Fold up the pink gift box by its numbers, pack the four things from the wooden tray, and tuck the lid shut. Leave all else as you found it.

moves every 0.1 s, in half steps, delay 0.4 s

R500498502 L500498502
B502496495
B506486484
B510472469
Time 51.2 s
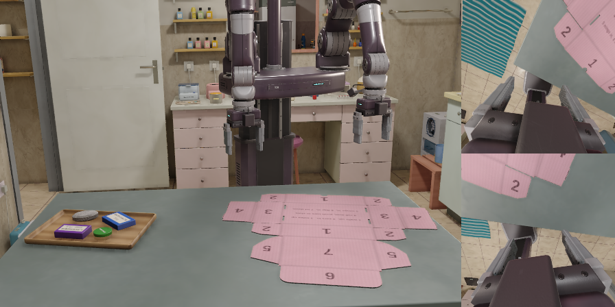C515 R509598612500600500407500462094e509472626 L608590613500600499407500462094e604475651

B515459455
B518450445
B519445439
B519444439
B518448443
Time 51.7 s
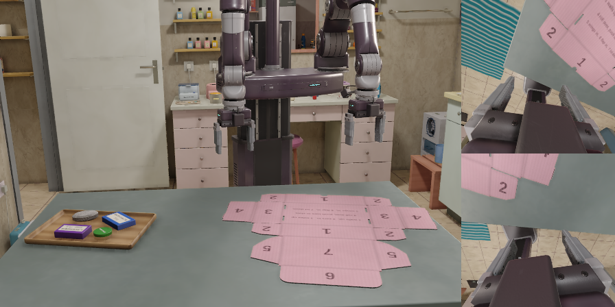C515 R494597608499600500405499470094e494472622 L592590601499600499405499470094e590475638

B515457451
B512467462
B507480478
hold
hold
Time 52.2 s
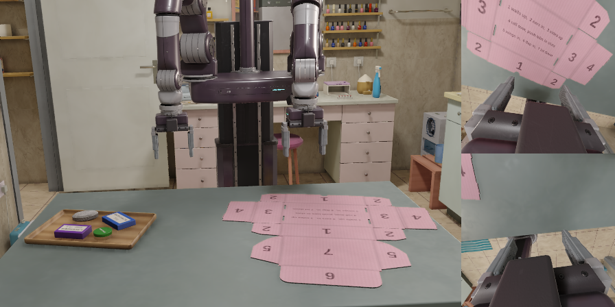C515 R448598603500600500400500491094e453472617 L542590575500600500400500491094e551475613

hold
hold
hold
hold
hold
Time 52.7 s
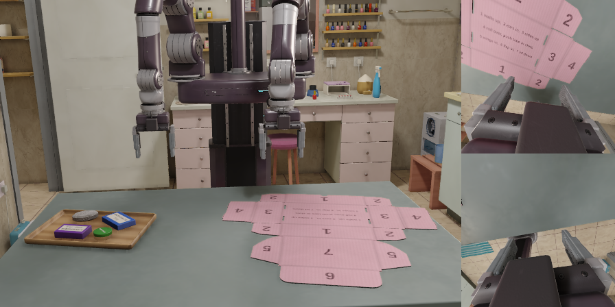C515 R442597604500600500400500495094e446472618 L535590572499600499400499495094e543475609

hold
hold
E506499
E526497
E556493
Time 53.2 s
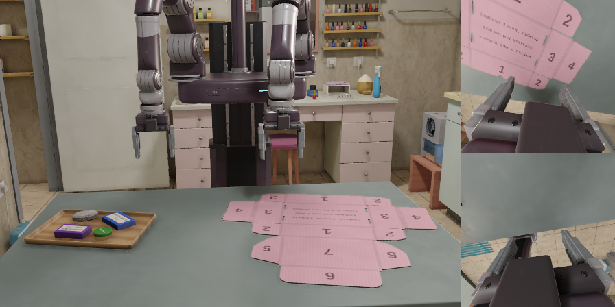C515 R441598603500600500400500495094e446472617 L534590572500600500400500495094e543475609

E581490
E590489
E577491
hold
hold
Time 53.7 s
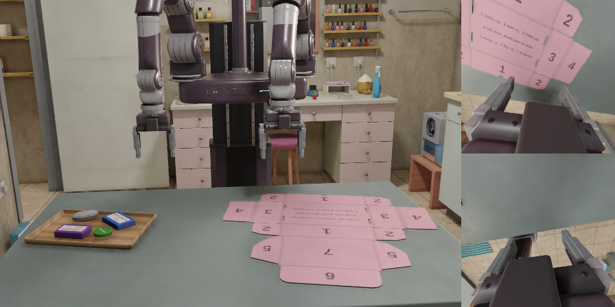C515 R441598603500600500400500495094e446472617 L534590572500600500400500495094e543475609

hold
hold
hold
hold
hold
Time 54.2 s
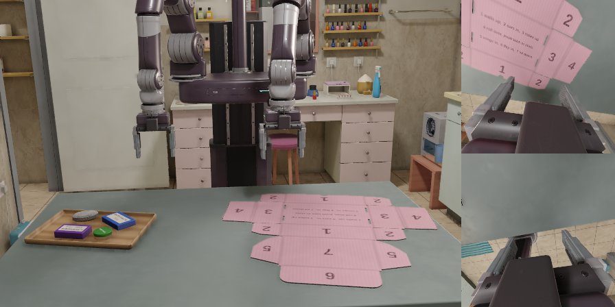C515 R441597604500600500400500495094e446472617 L534590572500600499400500495094e543475609

R530502497500486500500 L531516485500504500496
R560504495500470500500 L559534471500506500500
R576506492500464502500 L574544463500508500500
R576506492500464502500 L574544463500510500500
R572506493500464500500 L572542463500510500500
R572506497498464500500 L570540465498510500500
R572508497498464500500 L570540465498510500500
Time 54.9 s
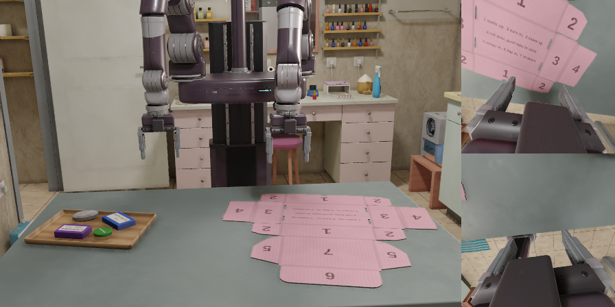C515 R451599602500600500402500478094e454473615 L544597566500600500400500499090e549482604

R574508495500464500500 L572540465498510500500
R578508494500464498500 L572542463500512498500
R580510492500464498500 L568540465500512498500
R582510492500464500500 L541524478498508500500
R584508494498464500500 L514506495
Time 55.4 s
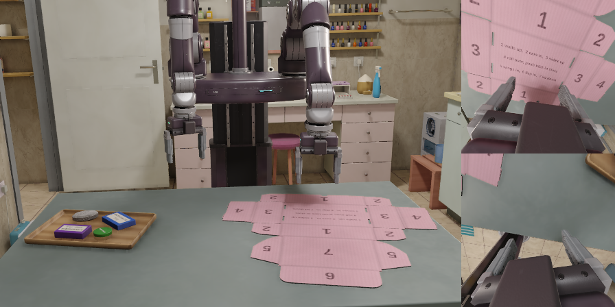C515 R468600600498600499413498450094e470475616 L561607557499600500400499508090e561495597

R588508494498464498500
R592510492500464498500
R597512488500464498500
R601512489500466500500
R603510487498468500500
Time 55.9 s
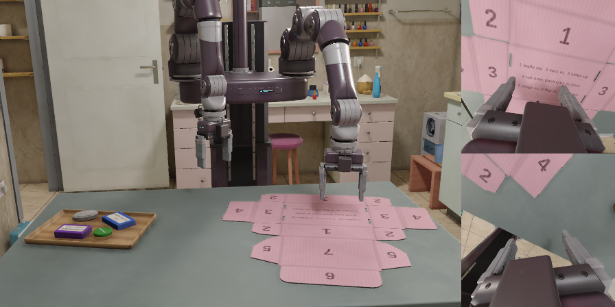C515 R491603596498600498435497424094e487478615 L572614551499600500401499515090e567503595

R601508489498472498500
R601508491500474498500
R601512489500474498500 L498498502
R597518486498476498500
R593526482498480498500
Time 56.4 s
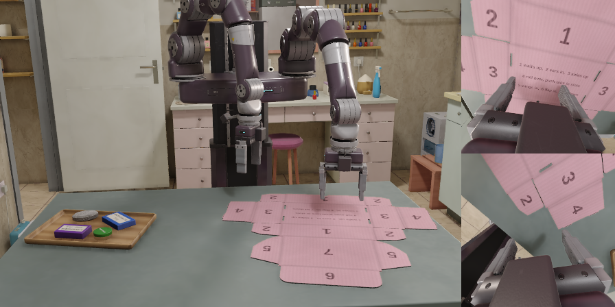C515 R518606593498600497461497408094e503485617 L572614551499600500401499514090e567503595

R581544478498484498500
R567558477498488498500
R539540486500492498500
hold
R500500500498500498500
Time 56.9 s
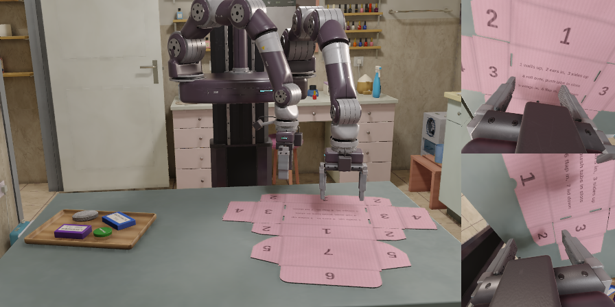C515 R545611589498600497481496402094e517499618 L572614551499600500401499514090e567503595

hold
hold
hold
hold
R498496502 L498496502
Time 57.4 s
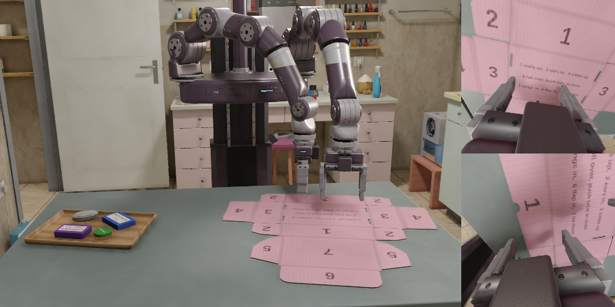C515 R551618586499600496485496401094e519507617 L572614551499600500401499514090e567503595

hold
L496496502
hold
R498498502
hold
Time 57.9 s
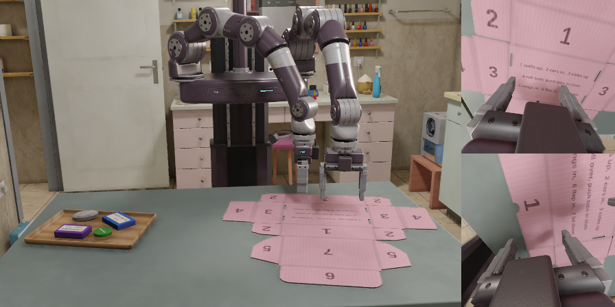C515 R552618586499600496485496401094e519506617 L572614551499600500401499514090e567503595

R498508500 L500514502
R500526498498502500500 L502542500500502498500
R502534496 L502554498
R500530498 L500546500
R498524500498500498500 L500534502
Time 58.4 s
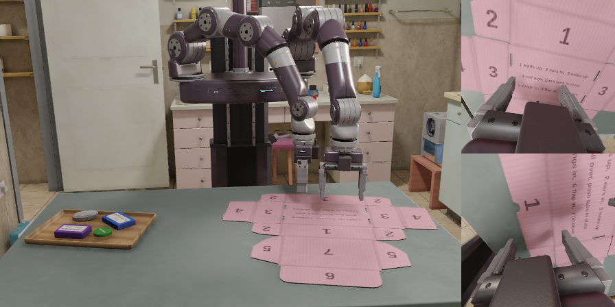C515 R552619586499600496485496401094e519507617 L572615551499600500401499514090e567504595

R498520500 L498528504
R498514502 L498520504
L498512504
hold
hold
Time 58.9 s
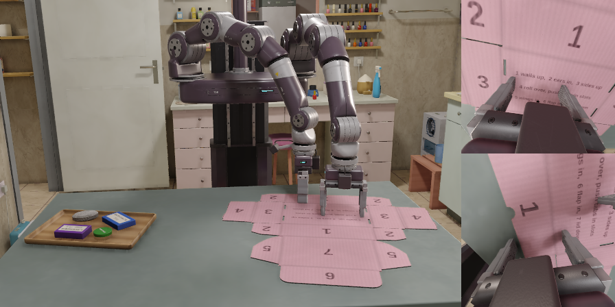C515 R552627585499600495484495401094e520515616 L573626550500600501401500515090e567515593

R497502488 L498516504
R495500478 L498518504
R495494480
R496490490 L498520504
R500492498
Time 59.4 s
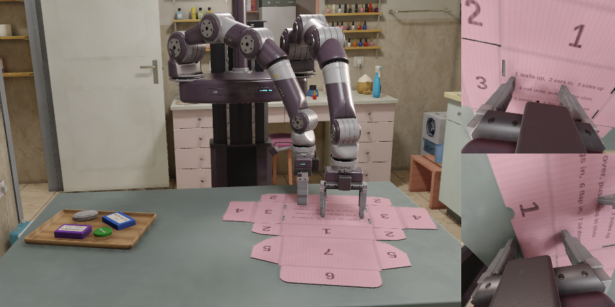C515 R552627585499600496485496401094e520516616 L573627550500600500401500515090e567516593

R502498504
R502504506
R498506502
R498504492
R497500484
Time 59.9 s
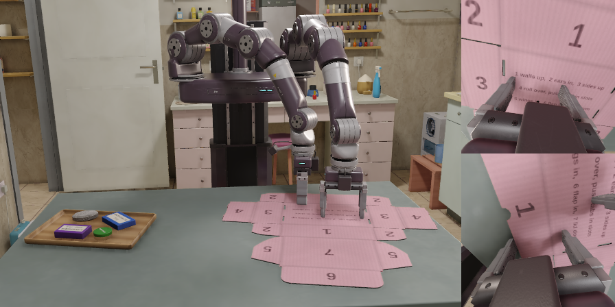C515 R552626584500600495484495401094e519515615 L573627550500600499401500515090e567516593

R497496486
R498490492
R500484492
R500482492
R500480490
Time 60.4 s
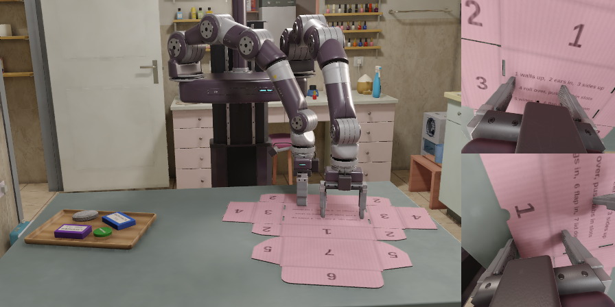C515 R551627583499600495484495401094e519516615 L573626550500600499401500515090e567516593

R499476486500500500500
R499468480
R499462474
R497460468
R494460458500502498500
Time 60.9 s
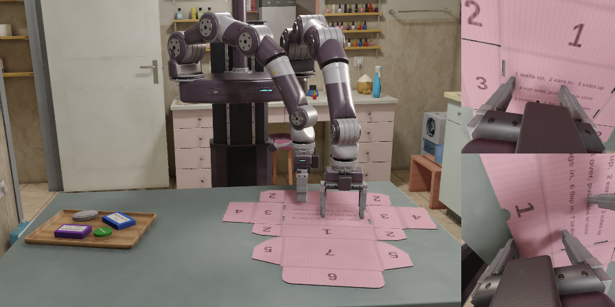C515 R551622582499600496485496401094e518513614 L573626550500600499401500515090e567516593

R490466449
R487476445
R477490445
R466502452496500502472
R461520474
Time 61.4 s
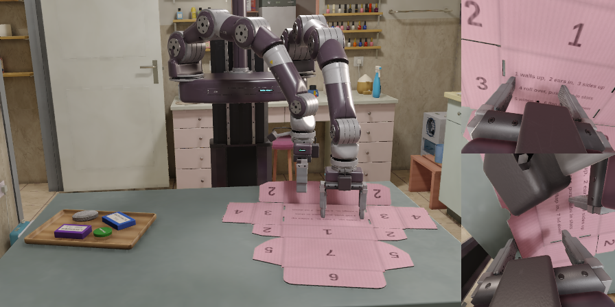C515 R550613575500600498485498401094e515507611 L573626550500600499401500514090e567516593

R460534494
R472526503
R488510499
hold
hold
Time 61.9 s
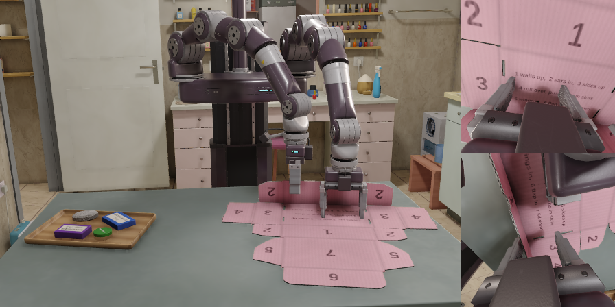C515 R541616567500600497485497401067e511509607 L573627550500600499401500514090e567516593

R496504536498496496460
R493506568498492492460 L498516508
R494502552498494496460 L498498506502498500500
R497498520500496498474 L500480502502494500500
R500490504 L500476498500494500500
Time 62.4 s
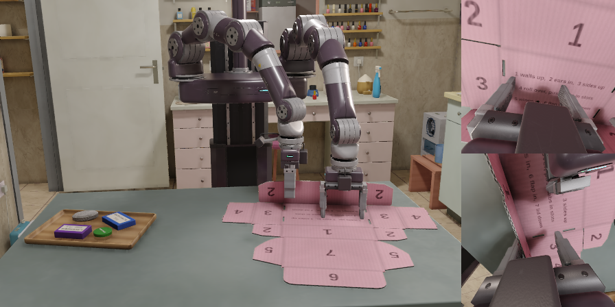C515 R540617572502600496487497401033e510507608 L573627550500600499401500514090e567516593

R494484508 L494486506
R471486527500494500500 L471494529500494500500
R446494548500490502500 L448496546500488498500
R433498557500488504500 L439496561500486498500
R431498557502486504500 L443496567500488500500
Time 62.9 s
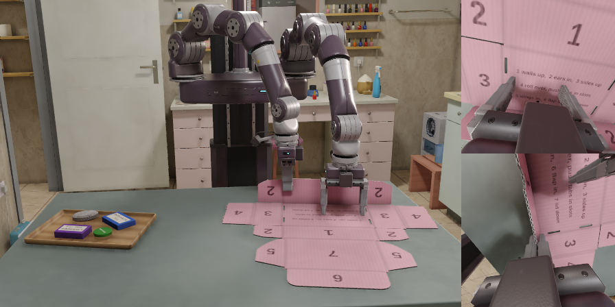C515 R540615576503600496489497401007e510502611 L573624550500600500401500511090e567513593

R433500557504486506500 L447498572500486502500
R440500551502488506500 L453502566500486500500
R460506532 L472508543
R485510513502498504500 L489514518
R498508504 L498520504
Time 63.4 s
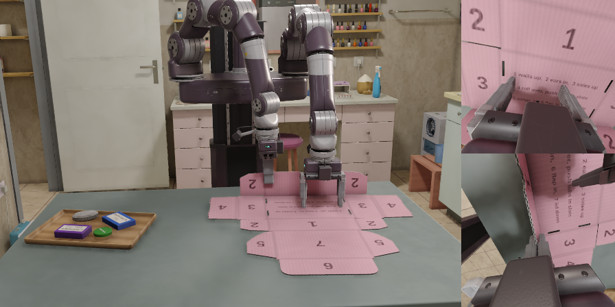C515 R524615590502600496501496400007e505493614 L558623566500600500400500499090e558504596

R500504502502500504512 L500522500
L500516500
hold
hold
R500498496
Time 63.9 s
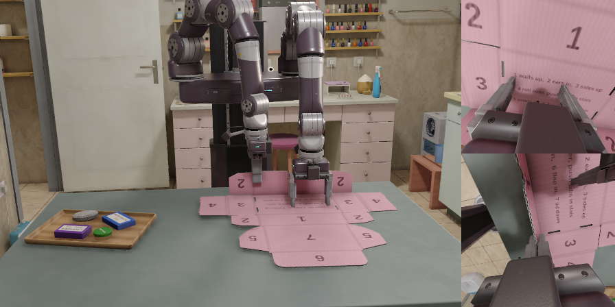C515 R519617594501600496504496400012e504493614 L555627571500600500400500496090e555505596

hold
hold
hold
R503496468500498500532 L500516502
R509494438 L500518500
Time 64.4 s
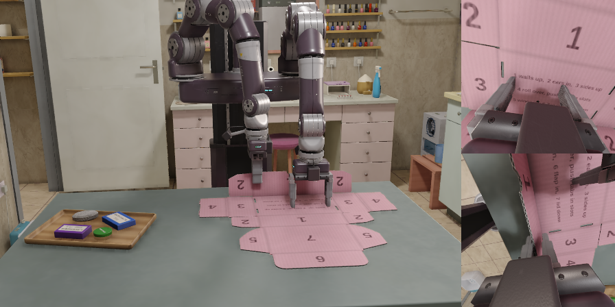C515 R519616594500600496504496400019e504493614 L555627571500600500400500496090e555505596

R509498436 L500520500
R509502446
R508512452
R508518456498500498500
R505514470
hold
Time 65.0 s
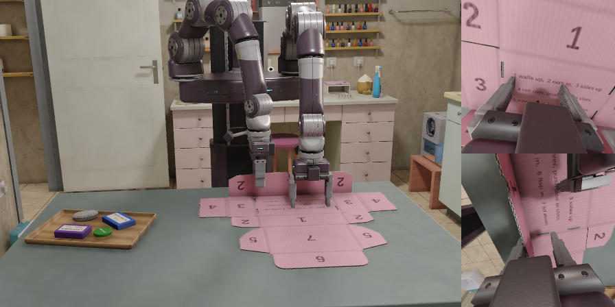C515 R520616584499600497505497400051e503496609 L555627571500600499400500496090e555506596

hold
hold
R500504490
R501508488
R501508488
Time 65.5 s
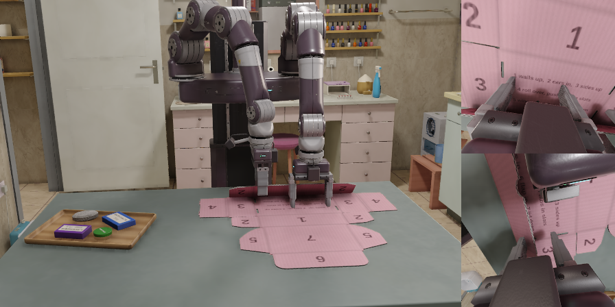C515 R521618578500600497505497400051e502500607 L555627571500600499400500496090e555506596

R498504496
R491502528
R479498563498500498500
R474496585500500498500
R470496583500500498540
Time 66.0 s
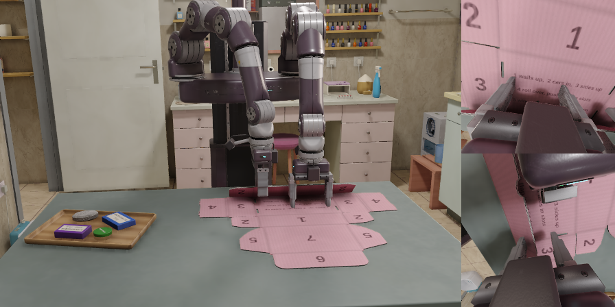C515 R521619577500600497505497400051e502501606 L555627571500600499400500496090e555506596

R454504546502500498540
R434512505502500500525
R421516478
R423516472
R451512482
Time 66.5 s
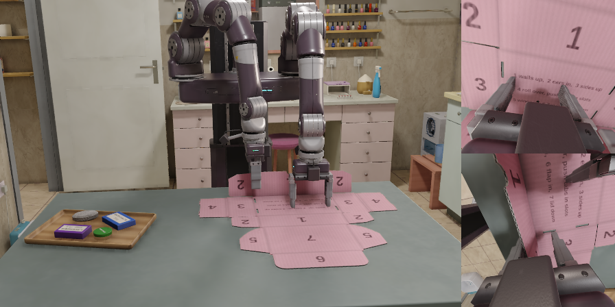C515 R515618594502600496505496400084e501494611 L555627571500600499400500496090e555506596

hold
R498500498
hold
hold
hold
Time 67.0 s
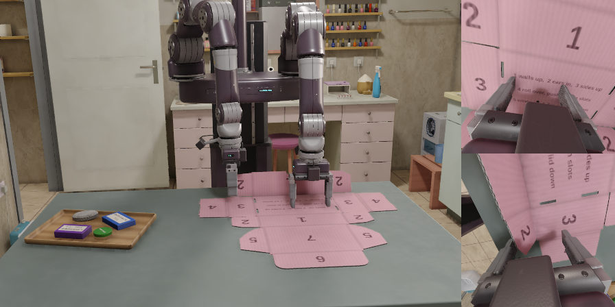C515 R499622590502600497505497400094e491497606 L555627571500600500400500496090e555506596

hold
R500502498
R502502496
hold
hold
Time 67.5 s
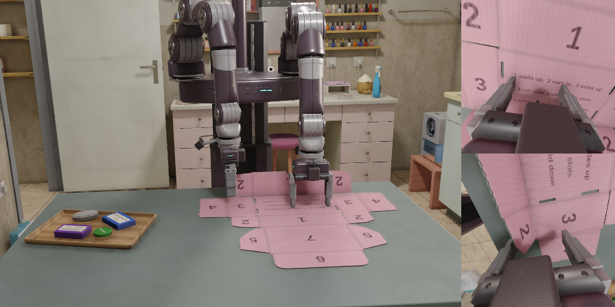C515 R499622590502600497505497400094e491497606 L555627571500600500400500496090e555506596

hold
R504492460496498500500
R512486422492498498500
R518490413
R526496421
R537500434
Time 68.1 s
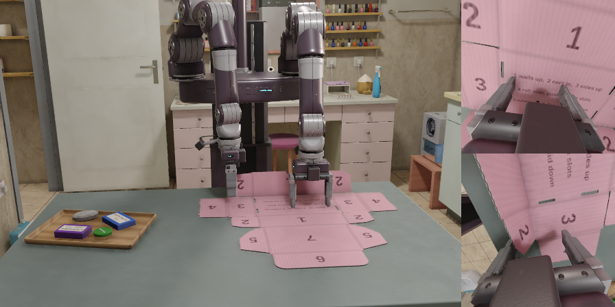C515 R499622589502600497505497400094e491497605 L555627571500600500400500496090e555506596

R548500448
R558502467502500500500
R563504483
R562508507504500502500
R553514528508500502500
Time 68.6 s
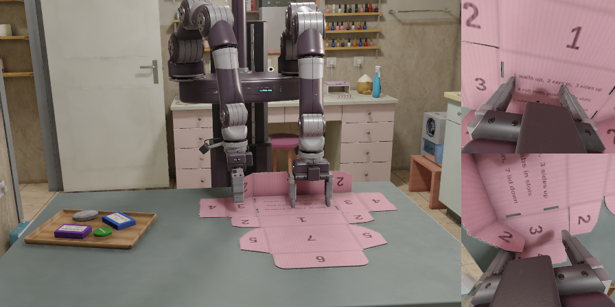C515 R506620569502600494506494400094e493501601 L555627571500600500400500496090e555505596

R536522548506500502500
R517526555504500502500
R504518538
hold
hold
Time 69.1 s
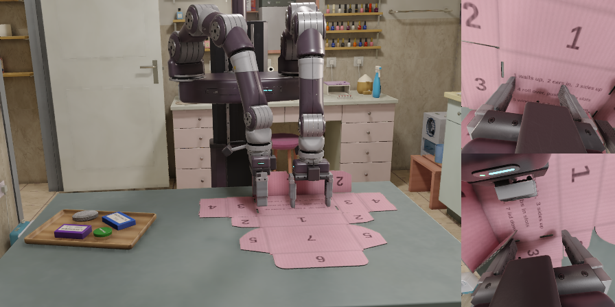C515 R522622572500600498506498400094e502506604 L555627571500600500400500496090e555505596

hold
R488494465502502500500
R471486435
R447488437502502500500
R430496451502500500500
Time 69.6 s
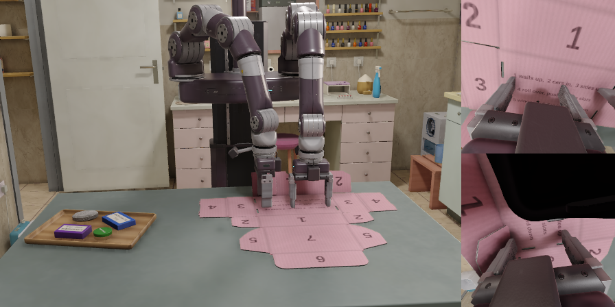C515 R523625577500600499506499400094e504507605 L555627571500600500400500496090e555505596

R443502443504500500500
R463504424506500500500
R478504413506500500500
R484508415506500500500
R490520447
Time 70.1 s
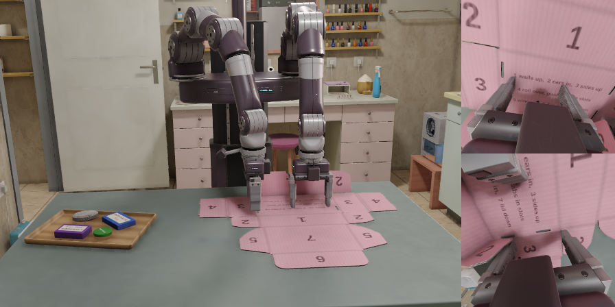C515 R511623563500600502505502400094e493510597 L555627571500600500400500496090e555506596

R497530482
R500522498
hold
hold
hold
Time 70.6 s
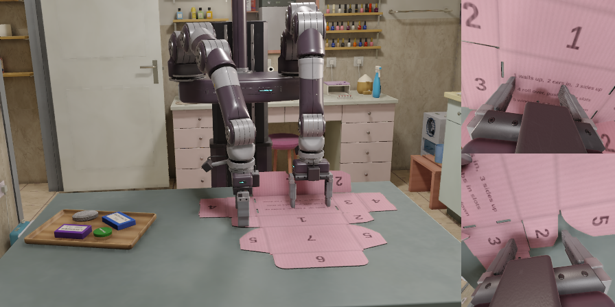C515 R506626546500600507505507400094e488526592 L555627571500600500400500496090e555505596

R502506510
R501504518
R501502518504498500500
R499498514
R500490508
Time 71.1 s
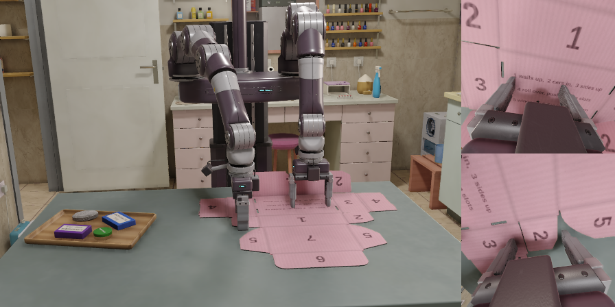C515 R506627546499600505505505400094e489525592 L555627571500600499400500496090e555506596

R502480508
R504472510
R505466512
R509462516
R509466516
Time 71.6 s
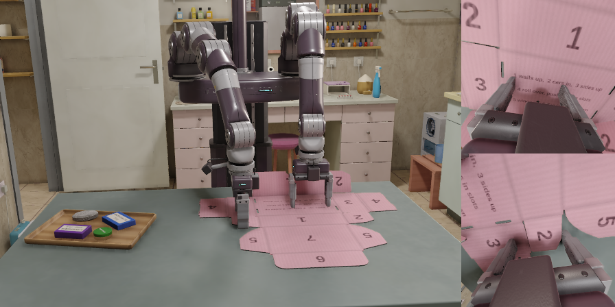C515 R506625548499600506506506400094e489521593 L555627571500600500400500496090e555505596

R500490490
R481522469
R449538482
R426540507
R450530532496500500500
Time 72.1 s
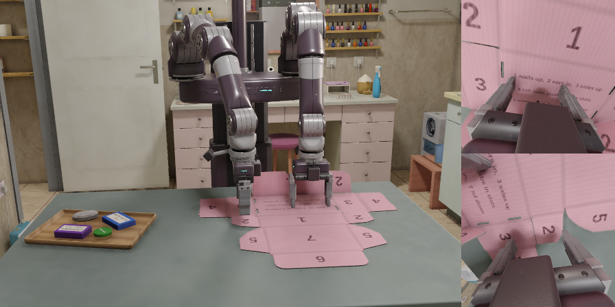C515 R507617550499600506506506400094e489514593 L555627571500600500400500496090e555506596

R490516542494500500500
R513490531
R521472525
R536452510
R548446502
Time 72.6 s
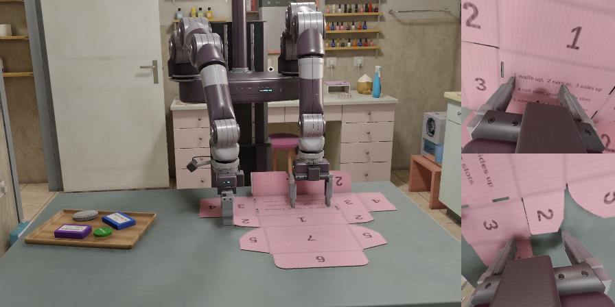C515 R496625550500600505506505400094e484515592 L555627571500600500400500496090e555505596

R562458495500500500500
R570480491
R569504489
R559522489
R547534490
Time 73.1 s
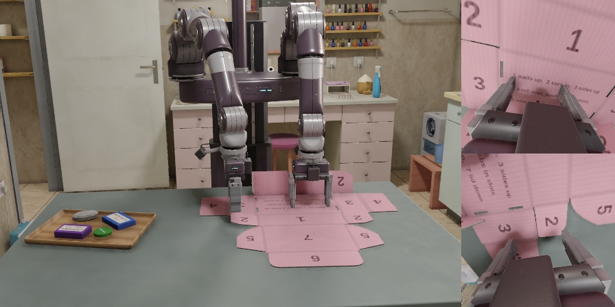C515 R506615554500600503506503400094e490506596 L554627571500600500400500496090e555506596

R536538492
R526542493
R516540493
R508526494
R502508498
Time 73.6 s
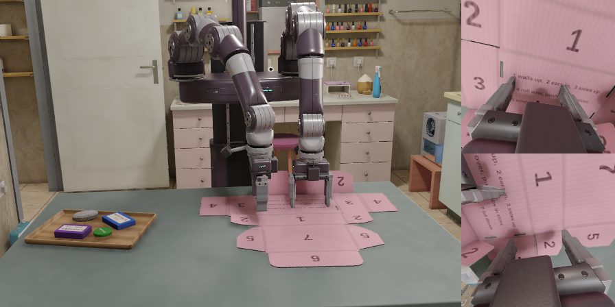C515 R520619552499600504506504400094e498518596 L554627571500600500400500496090e555505596

hold
hold
R462492506500504500500
R423484514500506500500
R407484516500506500500
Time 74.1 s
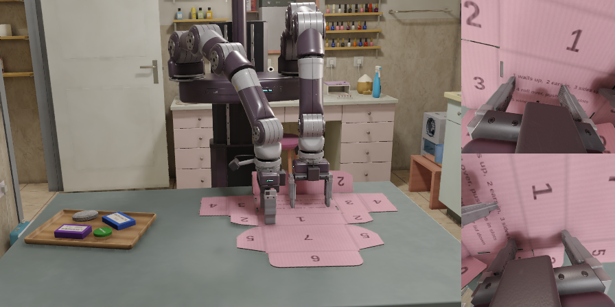C515 R523625551500600504506504400094e499525597 L554627571500600500400500496090e555505596

R405490514
R405496512
R411502510
R446516507
R482528505
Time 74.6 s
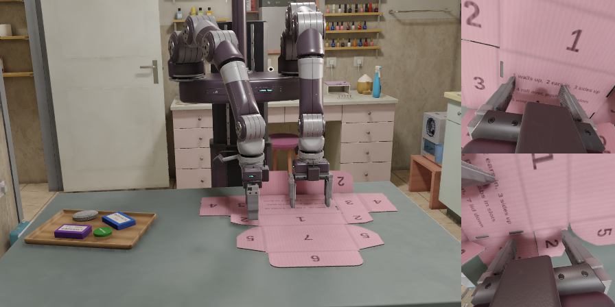C515 R508623554500600503502503400094e489513595 L554627571500600500400500496090e555506596

R508520500
R520504501
R522482501
R524464503
R540450504
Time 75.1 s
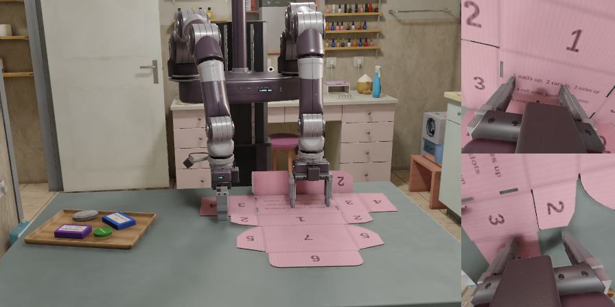C515 R493626556500600504502504400094e483513593 L554627571500600500400500496090e555505596

R558446501502496498500
R576464497
R582484492
R573508489
R561522487
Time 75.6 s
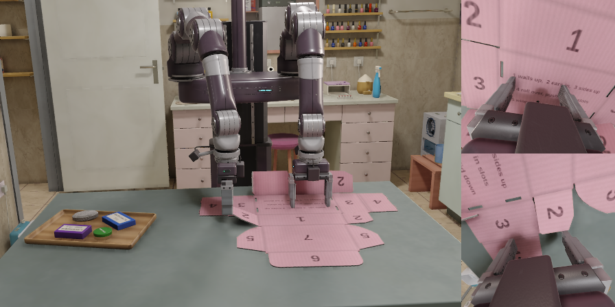C515 R501616556499600502500502400094e487505596 L554627571500600499400500496090e556506596

R549534488
R539538490
R528542491
R516540495
R508526496
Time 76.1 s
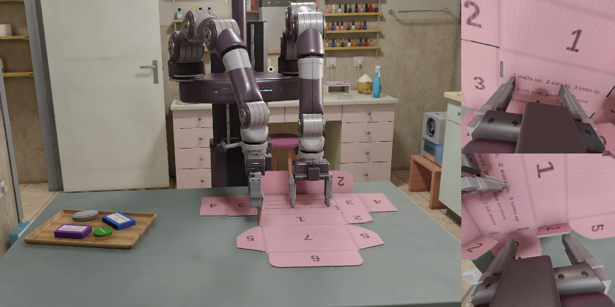C515 R517617554499600504502504400094e497513597 L554627571500600500400500496090e555505596

hold
hold
R491490480
R480480465
R469480471
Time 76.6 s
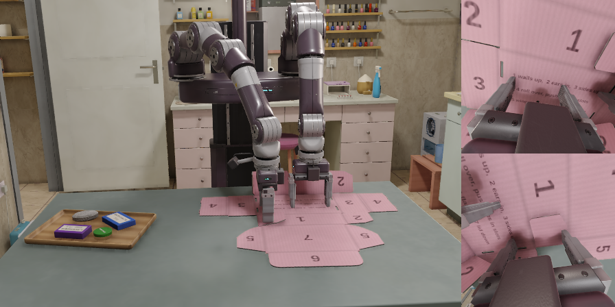C515 R523625553500600504502504400094e499523597 L554627571500600499400500496090e555506596

R467484486500500500500
R478490505494500500500
R491492518488500499500
R499480522
R501466524502500502500
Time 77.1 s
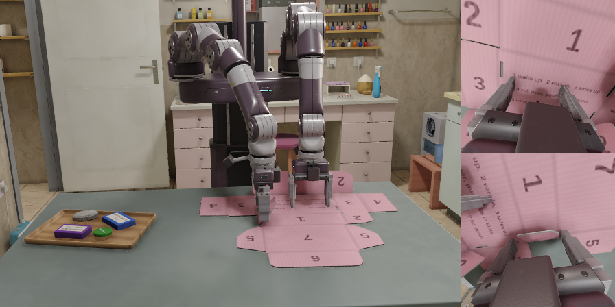C515 R518621548500600504502504400094e495521595 L554627571500600500400500496090e555505596

R501458532510500502500
R500456542514500501500
R499458554520500501500
R501464562522500501500
R501480568516500501500
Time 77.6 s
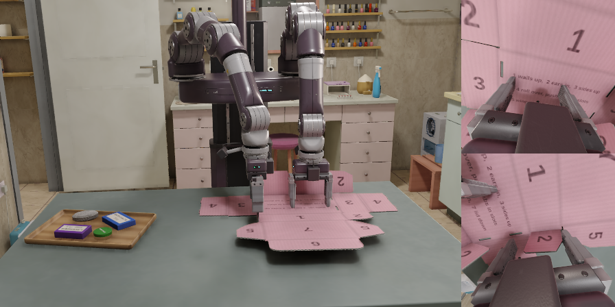C515 R516616552500600499502499400094e495508597 L554627571500600500400500496090e555505596

R499494570510500500500
R499508568508500500500
R499516560508500500500
R498516538502500502500
R497514514496500502500
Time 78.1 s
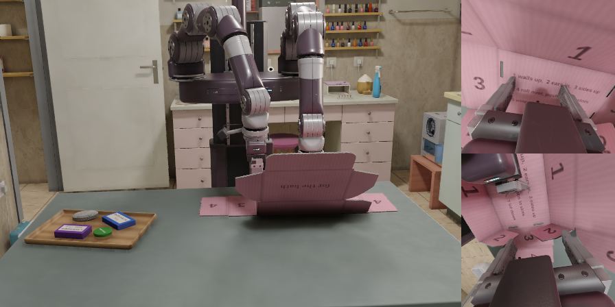C515 R516606567500599511502511401094e496497602 L554627571500600500400500496090e555506596

R496514496492500500500
R498518490490500500482
R498524494488500501500
R498526500488500501479
R498528506492500500500
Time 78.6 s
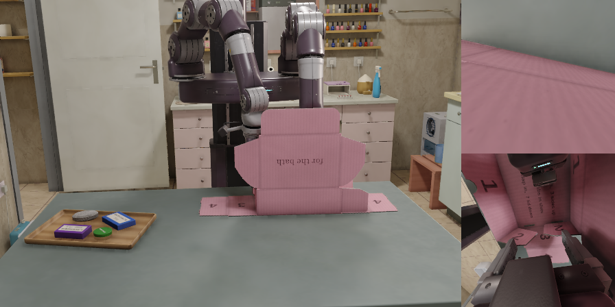C515 R516608576500600509502509400094e497494605 L554627571500600500400500496090e555506596

R498526506496500500487
R498526508
hold
hold
L518492501496502500460
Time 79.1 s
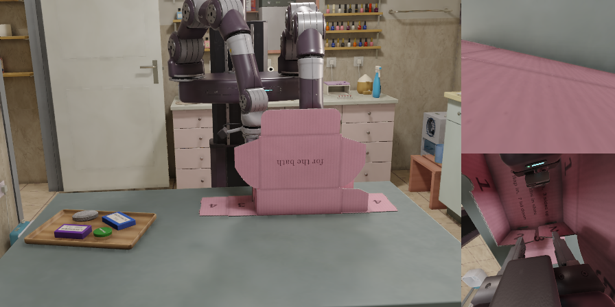C515 R516610574500600499502499400044e498494606 L554627571500600499400500496090e555506596

L538468502488508499460
L558462499480514497460
L568472501474516495460
L568482503474516493460
L566484501476516489500
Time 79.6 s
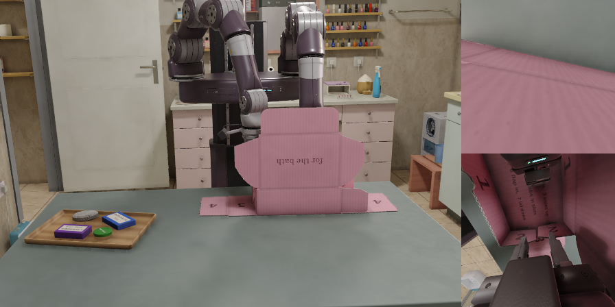C515 R516610574500600498502498400043e498494606 L557625571500600497400500497060e558502597

L568484499477516485500
L570484501475518483500
L572484503475518481500
L572484501477516477500
L564484491479516475500
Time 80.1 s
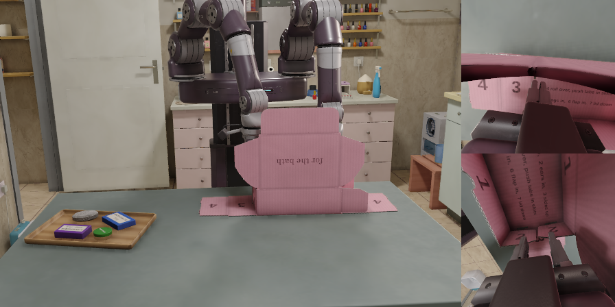C515 R516610574500600498502498400043e498494606 L575619571505597475401508512005e570496603

L551486474481520475500
L540488460483522475500
L534492454485522473500
L523494441485520475500
L504498424487522481500
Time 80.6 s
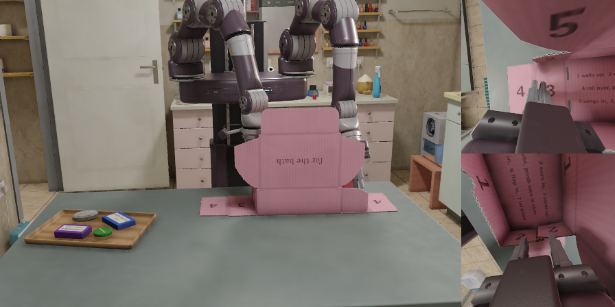C515 R516610574500600498502498400043e498494606 L593614570516587453408530524005e580497608

L479502431490518490500
Re502516492 L456502460496510500500e468514495
L450504502502498510500
L466506538507488516500
L477512559513480521500
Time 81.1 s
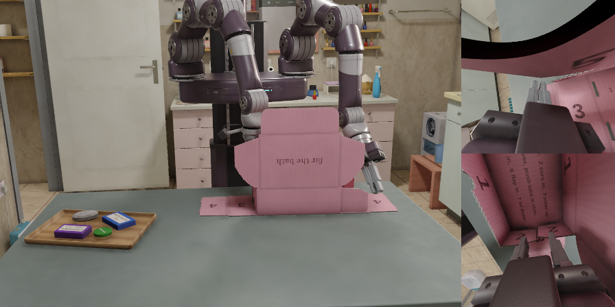C515 R516610574500600498502498400043e498494606 L599613554522576438422552536005e580503605

L477514563515476523500
L475516555513476523500
L474514549513476523500
L468510541513476523500
L461506530513476521500
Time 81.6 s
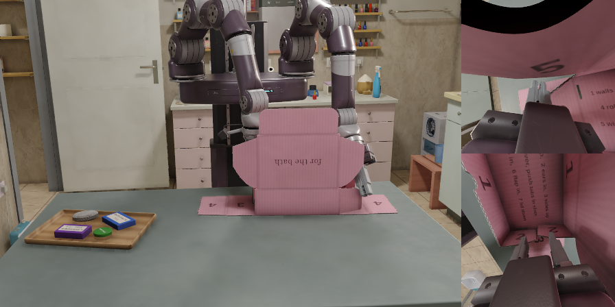C515 R516610574500600498501498400043e498494606 L590615560517581444414540532005e576501606

L453502520511476521500
L451500510505474520500
L450500502501476518500
L444500493501482516500
L439500479501490514500
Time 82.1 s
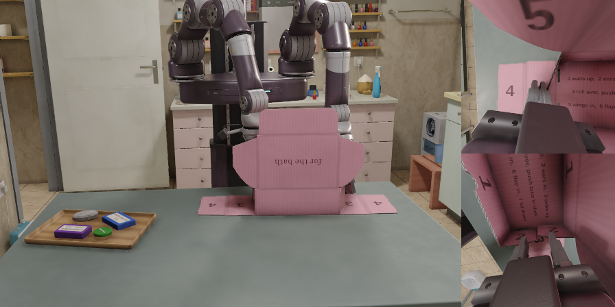C515 R516610574500600498501498400043e498494606 L581617570511589457403519514005e571498606

L438500463499496512500
L450500462
L473498473500502504500
L491498484
hold
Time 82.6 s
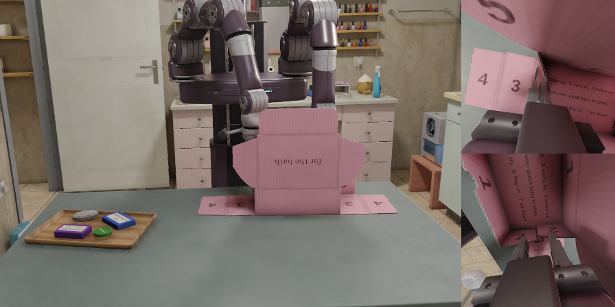C515 R516610574500600498502498400043e498494606 L565618567504591459400503497005e562498604

hold
hold
hold
hold
hold
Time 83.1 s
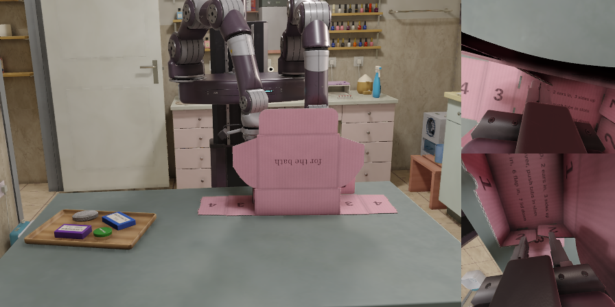C515 R516610574500600498502498400043e498494606 L561618563502591460400501498005e560498603

L502500498
hold
L500500500
hold
L498498508502500498500
L496500540510504498500
L496502576520508499500
L514504589526506497500
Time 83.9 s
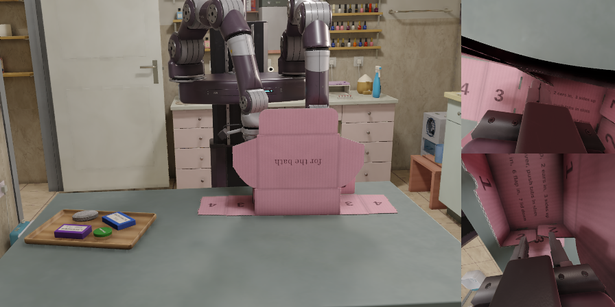C515 R516610574500600498502498400043e498494606 L562618562501591459400501498005e560499603

L536506578528502497500
L564508551526500497500
L585508522522500499500
L598508511520500499500
Re502516492 L599510515520500499500e572514507
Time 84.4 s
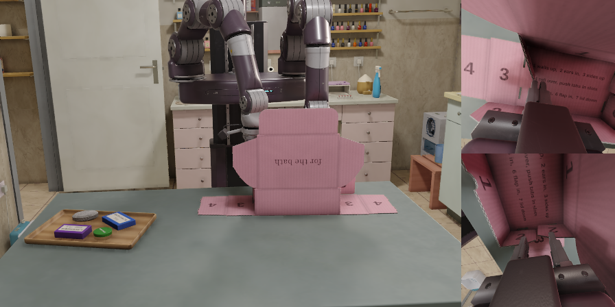C515 R516610574500600498502498400043e498494606 L565619580502597476400503502005e563495605

Re502516490 L595508524516498501500e571514519
L586506540510498502500
L563508559
L533508570502500498500
L481506555500500498500
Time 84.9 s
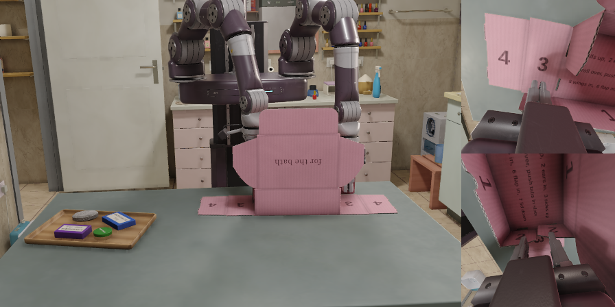C515 R516611574500600498502498400043e498493606 L589621585502600494400502503005e581498606

L439502527498500498500
L445502481496500498500
L468502446496500500500
L475502429
L467500430
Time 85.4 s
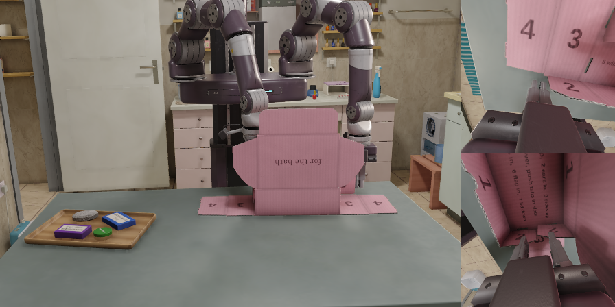C515 R516611574500600498502498400043e498493606 L592623598502600495400503503005e586498610

L453498444
L438498461500500500500
L429498483500500502500
L424498498
L425498517
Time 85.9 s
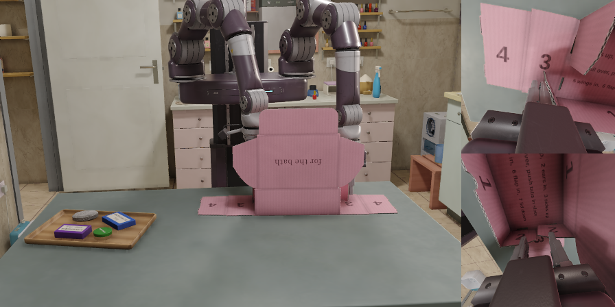C515 R516611574500600498502498400043e498493606 L582624583502600493400502503005e576500604

L433500529500500502500
L457500526
L481500519
hold
L498500504
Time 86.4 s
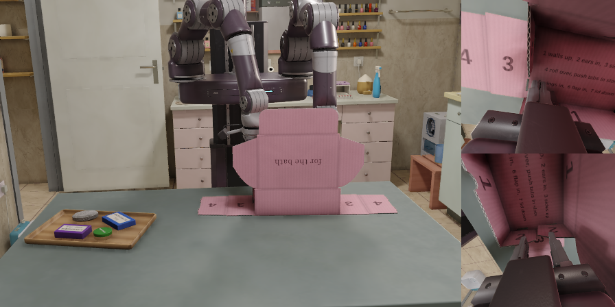C515 R516611574500600498502498400043e498493606 L563623583501600493400501503005e562499602

hold
hold
L497472476512494501500
L498446454524486501500
L506430456518474499500
L515432473504466498500
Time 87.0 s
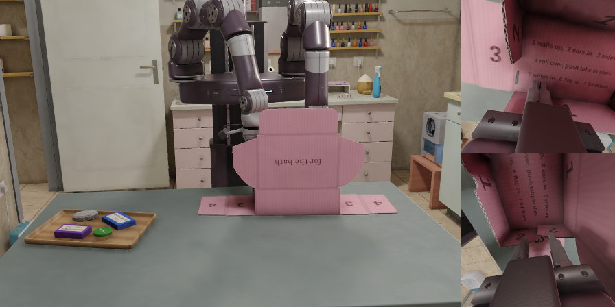C515 R516610574500600498502498400043e498493606 L561623586500600493400500503005e560498602

L527444485498464498500
L538456492496464500500
L550472496496464500500
L558482499496464498500
L558490501498464498500
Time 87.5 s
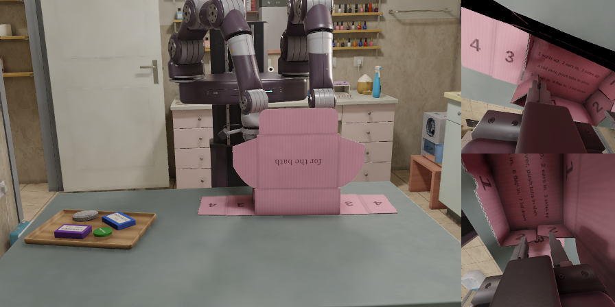C515 R516611574500600498502498400043e498493606 L564608577500600503402501479005e562488604

L558494499498464498500
L554504497498464498500
L552512496500464498500
L550516496500464500500
L550518494500464500500
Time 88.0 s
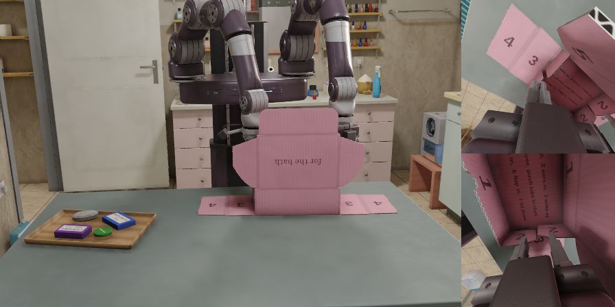C515 R516611574500600498502498400043e498493606 L581603577500600500417500444005e572484607

L550518496500464498500
L552518496500464498500
L552518494498464498500
L550520494498464498500
L546524494500464498500
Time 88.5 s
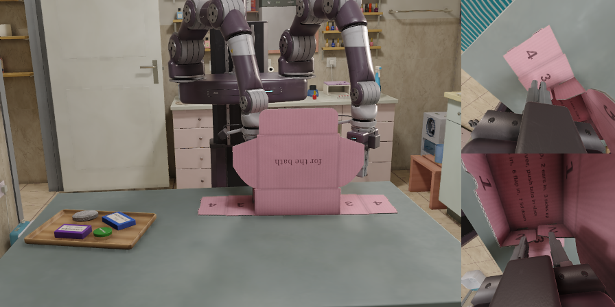C515 R516611574500600498502498400043e498493606 L595608575500600500441500419005e582490607

L544528492500464500500
L544530492500464500500
L544530492500464498500
L545530490498466498500
R498518506504500500500 L542530492498468498500
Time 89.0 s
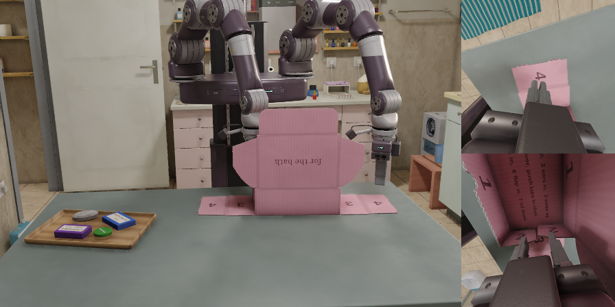C515 R516611574500600498502498400043e498493606 L607614574499600500468500405005e590499606

L526518495500478498500
hold
hold
hold
hold
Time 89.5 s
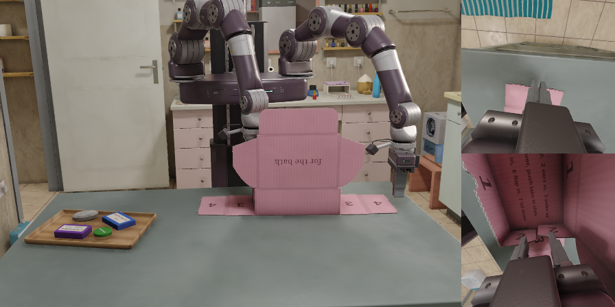C515 R516610574500600499502499400043e498493606 L619622571500600501497501400005e597509606

hold
L498512500
L498524500
L496528500
L496526498
L496516500
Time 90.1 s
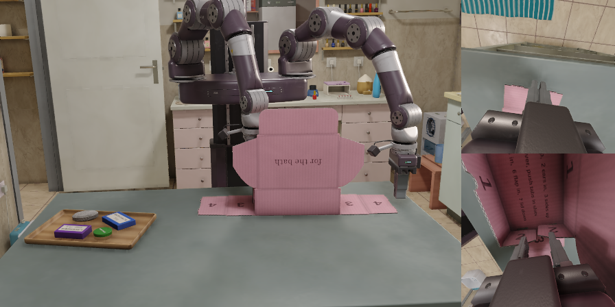C515 R516610574500600499502499400043e498493606 L619622571500600500498500400005e597510606

L498506502
hold
hold
L488506501
L478504501
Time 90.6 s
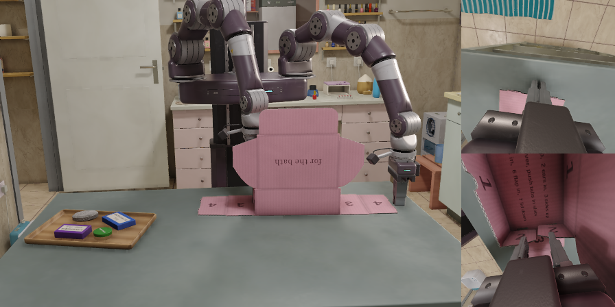C515 R516610574500600499502499400043e498494605 L618627571500600500498500400005e597514605

L476502503
L482498503
L486490501500502502500
L486482503
R496520506 L482466503
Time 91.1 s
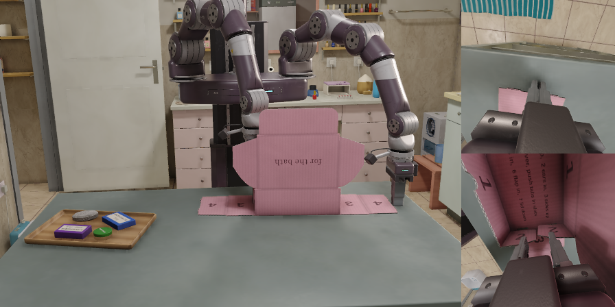C515 R516610574500600499502499400043e498493605 L616627571501600500498500400005e595513605

L478452505
L468440504
L470440505
L498472502
L526514501
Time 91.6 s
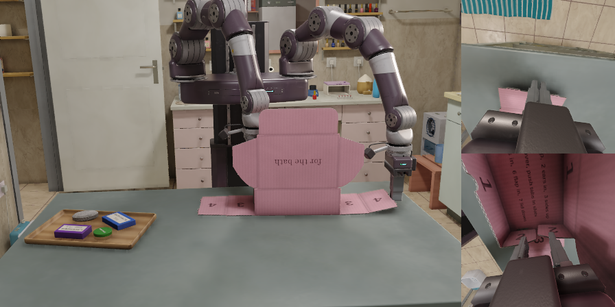C515 R517611574500600499502499400043e498493605 L615620571501600499497499400005e594506605

L532558501
L522582501
L498560502
L480516501
L478474501
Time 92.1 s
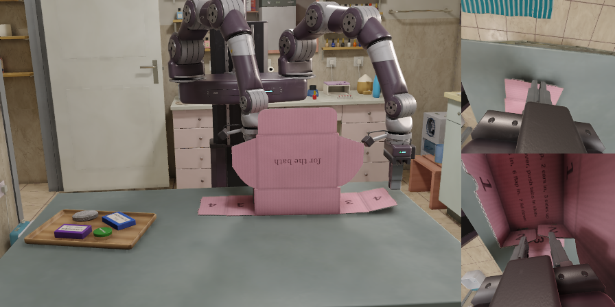C515 R517611574500600499502499400043e498493605 L616619571500600500497500400005e595506606

L476448503
L466430504
L456422504
L450422504
L446430503
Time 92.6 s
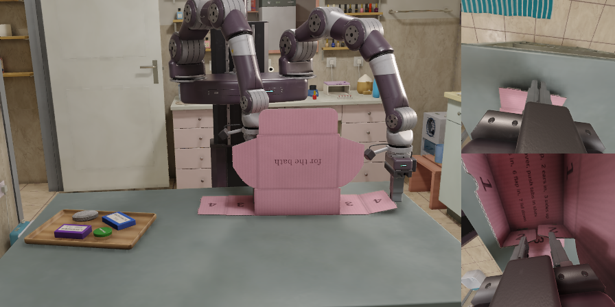C515 R517611574500600499502499400043e498493605 L614619571501600499497499400005e594507606

L442438503
L438446503
L436458501
L440468501
L462480500
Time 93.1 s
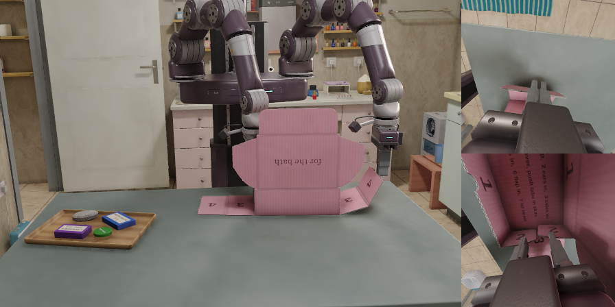C515 R517611574500600499502499400044e498494605 L602601571501600499497499400005e585488608

L486494501
L496500500
hold
hold
hold
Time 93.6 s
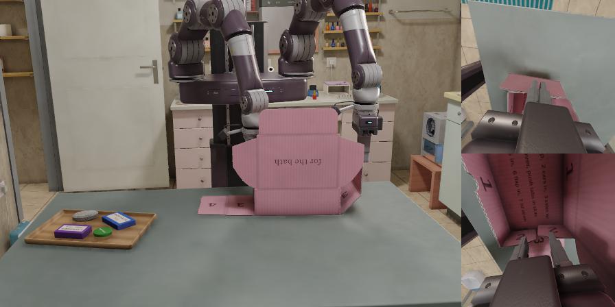C515 R517611574500600499502499400043e498494605 L591594572500600499497499400005e578481610

L496498500
hold
L496500500
hold
hold
hold
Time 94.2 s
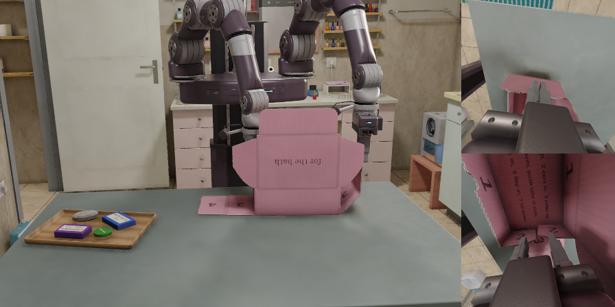C515 R517611574500600499502499400043e498493605 L591594572500600500497500400005e578481610

L516520511500516500525
L525534521500530498540
L497510532494536498540
L458478540490536496540
L440472537488536493531
L439486525488534493500
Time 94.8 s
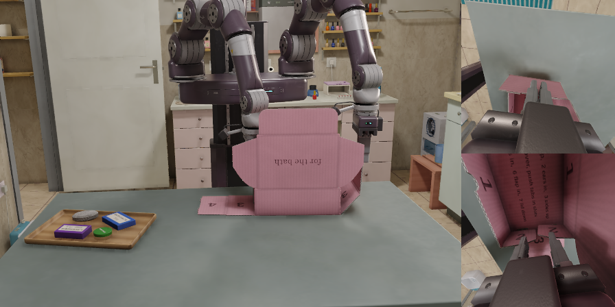C515 R517611574500600499502499400043e498493605 L593597573500600500489500401038e580483609

L443506511488534495500
L448520500488534495500
L452532496488536495500
L458544492488536493500
L470554493488534493500
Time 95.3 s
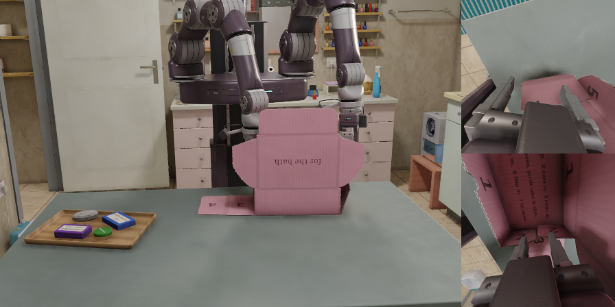C515 R517611574500600499502499400043e498494605 L582595581504599489457491410094e571475615

L480558491488534491500
L484554489490536490500
L485546487490534490495
L489542487488534489500
L493540486489534487493
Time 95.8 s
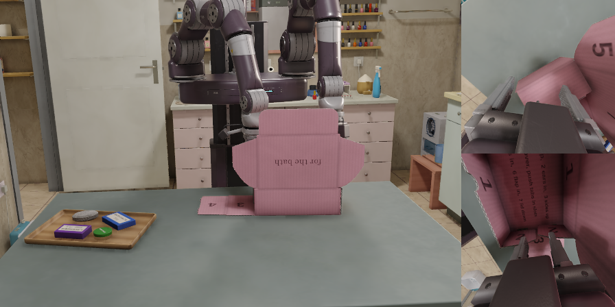C515 R517610574500600498502498400044e498493606 L572606579504597476431485430094e567485610

L501536484489532485500
L507530482489532483486
L511522482491532484500
L513512483493530484485
L513504485493530482500
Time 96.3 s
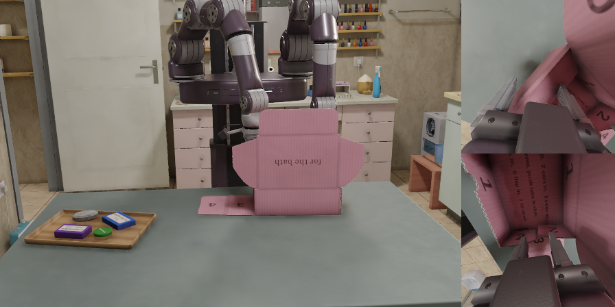C515 R517610574500600498502498400045e498493606 L569617575504593464411487457085e565496606

L511502486491530482486
L509504486491532484500
L504506490493530488460
L502504494494518496460
L498502498498506500492
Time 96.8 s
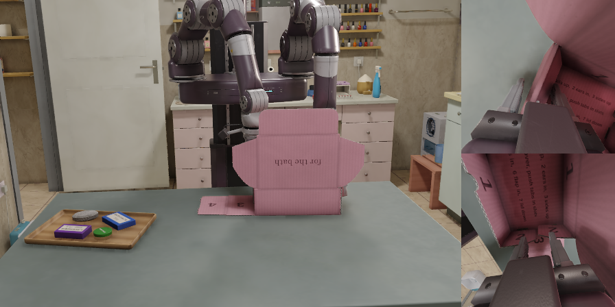C515 R516610574500600498502498400045e498493606 L572621571507588454401502489042e567502606

L502500498498500492493
L502498498499498486493
L500510500500498496494
L498524500500498506500
L498522500500498504500
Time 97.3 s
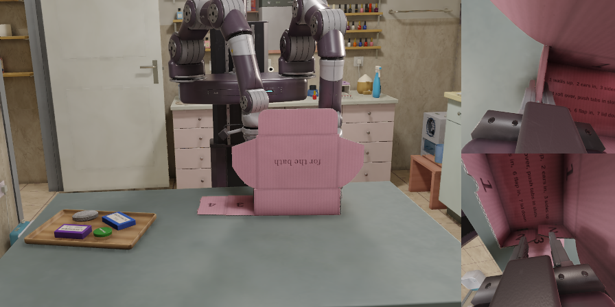C515 R516610574500600498502498400044e498493606 L573622570502586450400504504013e570503606

hold
hold
hold
hold
L498526496500500496508
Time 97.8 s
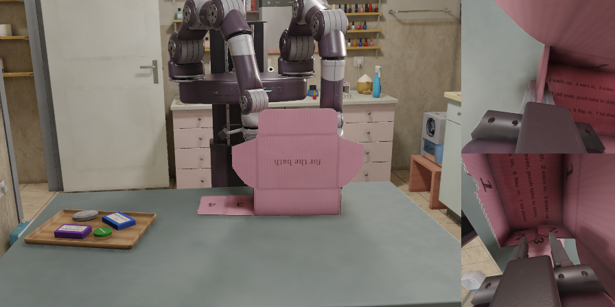C515 R516610574501600498502498400044e498494605 L573622570499586450400501503012e572504606

L498528494500500494500
L498530494500500494508
L498528494500500492500
hold
hold
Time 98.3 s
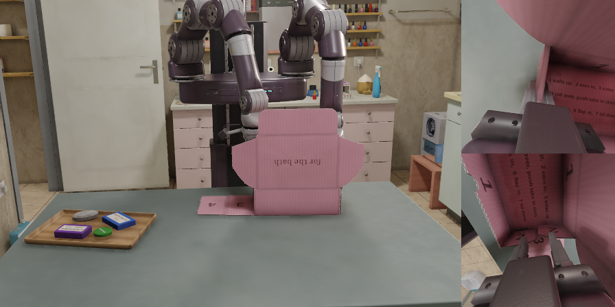C515 R516610574501600498502498400044e498494605 L573622570500586449400502503014e571505606

hold
hold
L498528494498498492509
L500532494499498488500
L498532492498498490509
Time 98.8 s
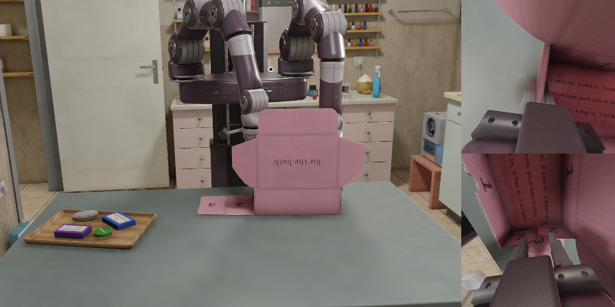C515 R516610574500600498502498400044e498494605 L573623570501587450400504504014e571505606

hold
L498530492496496496509
R496520506
L496528492494496496500
hold
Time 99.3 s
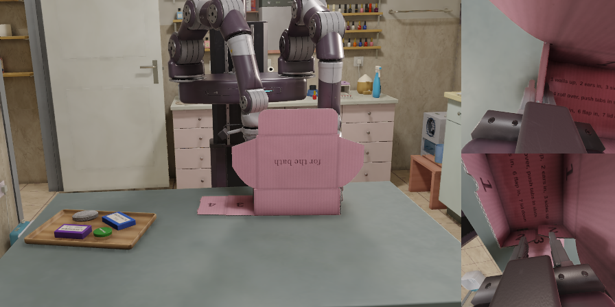C515 R516610574500600498502498400044e498494605 L573624570503587452400507505015e570506605

hold
L496526490
hold
L496530490
hold
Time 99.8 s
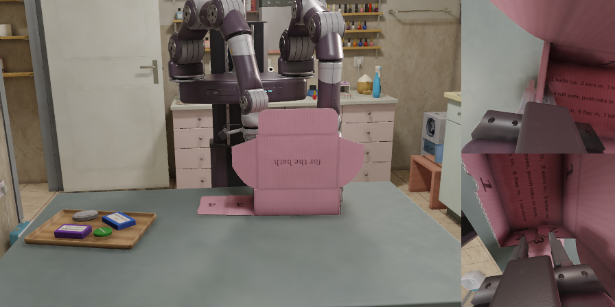C515 R516610574500600498502498400045e498494605 L573624570504588452400507505016e569506605

hold
R500502494500500500500 L500502496500500500500
hold
L500504492496500498509
L498504500496500498500
hold
R498508506502500500500 L498512498494498498500
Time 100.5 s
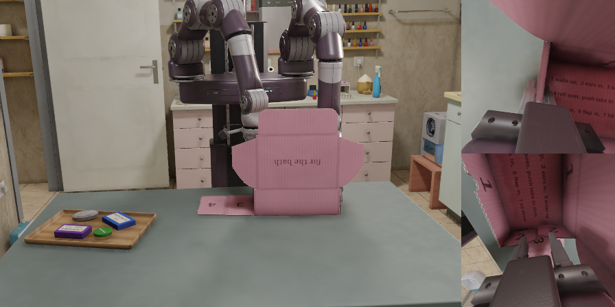C515 R516610573500600498502498400044e498493606 L573624569503589454400506505016e570505605

R495518512504500500500 L498526496488496495500
R493524516 L498534496488496495500
R493524516506500502500 L498534498
L498532498492496496500
L498532498
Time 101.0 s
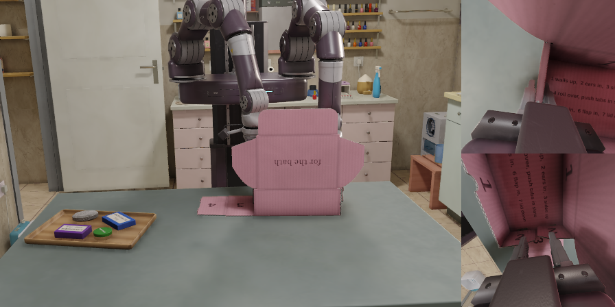C515 R517610573501600498502498400044e498494605 L573624569504588452400507505016e570505605

hold
L498534498
L498536498
hold
hold
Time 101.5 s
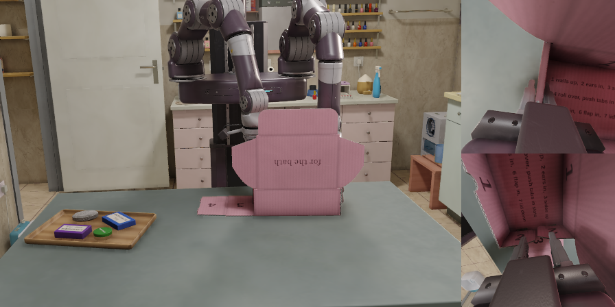C515 R516610573501600497502497400044e498494605 L573624569504588452400508505016e570506605

R495522512 L496530492478496499500
R498522508 L497524486470496501500
R498522506 L497524488470496501500
hold
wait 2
L498520502494496504506
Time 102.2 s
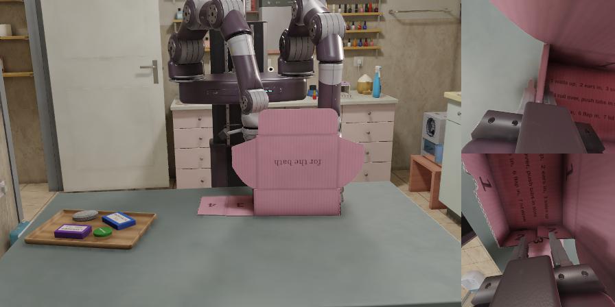C515 R516610573500600498502498400044e498494605 L573623568503584446400507505016e570507606

L498512508500496506500
L498510508498498502506
hold
L498510506496500498506
hold
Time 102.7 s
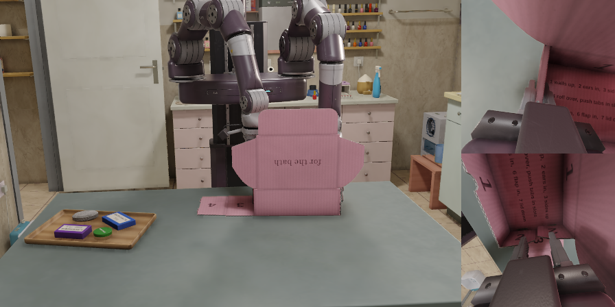C515 R516610573500600498502498400044e498494605 L573623568501585447400504503014e571506606

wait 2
R498514504504500500508 L500524504494500492509
R500506502 L502534500495500486500
R500506502 L502538500
L500534500494498494509
hold
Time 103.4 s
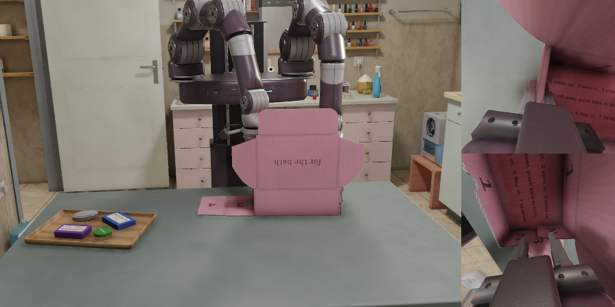C515 R516610573500600498502498400044e498494605 L573623568501585448400503503014e571506606

L500532500492498496509
hold
hold
R482496505502512500500 L496526502494498504490
R464484508502524500500 L496520506498496508500
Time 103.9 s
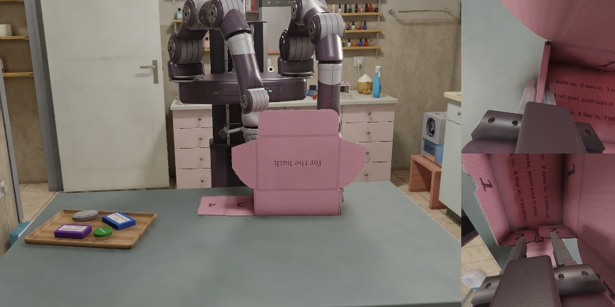C515 R516610574500600499502499400052e498494605 L573624568505586449400508504016e570506605

R451482510500532500500 L498518506498498504493
R445492513500536500460 L500518504496500496493
R440504509502538500460 L500518504496500496493
R436512505502538500470 L500518504496500496494
R436518503500538502500
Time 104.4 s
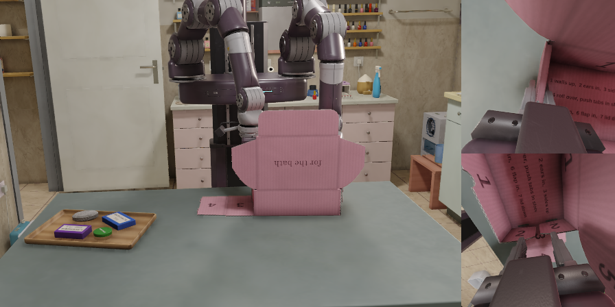C515 R511608575500600500490500400052e494489606 L573624569500587450400502503013e571506606

R442518501500542502500
R464510502500562502500
R486504503500584502500
R500500502500592502500
R502500500500596500500
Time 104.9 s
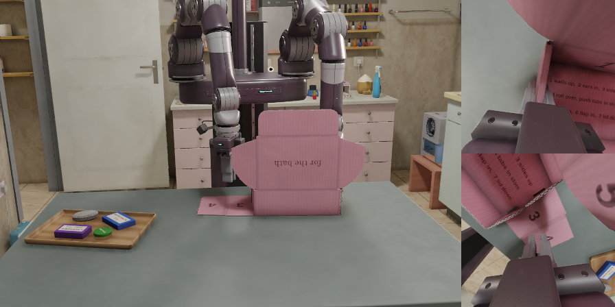C515 R494610576500600500456500410012e484489603 L573624569500587450400502503013e571506606

R502500500500596500500 L500518504494500496500
R502500500500596500500
R502500500500600500500
R500498500500606500500
R500498502500608500500
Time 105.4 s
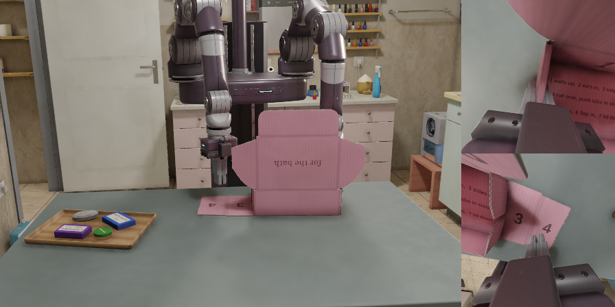C515 R491611577500600500402500478004e483489602 L573624569500587451400502503013e571506606

R500500502500608500500
R502500500500608502500
R496502500500604502500
R474516499500576500500
R450530498500546500500
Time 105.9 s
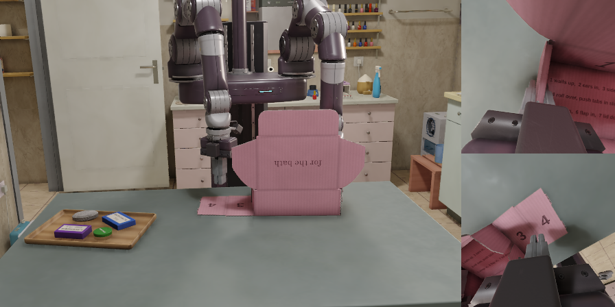C515 R491611577500600500421500562004e483489602 L573624569500587451400502503013e571506605

R440534495500532500500
R438536495500530500500
R438536495498530500500
R444532497500528500500
R466520498500518502500
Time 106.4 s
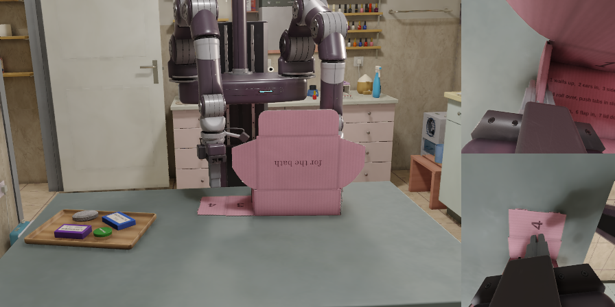C515 R484615576500600501481499598004e477493599 L573624569500587451400502503013e571506606

R488506499
hold
hold
hold
hold
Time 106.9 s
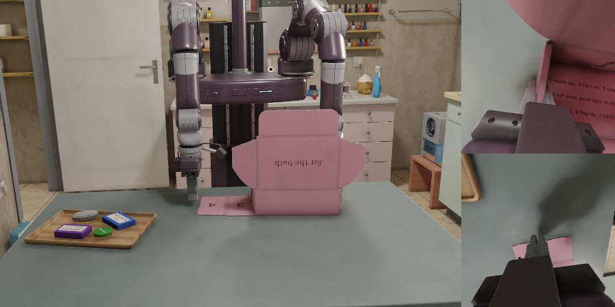C515 R471623575500600501503499600004e469499596 L573624569500587451400502503013e571506606

hold
R502500502
hold
L500516500
hold
hold
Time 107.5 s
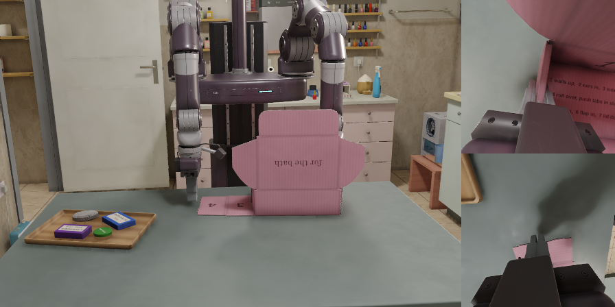C515 R471623575500600500503500600004e469499596 L573624569500587451400502503013e571506606

R502510500
R504522500
R504526500
R504524498
R502514500498502500500
R502504500
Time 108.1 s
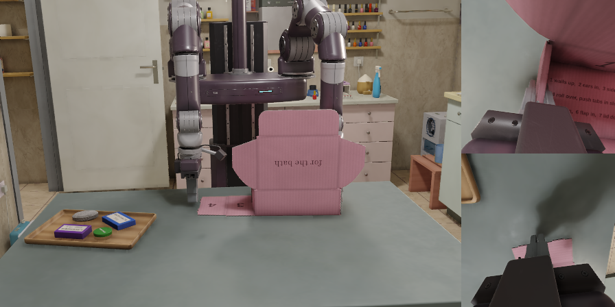C515 R471625575500600500503500600004e469501596 L573624569500587451400502503013e571506606

hold
hold
R512504499
R522504499
R522502499
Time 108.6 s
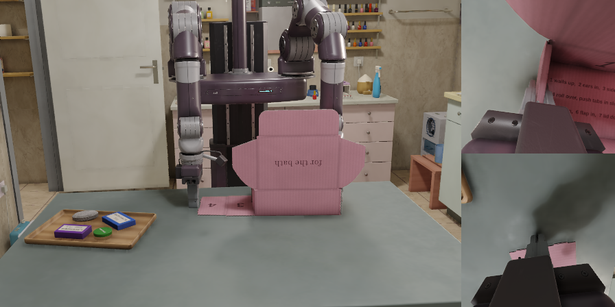C515 R471628575500600500504500600004e470504595 L573624569500587451400502503013e571506605

R520498499500498498500
R520490499
R520480499
R522466499
R528452499500500496500
R536440498
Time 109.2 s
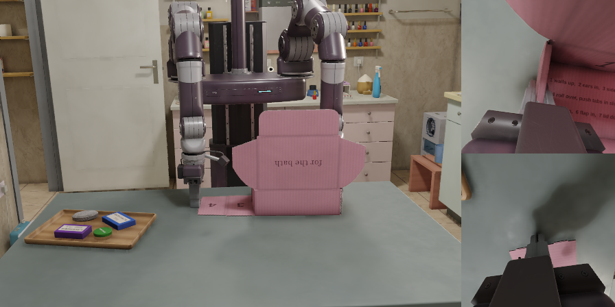C515 R473628575499600500504500600004e472504595 L573624569500587451400502503013e572506606

R534442498
R504472498
R472512501
R466558502
R478582501
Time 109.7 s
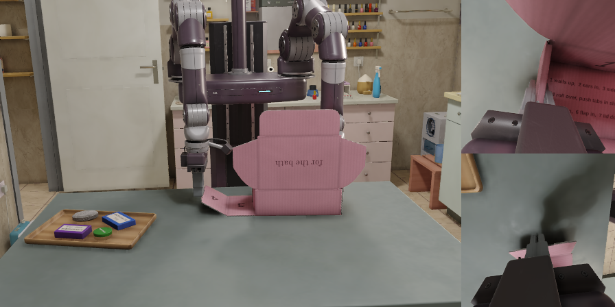C515 R477616575499600500503500600004e474492599 L574624569500587451400502503013e572506606

R500560500
R516518501
R520476501
R526448499
R536428500
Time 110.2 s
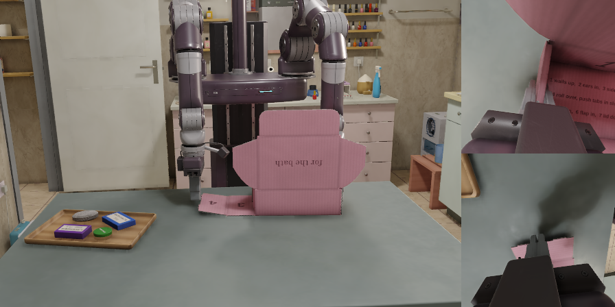C515 R473626575500600501504499600004e471503595 L573624569500588452400502503013e572506606

R544420498
R548424498
R552430496
R558440497
R562446497
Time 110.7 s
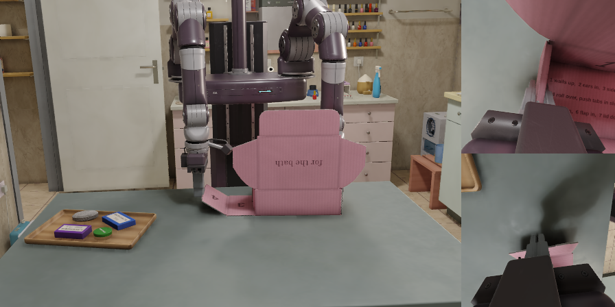C515 R478615575500600500504500600004e475491600 L573624569500587452400502503013e572506606

R562454497
R556466499
R536482498
R514494499
hold
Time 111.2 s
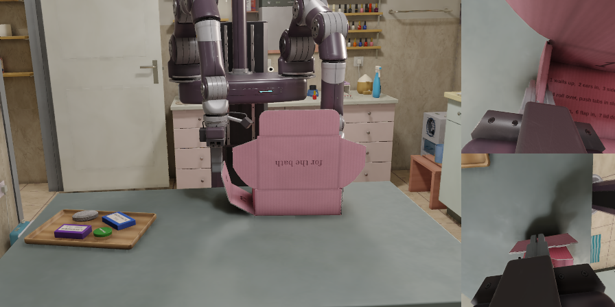C515 R493598574500600500504500600004e483480607 L573624569500587452400502503013e572506606

hold
hold
hold
R498500500
R498500498
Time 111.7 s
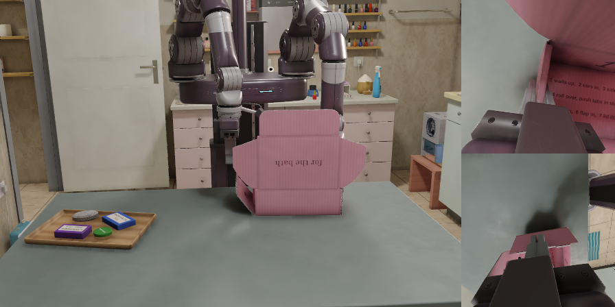C515 R499595574500600500504500600004e486479608 L573624569500587451400502503013e572506606

hold
hold
hold
R483520515500484500527
R475534529500470500540
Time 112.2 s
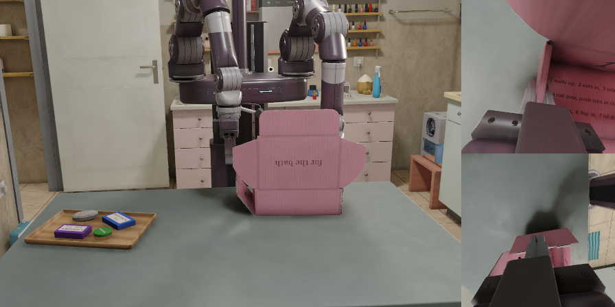C515 R499595574500600500504500600004e485479608 L573624569500587451400502503013e572506606

R504512538494464502540
R542480538488464501540
R558476535488466501540
R559488523488466501518
R556506509488466503500
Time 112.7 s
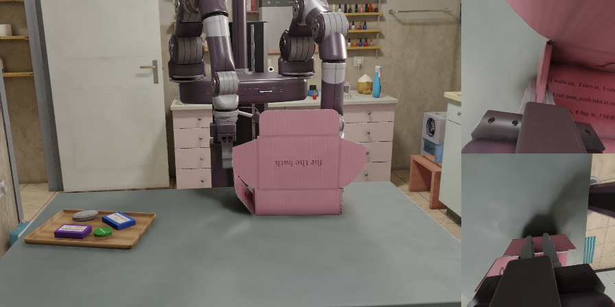C515 R496599578500600499489501599046e486479609 L573624569500587452400502503013e572506606

R552520496488466505500
R544534492488466505500
R536546492488464505500
R524554491488464505500
R514556491488466505500
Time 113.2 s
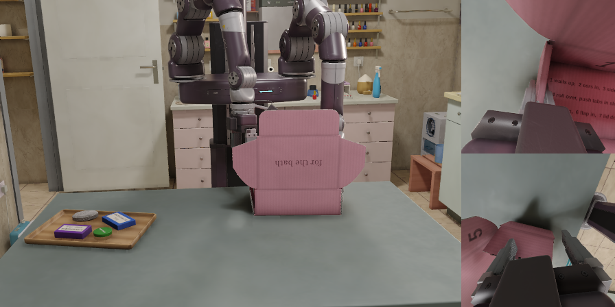C515 R511597583499599487458512590094e496479617 L573624569500588452400502504013e572506606

R511552488488466507500
R511546486486466509494
R507542484485466511500
R503540484487466511495
R497534482487468513500
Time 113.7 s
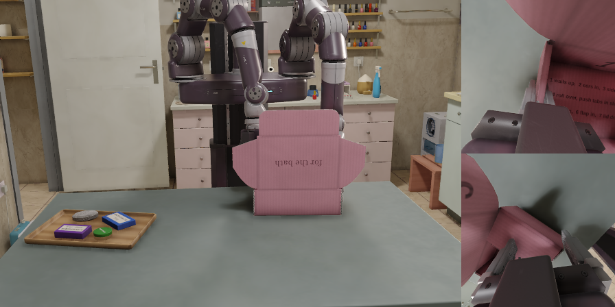C515 R519610580499597474431518570094e500494620 L573624569500588452400502504013e572506606

R491528482489468514484
R487522483489468514500
R485512485489470514484
R487506487489470516500
R486502489491470516485
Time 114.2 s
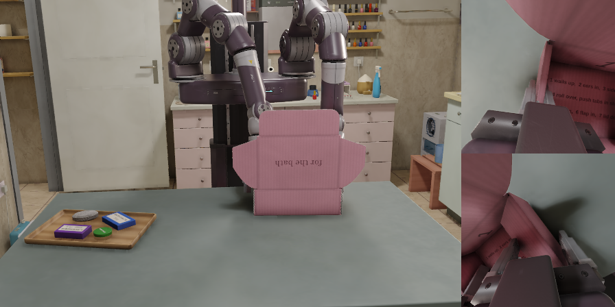C515 R521620575499592462411516543069e499507623 L573624569500588452400502504013e572506605

R488502491495476516500
R490500494495484518500
R490502496495486518500
R488504497497488516464e514504493
R488506497500494510500e510504494
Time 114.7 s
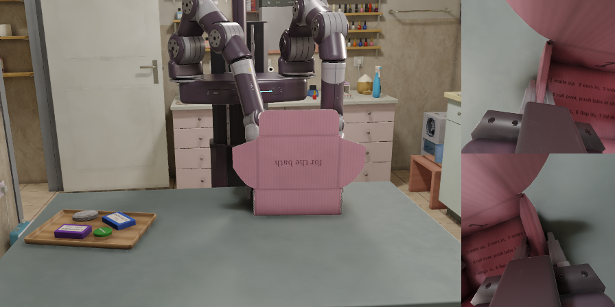C515 R518622572498588453401506514036e497511625 L573624570500588452400502504013e572506606

Re510504494
R498504498501502514500
R498502498501500516500
R500514498502502508500
R504526498500502498500
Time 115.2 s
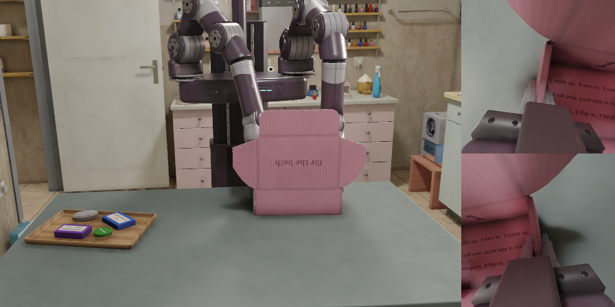C515 R516622572497586450400498503013e497511626 L573624569500588452400502504013e572506605

R504528498500502498500
hold
hold
R500526494500500504508
R500526490496500506500
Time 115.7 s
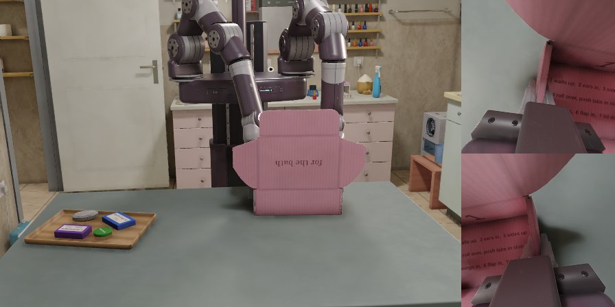C515 R516622571498586450400499503013e496512626 L573624569500587452400502503013e572506605

R498524490496502508508
R498518492500500510500
hold
hold
R498524492500502508509
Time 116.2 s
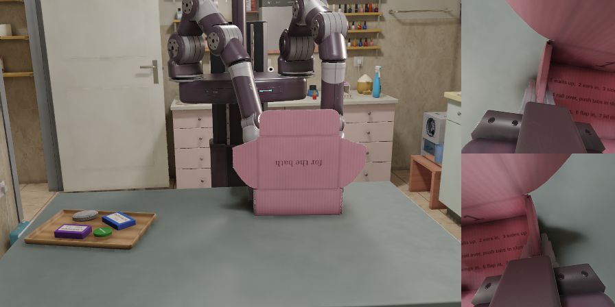C515 R516623571497585448400499503015e496514626 L573624570500587452400502503013e572506605

R498530494499502512500
R498528494498502510509
R498528492
R498526492496504508509
hold
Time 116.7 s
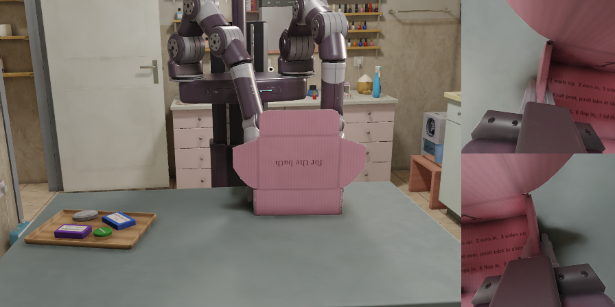C515 R516624571495586449400495502016e498514625 L573624570500587452400502503013e572506605

R500526492494504506500
hold
hold
R502510494496502498505 L498506498494500498505
R498496496498500490500 L494500500496498498500
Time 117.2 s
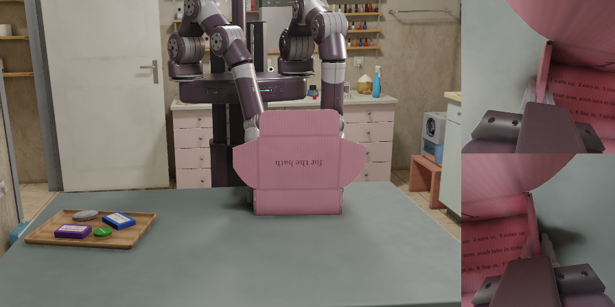C515 R516624571494587450400494502016e498514624 L573624570500587451400502503013e572506605

R475488477498490492500 L472494497496490498500
R452486464498482498505 L450492496496484498500
R459490476500486498500 L458494500498488498500
hold
hold
hold
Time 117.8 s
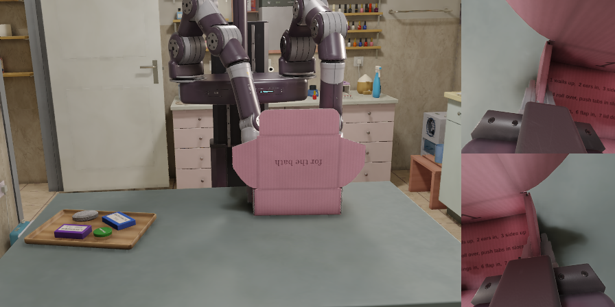C515 R513623567500587451400499497014e490513625 L570624569502587451400501498013e565505605

B500499500
B500491500
B500477501
B500462502
B500451502
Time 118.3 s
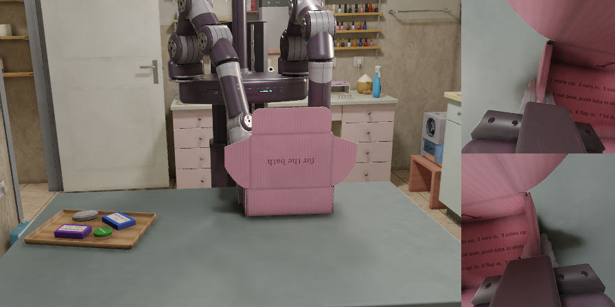C515 R509622565502587450400499494013e489513625 L567623569504587451400501494013e563505605

B501445502
B501446502
B500453501
B500464501
B500479501
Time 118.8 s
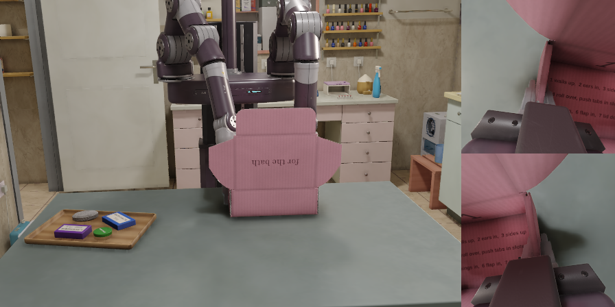C515 R492622565503587450400499493013e468513623 L549623568504587451400501494013e542504604

hold
hold
R506498502
hold
hold
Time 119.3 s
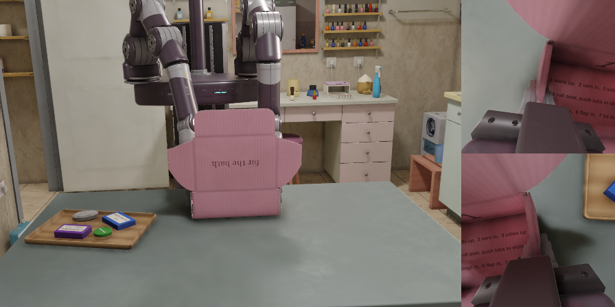C515 R472622563503587450400500493013e452513622 L529623567504587451400501493013e527505603

hold
L498498502
hold
hold
hold
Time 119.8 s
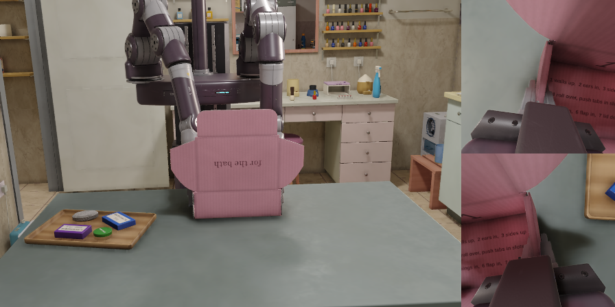C515 R473623563503587450400499493013e452513622 L531623567504587451400501493013e527505603

R498506502500500500508 L498506502500500500508
R498512502500500500521 L498512502500500500521
R498510502
L500508502
Re500506498 L500508502e497512514
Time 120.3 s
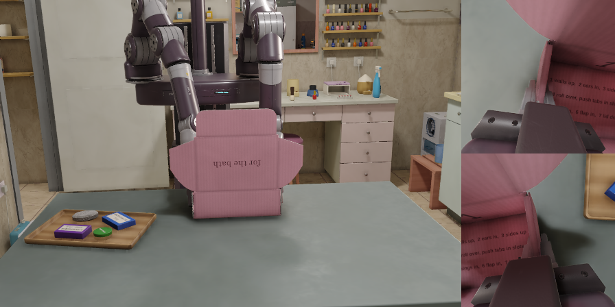C515 R473623563503587450400499493013e452513622 L531623567504587451400501493013e527505603

hold
hold
hold
hold
hold
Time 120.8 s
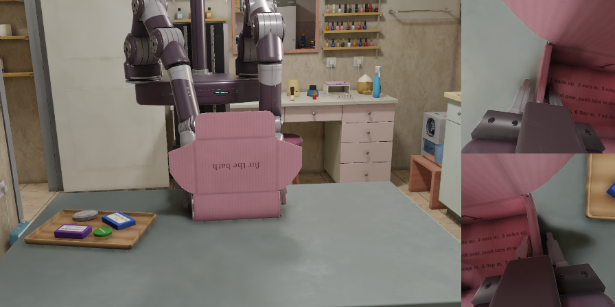C515 R473624563503587451400499493034e453514621 L530624567504588452400501493034e527506605

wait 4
R500500502500500500500 L500502502498500500500
R502480502508502500500 L500480500504500498500
R504458500518506499500 L500458500512500499500
R502454502524504499500 L500452500520500501500
R500462504526500501500 L500462502526500503500
R500468502526500501500 L498470502526500503500
R498474502522502501500 L498474504522500503500
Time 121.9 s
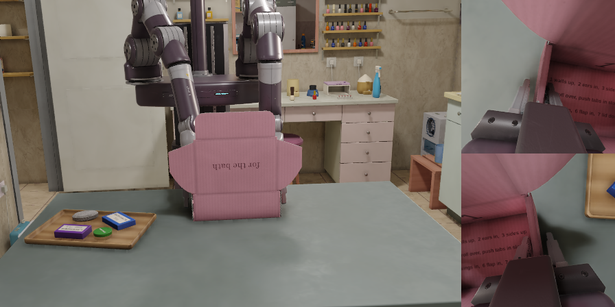C515 R474621563502589455400500494034e455507617 L531621567504589455400502493034e527500606

R496478506518502501500e513462453 L498476506520500501500e496494534
R496476502516500501500e504474470 L500478508518500501500e492522578
R498474504516500501500 L497474510518500503500
R497468512524500501500 L499466514526500503500
R495462512530498502540 L499460510532502504510
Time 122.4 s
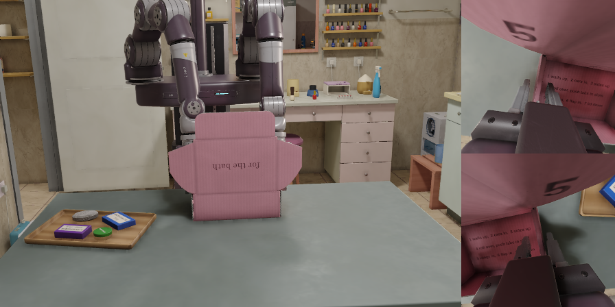C515 R474613564501597476400500495034e461491600 L531613568502597475400501493034e526492608

R467470514524486499540 L504462504522516501500
R427482516510474499540 L510466503508530500500
R401490516502470498518 L512466503500536500500
R395492510500470500500 L512468505496538498500
R396498490500472500500 L512468503496538498500
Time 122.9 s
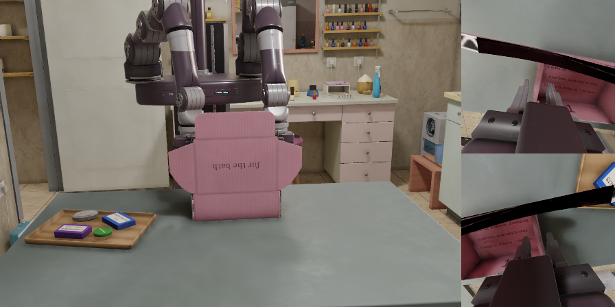C515 R472605566500600497400499493049e457486597 L530604570499600497400499496044e526491613

R400504470500472502500 L514470501498538498500
R406510457498472502500 L514470499498538498500
R415514451498470502500 L514470501498538498500
R433520442498468502500 L514468503498538498500
R450528431498464502500 L514468503498538496500
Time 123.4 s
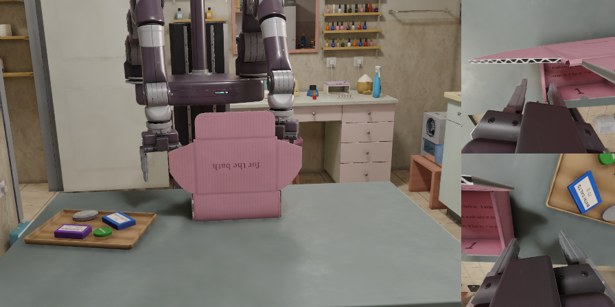C515 R446604567501600501405501467083e438483593 L534595570499600496405500530044e528485617

R460532428498464500500 L514468503498538496500
R464532430498464500500 L514468501498538498500
R477520453498476502500 L514468501498538498500
L514468503498536496500
L514468505498536496500
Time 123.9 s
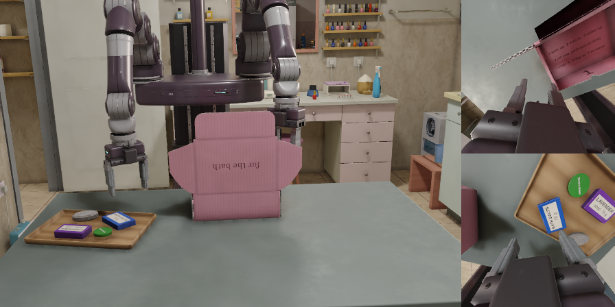C515 R427610552501600501419501441083e426495587 L538587570500600494422504562044e529479621

R500496500 L514468503498538496500
L514470501498538496500
R500500500 L514470501498536496500
L508480502498522498500
L502492502500508500500
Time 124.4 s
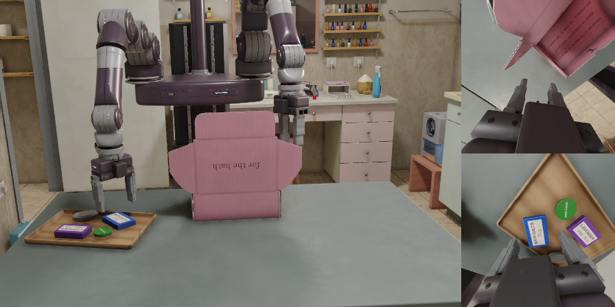C515 R423614544500600501428501430083e424500585 L542579570501600492448507585044e530474625

hold
hold
hold
hold
L502498504
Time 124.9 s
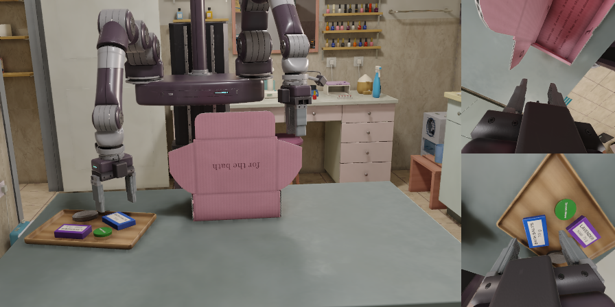C515 R423614544500600500428500430083e424500585 L544574570501600491468509594044e531472626

R500496504 L502498506
hold
hold
L500498502
hold
R498512506500502500497
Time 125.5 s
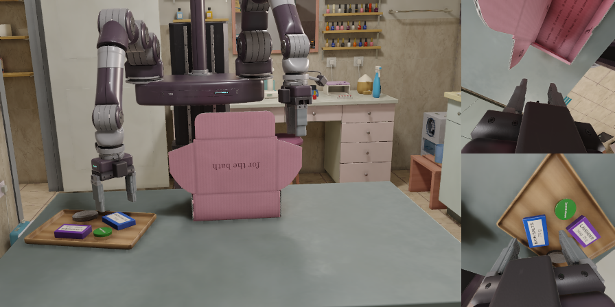C515 R423613544500600500428500430083e424500585 L544574570501600491468509594044e531472627

R495538512500508500496
R493552514500510500497
R496544508
R500530504498502500497
R500522502
R500520502500500500497
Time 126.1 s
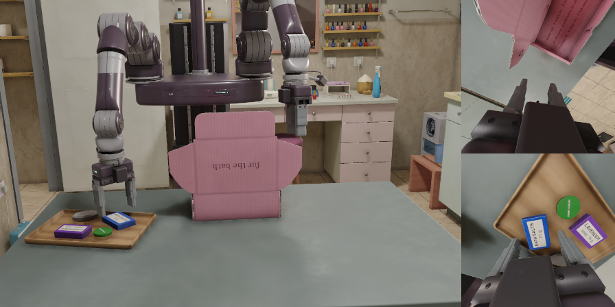C515 R423621546500600501425500434077e424505584 L544574570501600491468509594044e531472627

R500514502
R500510502498500500497
hold
hold
R500502504
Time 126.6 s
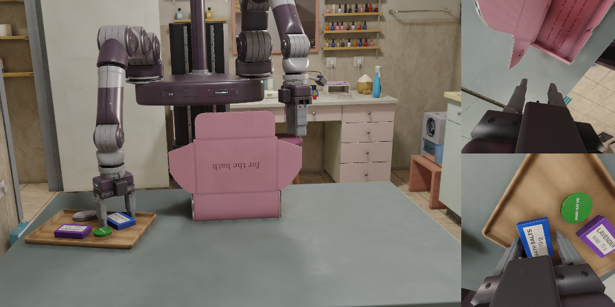C515 R422627545500600500425500434067e424511583 L544574570501600491468509594044e531472627

R500496504502500500497
R500494504
R500494504500500498497
hold
R500496502500500500497
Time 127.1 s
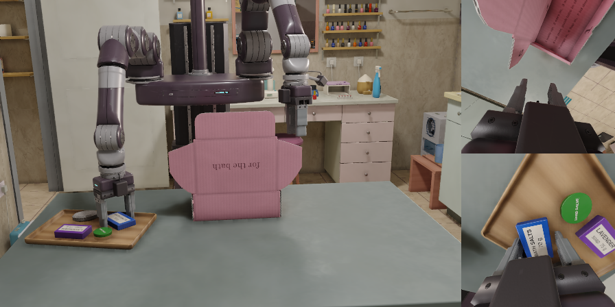C515 R422627546500600500425500434064e424511583 L544574570501600491468509594044e531472626

hold
R500498500500498500497
R500500502
R500500502498500500497
hold
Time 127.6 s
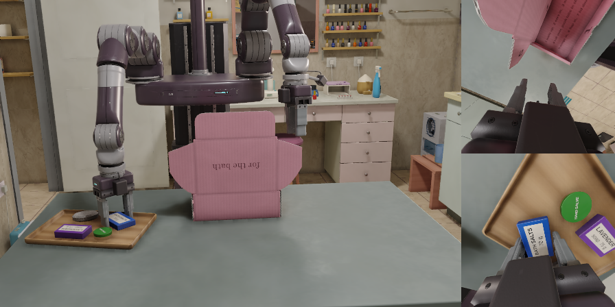C515 R422626546500600500425500434055e424510583 L544574570501600491468509594044e531472627

hold
hold
R502470504500502500500
R504440508500506500500
R511418521500518500500
R522412539500528500500
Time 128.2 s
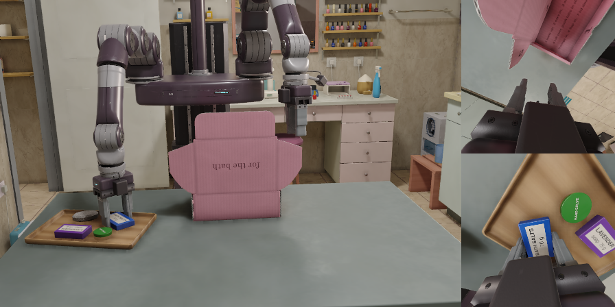C515 R423626546500600500425500434054e424510583 L544574570501600491468509594044e531472627

R537428562500530500500
R550454577502528500500
R568472570502522500500
R583484557502516500500
R593490547502512500500
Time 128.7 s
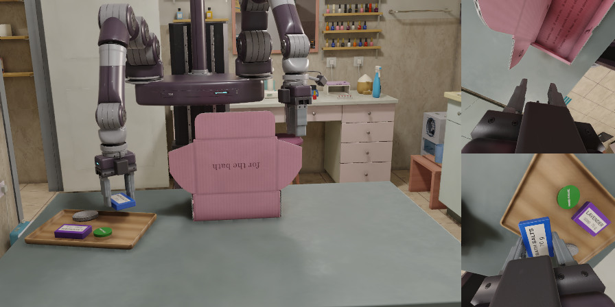C515 R426609551500600499416500446054e427490589 L544574570501600491468509594044e531472627

R598492542502512500500
R601492528500512498500
R603496514500512498500
R604498504500512498500
R606500500500514498500
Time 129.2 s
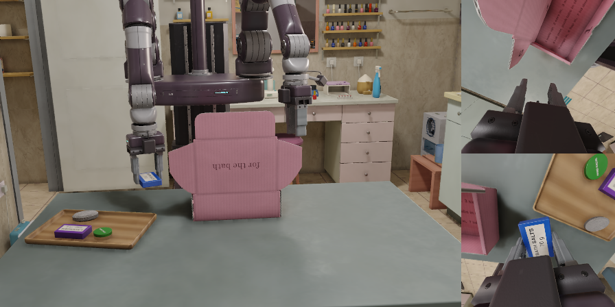C515 R447604567499600500408499461054e443482595 L544574570501600491468509594044e531472626

R608500498500516498500
R606500498500516498500
R606500498500518498500
R606498496500520498500
R606502498500520498500
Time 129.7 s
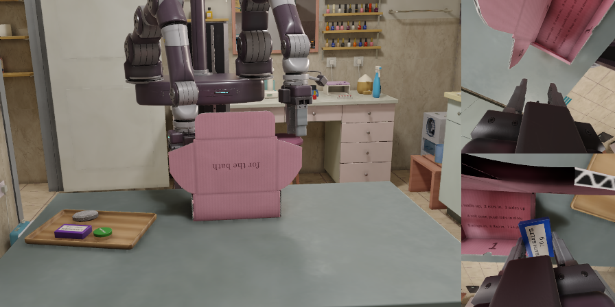C515 R475604570499600500404499473054e461486600 L544574570501600491468509594044e531472626

R602508498498518498500
R576536498498512498500
R546564497
R520580499500500498500
R506582500
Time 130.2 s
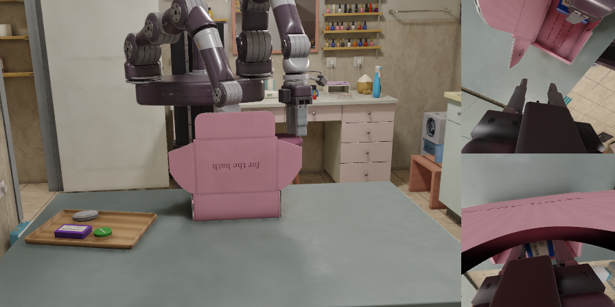C515 R504604569499600500401499490054e476496605 L544574570501600491468509594044e531472627

R500566502
R500544502
R500520502
hold
hold
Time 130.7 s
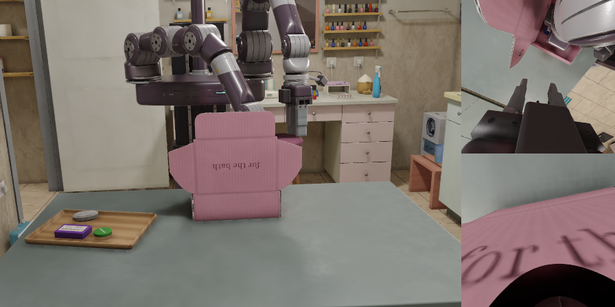C515 R512622568499600501400499493054e480517604 L544574570501600491468509594044e531472627

hold
R498500502500500500512
hold
hold
hold
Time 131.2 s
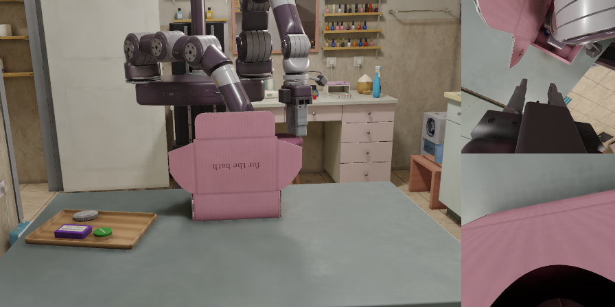C515 R513626568500600500400500493054e480519604 L544574570501600491468509594044e531472626

R498482502
R498456502
R498428504
R497406510
R479410517500498500500
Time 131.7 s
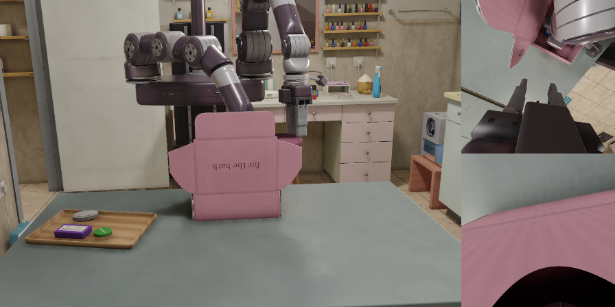C515 R513626568500600500400500493066e480518604 L544574570501600491468509594044e531472627

R445430525
R413458521500490500510
R397480508500476500500
R392494500502468502500
R392500498502468502500
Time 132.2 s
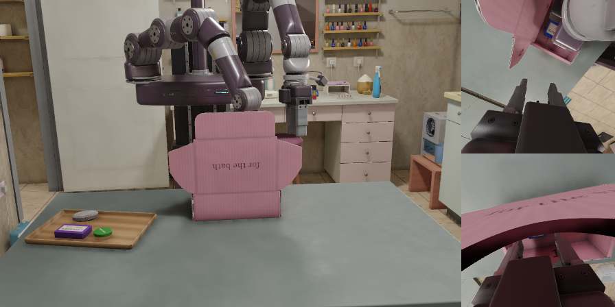C515 R508605571501600500400500492066e477495606 L544574570501600491468509594044e531472626

R394500498500470502500
R394500498500470502500
R392500498500470502500
R392500498500472500500
R394500492500474500500
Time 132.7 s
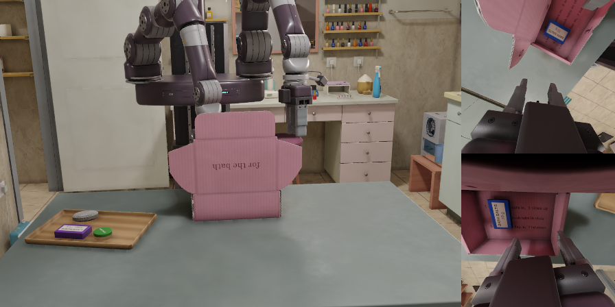C515 R480603571501600500406501467076e462485601 L544574570501600491468509594044e531472626

R395502482500474502500
R399504472500474502500
R402506466500474502500
R404508459498474502500
R407510449498472500500
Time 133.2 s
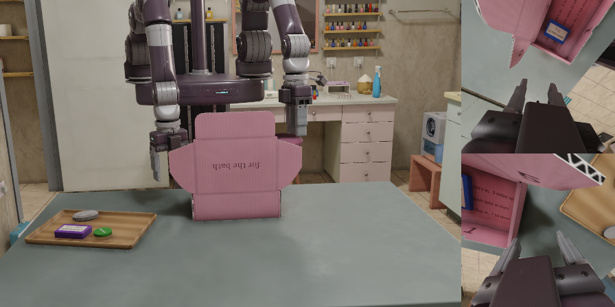C515 R449604568501600500419501441076e444482596 L544574570501600491468509594044e531472626

R413514443500468500500
R419516435500466502500
R424518432498464502500
R428518432498464502500
R430518434498464502500
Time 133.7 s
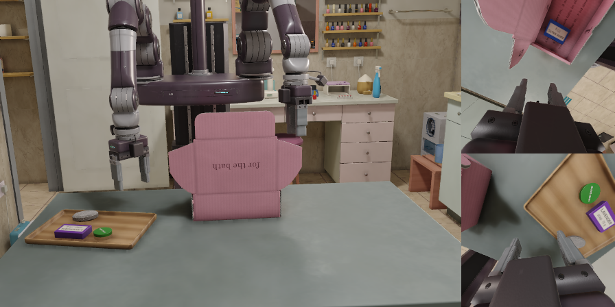C515 R425607555501600501438501422076e426488590 L544574570501600491468509594044e531472627

R431518436498464500500
R431518438498464500500
R433516438496464502500
R449512453496472502500
R475506479498486500500
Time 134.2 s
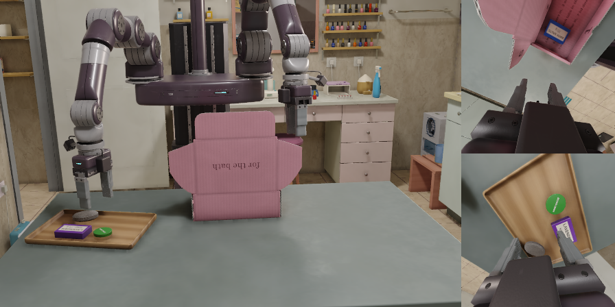C515 R408611538501600501464501407076e414503586 L544574570501600491468509594044e531472627

hold
hold
hold
hold
R502522504500500502497
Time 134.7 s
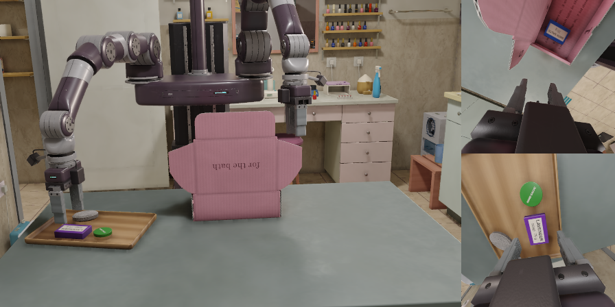C515 R397614529501600500483501402076e409517585 L544574570501600491468509594044e531472627

R506546504500502502496
R506550504
R502536502498500500497
R500528502
R500520502500500500497
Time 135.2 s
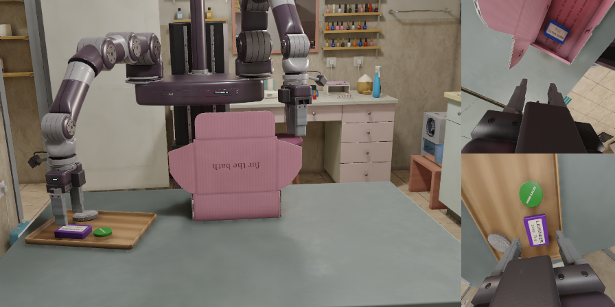C515 R398619529500600500482500402072e410521585 L544574570501600491468509594044e531472627

R502510502
R502502502500500500497
hold
R500498504498500500497
hold
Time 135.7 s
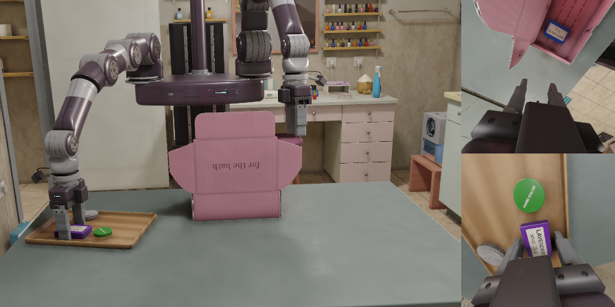C515 R398626529500600500482500402066e410530585 L544574570501600491468509594044e531472627

R500496504500500500497
hold
R500498502500500500497
R502498502
R502498502500500500497
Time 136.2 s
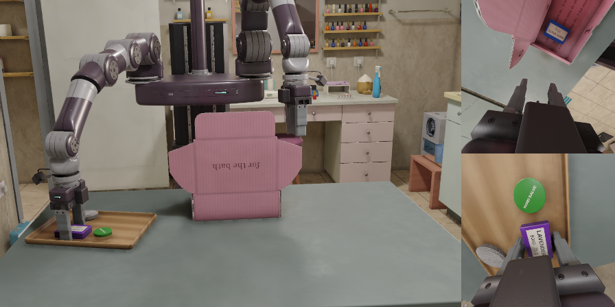C515 R398626529500600500482500402057e410529585 L544574570501600491468509594044e531472627

hold
R500498504500500500497
hold
hold
hold
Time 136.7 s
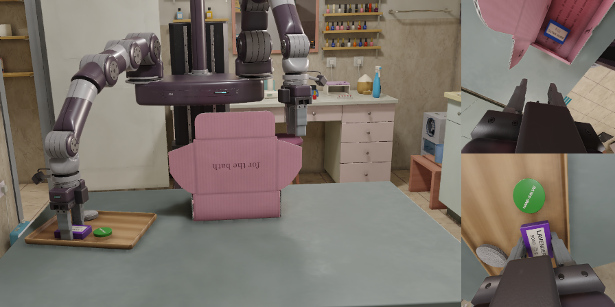C515 R398626529500600500482500402050e410530585 L544574570501600491468509594044e531472627

R502470504500502500500
R508442506500506500500
R519432517500518500500
R532438534500530500500
R545450547500536500500
R555466557502538500500
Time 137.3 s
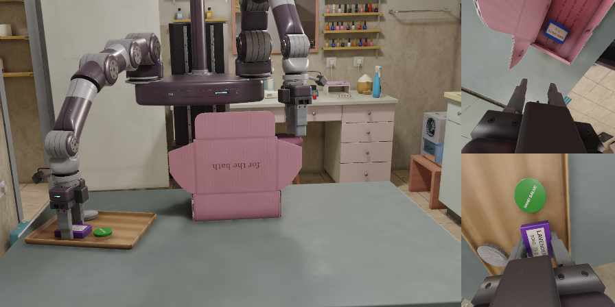C515 R398623529500600500481500402050e410522585 L544574570501600491468509594044e531472627

R561478562502538500500
R565480564502538500500
R566480566502538500500
R568480568500538500500
R570480570500538500500
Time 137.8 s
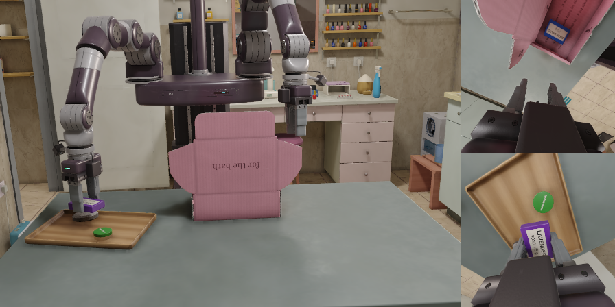C515 R409611540500600500454499411050e417500587 L544574570501600491468509594044e531472627

R574480570502536498500
R583484561502534498500
R591490551502532500500
R598492546500532500500
R600492542500530498500
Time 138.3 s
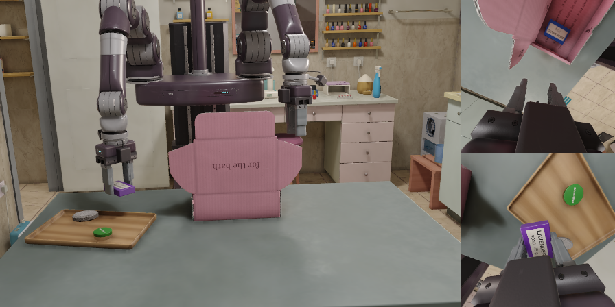C515 R430605559499600499424499435050e429486592 L544574570501600491468509594044e531472627

R601494524500530498500
R604498506502532498500
R606500496502532498500
R607502492500534498500
R607502490500534498500
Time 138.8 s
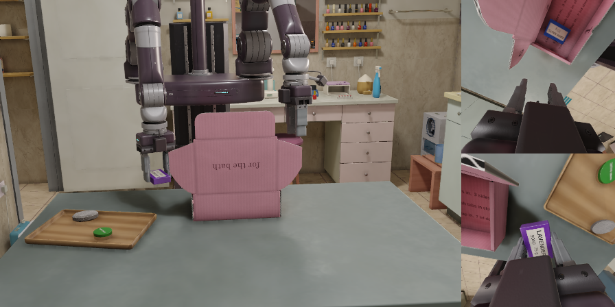C515 R453604569499600499409499458050e447483597 L544574570501600491468509594044e531472626

R601508492500532498500
R578536494498520498500
R550566497498508498500
R522580497
R506582500
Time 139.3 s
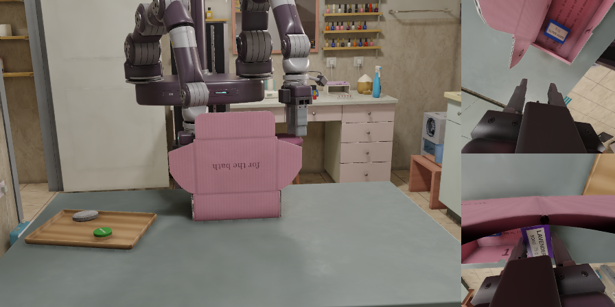C515 R481604567499600500401499487050e464490601 L544574570501600491468509594044e531472627

R500566502
R498546502
R498522502
hold
hold
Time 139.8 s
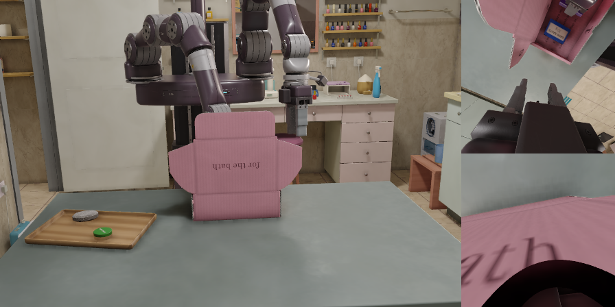C515 R491623567499600500400499493050e470508598 L544574570501600491468509594044e531472627

hold
R500500502500500500512
hold
hold
R498500502
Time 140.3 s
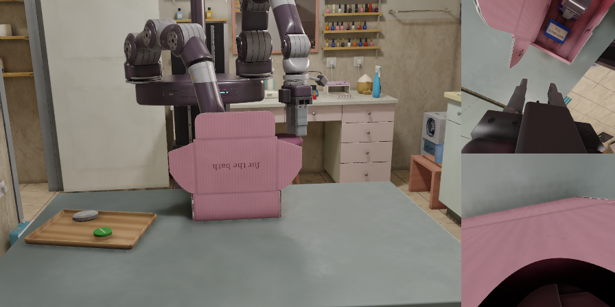C515 R491627566500600500400500493050e470511598 L544574570501600491468509594044e531472626

R498482502
R498454502
R498424506
R493404512
R471410516500502500521
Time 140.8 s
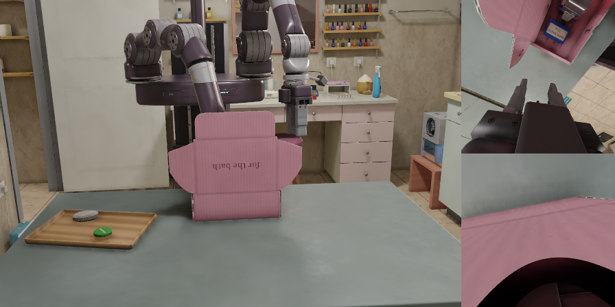C515 R491624567500600500400500493062e470510598 L544574570501600491468509594044e531472626

R435434522502504500500
R407462519502510502500
R393482508500520502500
R388496502500526500500
R386500500502528500500
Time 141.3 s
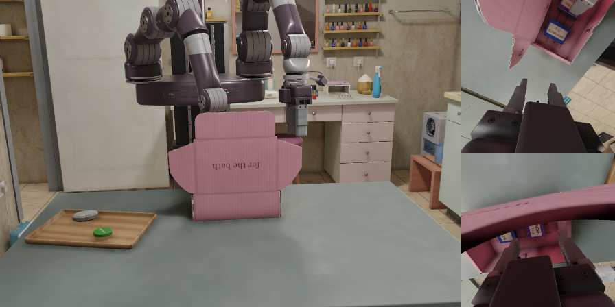C515 R485605570501600500400500494083e464489602 L544574570501600491468509594044e531472626

R388504496502528502500
R391508486500530502500
R393514476500530502500
R393518472500530502500
R394518470500532502500
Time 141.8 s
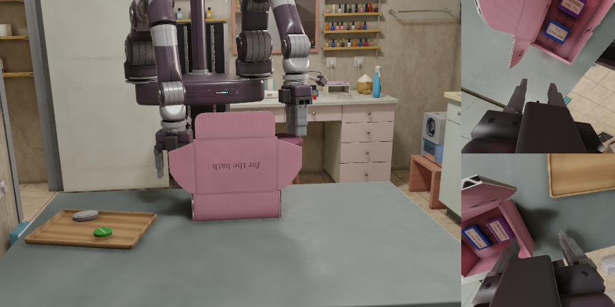C515 R455604570501600500401501517083e446483597 L544574570501600491468509594044e531472626

R394518470498530502500
R394518470498528502500
R396518470500528502500
R394518470500526502500
R394518470498524502500
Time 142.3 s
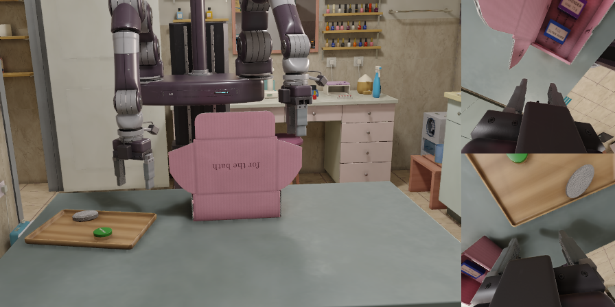C515 R427609562500600500410500544083e426488592 L544574570501600491468509594044e531472627

R417514475498520502500
R459506490
hold
hold
hold
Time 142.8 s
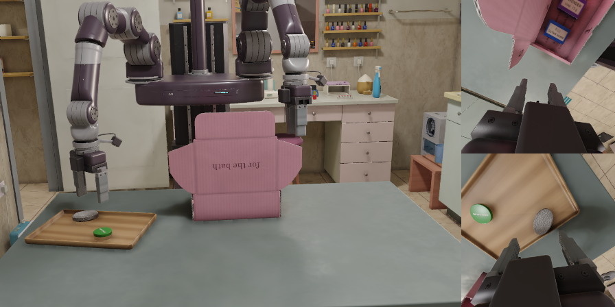C515 R400613555500600500422500563083e409497590 L544574570501600491468509594044e531472627

hold
R498530500500490500497
R498556498500484500500
R498550498500488500500
R500532500498496500497
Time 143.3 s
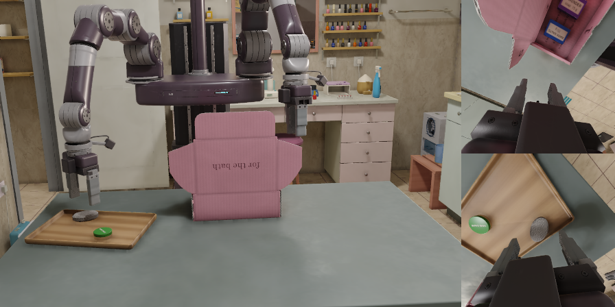C515 R399613554500600500423500564083e408497590 L544574570501600491468509594044e531472627

R500522502
R502518504500500500497
R502510502e498510492 Le500504498
R500502500498500500497
hold
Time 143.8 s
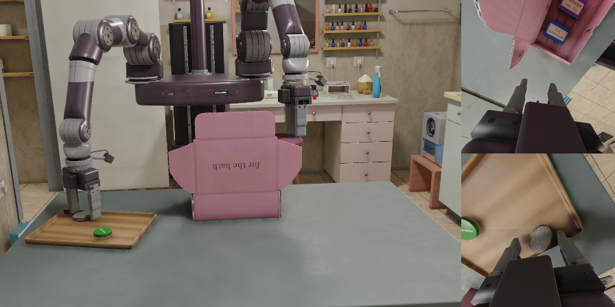C515 R399625553500600500418500557077e407507588 L544574570501600491468509594044e531472627

R500498502500500500497
hold
R500498502500500500497
R500498502
R500498502500500500497
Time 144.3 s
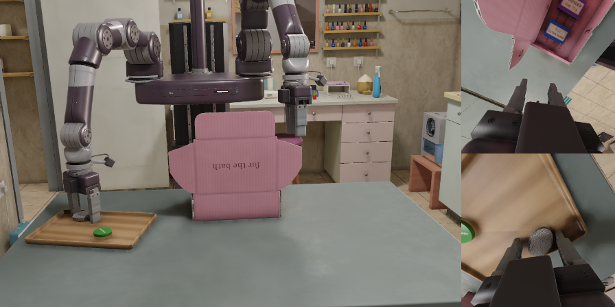C515 R399626554500600500418500557068e407508587 L544574570501600491468509594044e531472627

hold
R500498502500500500497
hold
R502498502498500500497
hold
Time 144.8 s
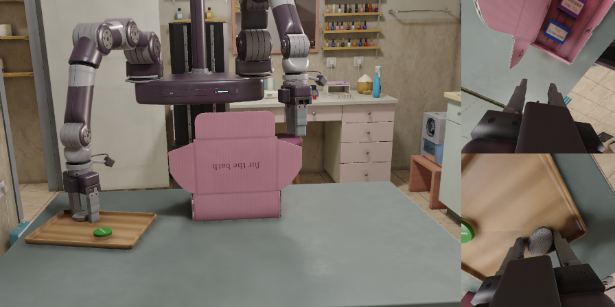C515 R399627554500600500418500557062e407508587 L544574570501600491468509594044e531472627

R500498502500500500497
R500498502
R500498502500500500497
hold
R500498502500500500497
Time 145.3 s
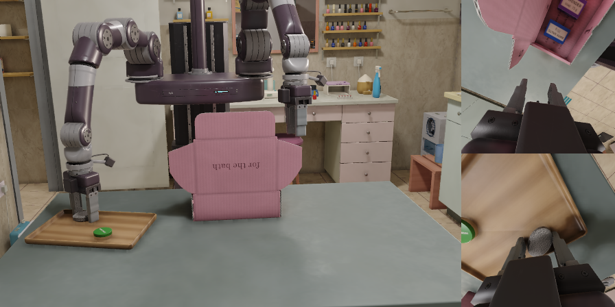C515 R399627554500600500418500557053e407508587 L544574570501600491468509594044e531472627

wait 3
R506468502
R516438505500498500500
R541428514500494500500
R569434524500490500500
R590452531500484500500
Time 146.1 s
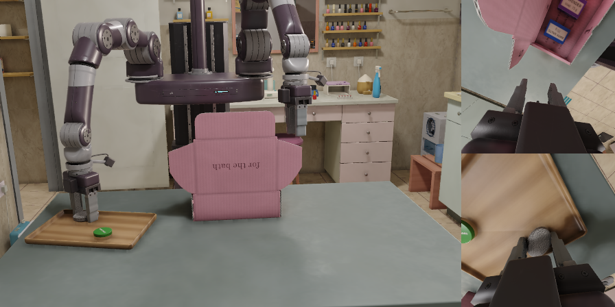C515 R399626554500600500418500557050e407506587 L544574570501600491468509594044e531472627

R602470534502480500500
R606480534502480500500
R606480534502478500500
R606480536500476498500
R606480536500476498500
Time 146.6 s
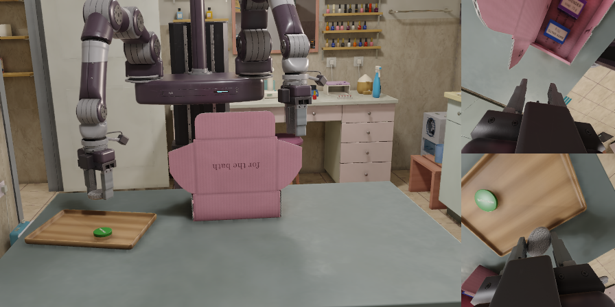C515 R415610559500600499413500549050e421490590 L544574570501600491468509594044e531472627

R604480536502476498500
R606482530502476498500
R607490516500476498500
R610496504500478498500
R612500498500480498500
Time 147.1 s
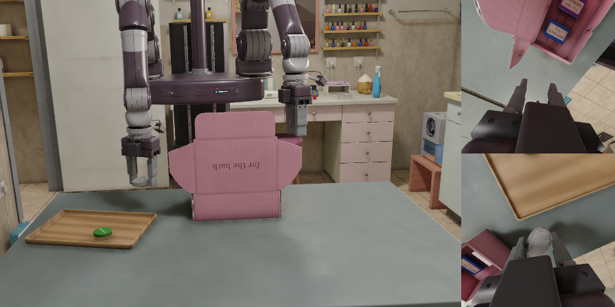C515 R444605567499600500404499530050e441483595 L544574570501600491468509594044e531472627

R612502496500480498500
R612500496500480498500
R612500496500484498500
R612500496500486498500
R610504496500486498500
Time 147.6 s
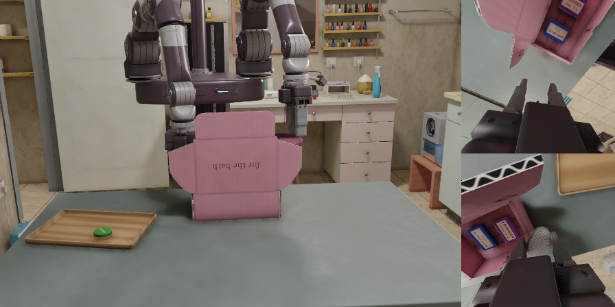C515 R473604569499600500400499510050e460486600 L544574570501600491468509594044e531472627

R602520496500490498500
R588538497500494498500
R554562499
R518578499
R500570500
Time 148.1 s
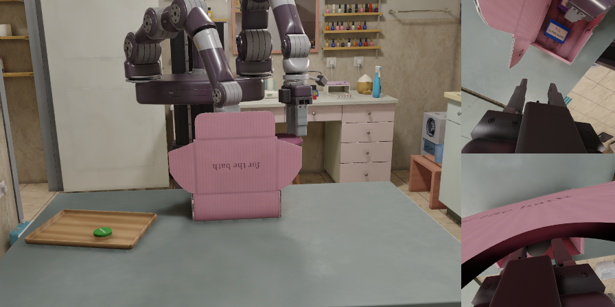C515 R503605568499600500400499495050e475498604 L544574570501600491468509594044e531472627

R498550502
R500526504
hold
hold
R498502502
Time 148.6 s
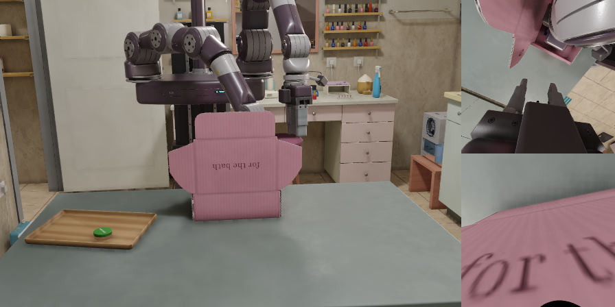C515 R513621567499600500400499494050e480517604 L544574570501600491468509594044e531472627

R498502502500500500512
hold
hold
hold
R498494502
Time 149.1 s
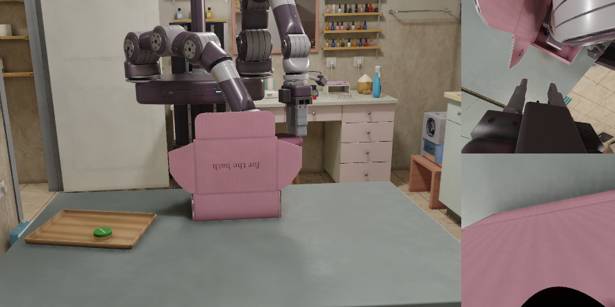C515 R513623567500600500400500494050e480517604 L544574570501600491468509594044e531472627

R498466504
R496436506
R483420515
R463418524500500500514
R433436524
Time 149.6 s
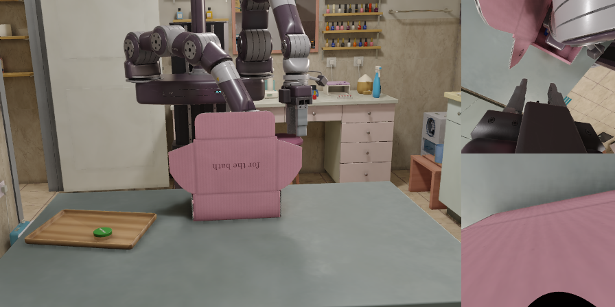C515 R513623567500600500400500494062e480515604 L544574570501600491468509594044e531472627

R407462519
R393482510
R388494502502502502500
R386500498502504502500
R384500497500506502500
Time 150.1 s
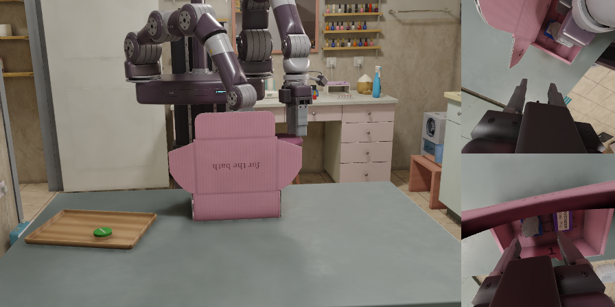C515 R503604571500600499400500493076e473492606 L544574570501600491468509594044e531472627

R384498497500508502500
R386498498500508502500
R386500494500508502500
R389502484500510500500
R391504474500512500500
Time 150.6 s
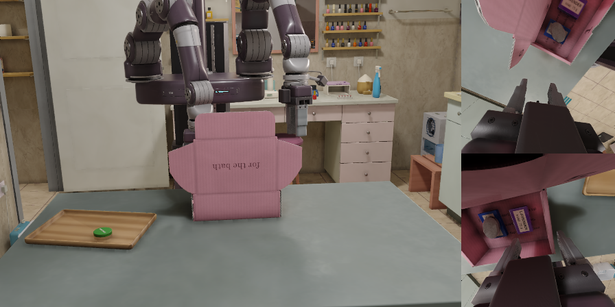C515 R474603571500600500400500497076e456484600 L544574570501600491468509594044e531472627

R394506462500510502500
R405508449500506502500
R419512437
R440518421500498502500
R455522405498492502500
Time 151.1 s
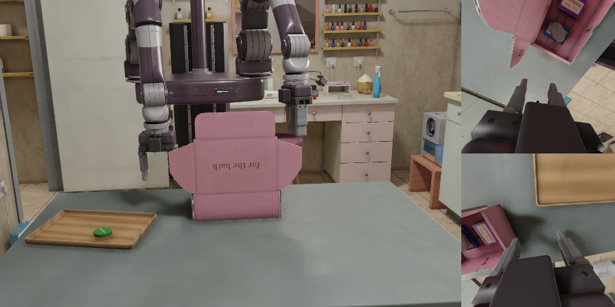C515 R444604566501600500400501506076e437484595 L544574570501600491468509594044e531472627

R462522398498488502500
R464522396498486502500
R464524394496486500500
R467524402492486500500
R477514441
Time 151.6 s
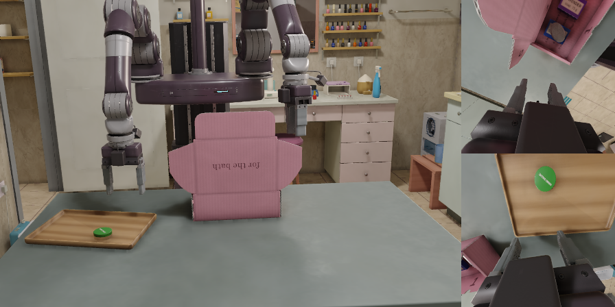C515 R426609542500600501400500502076e426498587 L544574570501600491468509594044e531472627

R491504481496496502500
hold
hold
hold
hold
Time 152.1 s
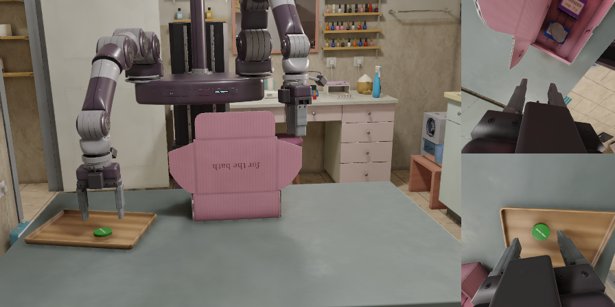C515 R419614523500600498400500493076e422519583 L544574570501600491468509594044e531472627

R496526506502500500497
R491550512504500500500
R493548512502500500497
R498534506
R500526504500500500497
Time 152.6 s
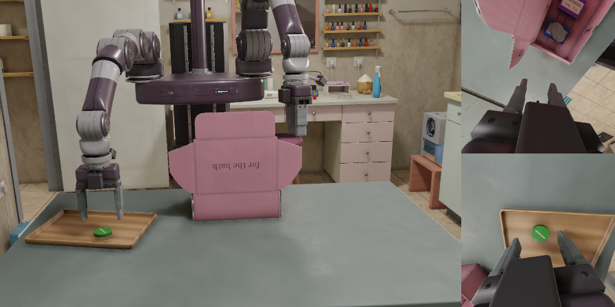C515 R419614523500600498400499493076e422521583 L544574570501600491468509594044e531472627

R500520502
R500510502498500500497e498512500
Re500498498
R500496504500500500497
hold
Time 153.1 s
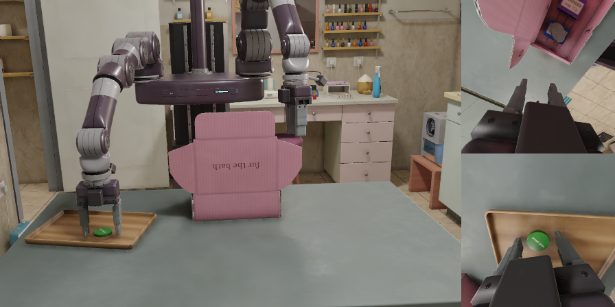C515 R418625525500600500400500493068e422533584 L544574570501600491468509594044e531472627

R500498502500500500497
hold
R500498502500500500497
hold
R500498504500500500497
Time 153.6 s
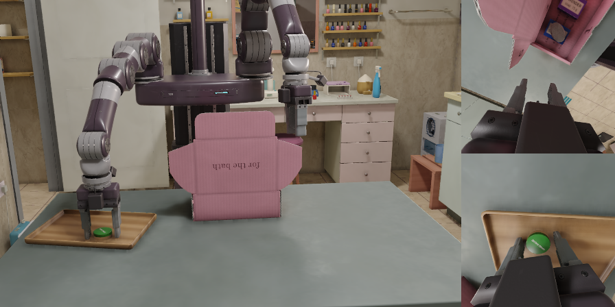C515 R418626525500600500400500493059e422533584 L544574570501600491468509594044e531473627

hold
R500498504500500500497
hold
R500496504498500500497
hold
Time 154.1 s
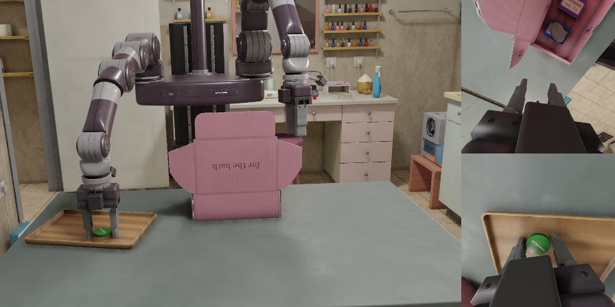C515 R418626524500600500400500493053e422533584 L544574570501600491468509594044e531473627

R500496502500500500497
hold
R500500502500500500497
hold
hold
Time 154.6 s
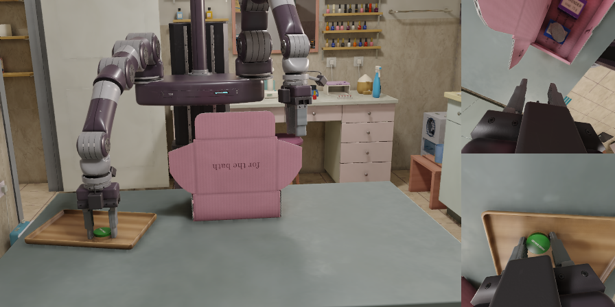C515 R418626525500600499400500493045e422532584 L544574570501600491468509594044e531473627

hold
hold
R502470506500502500500
R503442514500504500500
R512424535500508500500
R522426563500512500500
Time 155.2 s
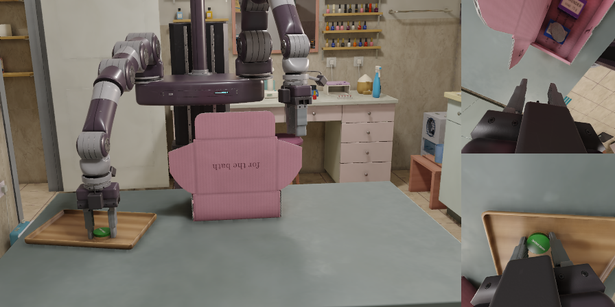C515 R418626525500600500400500493044e422533584 L544574570501600491468509594044e531473627

R531442586500512500500
R536462600502510500500
R538474602502510500500
R540478600502510500500
R547480593
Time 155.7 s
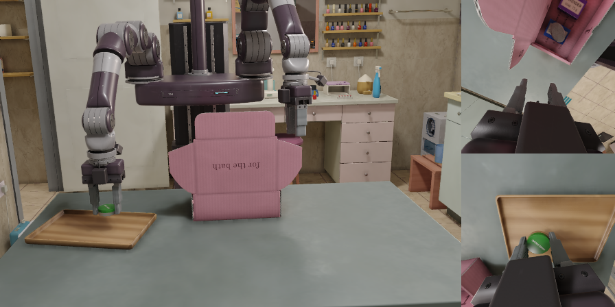C515 R423611536500600498400500501044e424503586 L544574570501600491468509594044e531473627

R557482583
R576484566502496500500
R591490551502492500500
R600494538502490498500
R603496528502488498500
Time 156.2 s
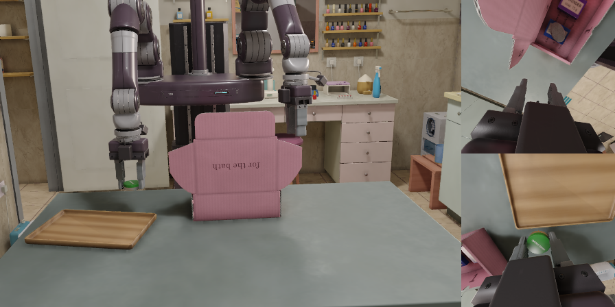C515 R435605561499600499400500507044e433486594 L544574570501600491468509594044e531473627

R604496510500488498500
R606498498500490498500
R609500492500494498500
R607504490500494498500
R601518492
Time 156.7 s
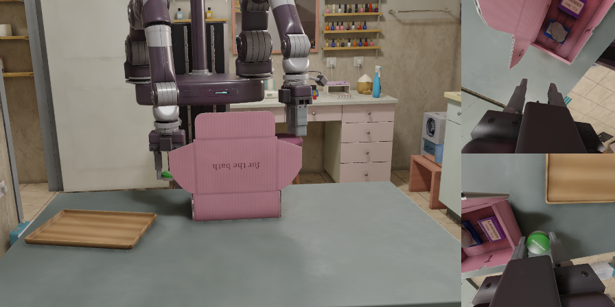C515 R462604569499600499400499498044e451484599 L544574570501600491468509594044e531473627

R587536493
R552560495
R518574499
R502566502
R498546502
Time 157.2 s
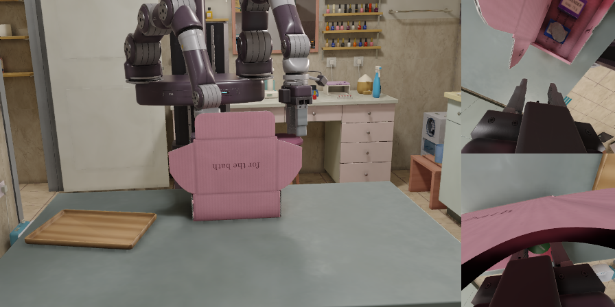C515 R490609566499600499400499494044e467494601 L544574570501600491468509594044e531473627

R498522502
R500506502
hold
R498500502
hold
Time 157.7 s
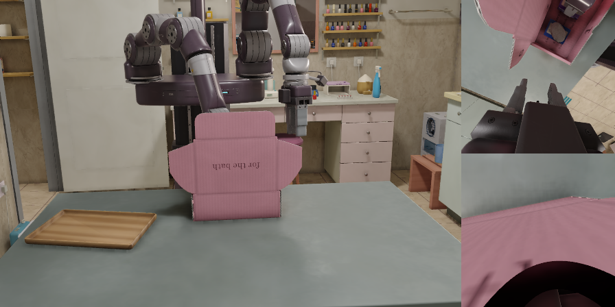C515 R491622566500600500400500494044e469507599 L544574570501600491468509594044e531473627

hold
R498500502500500500512 L498498502
hold
hold
hold
R498482502
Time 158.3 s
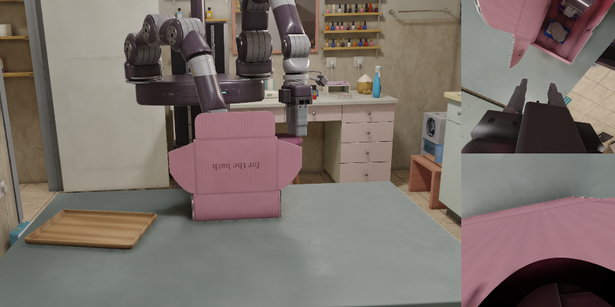C515 R491622566500600499400500494057e469507599 L544574570501600491468509594044e531473627

R498454504
R496434508500496500497
R491426516500490500500
R483434515500482500497
R475450513498472500500
R469464508498466500497
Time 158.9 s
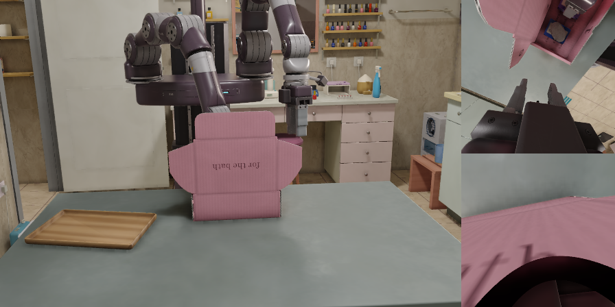C515 R491616566500600499400500493055e468500601 L544574570501600491468509594044e531473627

R468468506498464500500
R468466506498462500497
R467466508498464500500
R469466508498464500500
R467466508498464502500
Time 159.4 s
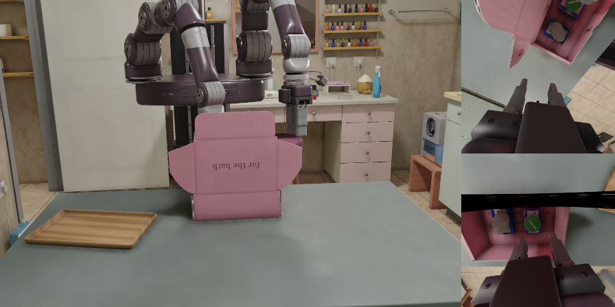C515 R486602569501600498405500470047e463486604 L544574570501600491468509594044e531473627

R468466506498464502500
R470466502498464500500
R468466496498464500500
R468466490498464502500
R469464486496464502500
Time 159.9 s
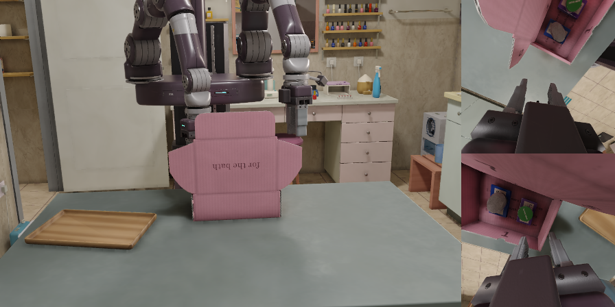C515 R476593571502600496423499437044e457477607 L544574570501600491468509594044e531473627

R469464488496464502500
R469464488496462504500
R469464486496462504500
R469466486498464502500
R471466488498466502500
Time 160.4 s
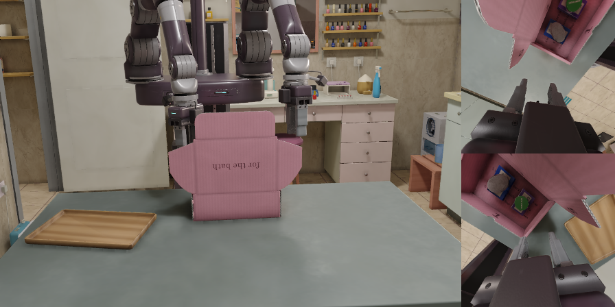C515 R469584569503600494445497416044e450469609 L544574570501600491468509594044e531473627

R479472473496464504500 L497496484498508498500
R495482448498462504500 L494494456498522498500
R508492430500464504500 L492496433502530498500
R512498425500466504500 L492498425504532498500
R509516438504474504500 L495514440506524500500
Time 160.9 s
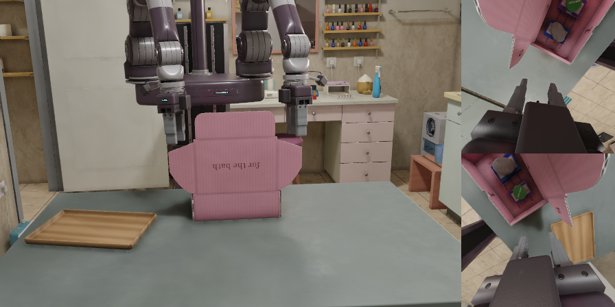C515 R461575564503600492477493403044e444464611 L544574570501600491468509594044e531473626

R504542464512488505500 L498540464510512503500
R501546486512498503500e508544472 L499544486512504503500e509542452
R500524498 L498524498
hold
R498498506500500500500
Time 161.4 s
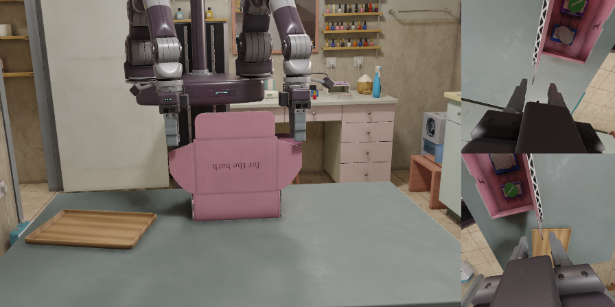C515 R463576547501600496507495400044e446477600 L543576553500600495492505600044e532483612

hold
hold
hold
R500498500
R500498500 L500498500
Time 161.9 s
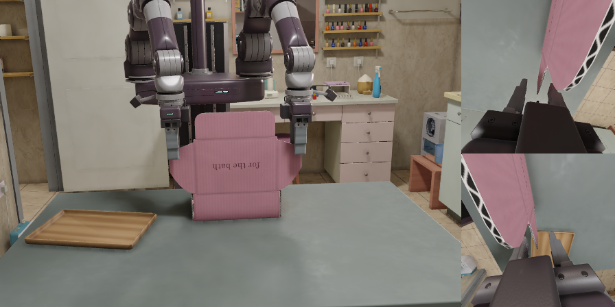C515 R463581546500600500507500400044e447480598 L543581552499600499493501600044e532485609

hold
hold
R496514506498500500497 L496510506500500498497
R493526512 L493520510
R495522510500500500497 L496518508500500498497
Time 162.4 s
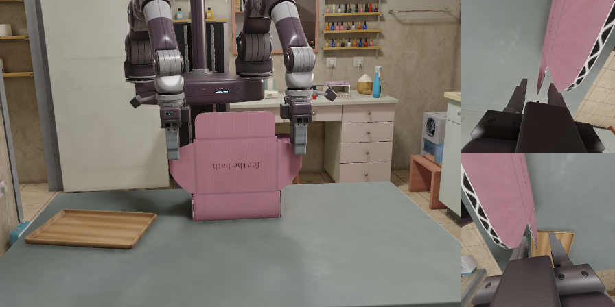C515 R463581546500600500507500400044e447480598 L543581552499600499493501600044e532485609

R498510504 L498510504
R498502502500500500497 L498502502500500500497
hold
R500498502500500500497 L500498504500500500497
hold
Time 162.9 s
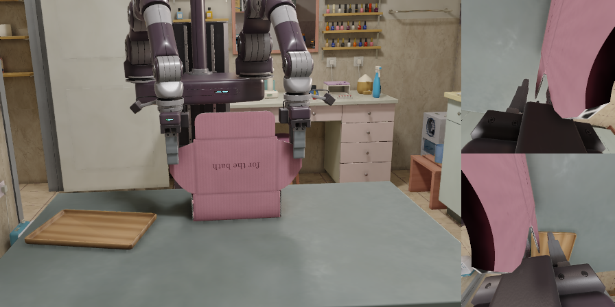C515 R462586547500600500507500400038e447482597 L542585553500600499492501600038e532487608

R498498502500500500497 L500498502500500500497
hold
R498498504500500500497 L498498502500500500497
R498496506
R498496504498500500497 L498498502500500500497
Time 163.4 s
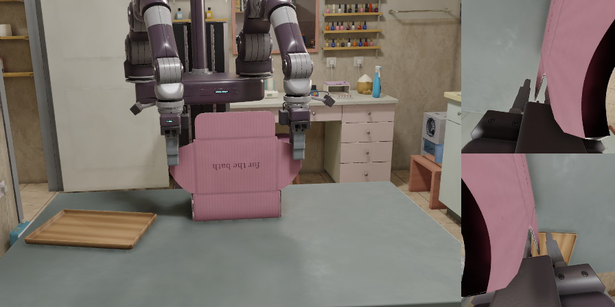C515 R462586547500600500507500400029e447482597 L542585553500600500492500600029e532487608

hold
R498500502500500500497 L500498502500500500497
hold
R498498502500500500497 L498498502498500500497
hold
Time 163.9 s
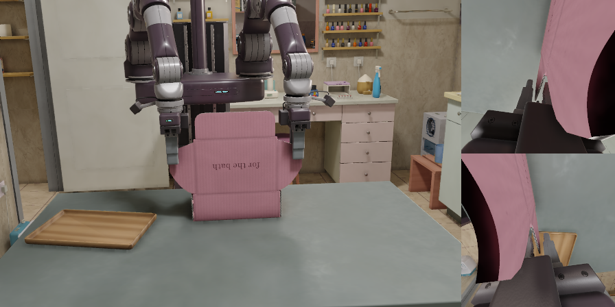C515 R462585547500600499507499400023e447481597 L542585553500600500492500600023e532487608

R500498504500500500497 L498496504500500500497
R500498504500502500500 L500496504500498500500
R499498510500516500497 L497498510500486500497
R499498518498528500500 L497498516500472500500
R499498520498534498497 L495498520498466500497
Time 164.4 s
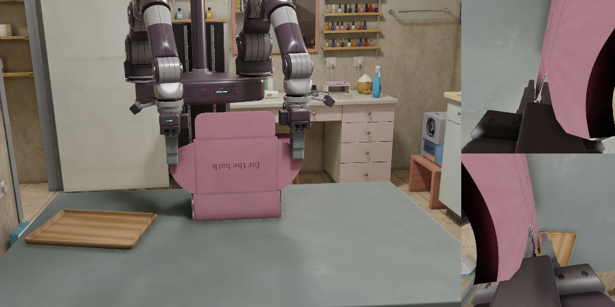C515 R462586547500600499507499400014e447481597 L542585553500600499492501600014e532487608

R501498520500536498500 L495498522498466500500
R503498520500536500497 L493498520498464500497
R503498520498534500500 L491498518498464500500
R505500518498536498500 L489498517500464500500
R505498518500536498500 L489498517500464500500
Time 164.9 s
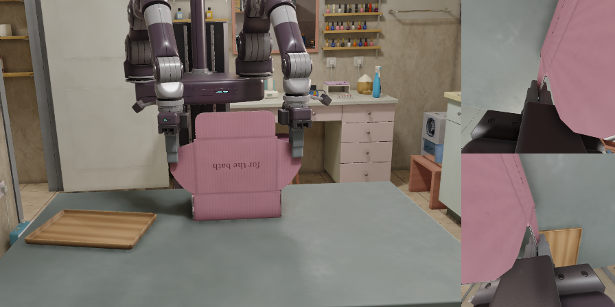C515 R462586550501600499486499401008e447479599 L542585556500600498473502596007e531485611

R507498518500536498500 L489498517500464500500
R509498519500534498507 L487498515500466500500
R509500517500534498500 L487498515498466500500
R511500517500534498500 L485500515498464500500
R511500517500534498500 L483500515500464500500
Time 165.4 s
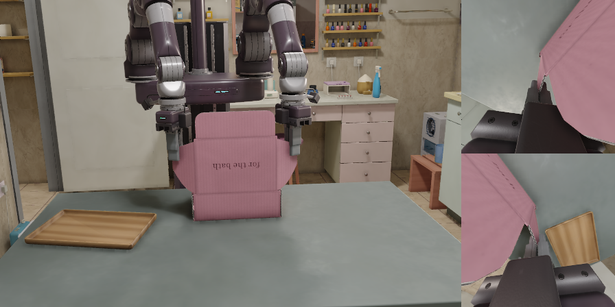C515 R463586555501600497454498411006e448477601 L540585560500600497442502582006e530482614

R511500515500534498500 L483498513500466502500
R513500513500534498500 L483500511500466502500
R513500513500534498500 L481500511500466500500
R515500513500534498500 L481500509498466500500
R515500511500534498500 L479500509498466502500
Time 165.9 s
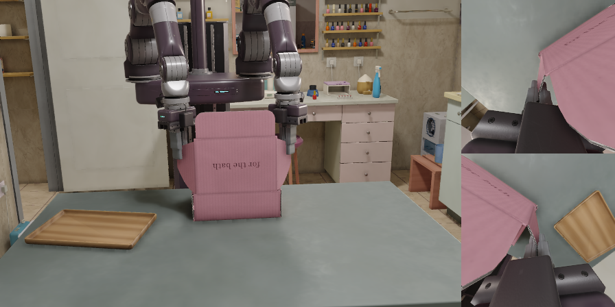C515 R466586559501600496428498431007e449475603 L537585564501600496418503558006e528480616

R516500509500534498500 L479500509500468502500
R516500509500534498500 L480498507500468502500
R516500509500534496500 L480500505498468502500
R516500507500534496500 L478500505498466502500
R516498505500532498500 L478498503500466502500
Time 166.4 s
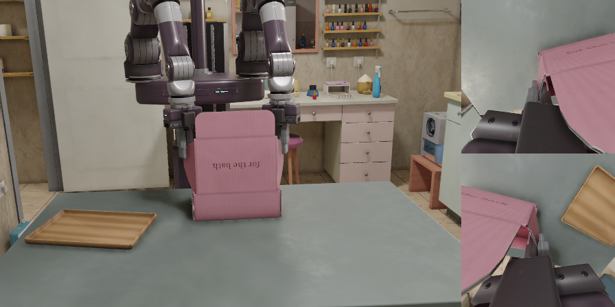C515 R470586562502600495409499458007e452475605 L533585566501600495404502528006e526479617

R516498503500534498500 L480498501500468502500
R518498503500534496500 L480498499500468502500
R518500503500530496520 L480500501498470502500
R520506509490518491500 L485504509488482501500
R519512519479504487500 L491510518478494501500
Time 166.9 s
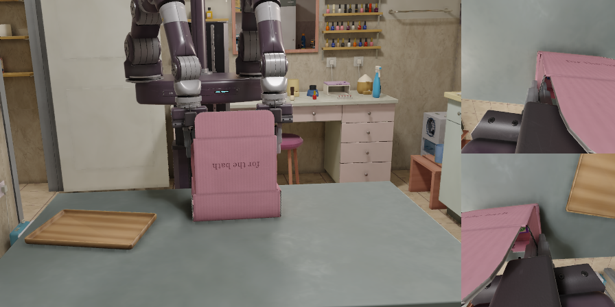C515 R474586563502600494400501490007e454475606 L528586567501600494400500495006e524478618

R509514525471498482500 L495516524470500498500
R501516526467496482500 L496520528466502498500
R497520524467494482500e497500510 L497522526466502498500e498514544
R497522522467494484500e502506500 L495522522468502498500e496536564
R499524520467492484500 L493524520468504498500
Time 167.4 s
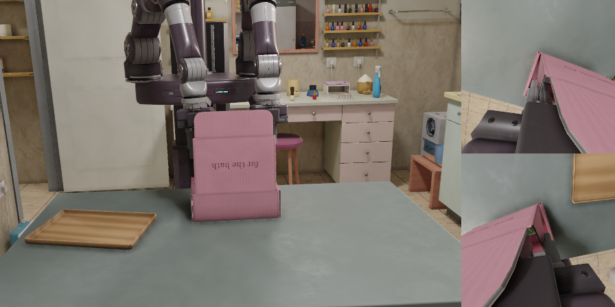C515 R479589566510598481401512507027e456473609 L525588569502598480403497477006e522477623

R497522518467490486500 L497526520468504496500
R497518514470490490500 L499528518470504494500e498524498
R495514510476492493500 L499528516470506492500e501526476
R498512506480492495500 L499518512480506495500
R498512506482492495500 L498508508492502498500
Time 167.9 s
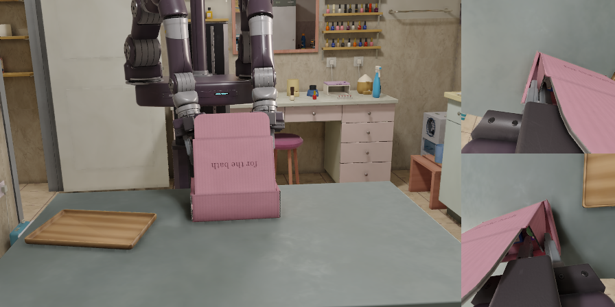C515 R479595571525587457403526496027e457478609 L525594574502588452402492480006e522484636

R498512508482494497500 L500512506488502497500
R495514510480494497500 L499522510476506495500
R498514506480492497500 L499518510480504495500
R496514506482492497500 L500508506492502498500e501516478
R498508506488496497500
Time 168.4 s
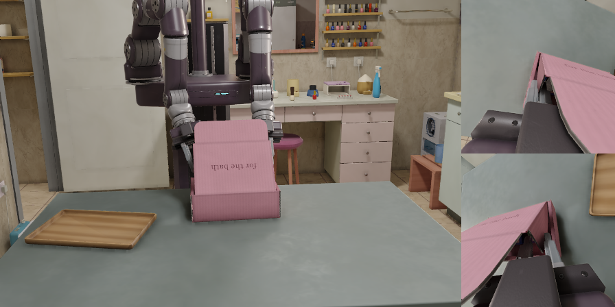C515 R478599573533575442406529483027e459488607 L525599577505576436401493485006e522490633

R498502504 L498500502500500500507
hold
hold
hold
hold
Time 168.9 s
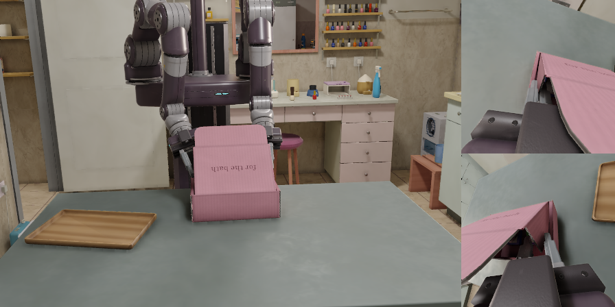C515 R477603575538565434408528474027e460497605 L526602578505569428401495488006e522494628

hold
hold
R502500500
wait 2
L498498502
hold
R500498502498500500508
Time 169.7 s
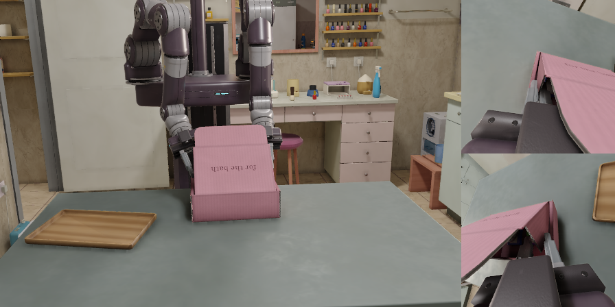C515 R478603574538565434407528474027e460497605 L526602578505569428401495488006e522494628

R492490502498496506500
R482476505497494512500
R475456523499494512500
R467440544502496508500
R445442547508504508500e462428534
R426456532513510515500
R443476517511508513500e464454506
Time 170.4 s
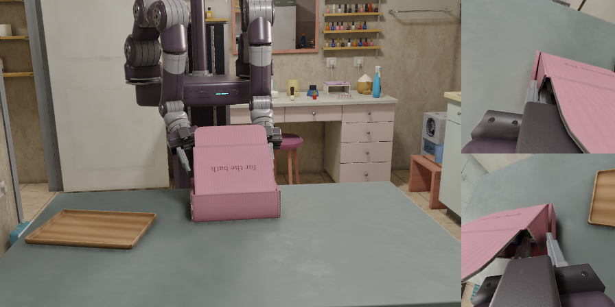C515 R474596578536567435407521470035e458491607 L526602578505569428401495488006e522494628

R474490507
hold
hold
hold
R492484502506502502473
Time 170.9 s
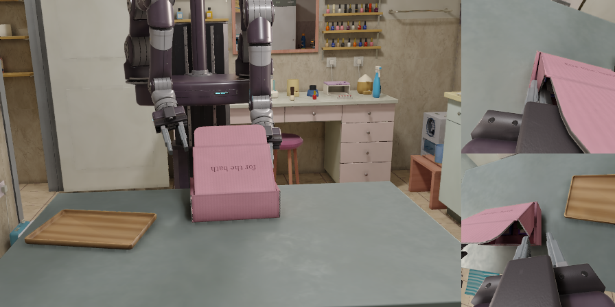C515 R462588583527574438404515476035e449477611 L526602578505569428401495488006e522494628

R480462505518508507500
R478444505528510510500
R490432501532510508500
R512434501532506506500
R540444500530504504500
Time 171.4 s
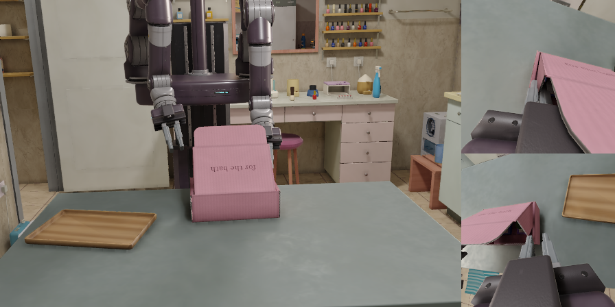C515 R460585584524578442403514479005e447471614 L526602578505569428401495488006e522494628

R550460501526502503500
R544474500516500503500
R534484500510500501500
R534488502510498499500
R534488504510498499500
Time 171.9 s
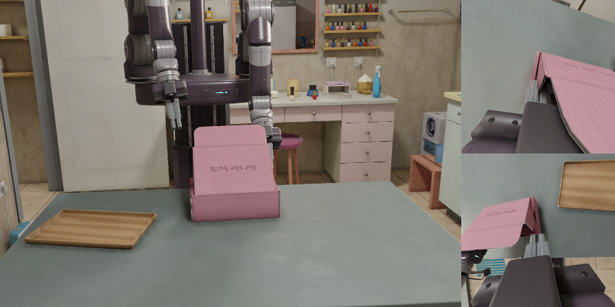C515 R465570584517592464402513488005e443453629 L526602578505569428401495488006e522494628

R528488502506500500500
R538492502506500502500
R566502508512500505500
R587512513516498505500
R597516515516498503500
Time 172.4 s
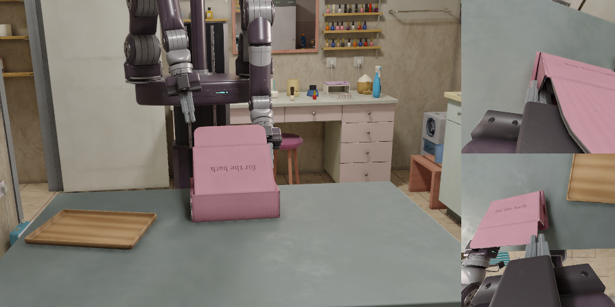C515 R473566583517595472402514488005e446451629 L526602578505569428401495488006e522494628

R585518515514500503500
R548524509
R514528505
hold
R500512500
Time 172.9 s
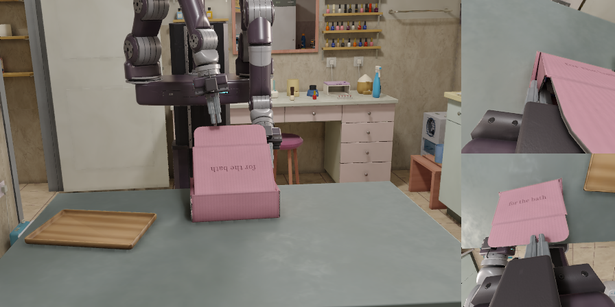C515 R494569586512598484401511489005e459457626 L526602578505569428401495488006e522494628

R500510498500500498500
hold
hold
R498510500498502498500 L498496502502500500490
R496510500498502496500 L498496502502500500510
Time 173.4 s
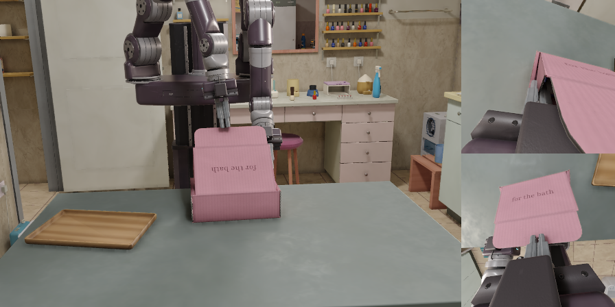C515 R496572587512598486401510489005e461459625 L526602578505568427401495488006e522495628

hold
R496506502 L498494502504500500514
L498490508504502498500
Re500500500 L497480518502506494500e500476500
Re500502500 L496454542504506494500e500448502
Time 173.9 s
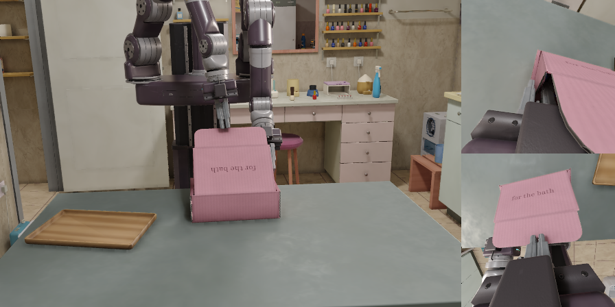C515 R496573586513598486401512490005e461460624 L526602578505568427401495488029e522495628

Re500502502 L499432560506504494500e502424508
R496502504e500502502 L523438555513504487500e513422511
Re498502502 L552458539519504479500e528436508
Re498502502 L571474516523506475500e538450502
R498502502e498502502 L576484494523508475477e538462500
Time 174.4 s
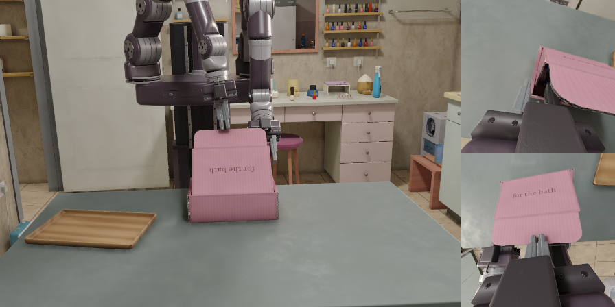C515 R496573586513598486401512490005e461460625 L526593586505570429400499492030e522484629

R497514510 L556496457523516479500
R497528520 L534508424525522483500
R495536524e521512489 L521514409525526487500e503504476
R495538524500500498500e514506493 L517514405523528489500e509518452
R495538522 L507514414521530489500
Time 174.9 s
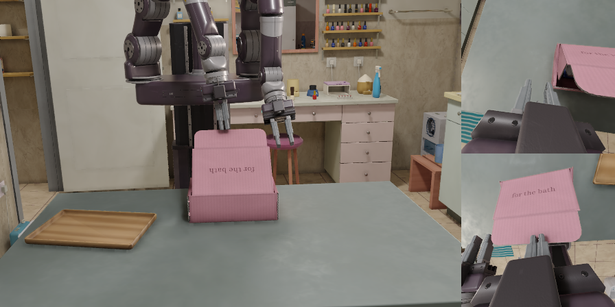C515 R495574588513598485401512490005e461461625 L542587587515581443402520502005e531472629

R495538520 L494518422519530491500
R497530518 L487512437512526493500
R497526516e508510498 L485510451510522495500e498516456
R495522514 L484508457510520497500
R495522512 L484508459508518496500
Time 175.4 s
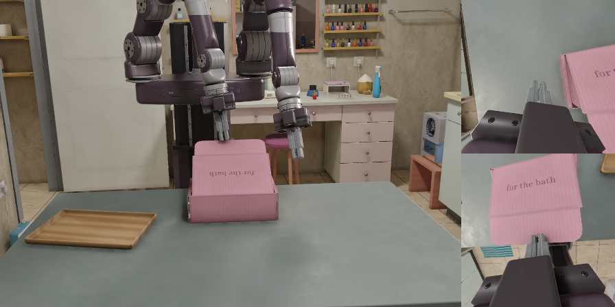C515 R495585593514598486401513490005e466465623 L545591562510590458409526533005e532477616

R497522512 L484508461508516496500
R497520510 L484510463508516496500
R497520510 L486510465506516496500
R497526510500500498500 L470508472508522496500
R497536512 L449508483512530497500
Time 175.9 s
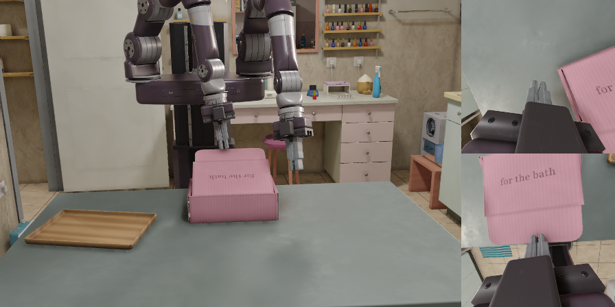C515 R495591596514598486401513490005e469470622 L542594550506594465418525552005e531483607

R497542514 L437510488512534495500
R497540512 L434510490512534495500
R498526508 L434508492512534497500
R498508506 L434508492512534497500
L434510494512536497500
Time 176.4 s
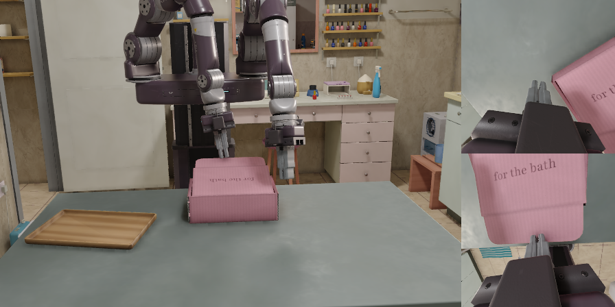C515 R495600598515598486401514490005e472477620 L532597543503596474434521572005e526488601

L434510494512536497500
L436516494512534499500
L438524499512534499500
L440530501512534497500
L440530501512534497500
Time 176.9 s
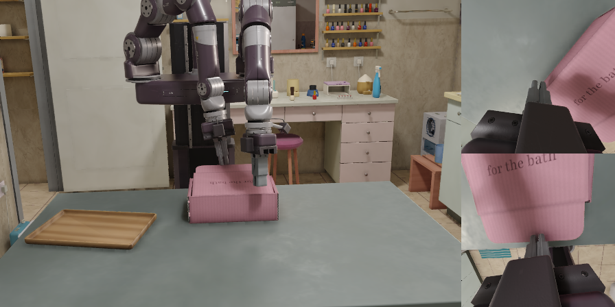C515 R494603599515598486401514490005e473480619 L514601540500599485462513591005e516495597

L458520500508522498500
L484506501502508500500
L498498502
hold
hold
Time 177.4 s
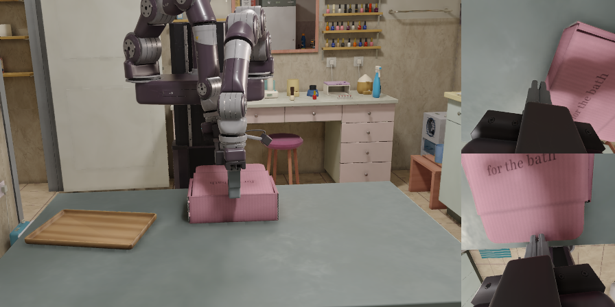C515 R494603599515598486401514490005e473480619 L499608539500600497490503599005e508506594

hold
L500498502
hold
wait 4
R500530502498506500500 L490536499500506500500
R502558500498510498500 L482574499500512500500
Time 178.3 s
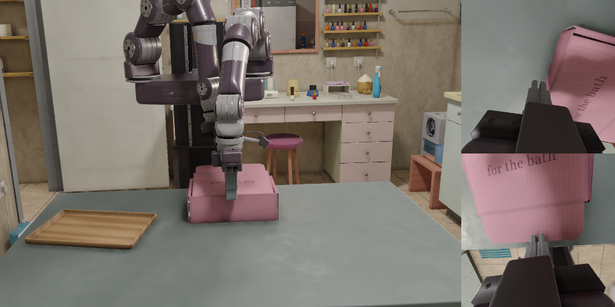C515 R494603599515598486401514490005e473480619 L499608539500600497490503599005e508506594

R502562498 L486584507
R500550494 L493570516
R501544490 L497540516
R501538484 L497512510
R501532480502500502500
R501532480 L500500504
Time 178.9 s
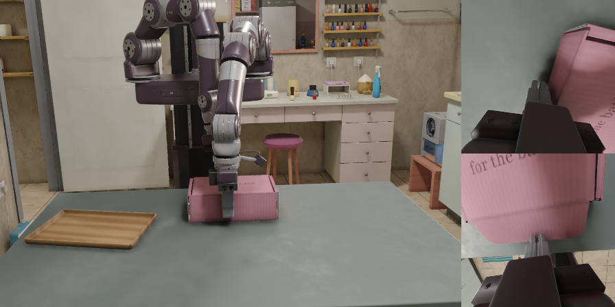C515 R495615599516598485401515494005e477490616 L496624540500600497495503600005e506520593

R503530478
R503524480
R505504478494502496500 L499504512
R505478478492502496500 L499498514
R507456480490500493500 L499494516
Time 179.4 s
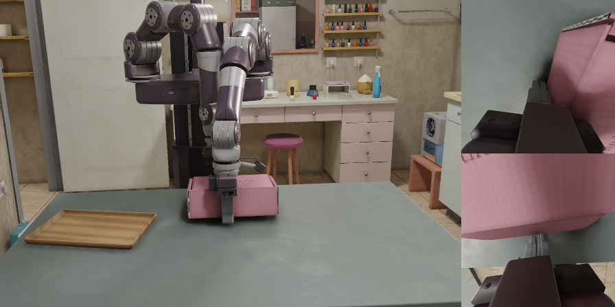C515 R494624596513598487401513495005e477498612 L496624540499600495495505600003e506521593

R507436480490500493500 L499494520
R507430478490502493500
R510430470490502493500
R512446461490502493500
R515464449
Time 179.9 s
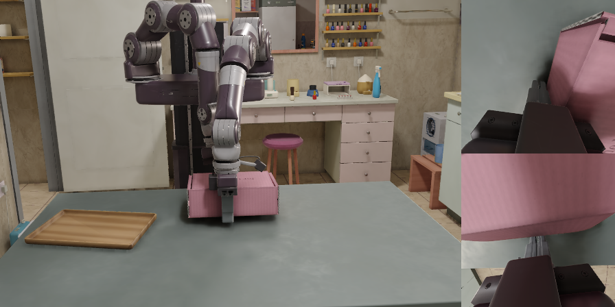C515 R494618594515598485401515494005e476494613 L496622539499600496495504600003e506519593

R516476435494502500500
R516482425498502504500
R518480427498502502500
R498498506498500498500 L500498504500500500505
hold
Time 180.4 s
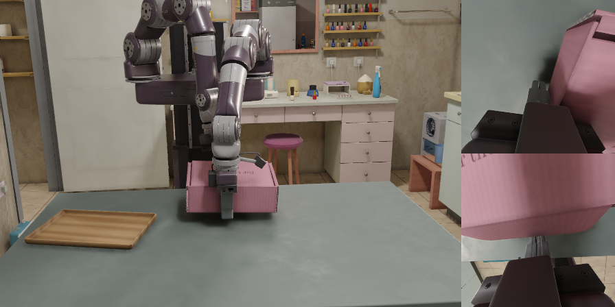C515 R493611591513598487401512494005e473487613 L496620538498600501495499600001e506521592

hold
hold
hold
hold
hold
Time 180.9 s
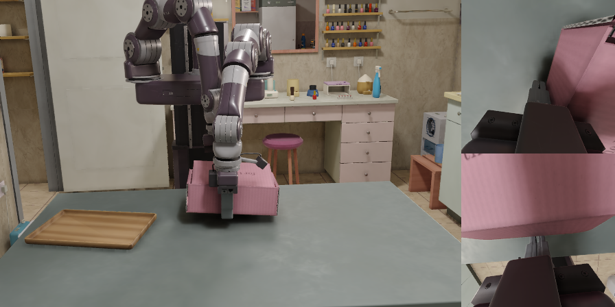C515 R494611591510599490401510494005e474488613 L496620537497600502496497600002e507523591

hold
L500502500500500500505
L500508494500500500512
L500512492
L501512490500500500511
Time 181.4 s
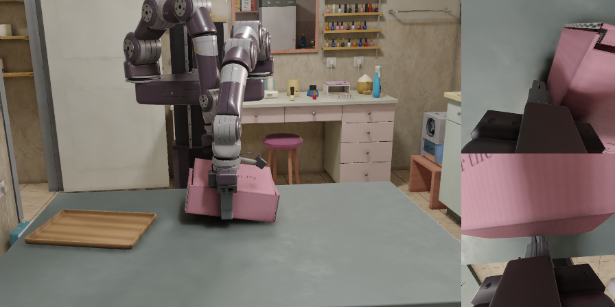C515 R494611591511599489401510494005e473488613 L495620536497600499495500600002e507522592

R500490500 L500510492
R500486500 L500510492498500500510
R500486500 L500512492
R500486498 L500514494498500500510
R500484498 L500508496
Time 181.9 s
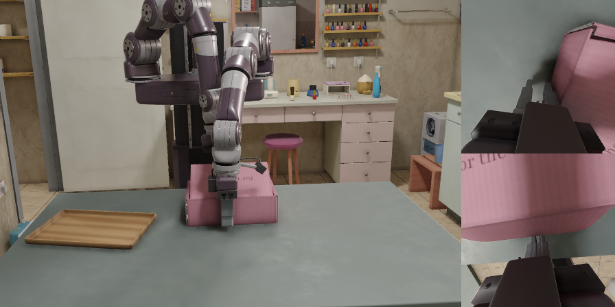C515 R494611591511599489401510494005e473487613 L496623533497600500495500600024e507529592

R500486498 L500504500
hold
L500500504
R500496500
hold
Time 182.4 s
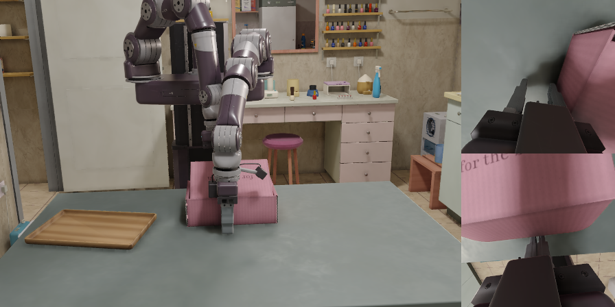C515 R494608591511599489401510494005e472485614 L496625531497600499495501600044e507535592

R500494498498500500500
R501490486494500496500
R501486476488502493500
R502488470492502496500
R502490466498500502500
R501492476500500502500
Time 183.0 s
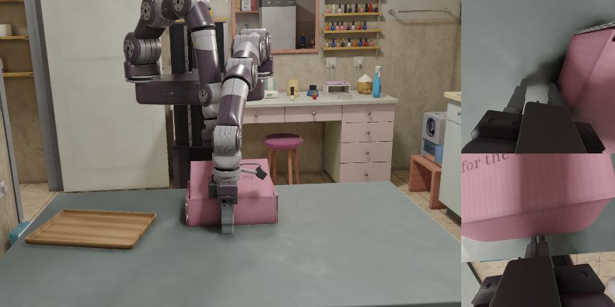C515 R494607589513598486401512494005e472484614 L496625531497600499495501600044e507535592

hold
hold
hold
R499498490500500498500 L494498504498500508500
R499502480502500494500 L490496503499500516500
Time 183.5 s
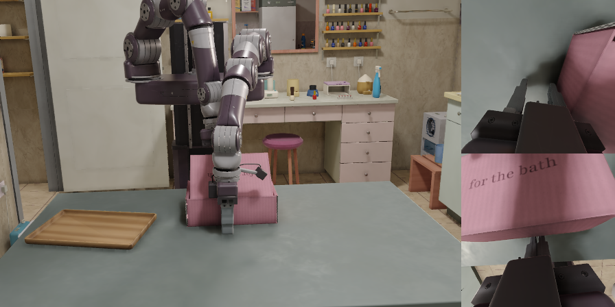C515 R494605584513598485401512494005e471484611 L496626531497600499495501600044e507535592

R501502474504500492500e472520492 L488496503499500520500e514486493
R503502476506500494500e487514479 L487494509499500518500
R501506478508498498500 L491494516499500514484
R503504488500500496500 L495496520498500508500
R500502504492502492500 L497498522498500504471
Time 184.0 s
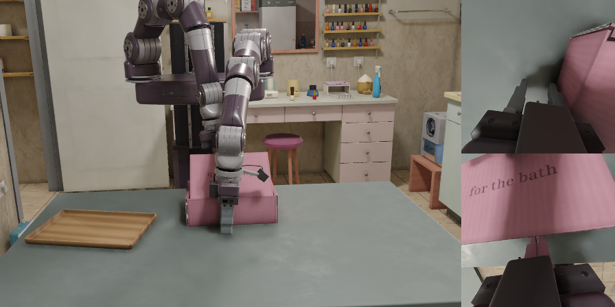C515 R494606580516598488401516495005e467486611 L494625531487599498495501600044e509533591

R497498512488502491500 L497496520490500501500
R495496516488500493500 L495498512480498499495
R497496518492500496500 L494498500472494502500
R497496518 L495498490468494506500
R499498510 L498502492476494503500
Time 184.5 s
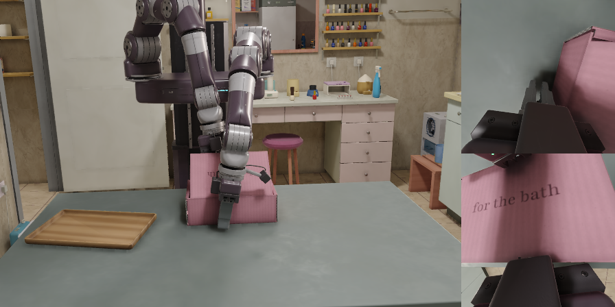C515 R495607579521597487402520495005e464489612 L493624535481598495495504600012e510524591

hold
hold
hold
hold
R499496488494500502500
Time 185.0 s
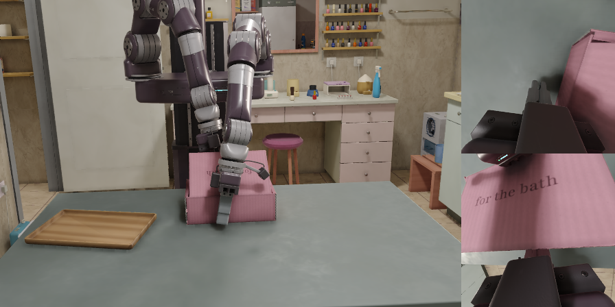C515 R494607582523596484403522494005e462490617 L492622533481595477492522597005e510517592

R499496474488500503500
R499508476484502507500 L496512504
R501520488482504507500
R500526494480504507500e519530511 L498514504
R500522492482502507500e519530511 L496514502
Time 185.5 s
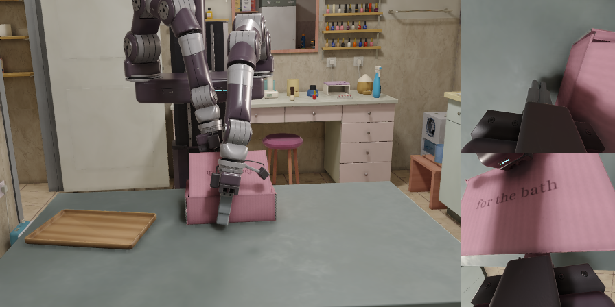C515 R494607579521596480402520493005e463490616 L492622533481596478492521597005e510517592

R498514496488500505500 L496514502
hold
hold
hold
R500498500 L504466506500502498500
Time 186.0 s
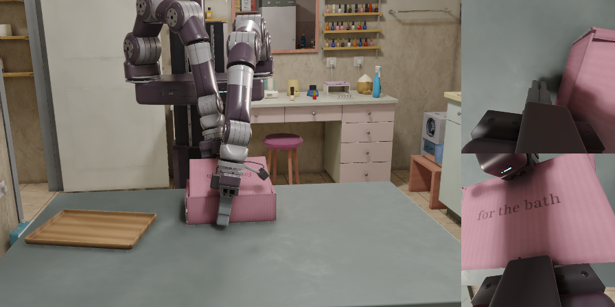C515 R494613577515593465401513492005e467496617 L492623533482596478492521597005e510517592

L511424513504502494500
L523402519504502492500
L534404532509500488500
L543418549513498489500
L549436563513498489500
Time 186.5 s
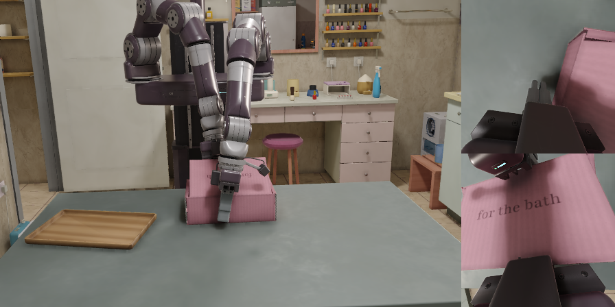C515 R494613576515592465401513492005e467496618 L494613535484597481494518598005e510510593

L550452577515498489500
L549462587515496489500
L543480597515498489500
L533498596515500491500
L518516563510500493500
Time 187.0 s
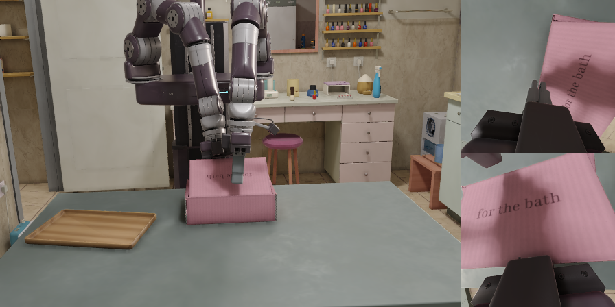C515 R494613577515592465401513492005e467496618 L505597549493599490494510599005e514487600

L505524524
L500518504
hold
hold
hold
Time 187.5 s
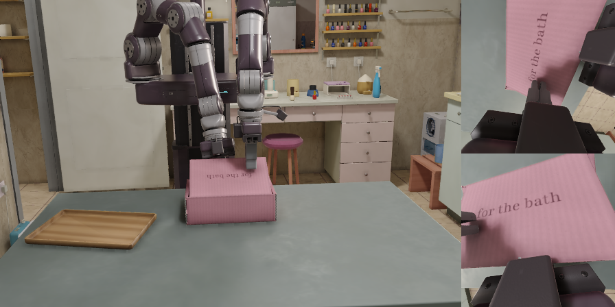C515 R494613577515592465401513492005e467496618 L513598567500600499494501600005e515482604

R500482504494502498500 L500506500
R500466508488502495500 L498508502
R499460512486502495500 L498508504
R497462520488502497500 L500508506
R496468530498502500500 L500512506
R496476540510500501500 L500514508
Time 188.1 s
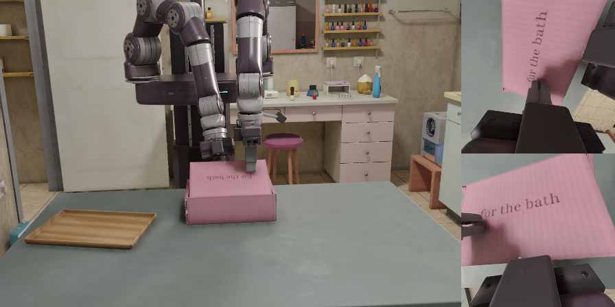C515 R494611577516591462401514493005e466494621 L513599567500600500494500600005e515483603

R498476540516498501500 L500518508
R496472536518496501500 L500518508
R497480524512498501500 L500510504
hold
L500500502
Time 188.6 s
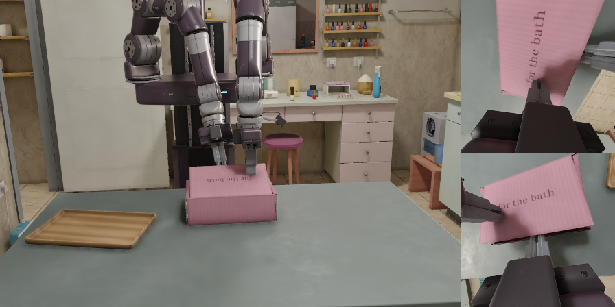C515 R494603585517591462401515493005e465485626 L513601568500600499493501600005e515485602

hold
R494498504502500502540 L500502502
R465484512508498502540 L500508504
R435470520514498501540 L500518504
R410466525518498503532 L500522504500500500500
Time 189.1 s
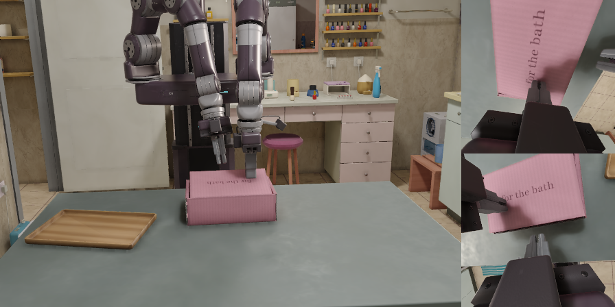C515 R494600588517593468401515493005e465482626 L513603568500600499493501600005e515486602

R403468523518498509500 L498520504
R401470514519498511500 L498516502
R409474511517500511500 L500512500
R442484507512500509500
R476496505
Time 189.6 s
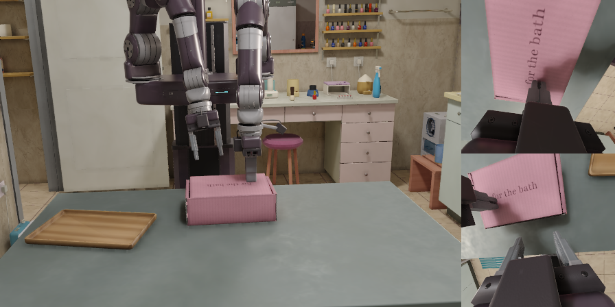C515 R479594592515596478401514492070e453472625 L513607569500600500493500600005e515489601

hold
hold
R500500502 L500472502
L506440502500498500540
L530432504500494500540
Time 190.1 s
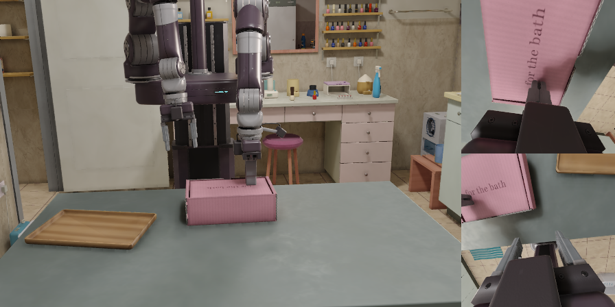C515 R463589594509599488401508493070e449466619 L512609569500600499493501600004e515490600

L556446509500488500540
L568454510500486500532
L570454510500484500500
L570456510502484500500
L564458510502486500500
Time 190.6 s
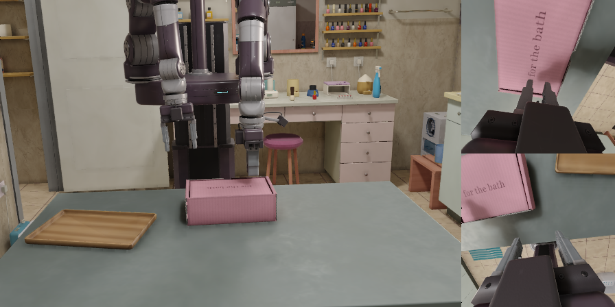C515 R463589594509599488401508493070e449466619 L517598569500600499490501600047e519480605

L538472506500490498500
L514488503500496498500
hold
hold
hold
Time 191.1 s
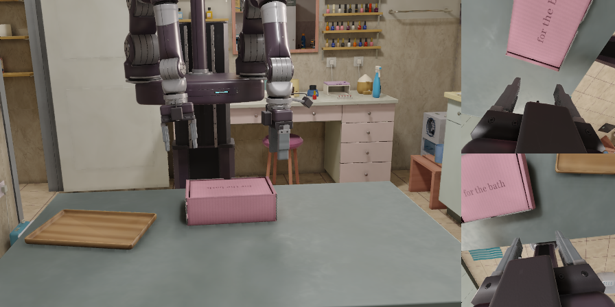C515 R464589594508599488401508493070e449466619 L535587571499600499476501597070e529472610

hold
hold
hold
hold
hold
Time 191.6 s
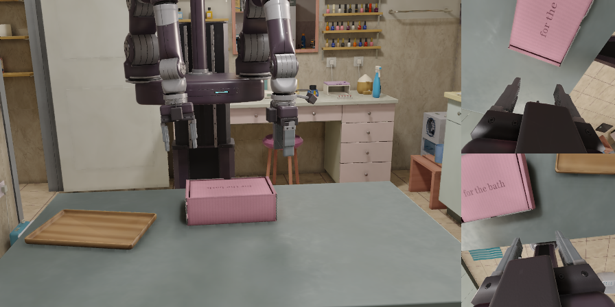C515 R463589594508599488401508493070e449466619 L535587571500600500476500597070e529473610

hold
hold
hold
hold
hold
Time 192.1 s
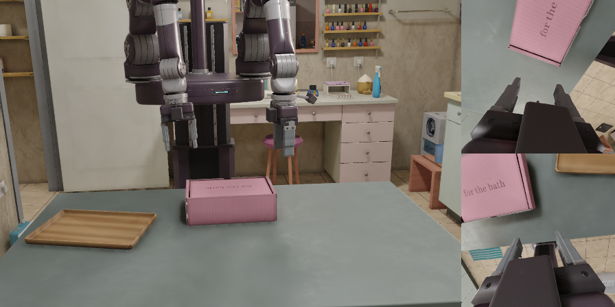C515 R463589594508599488401508493070e449466619 L535587571500600500476500597070e529473610

hold
hold
hold
hold
hold
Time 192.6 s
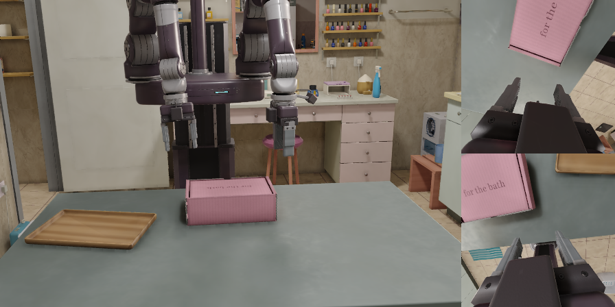C515 R463589594508599488401508493070e449466619 L535587571500600500476500597070e529473610

done
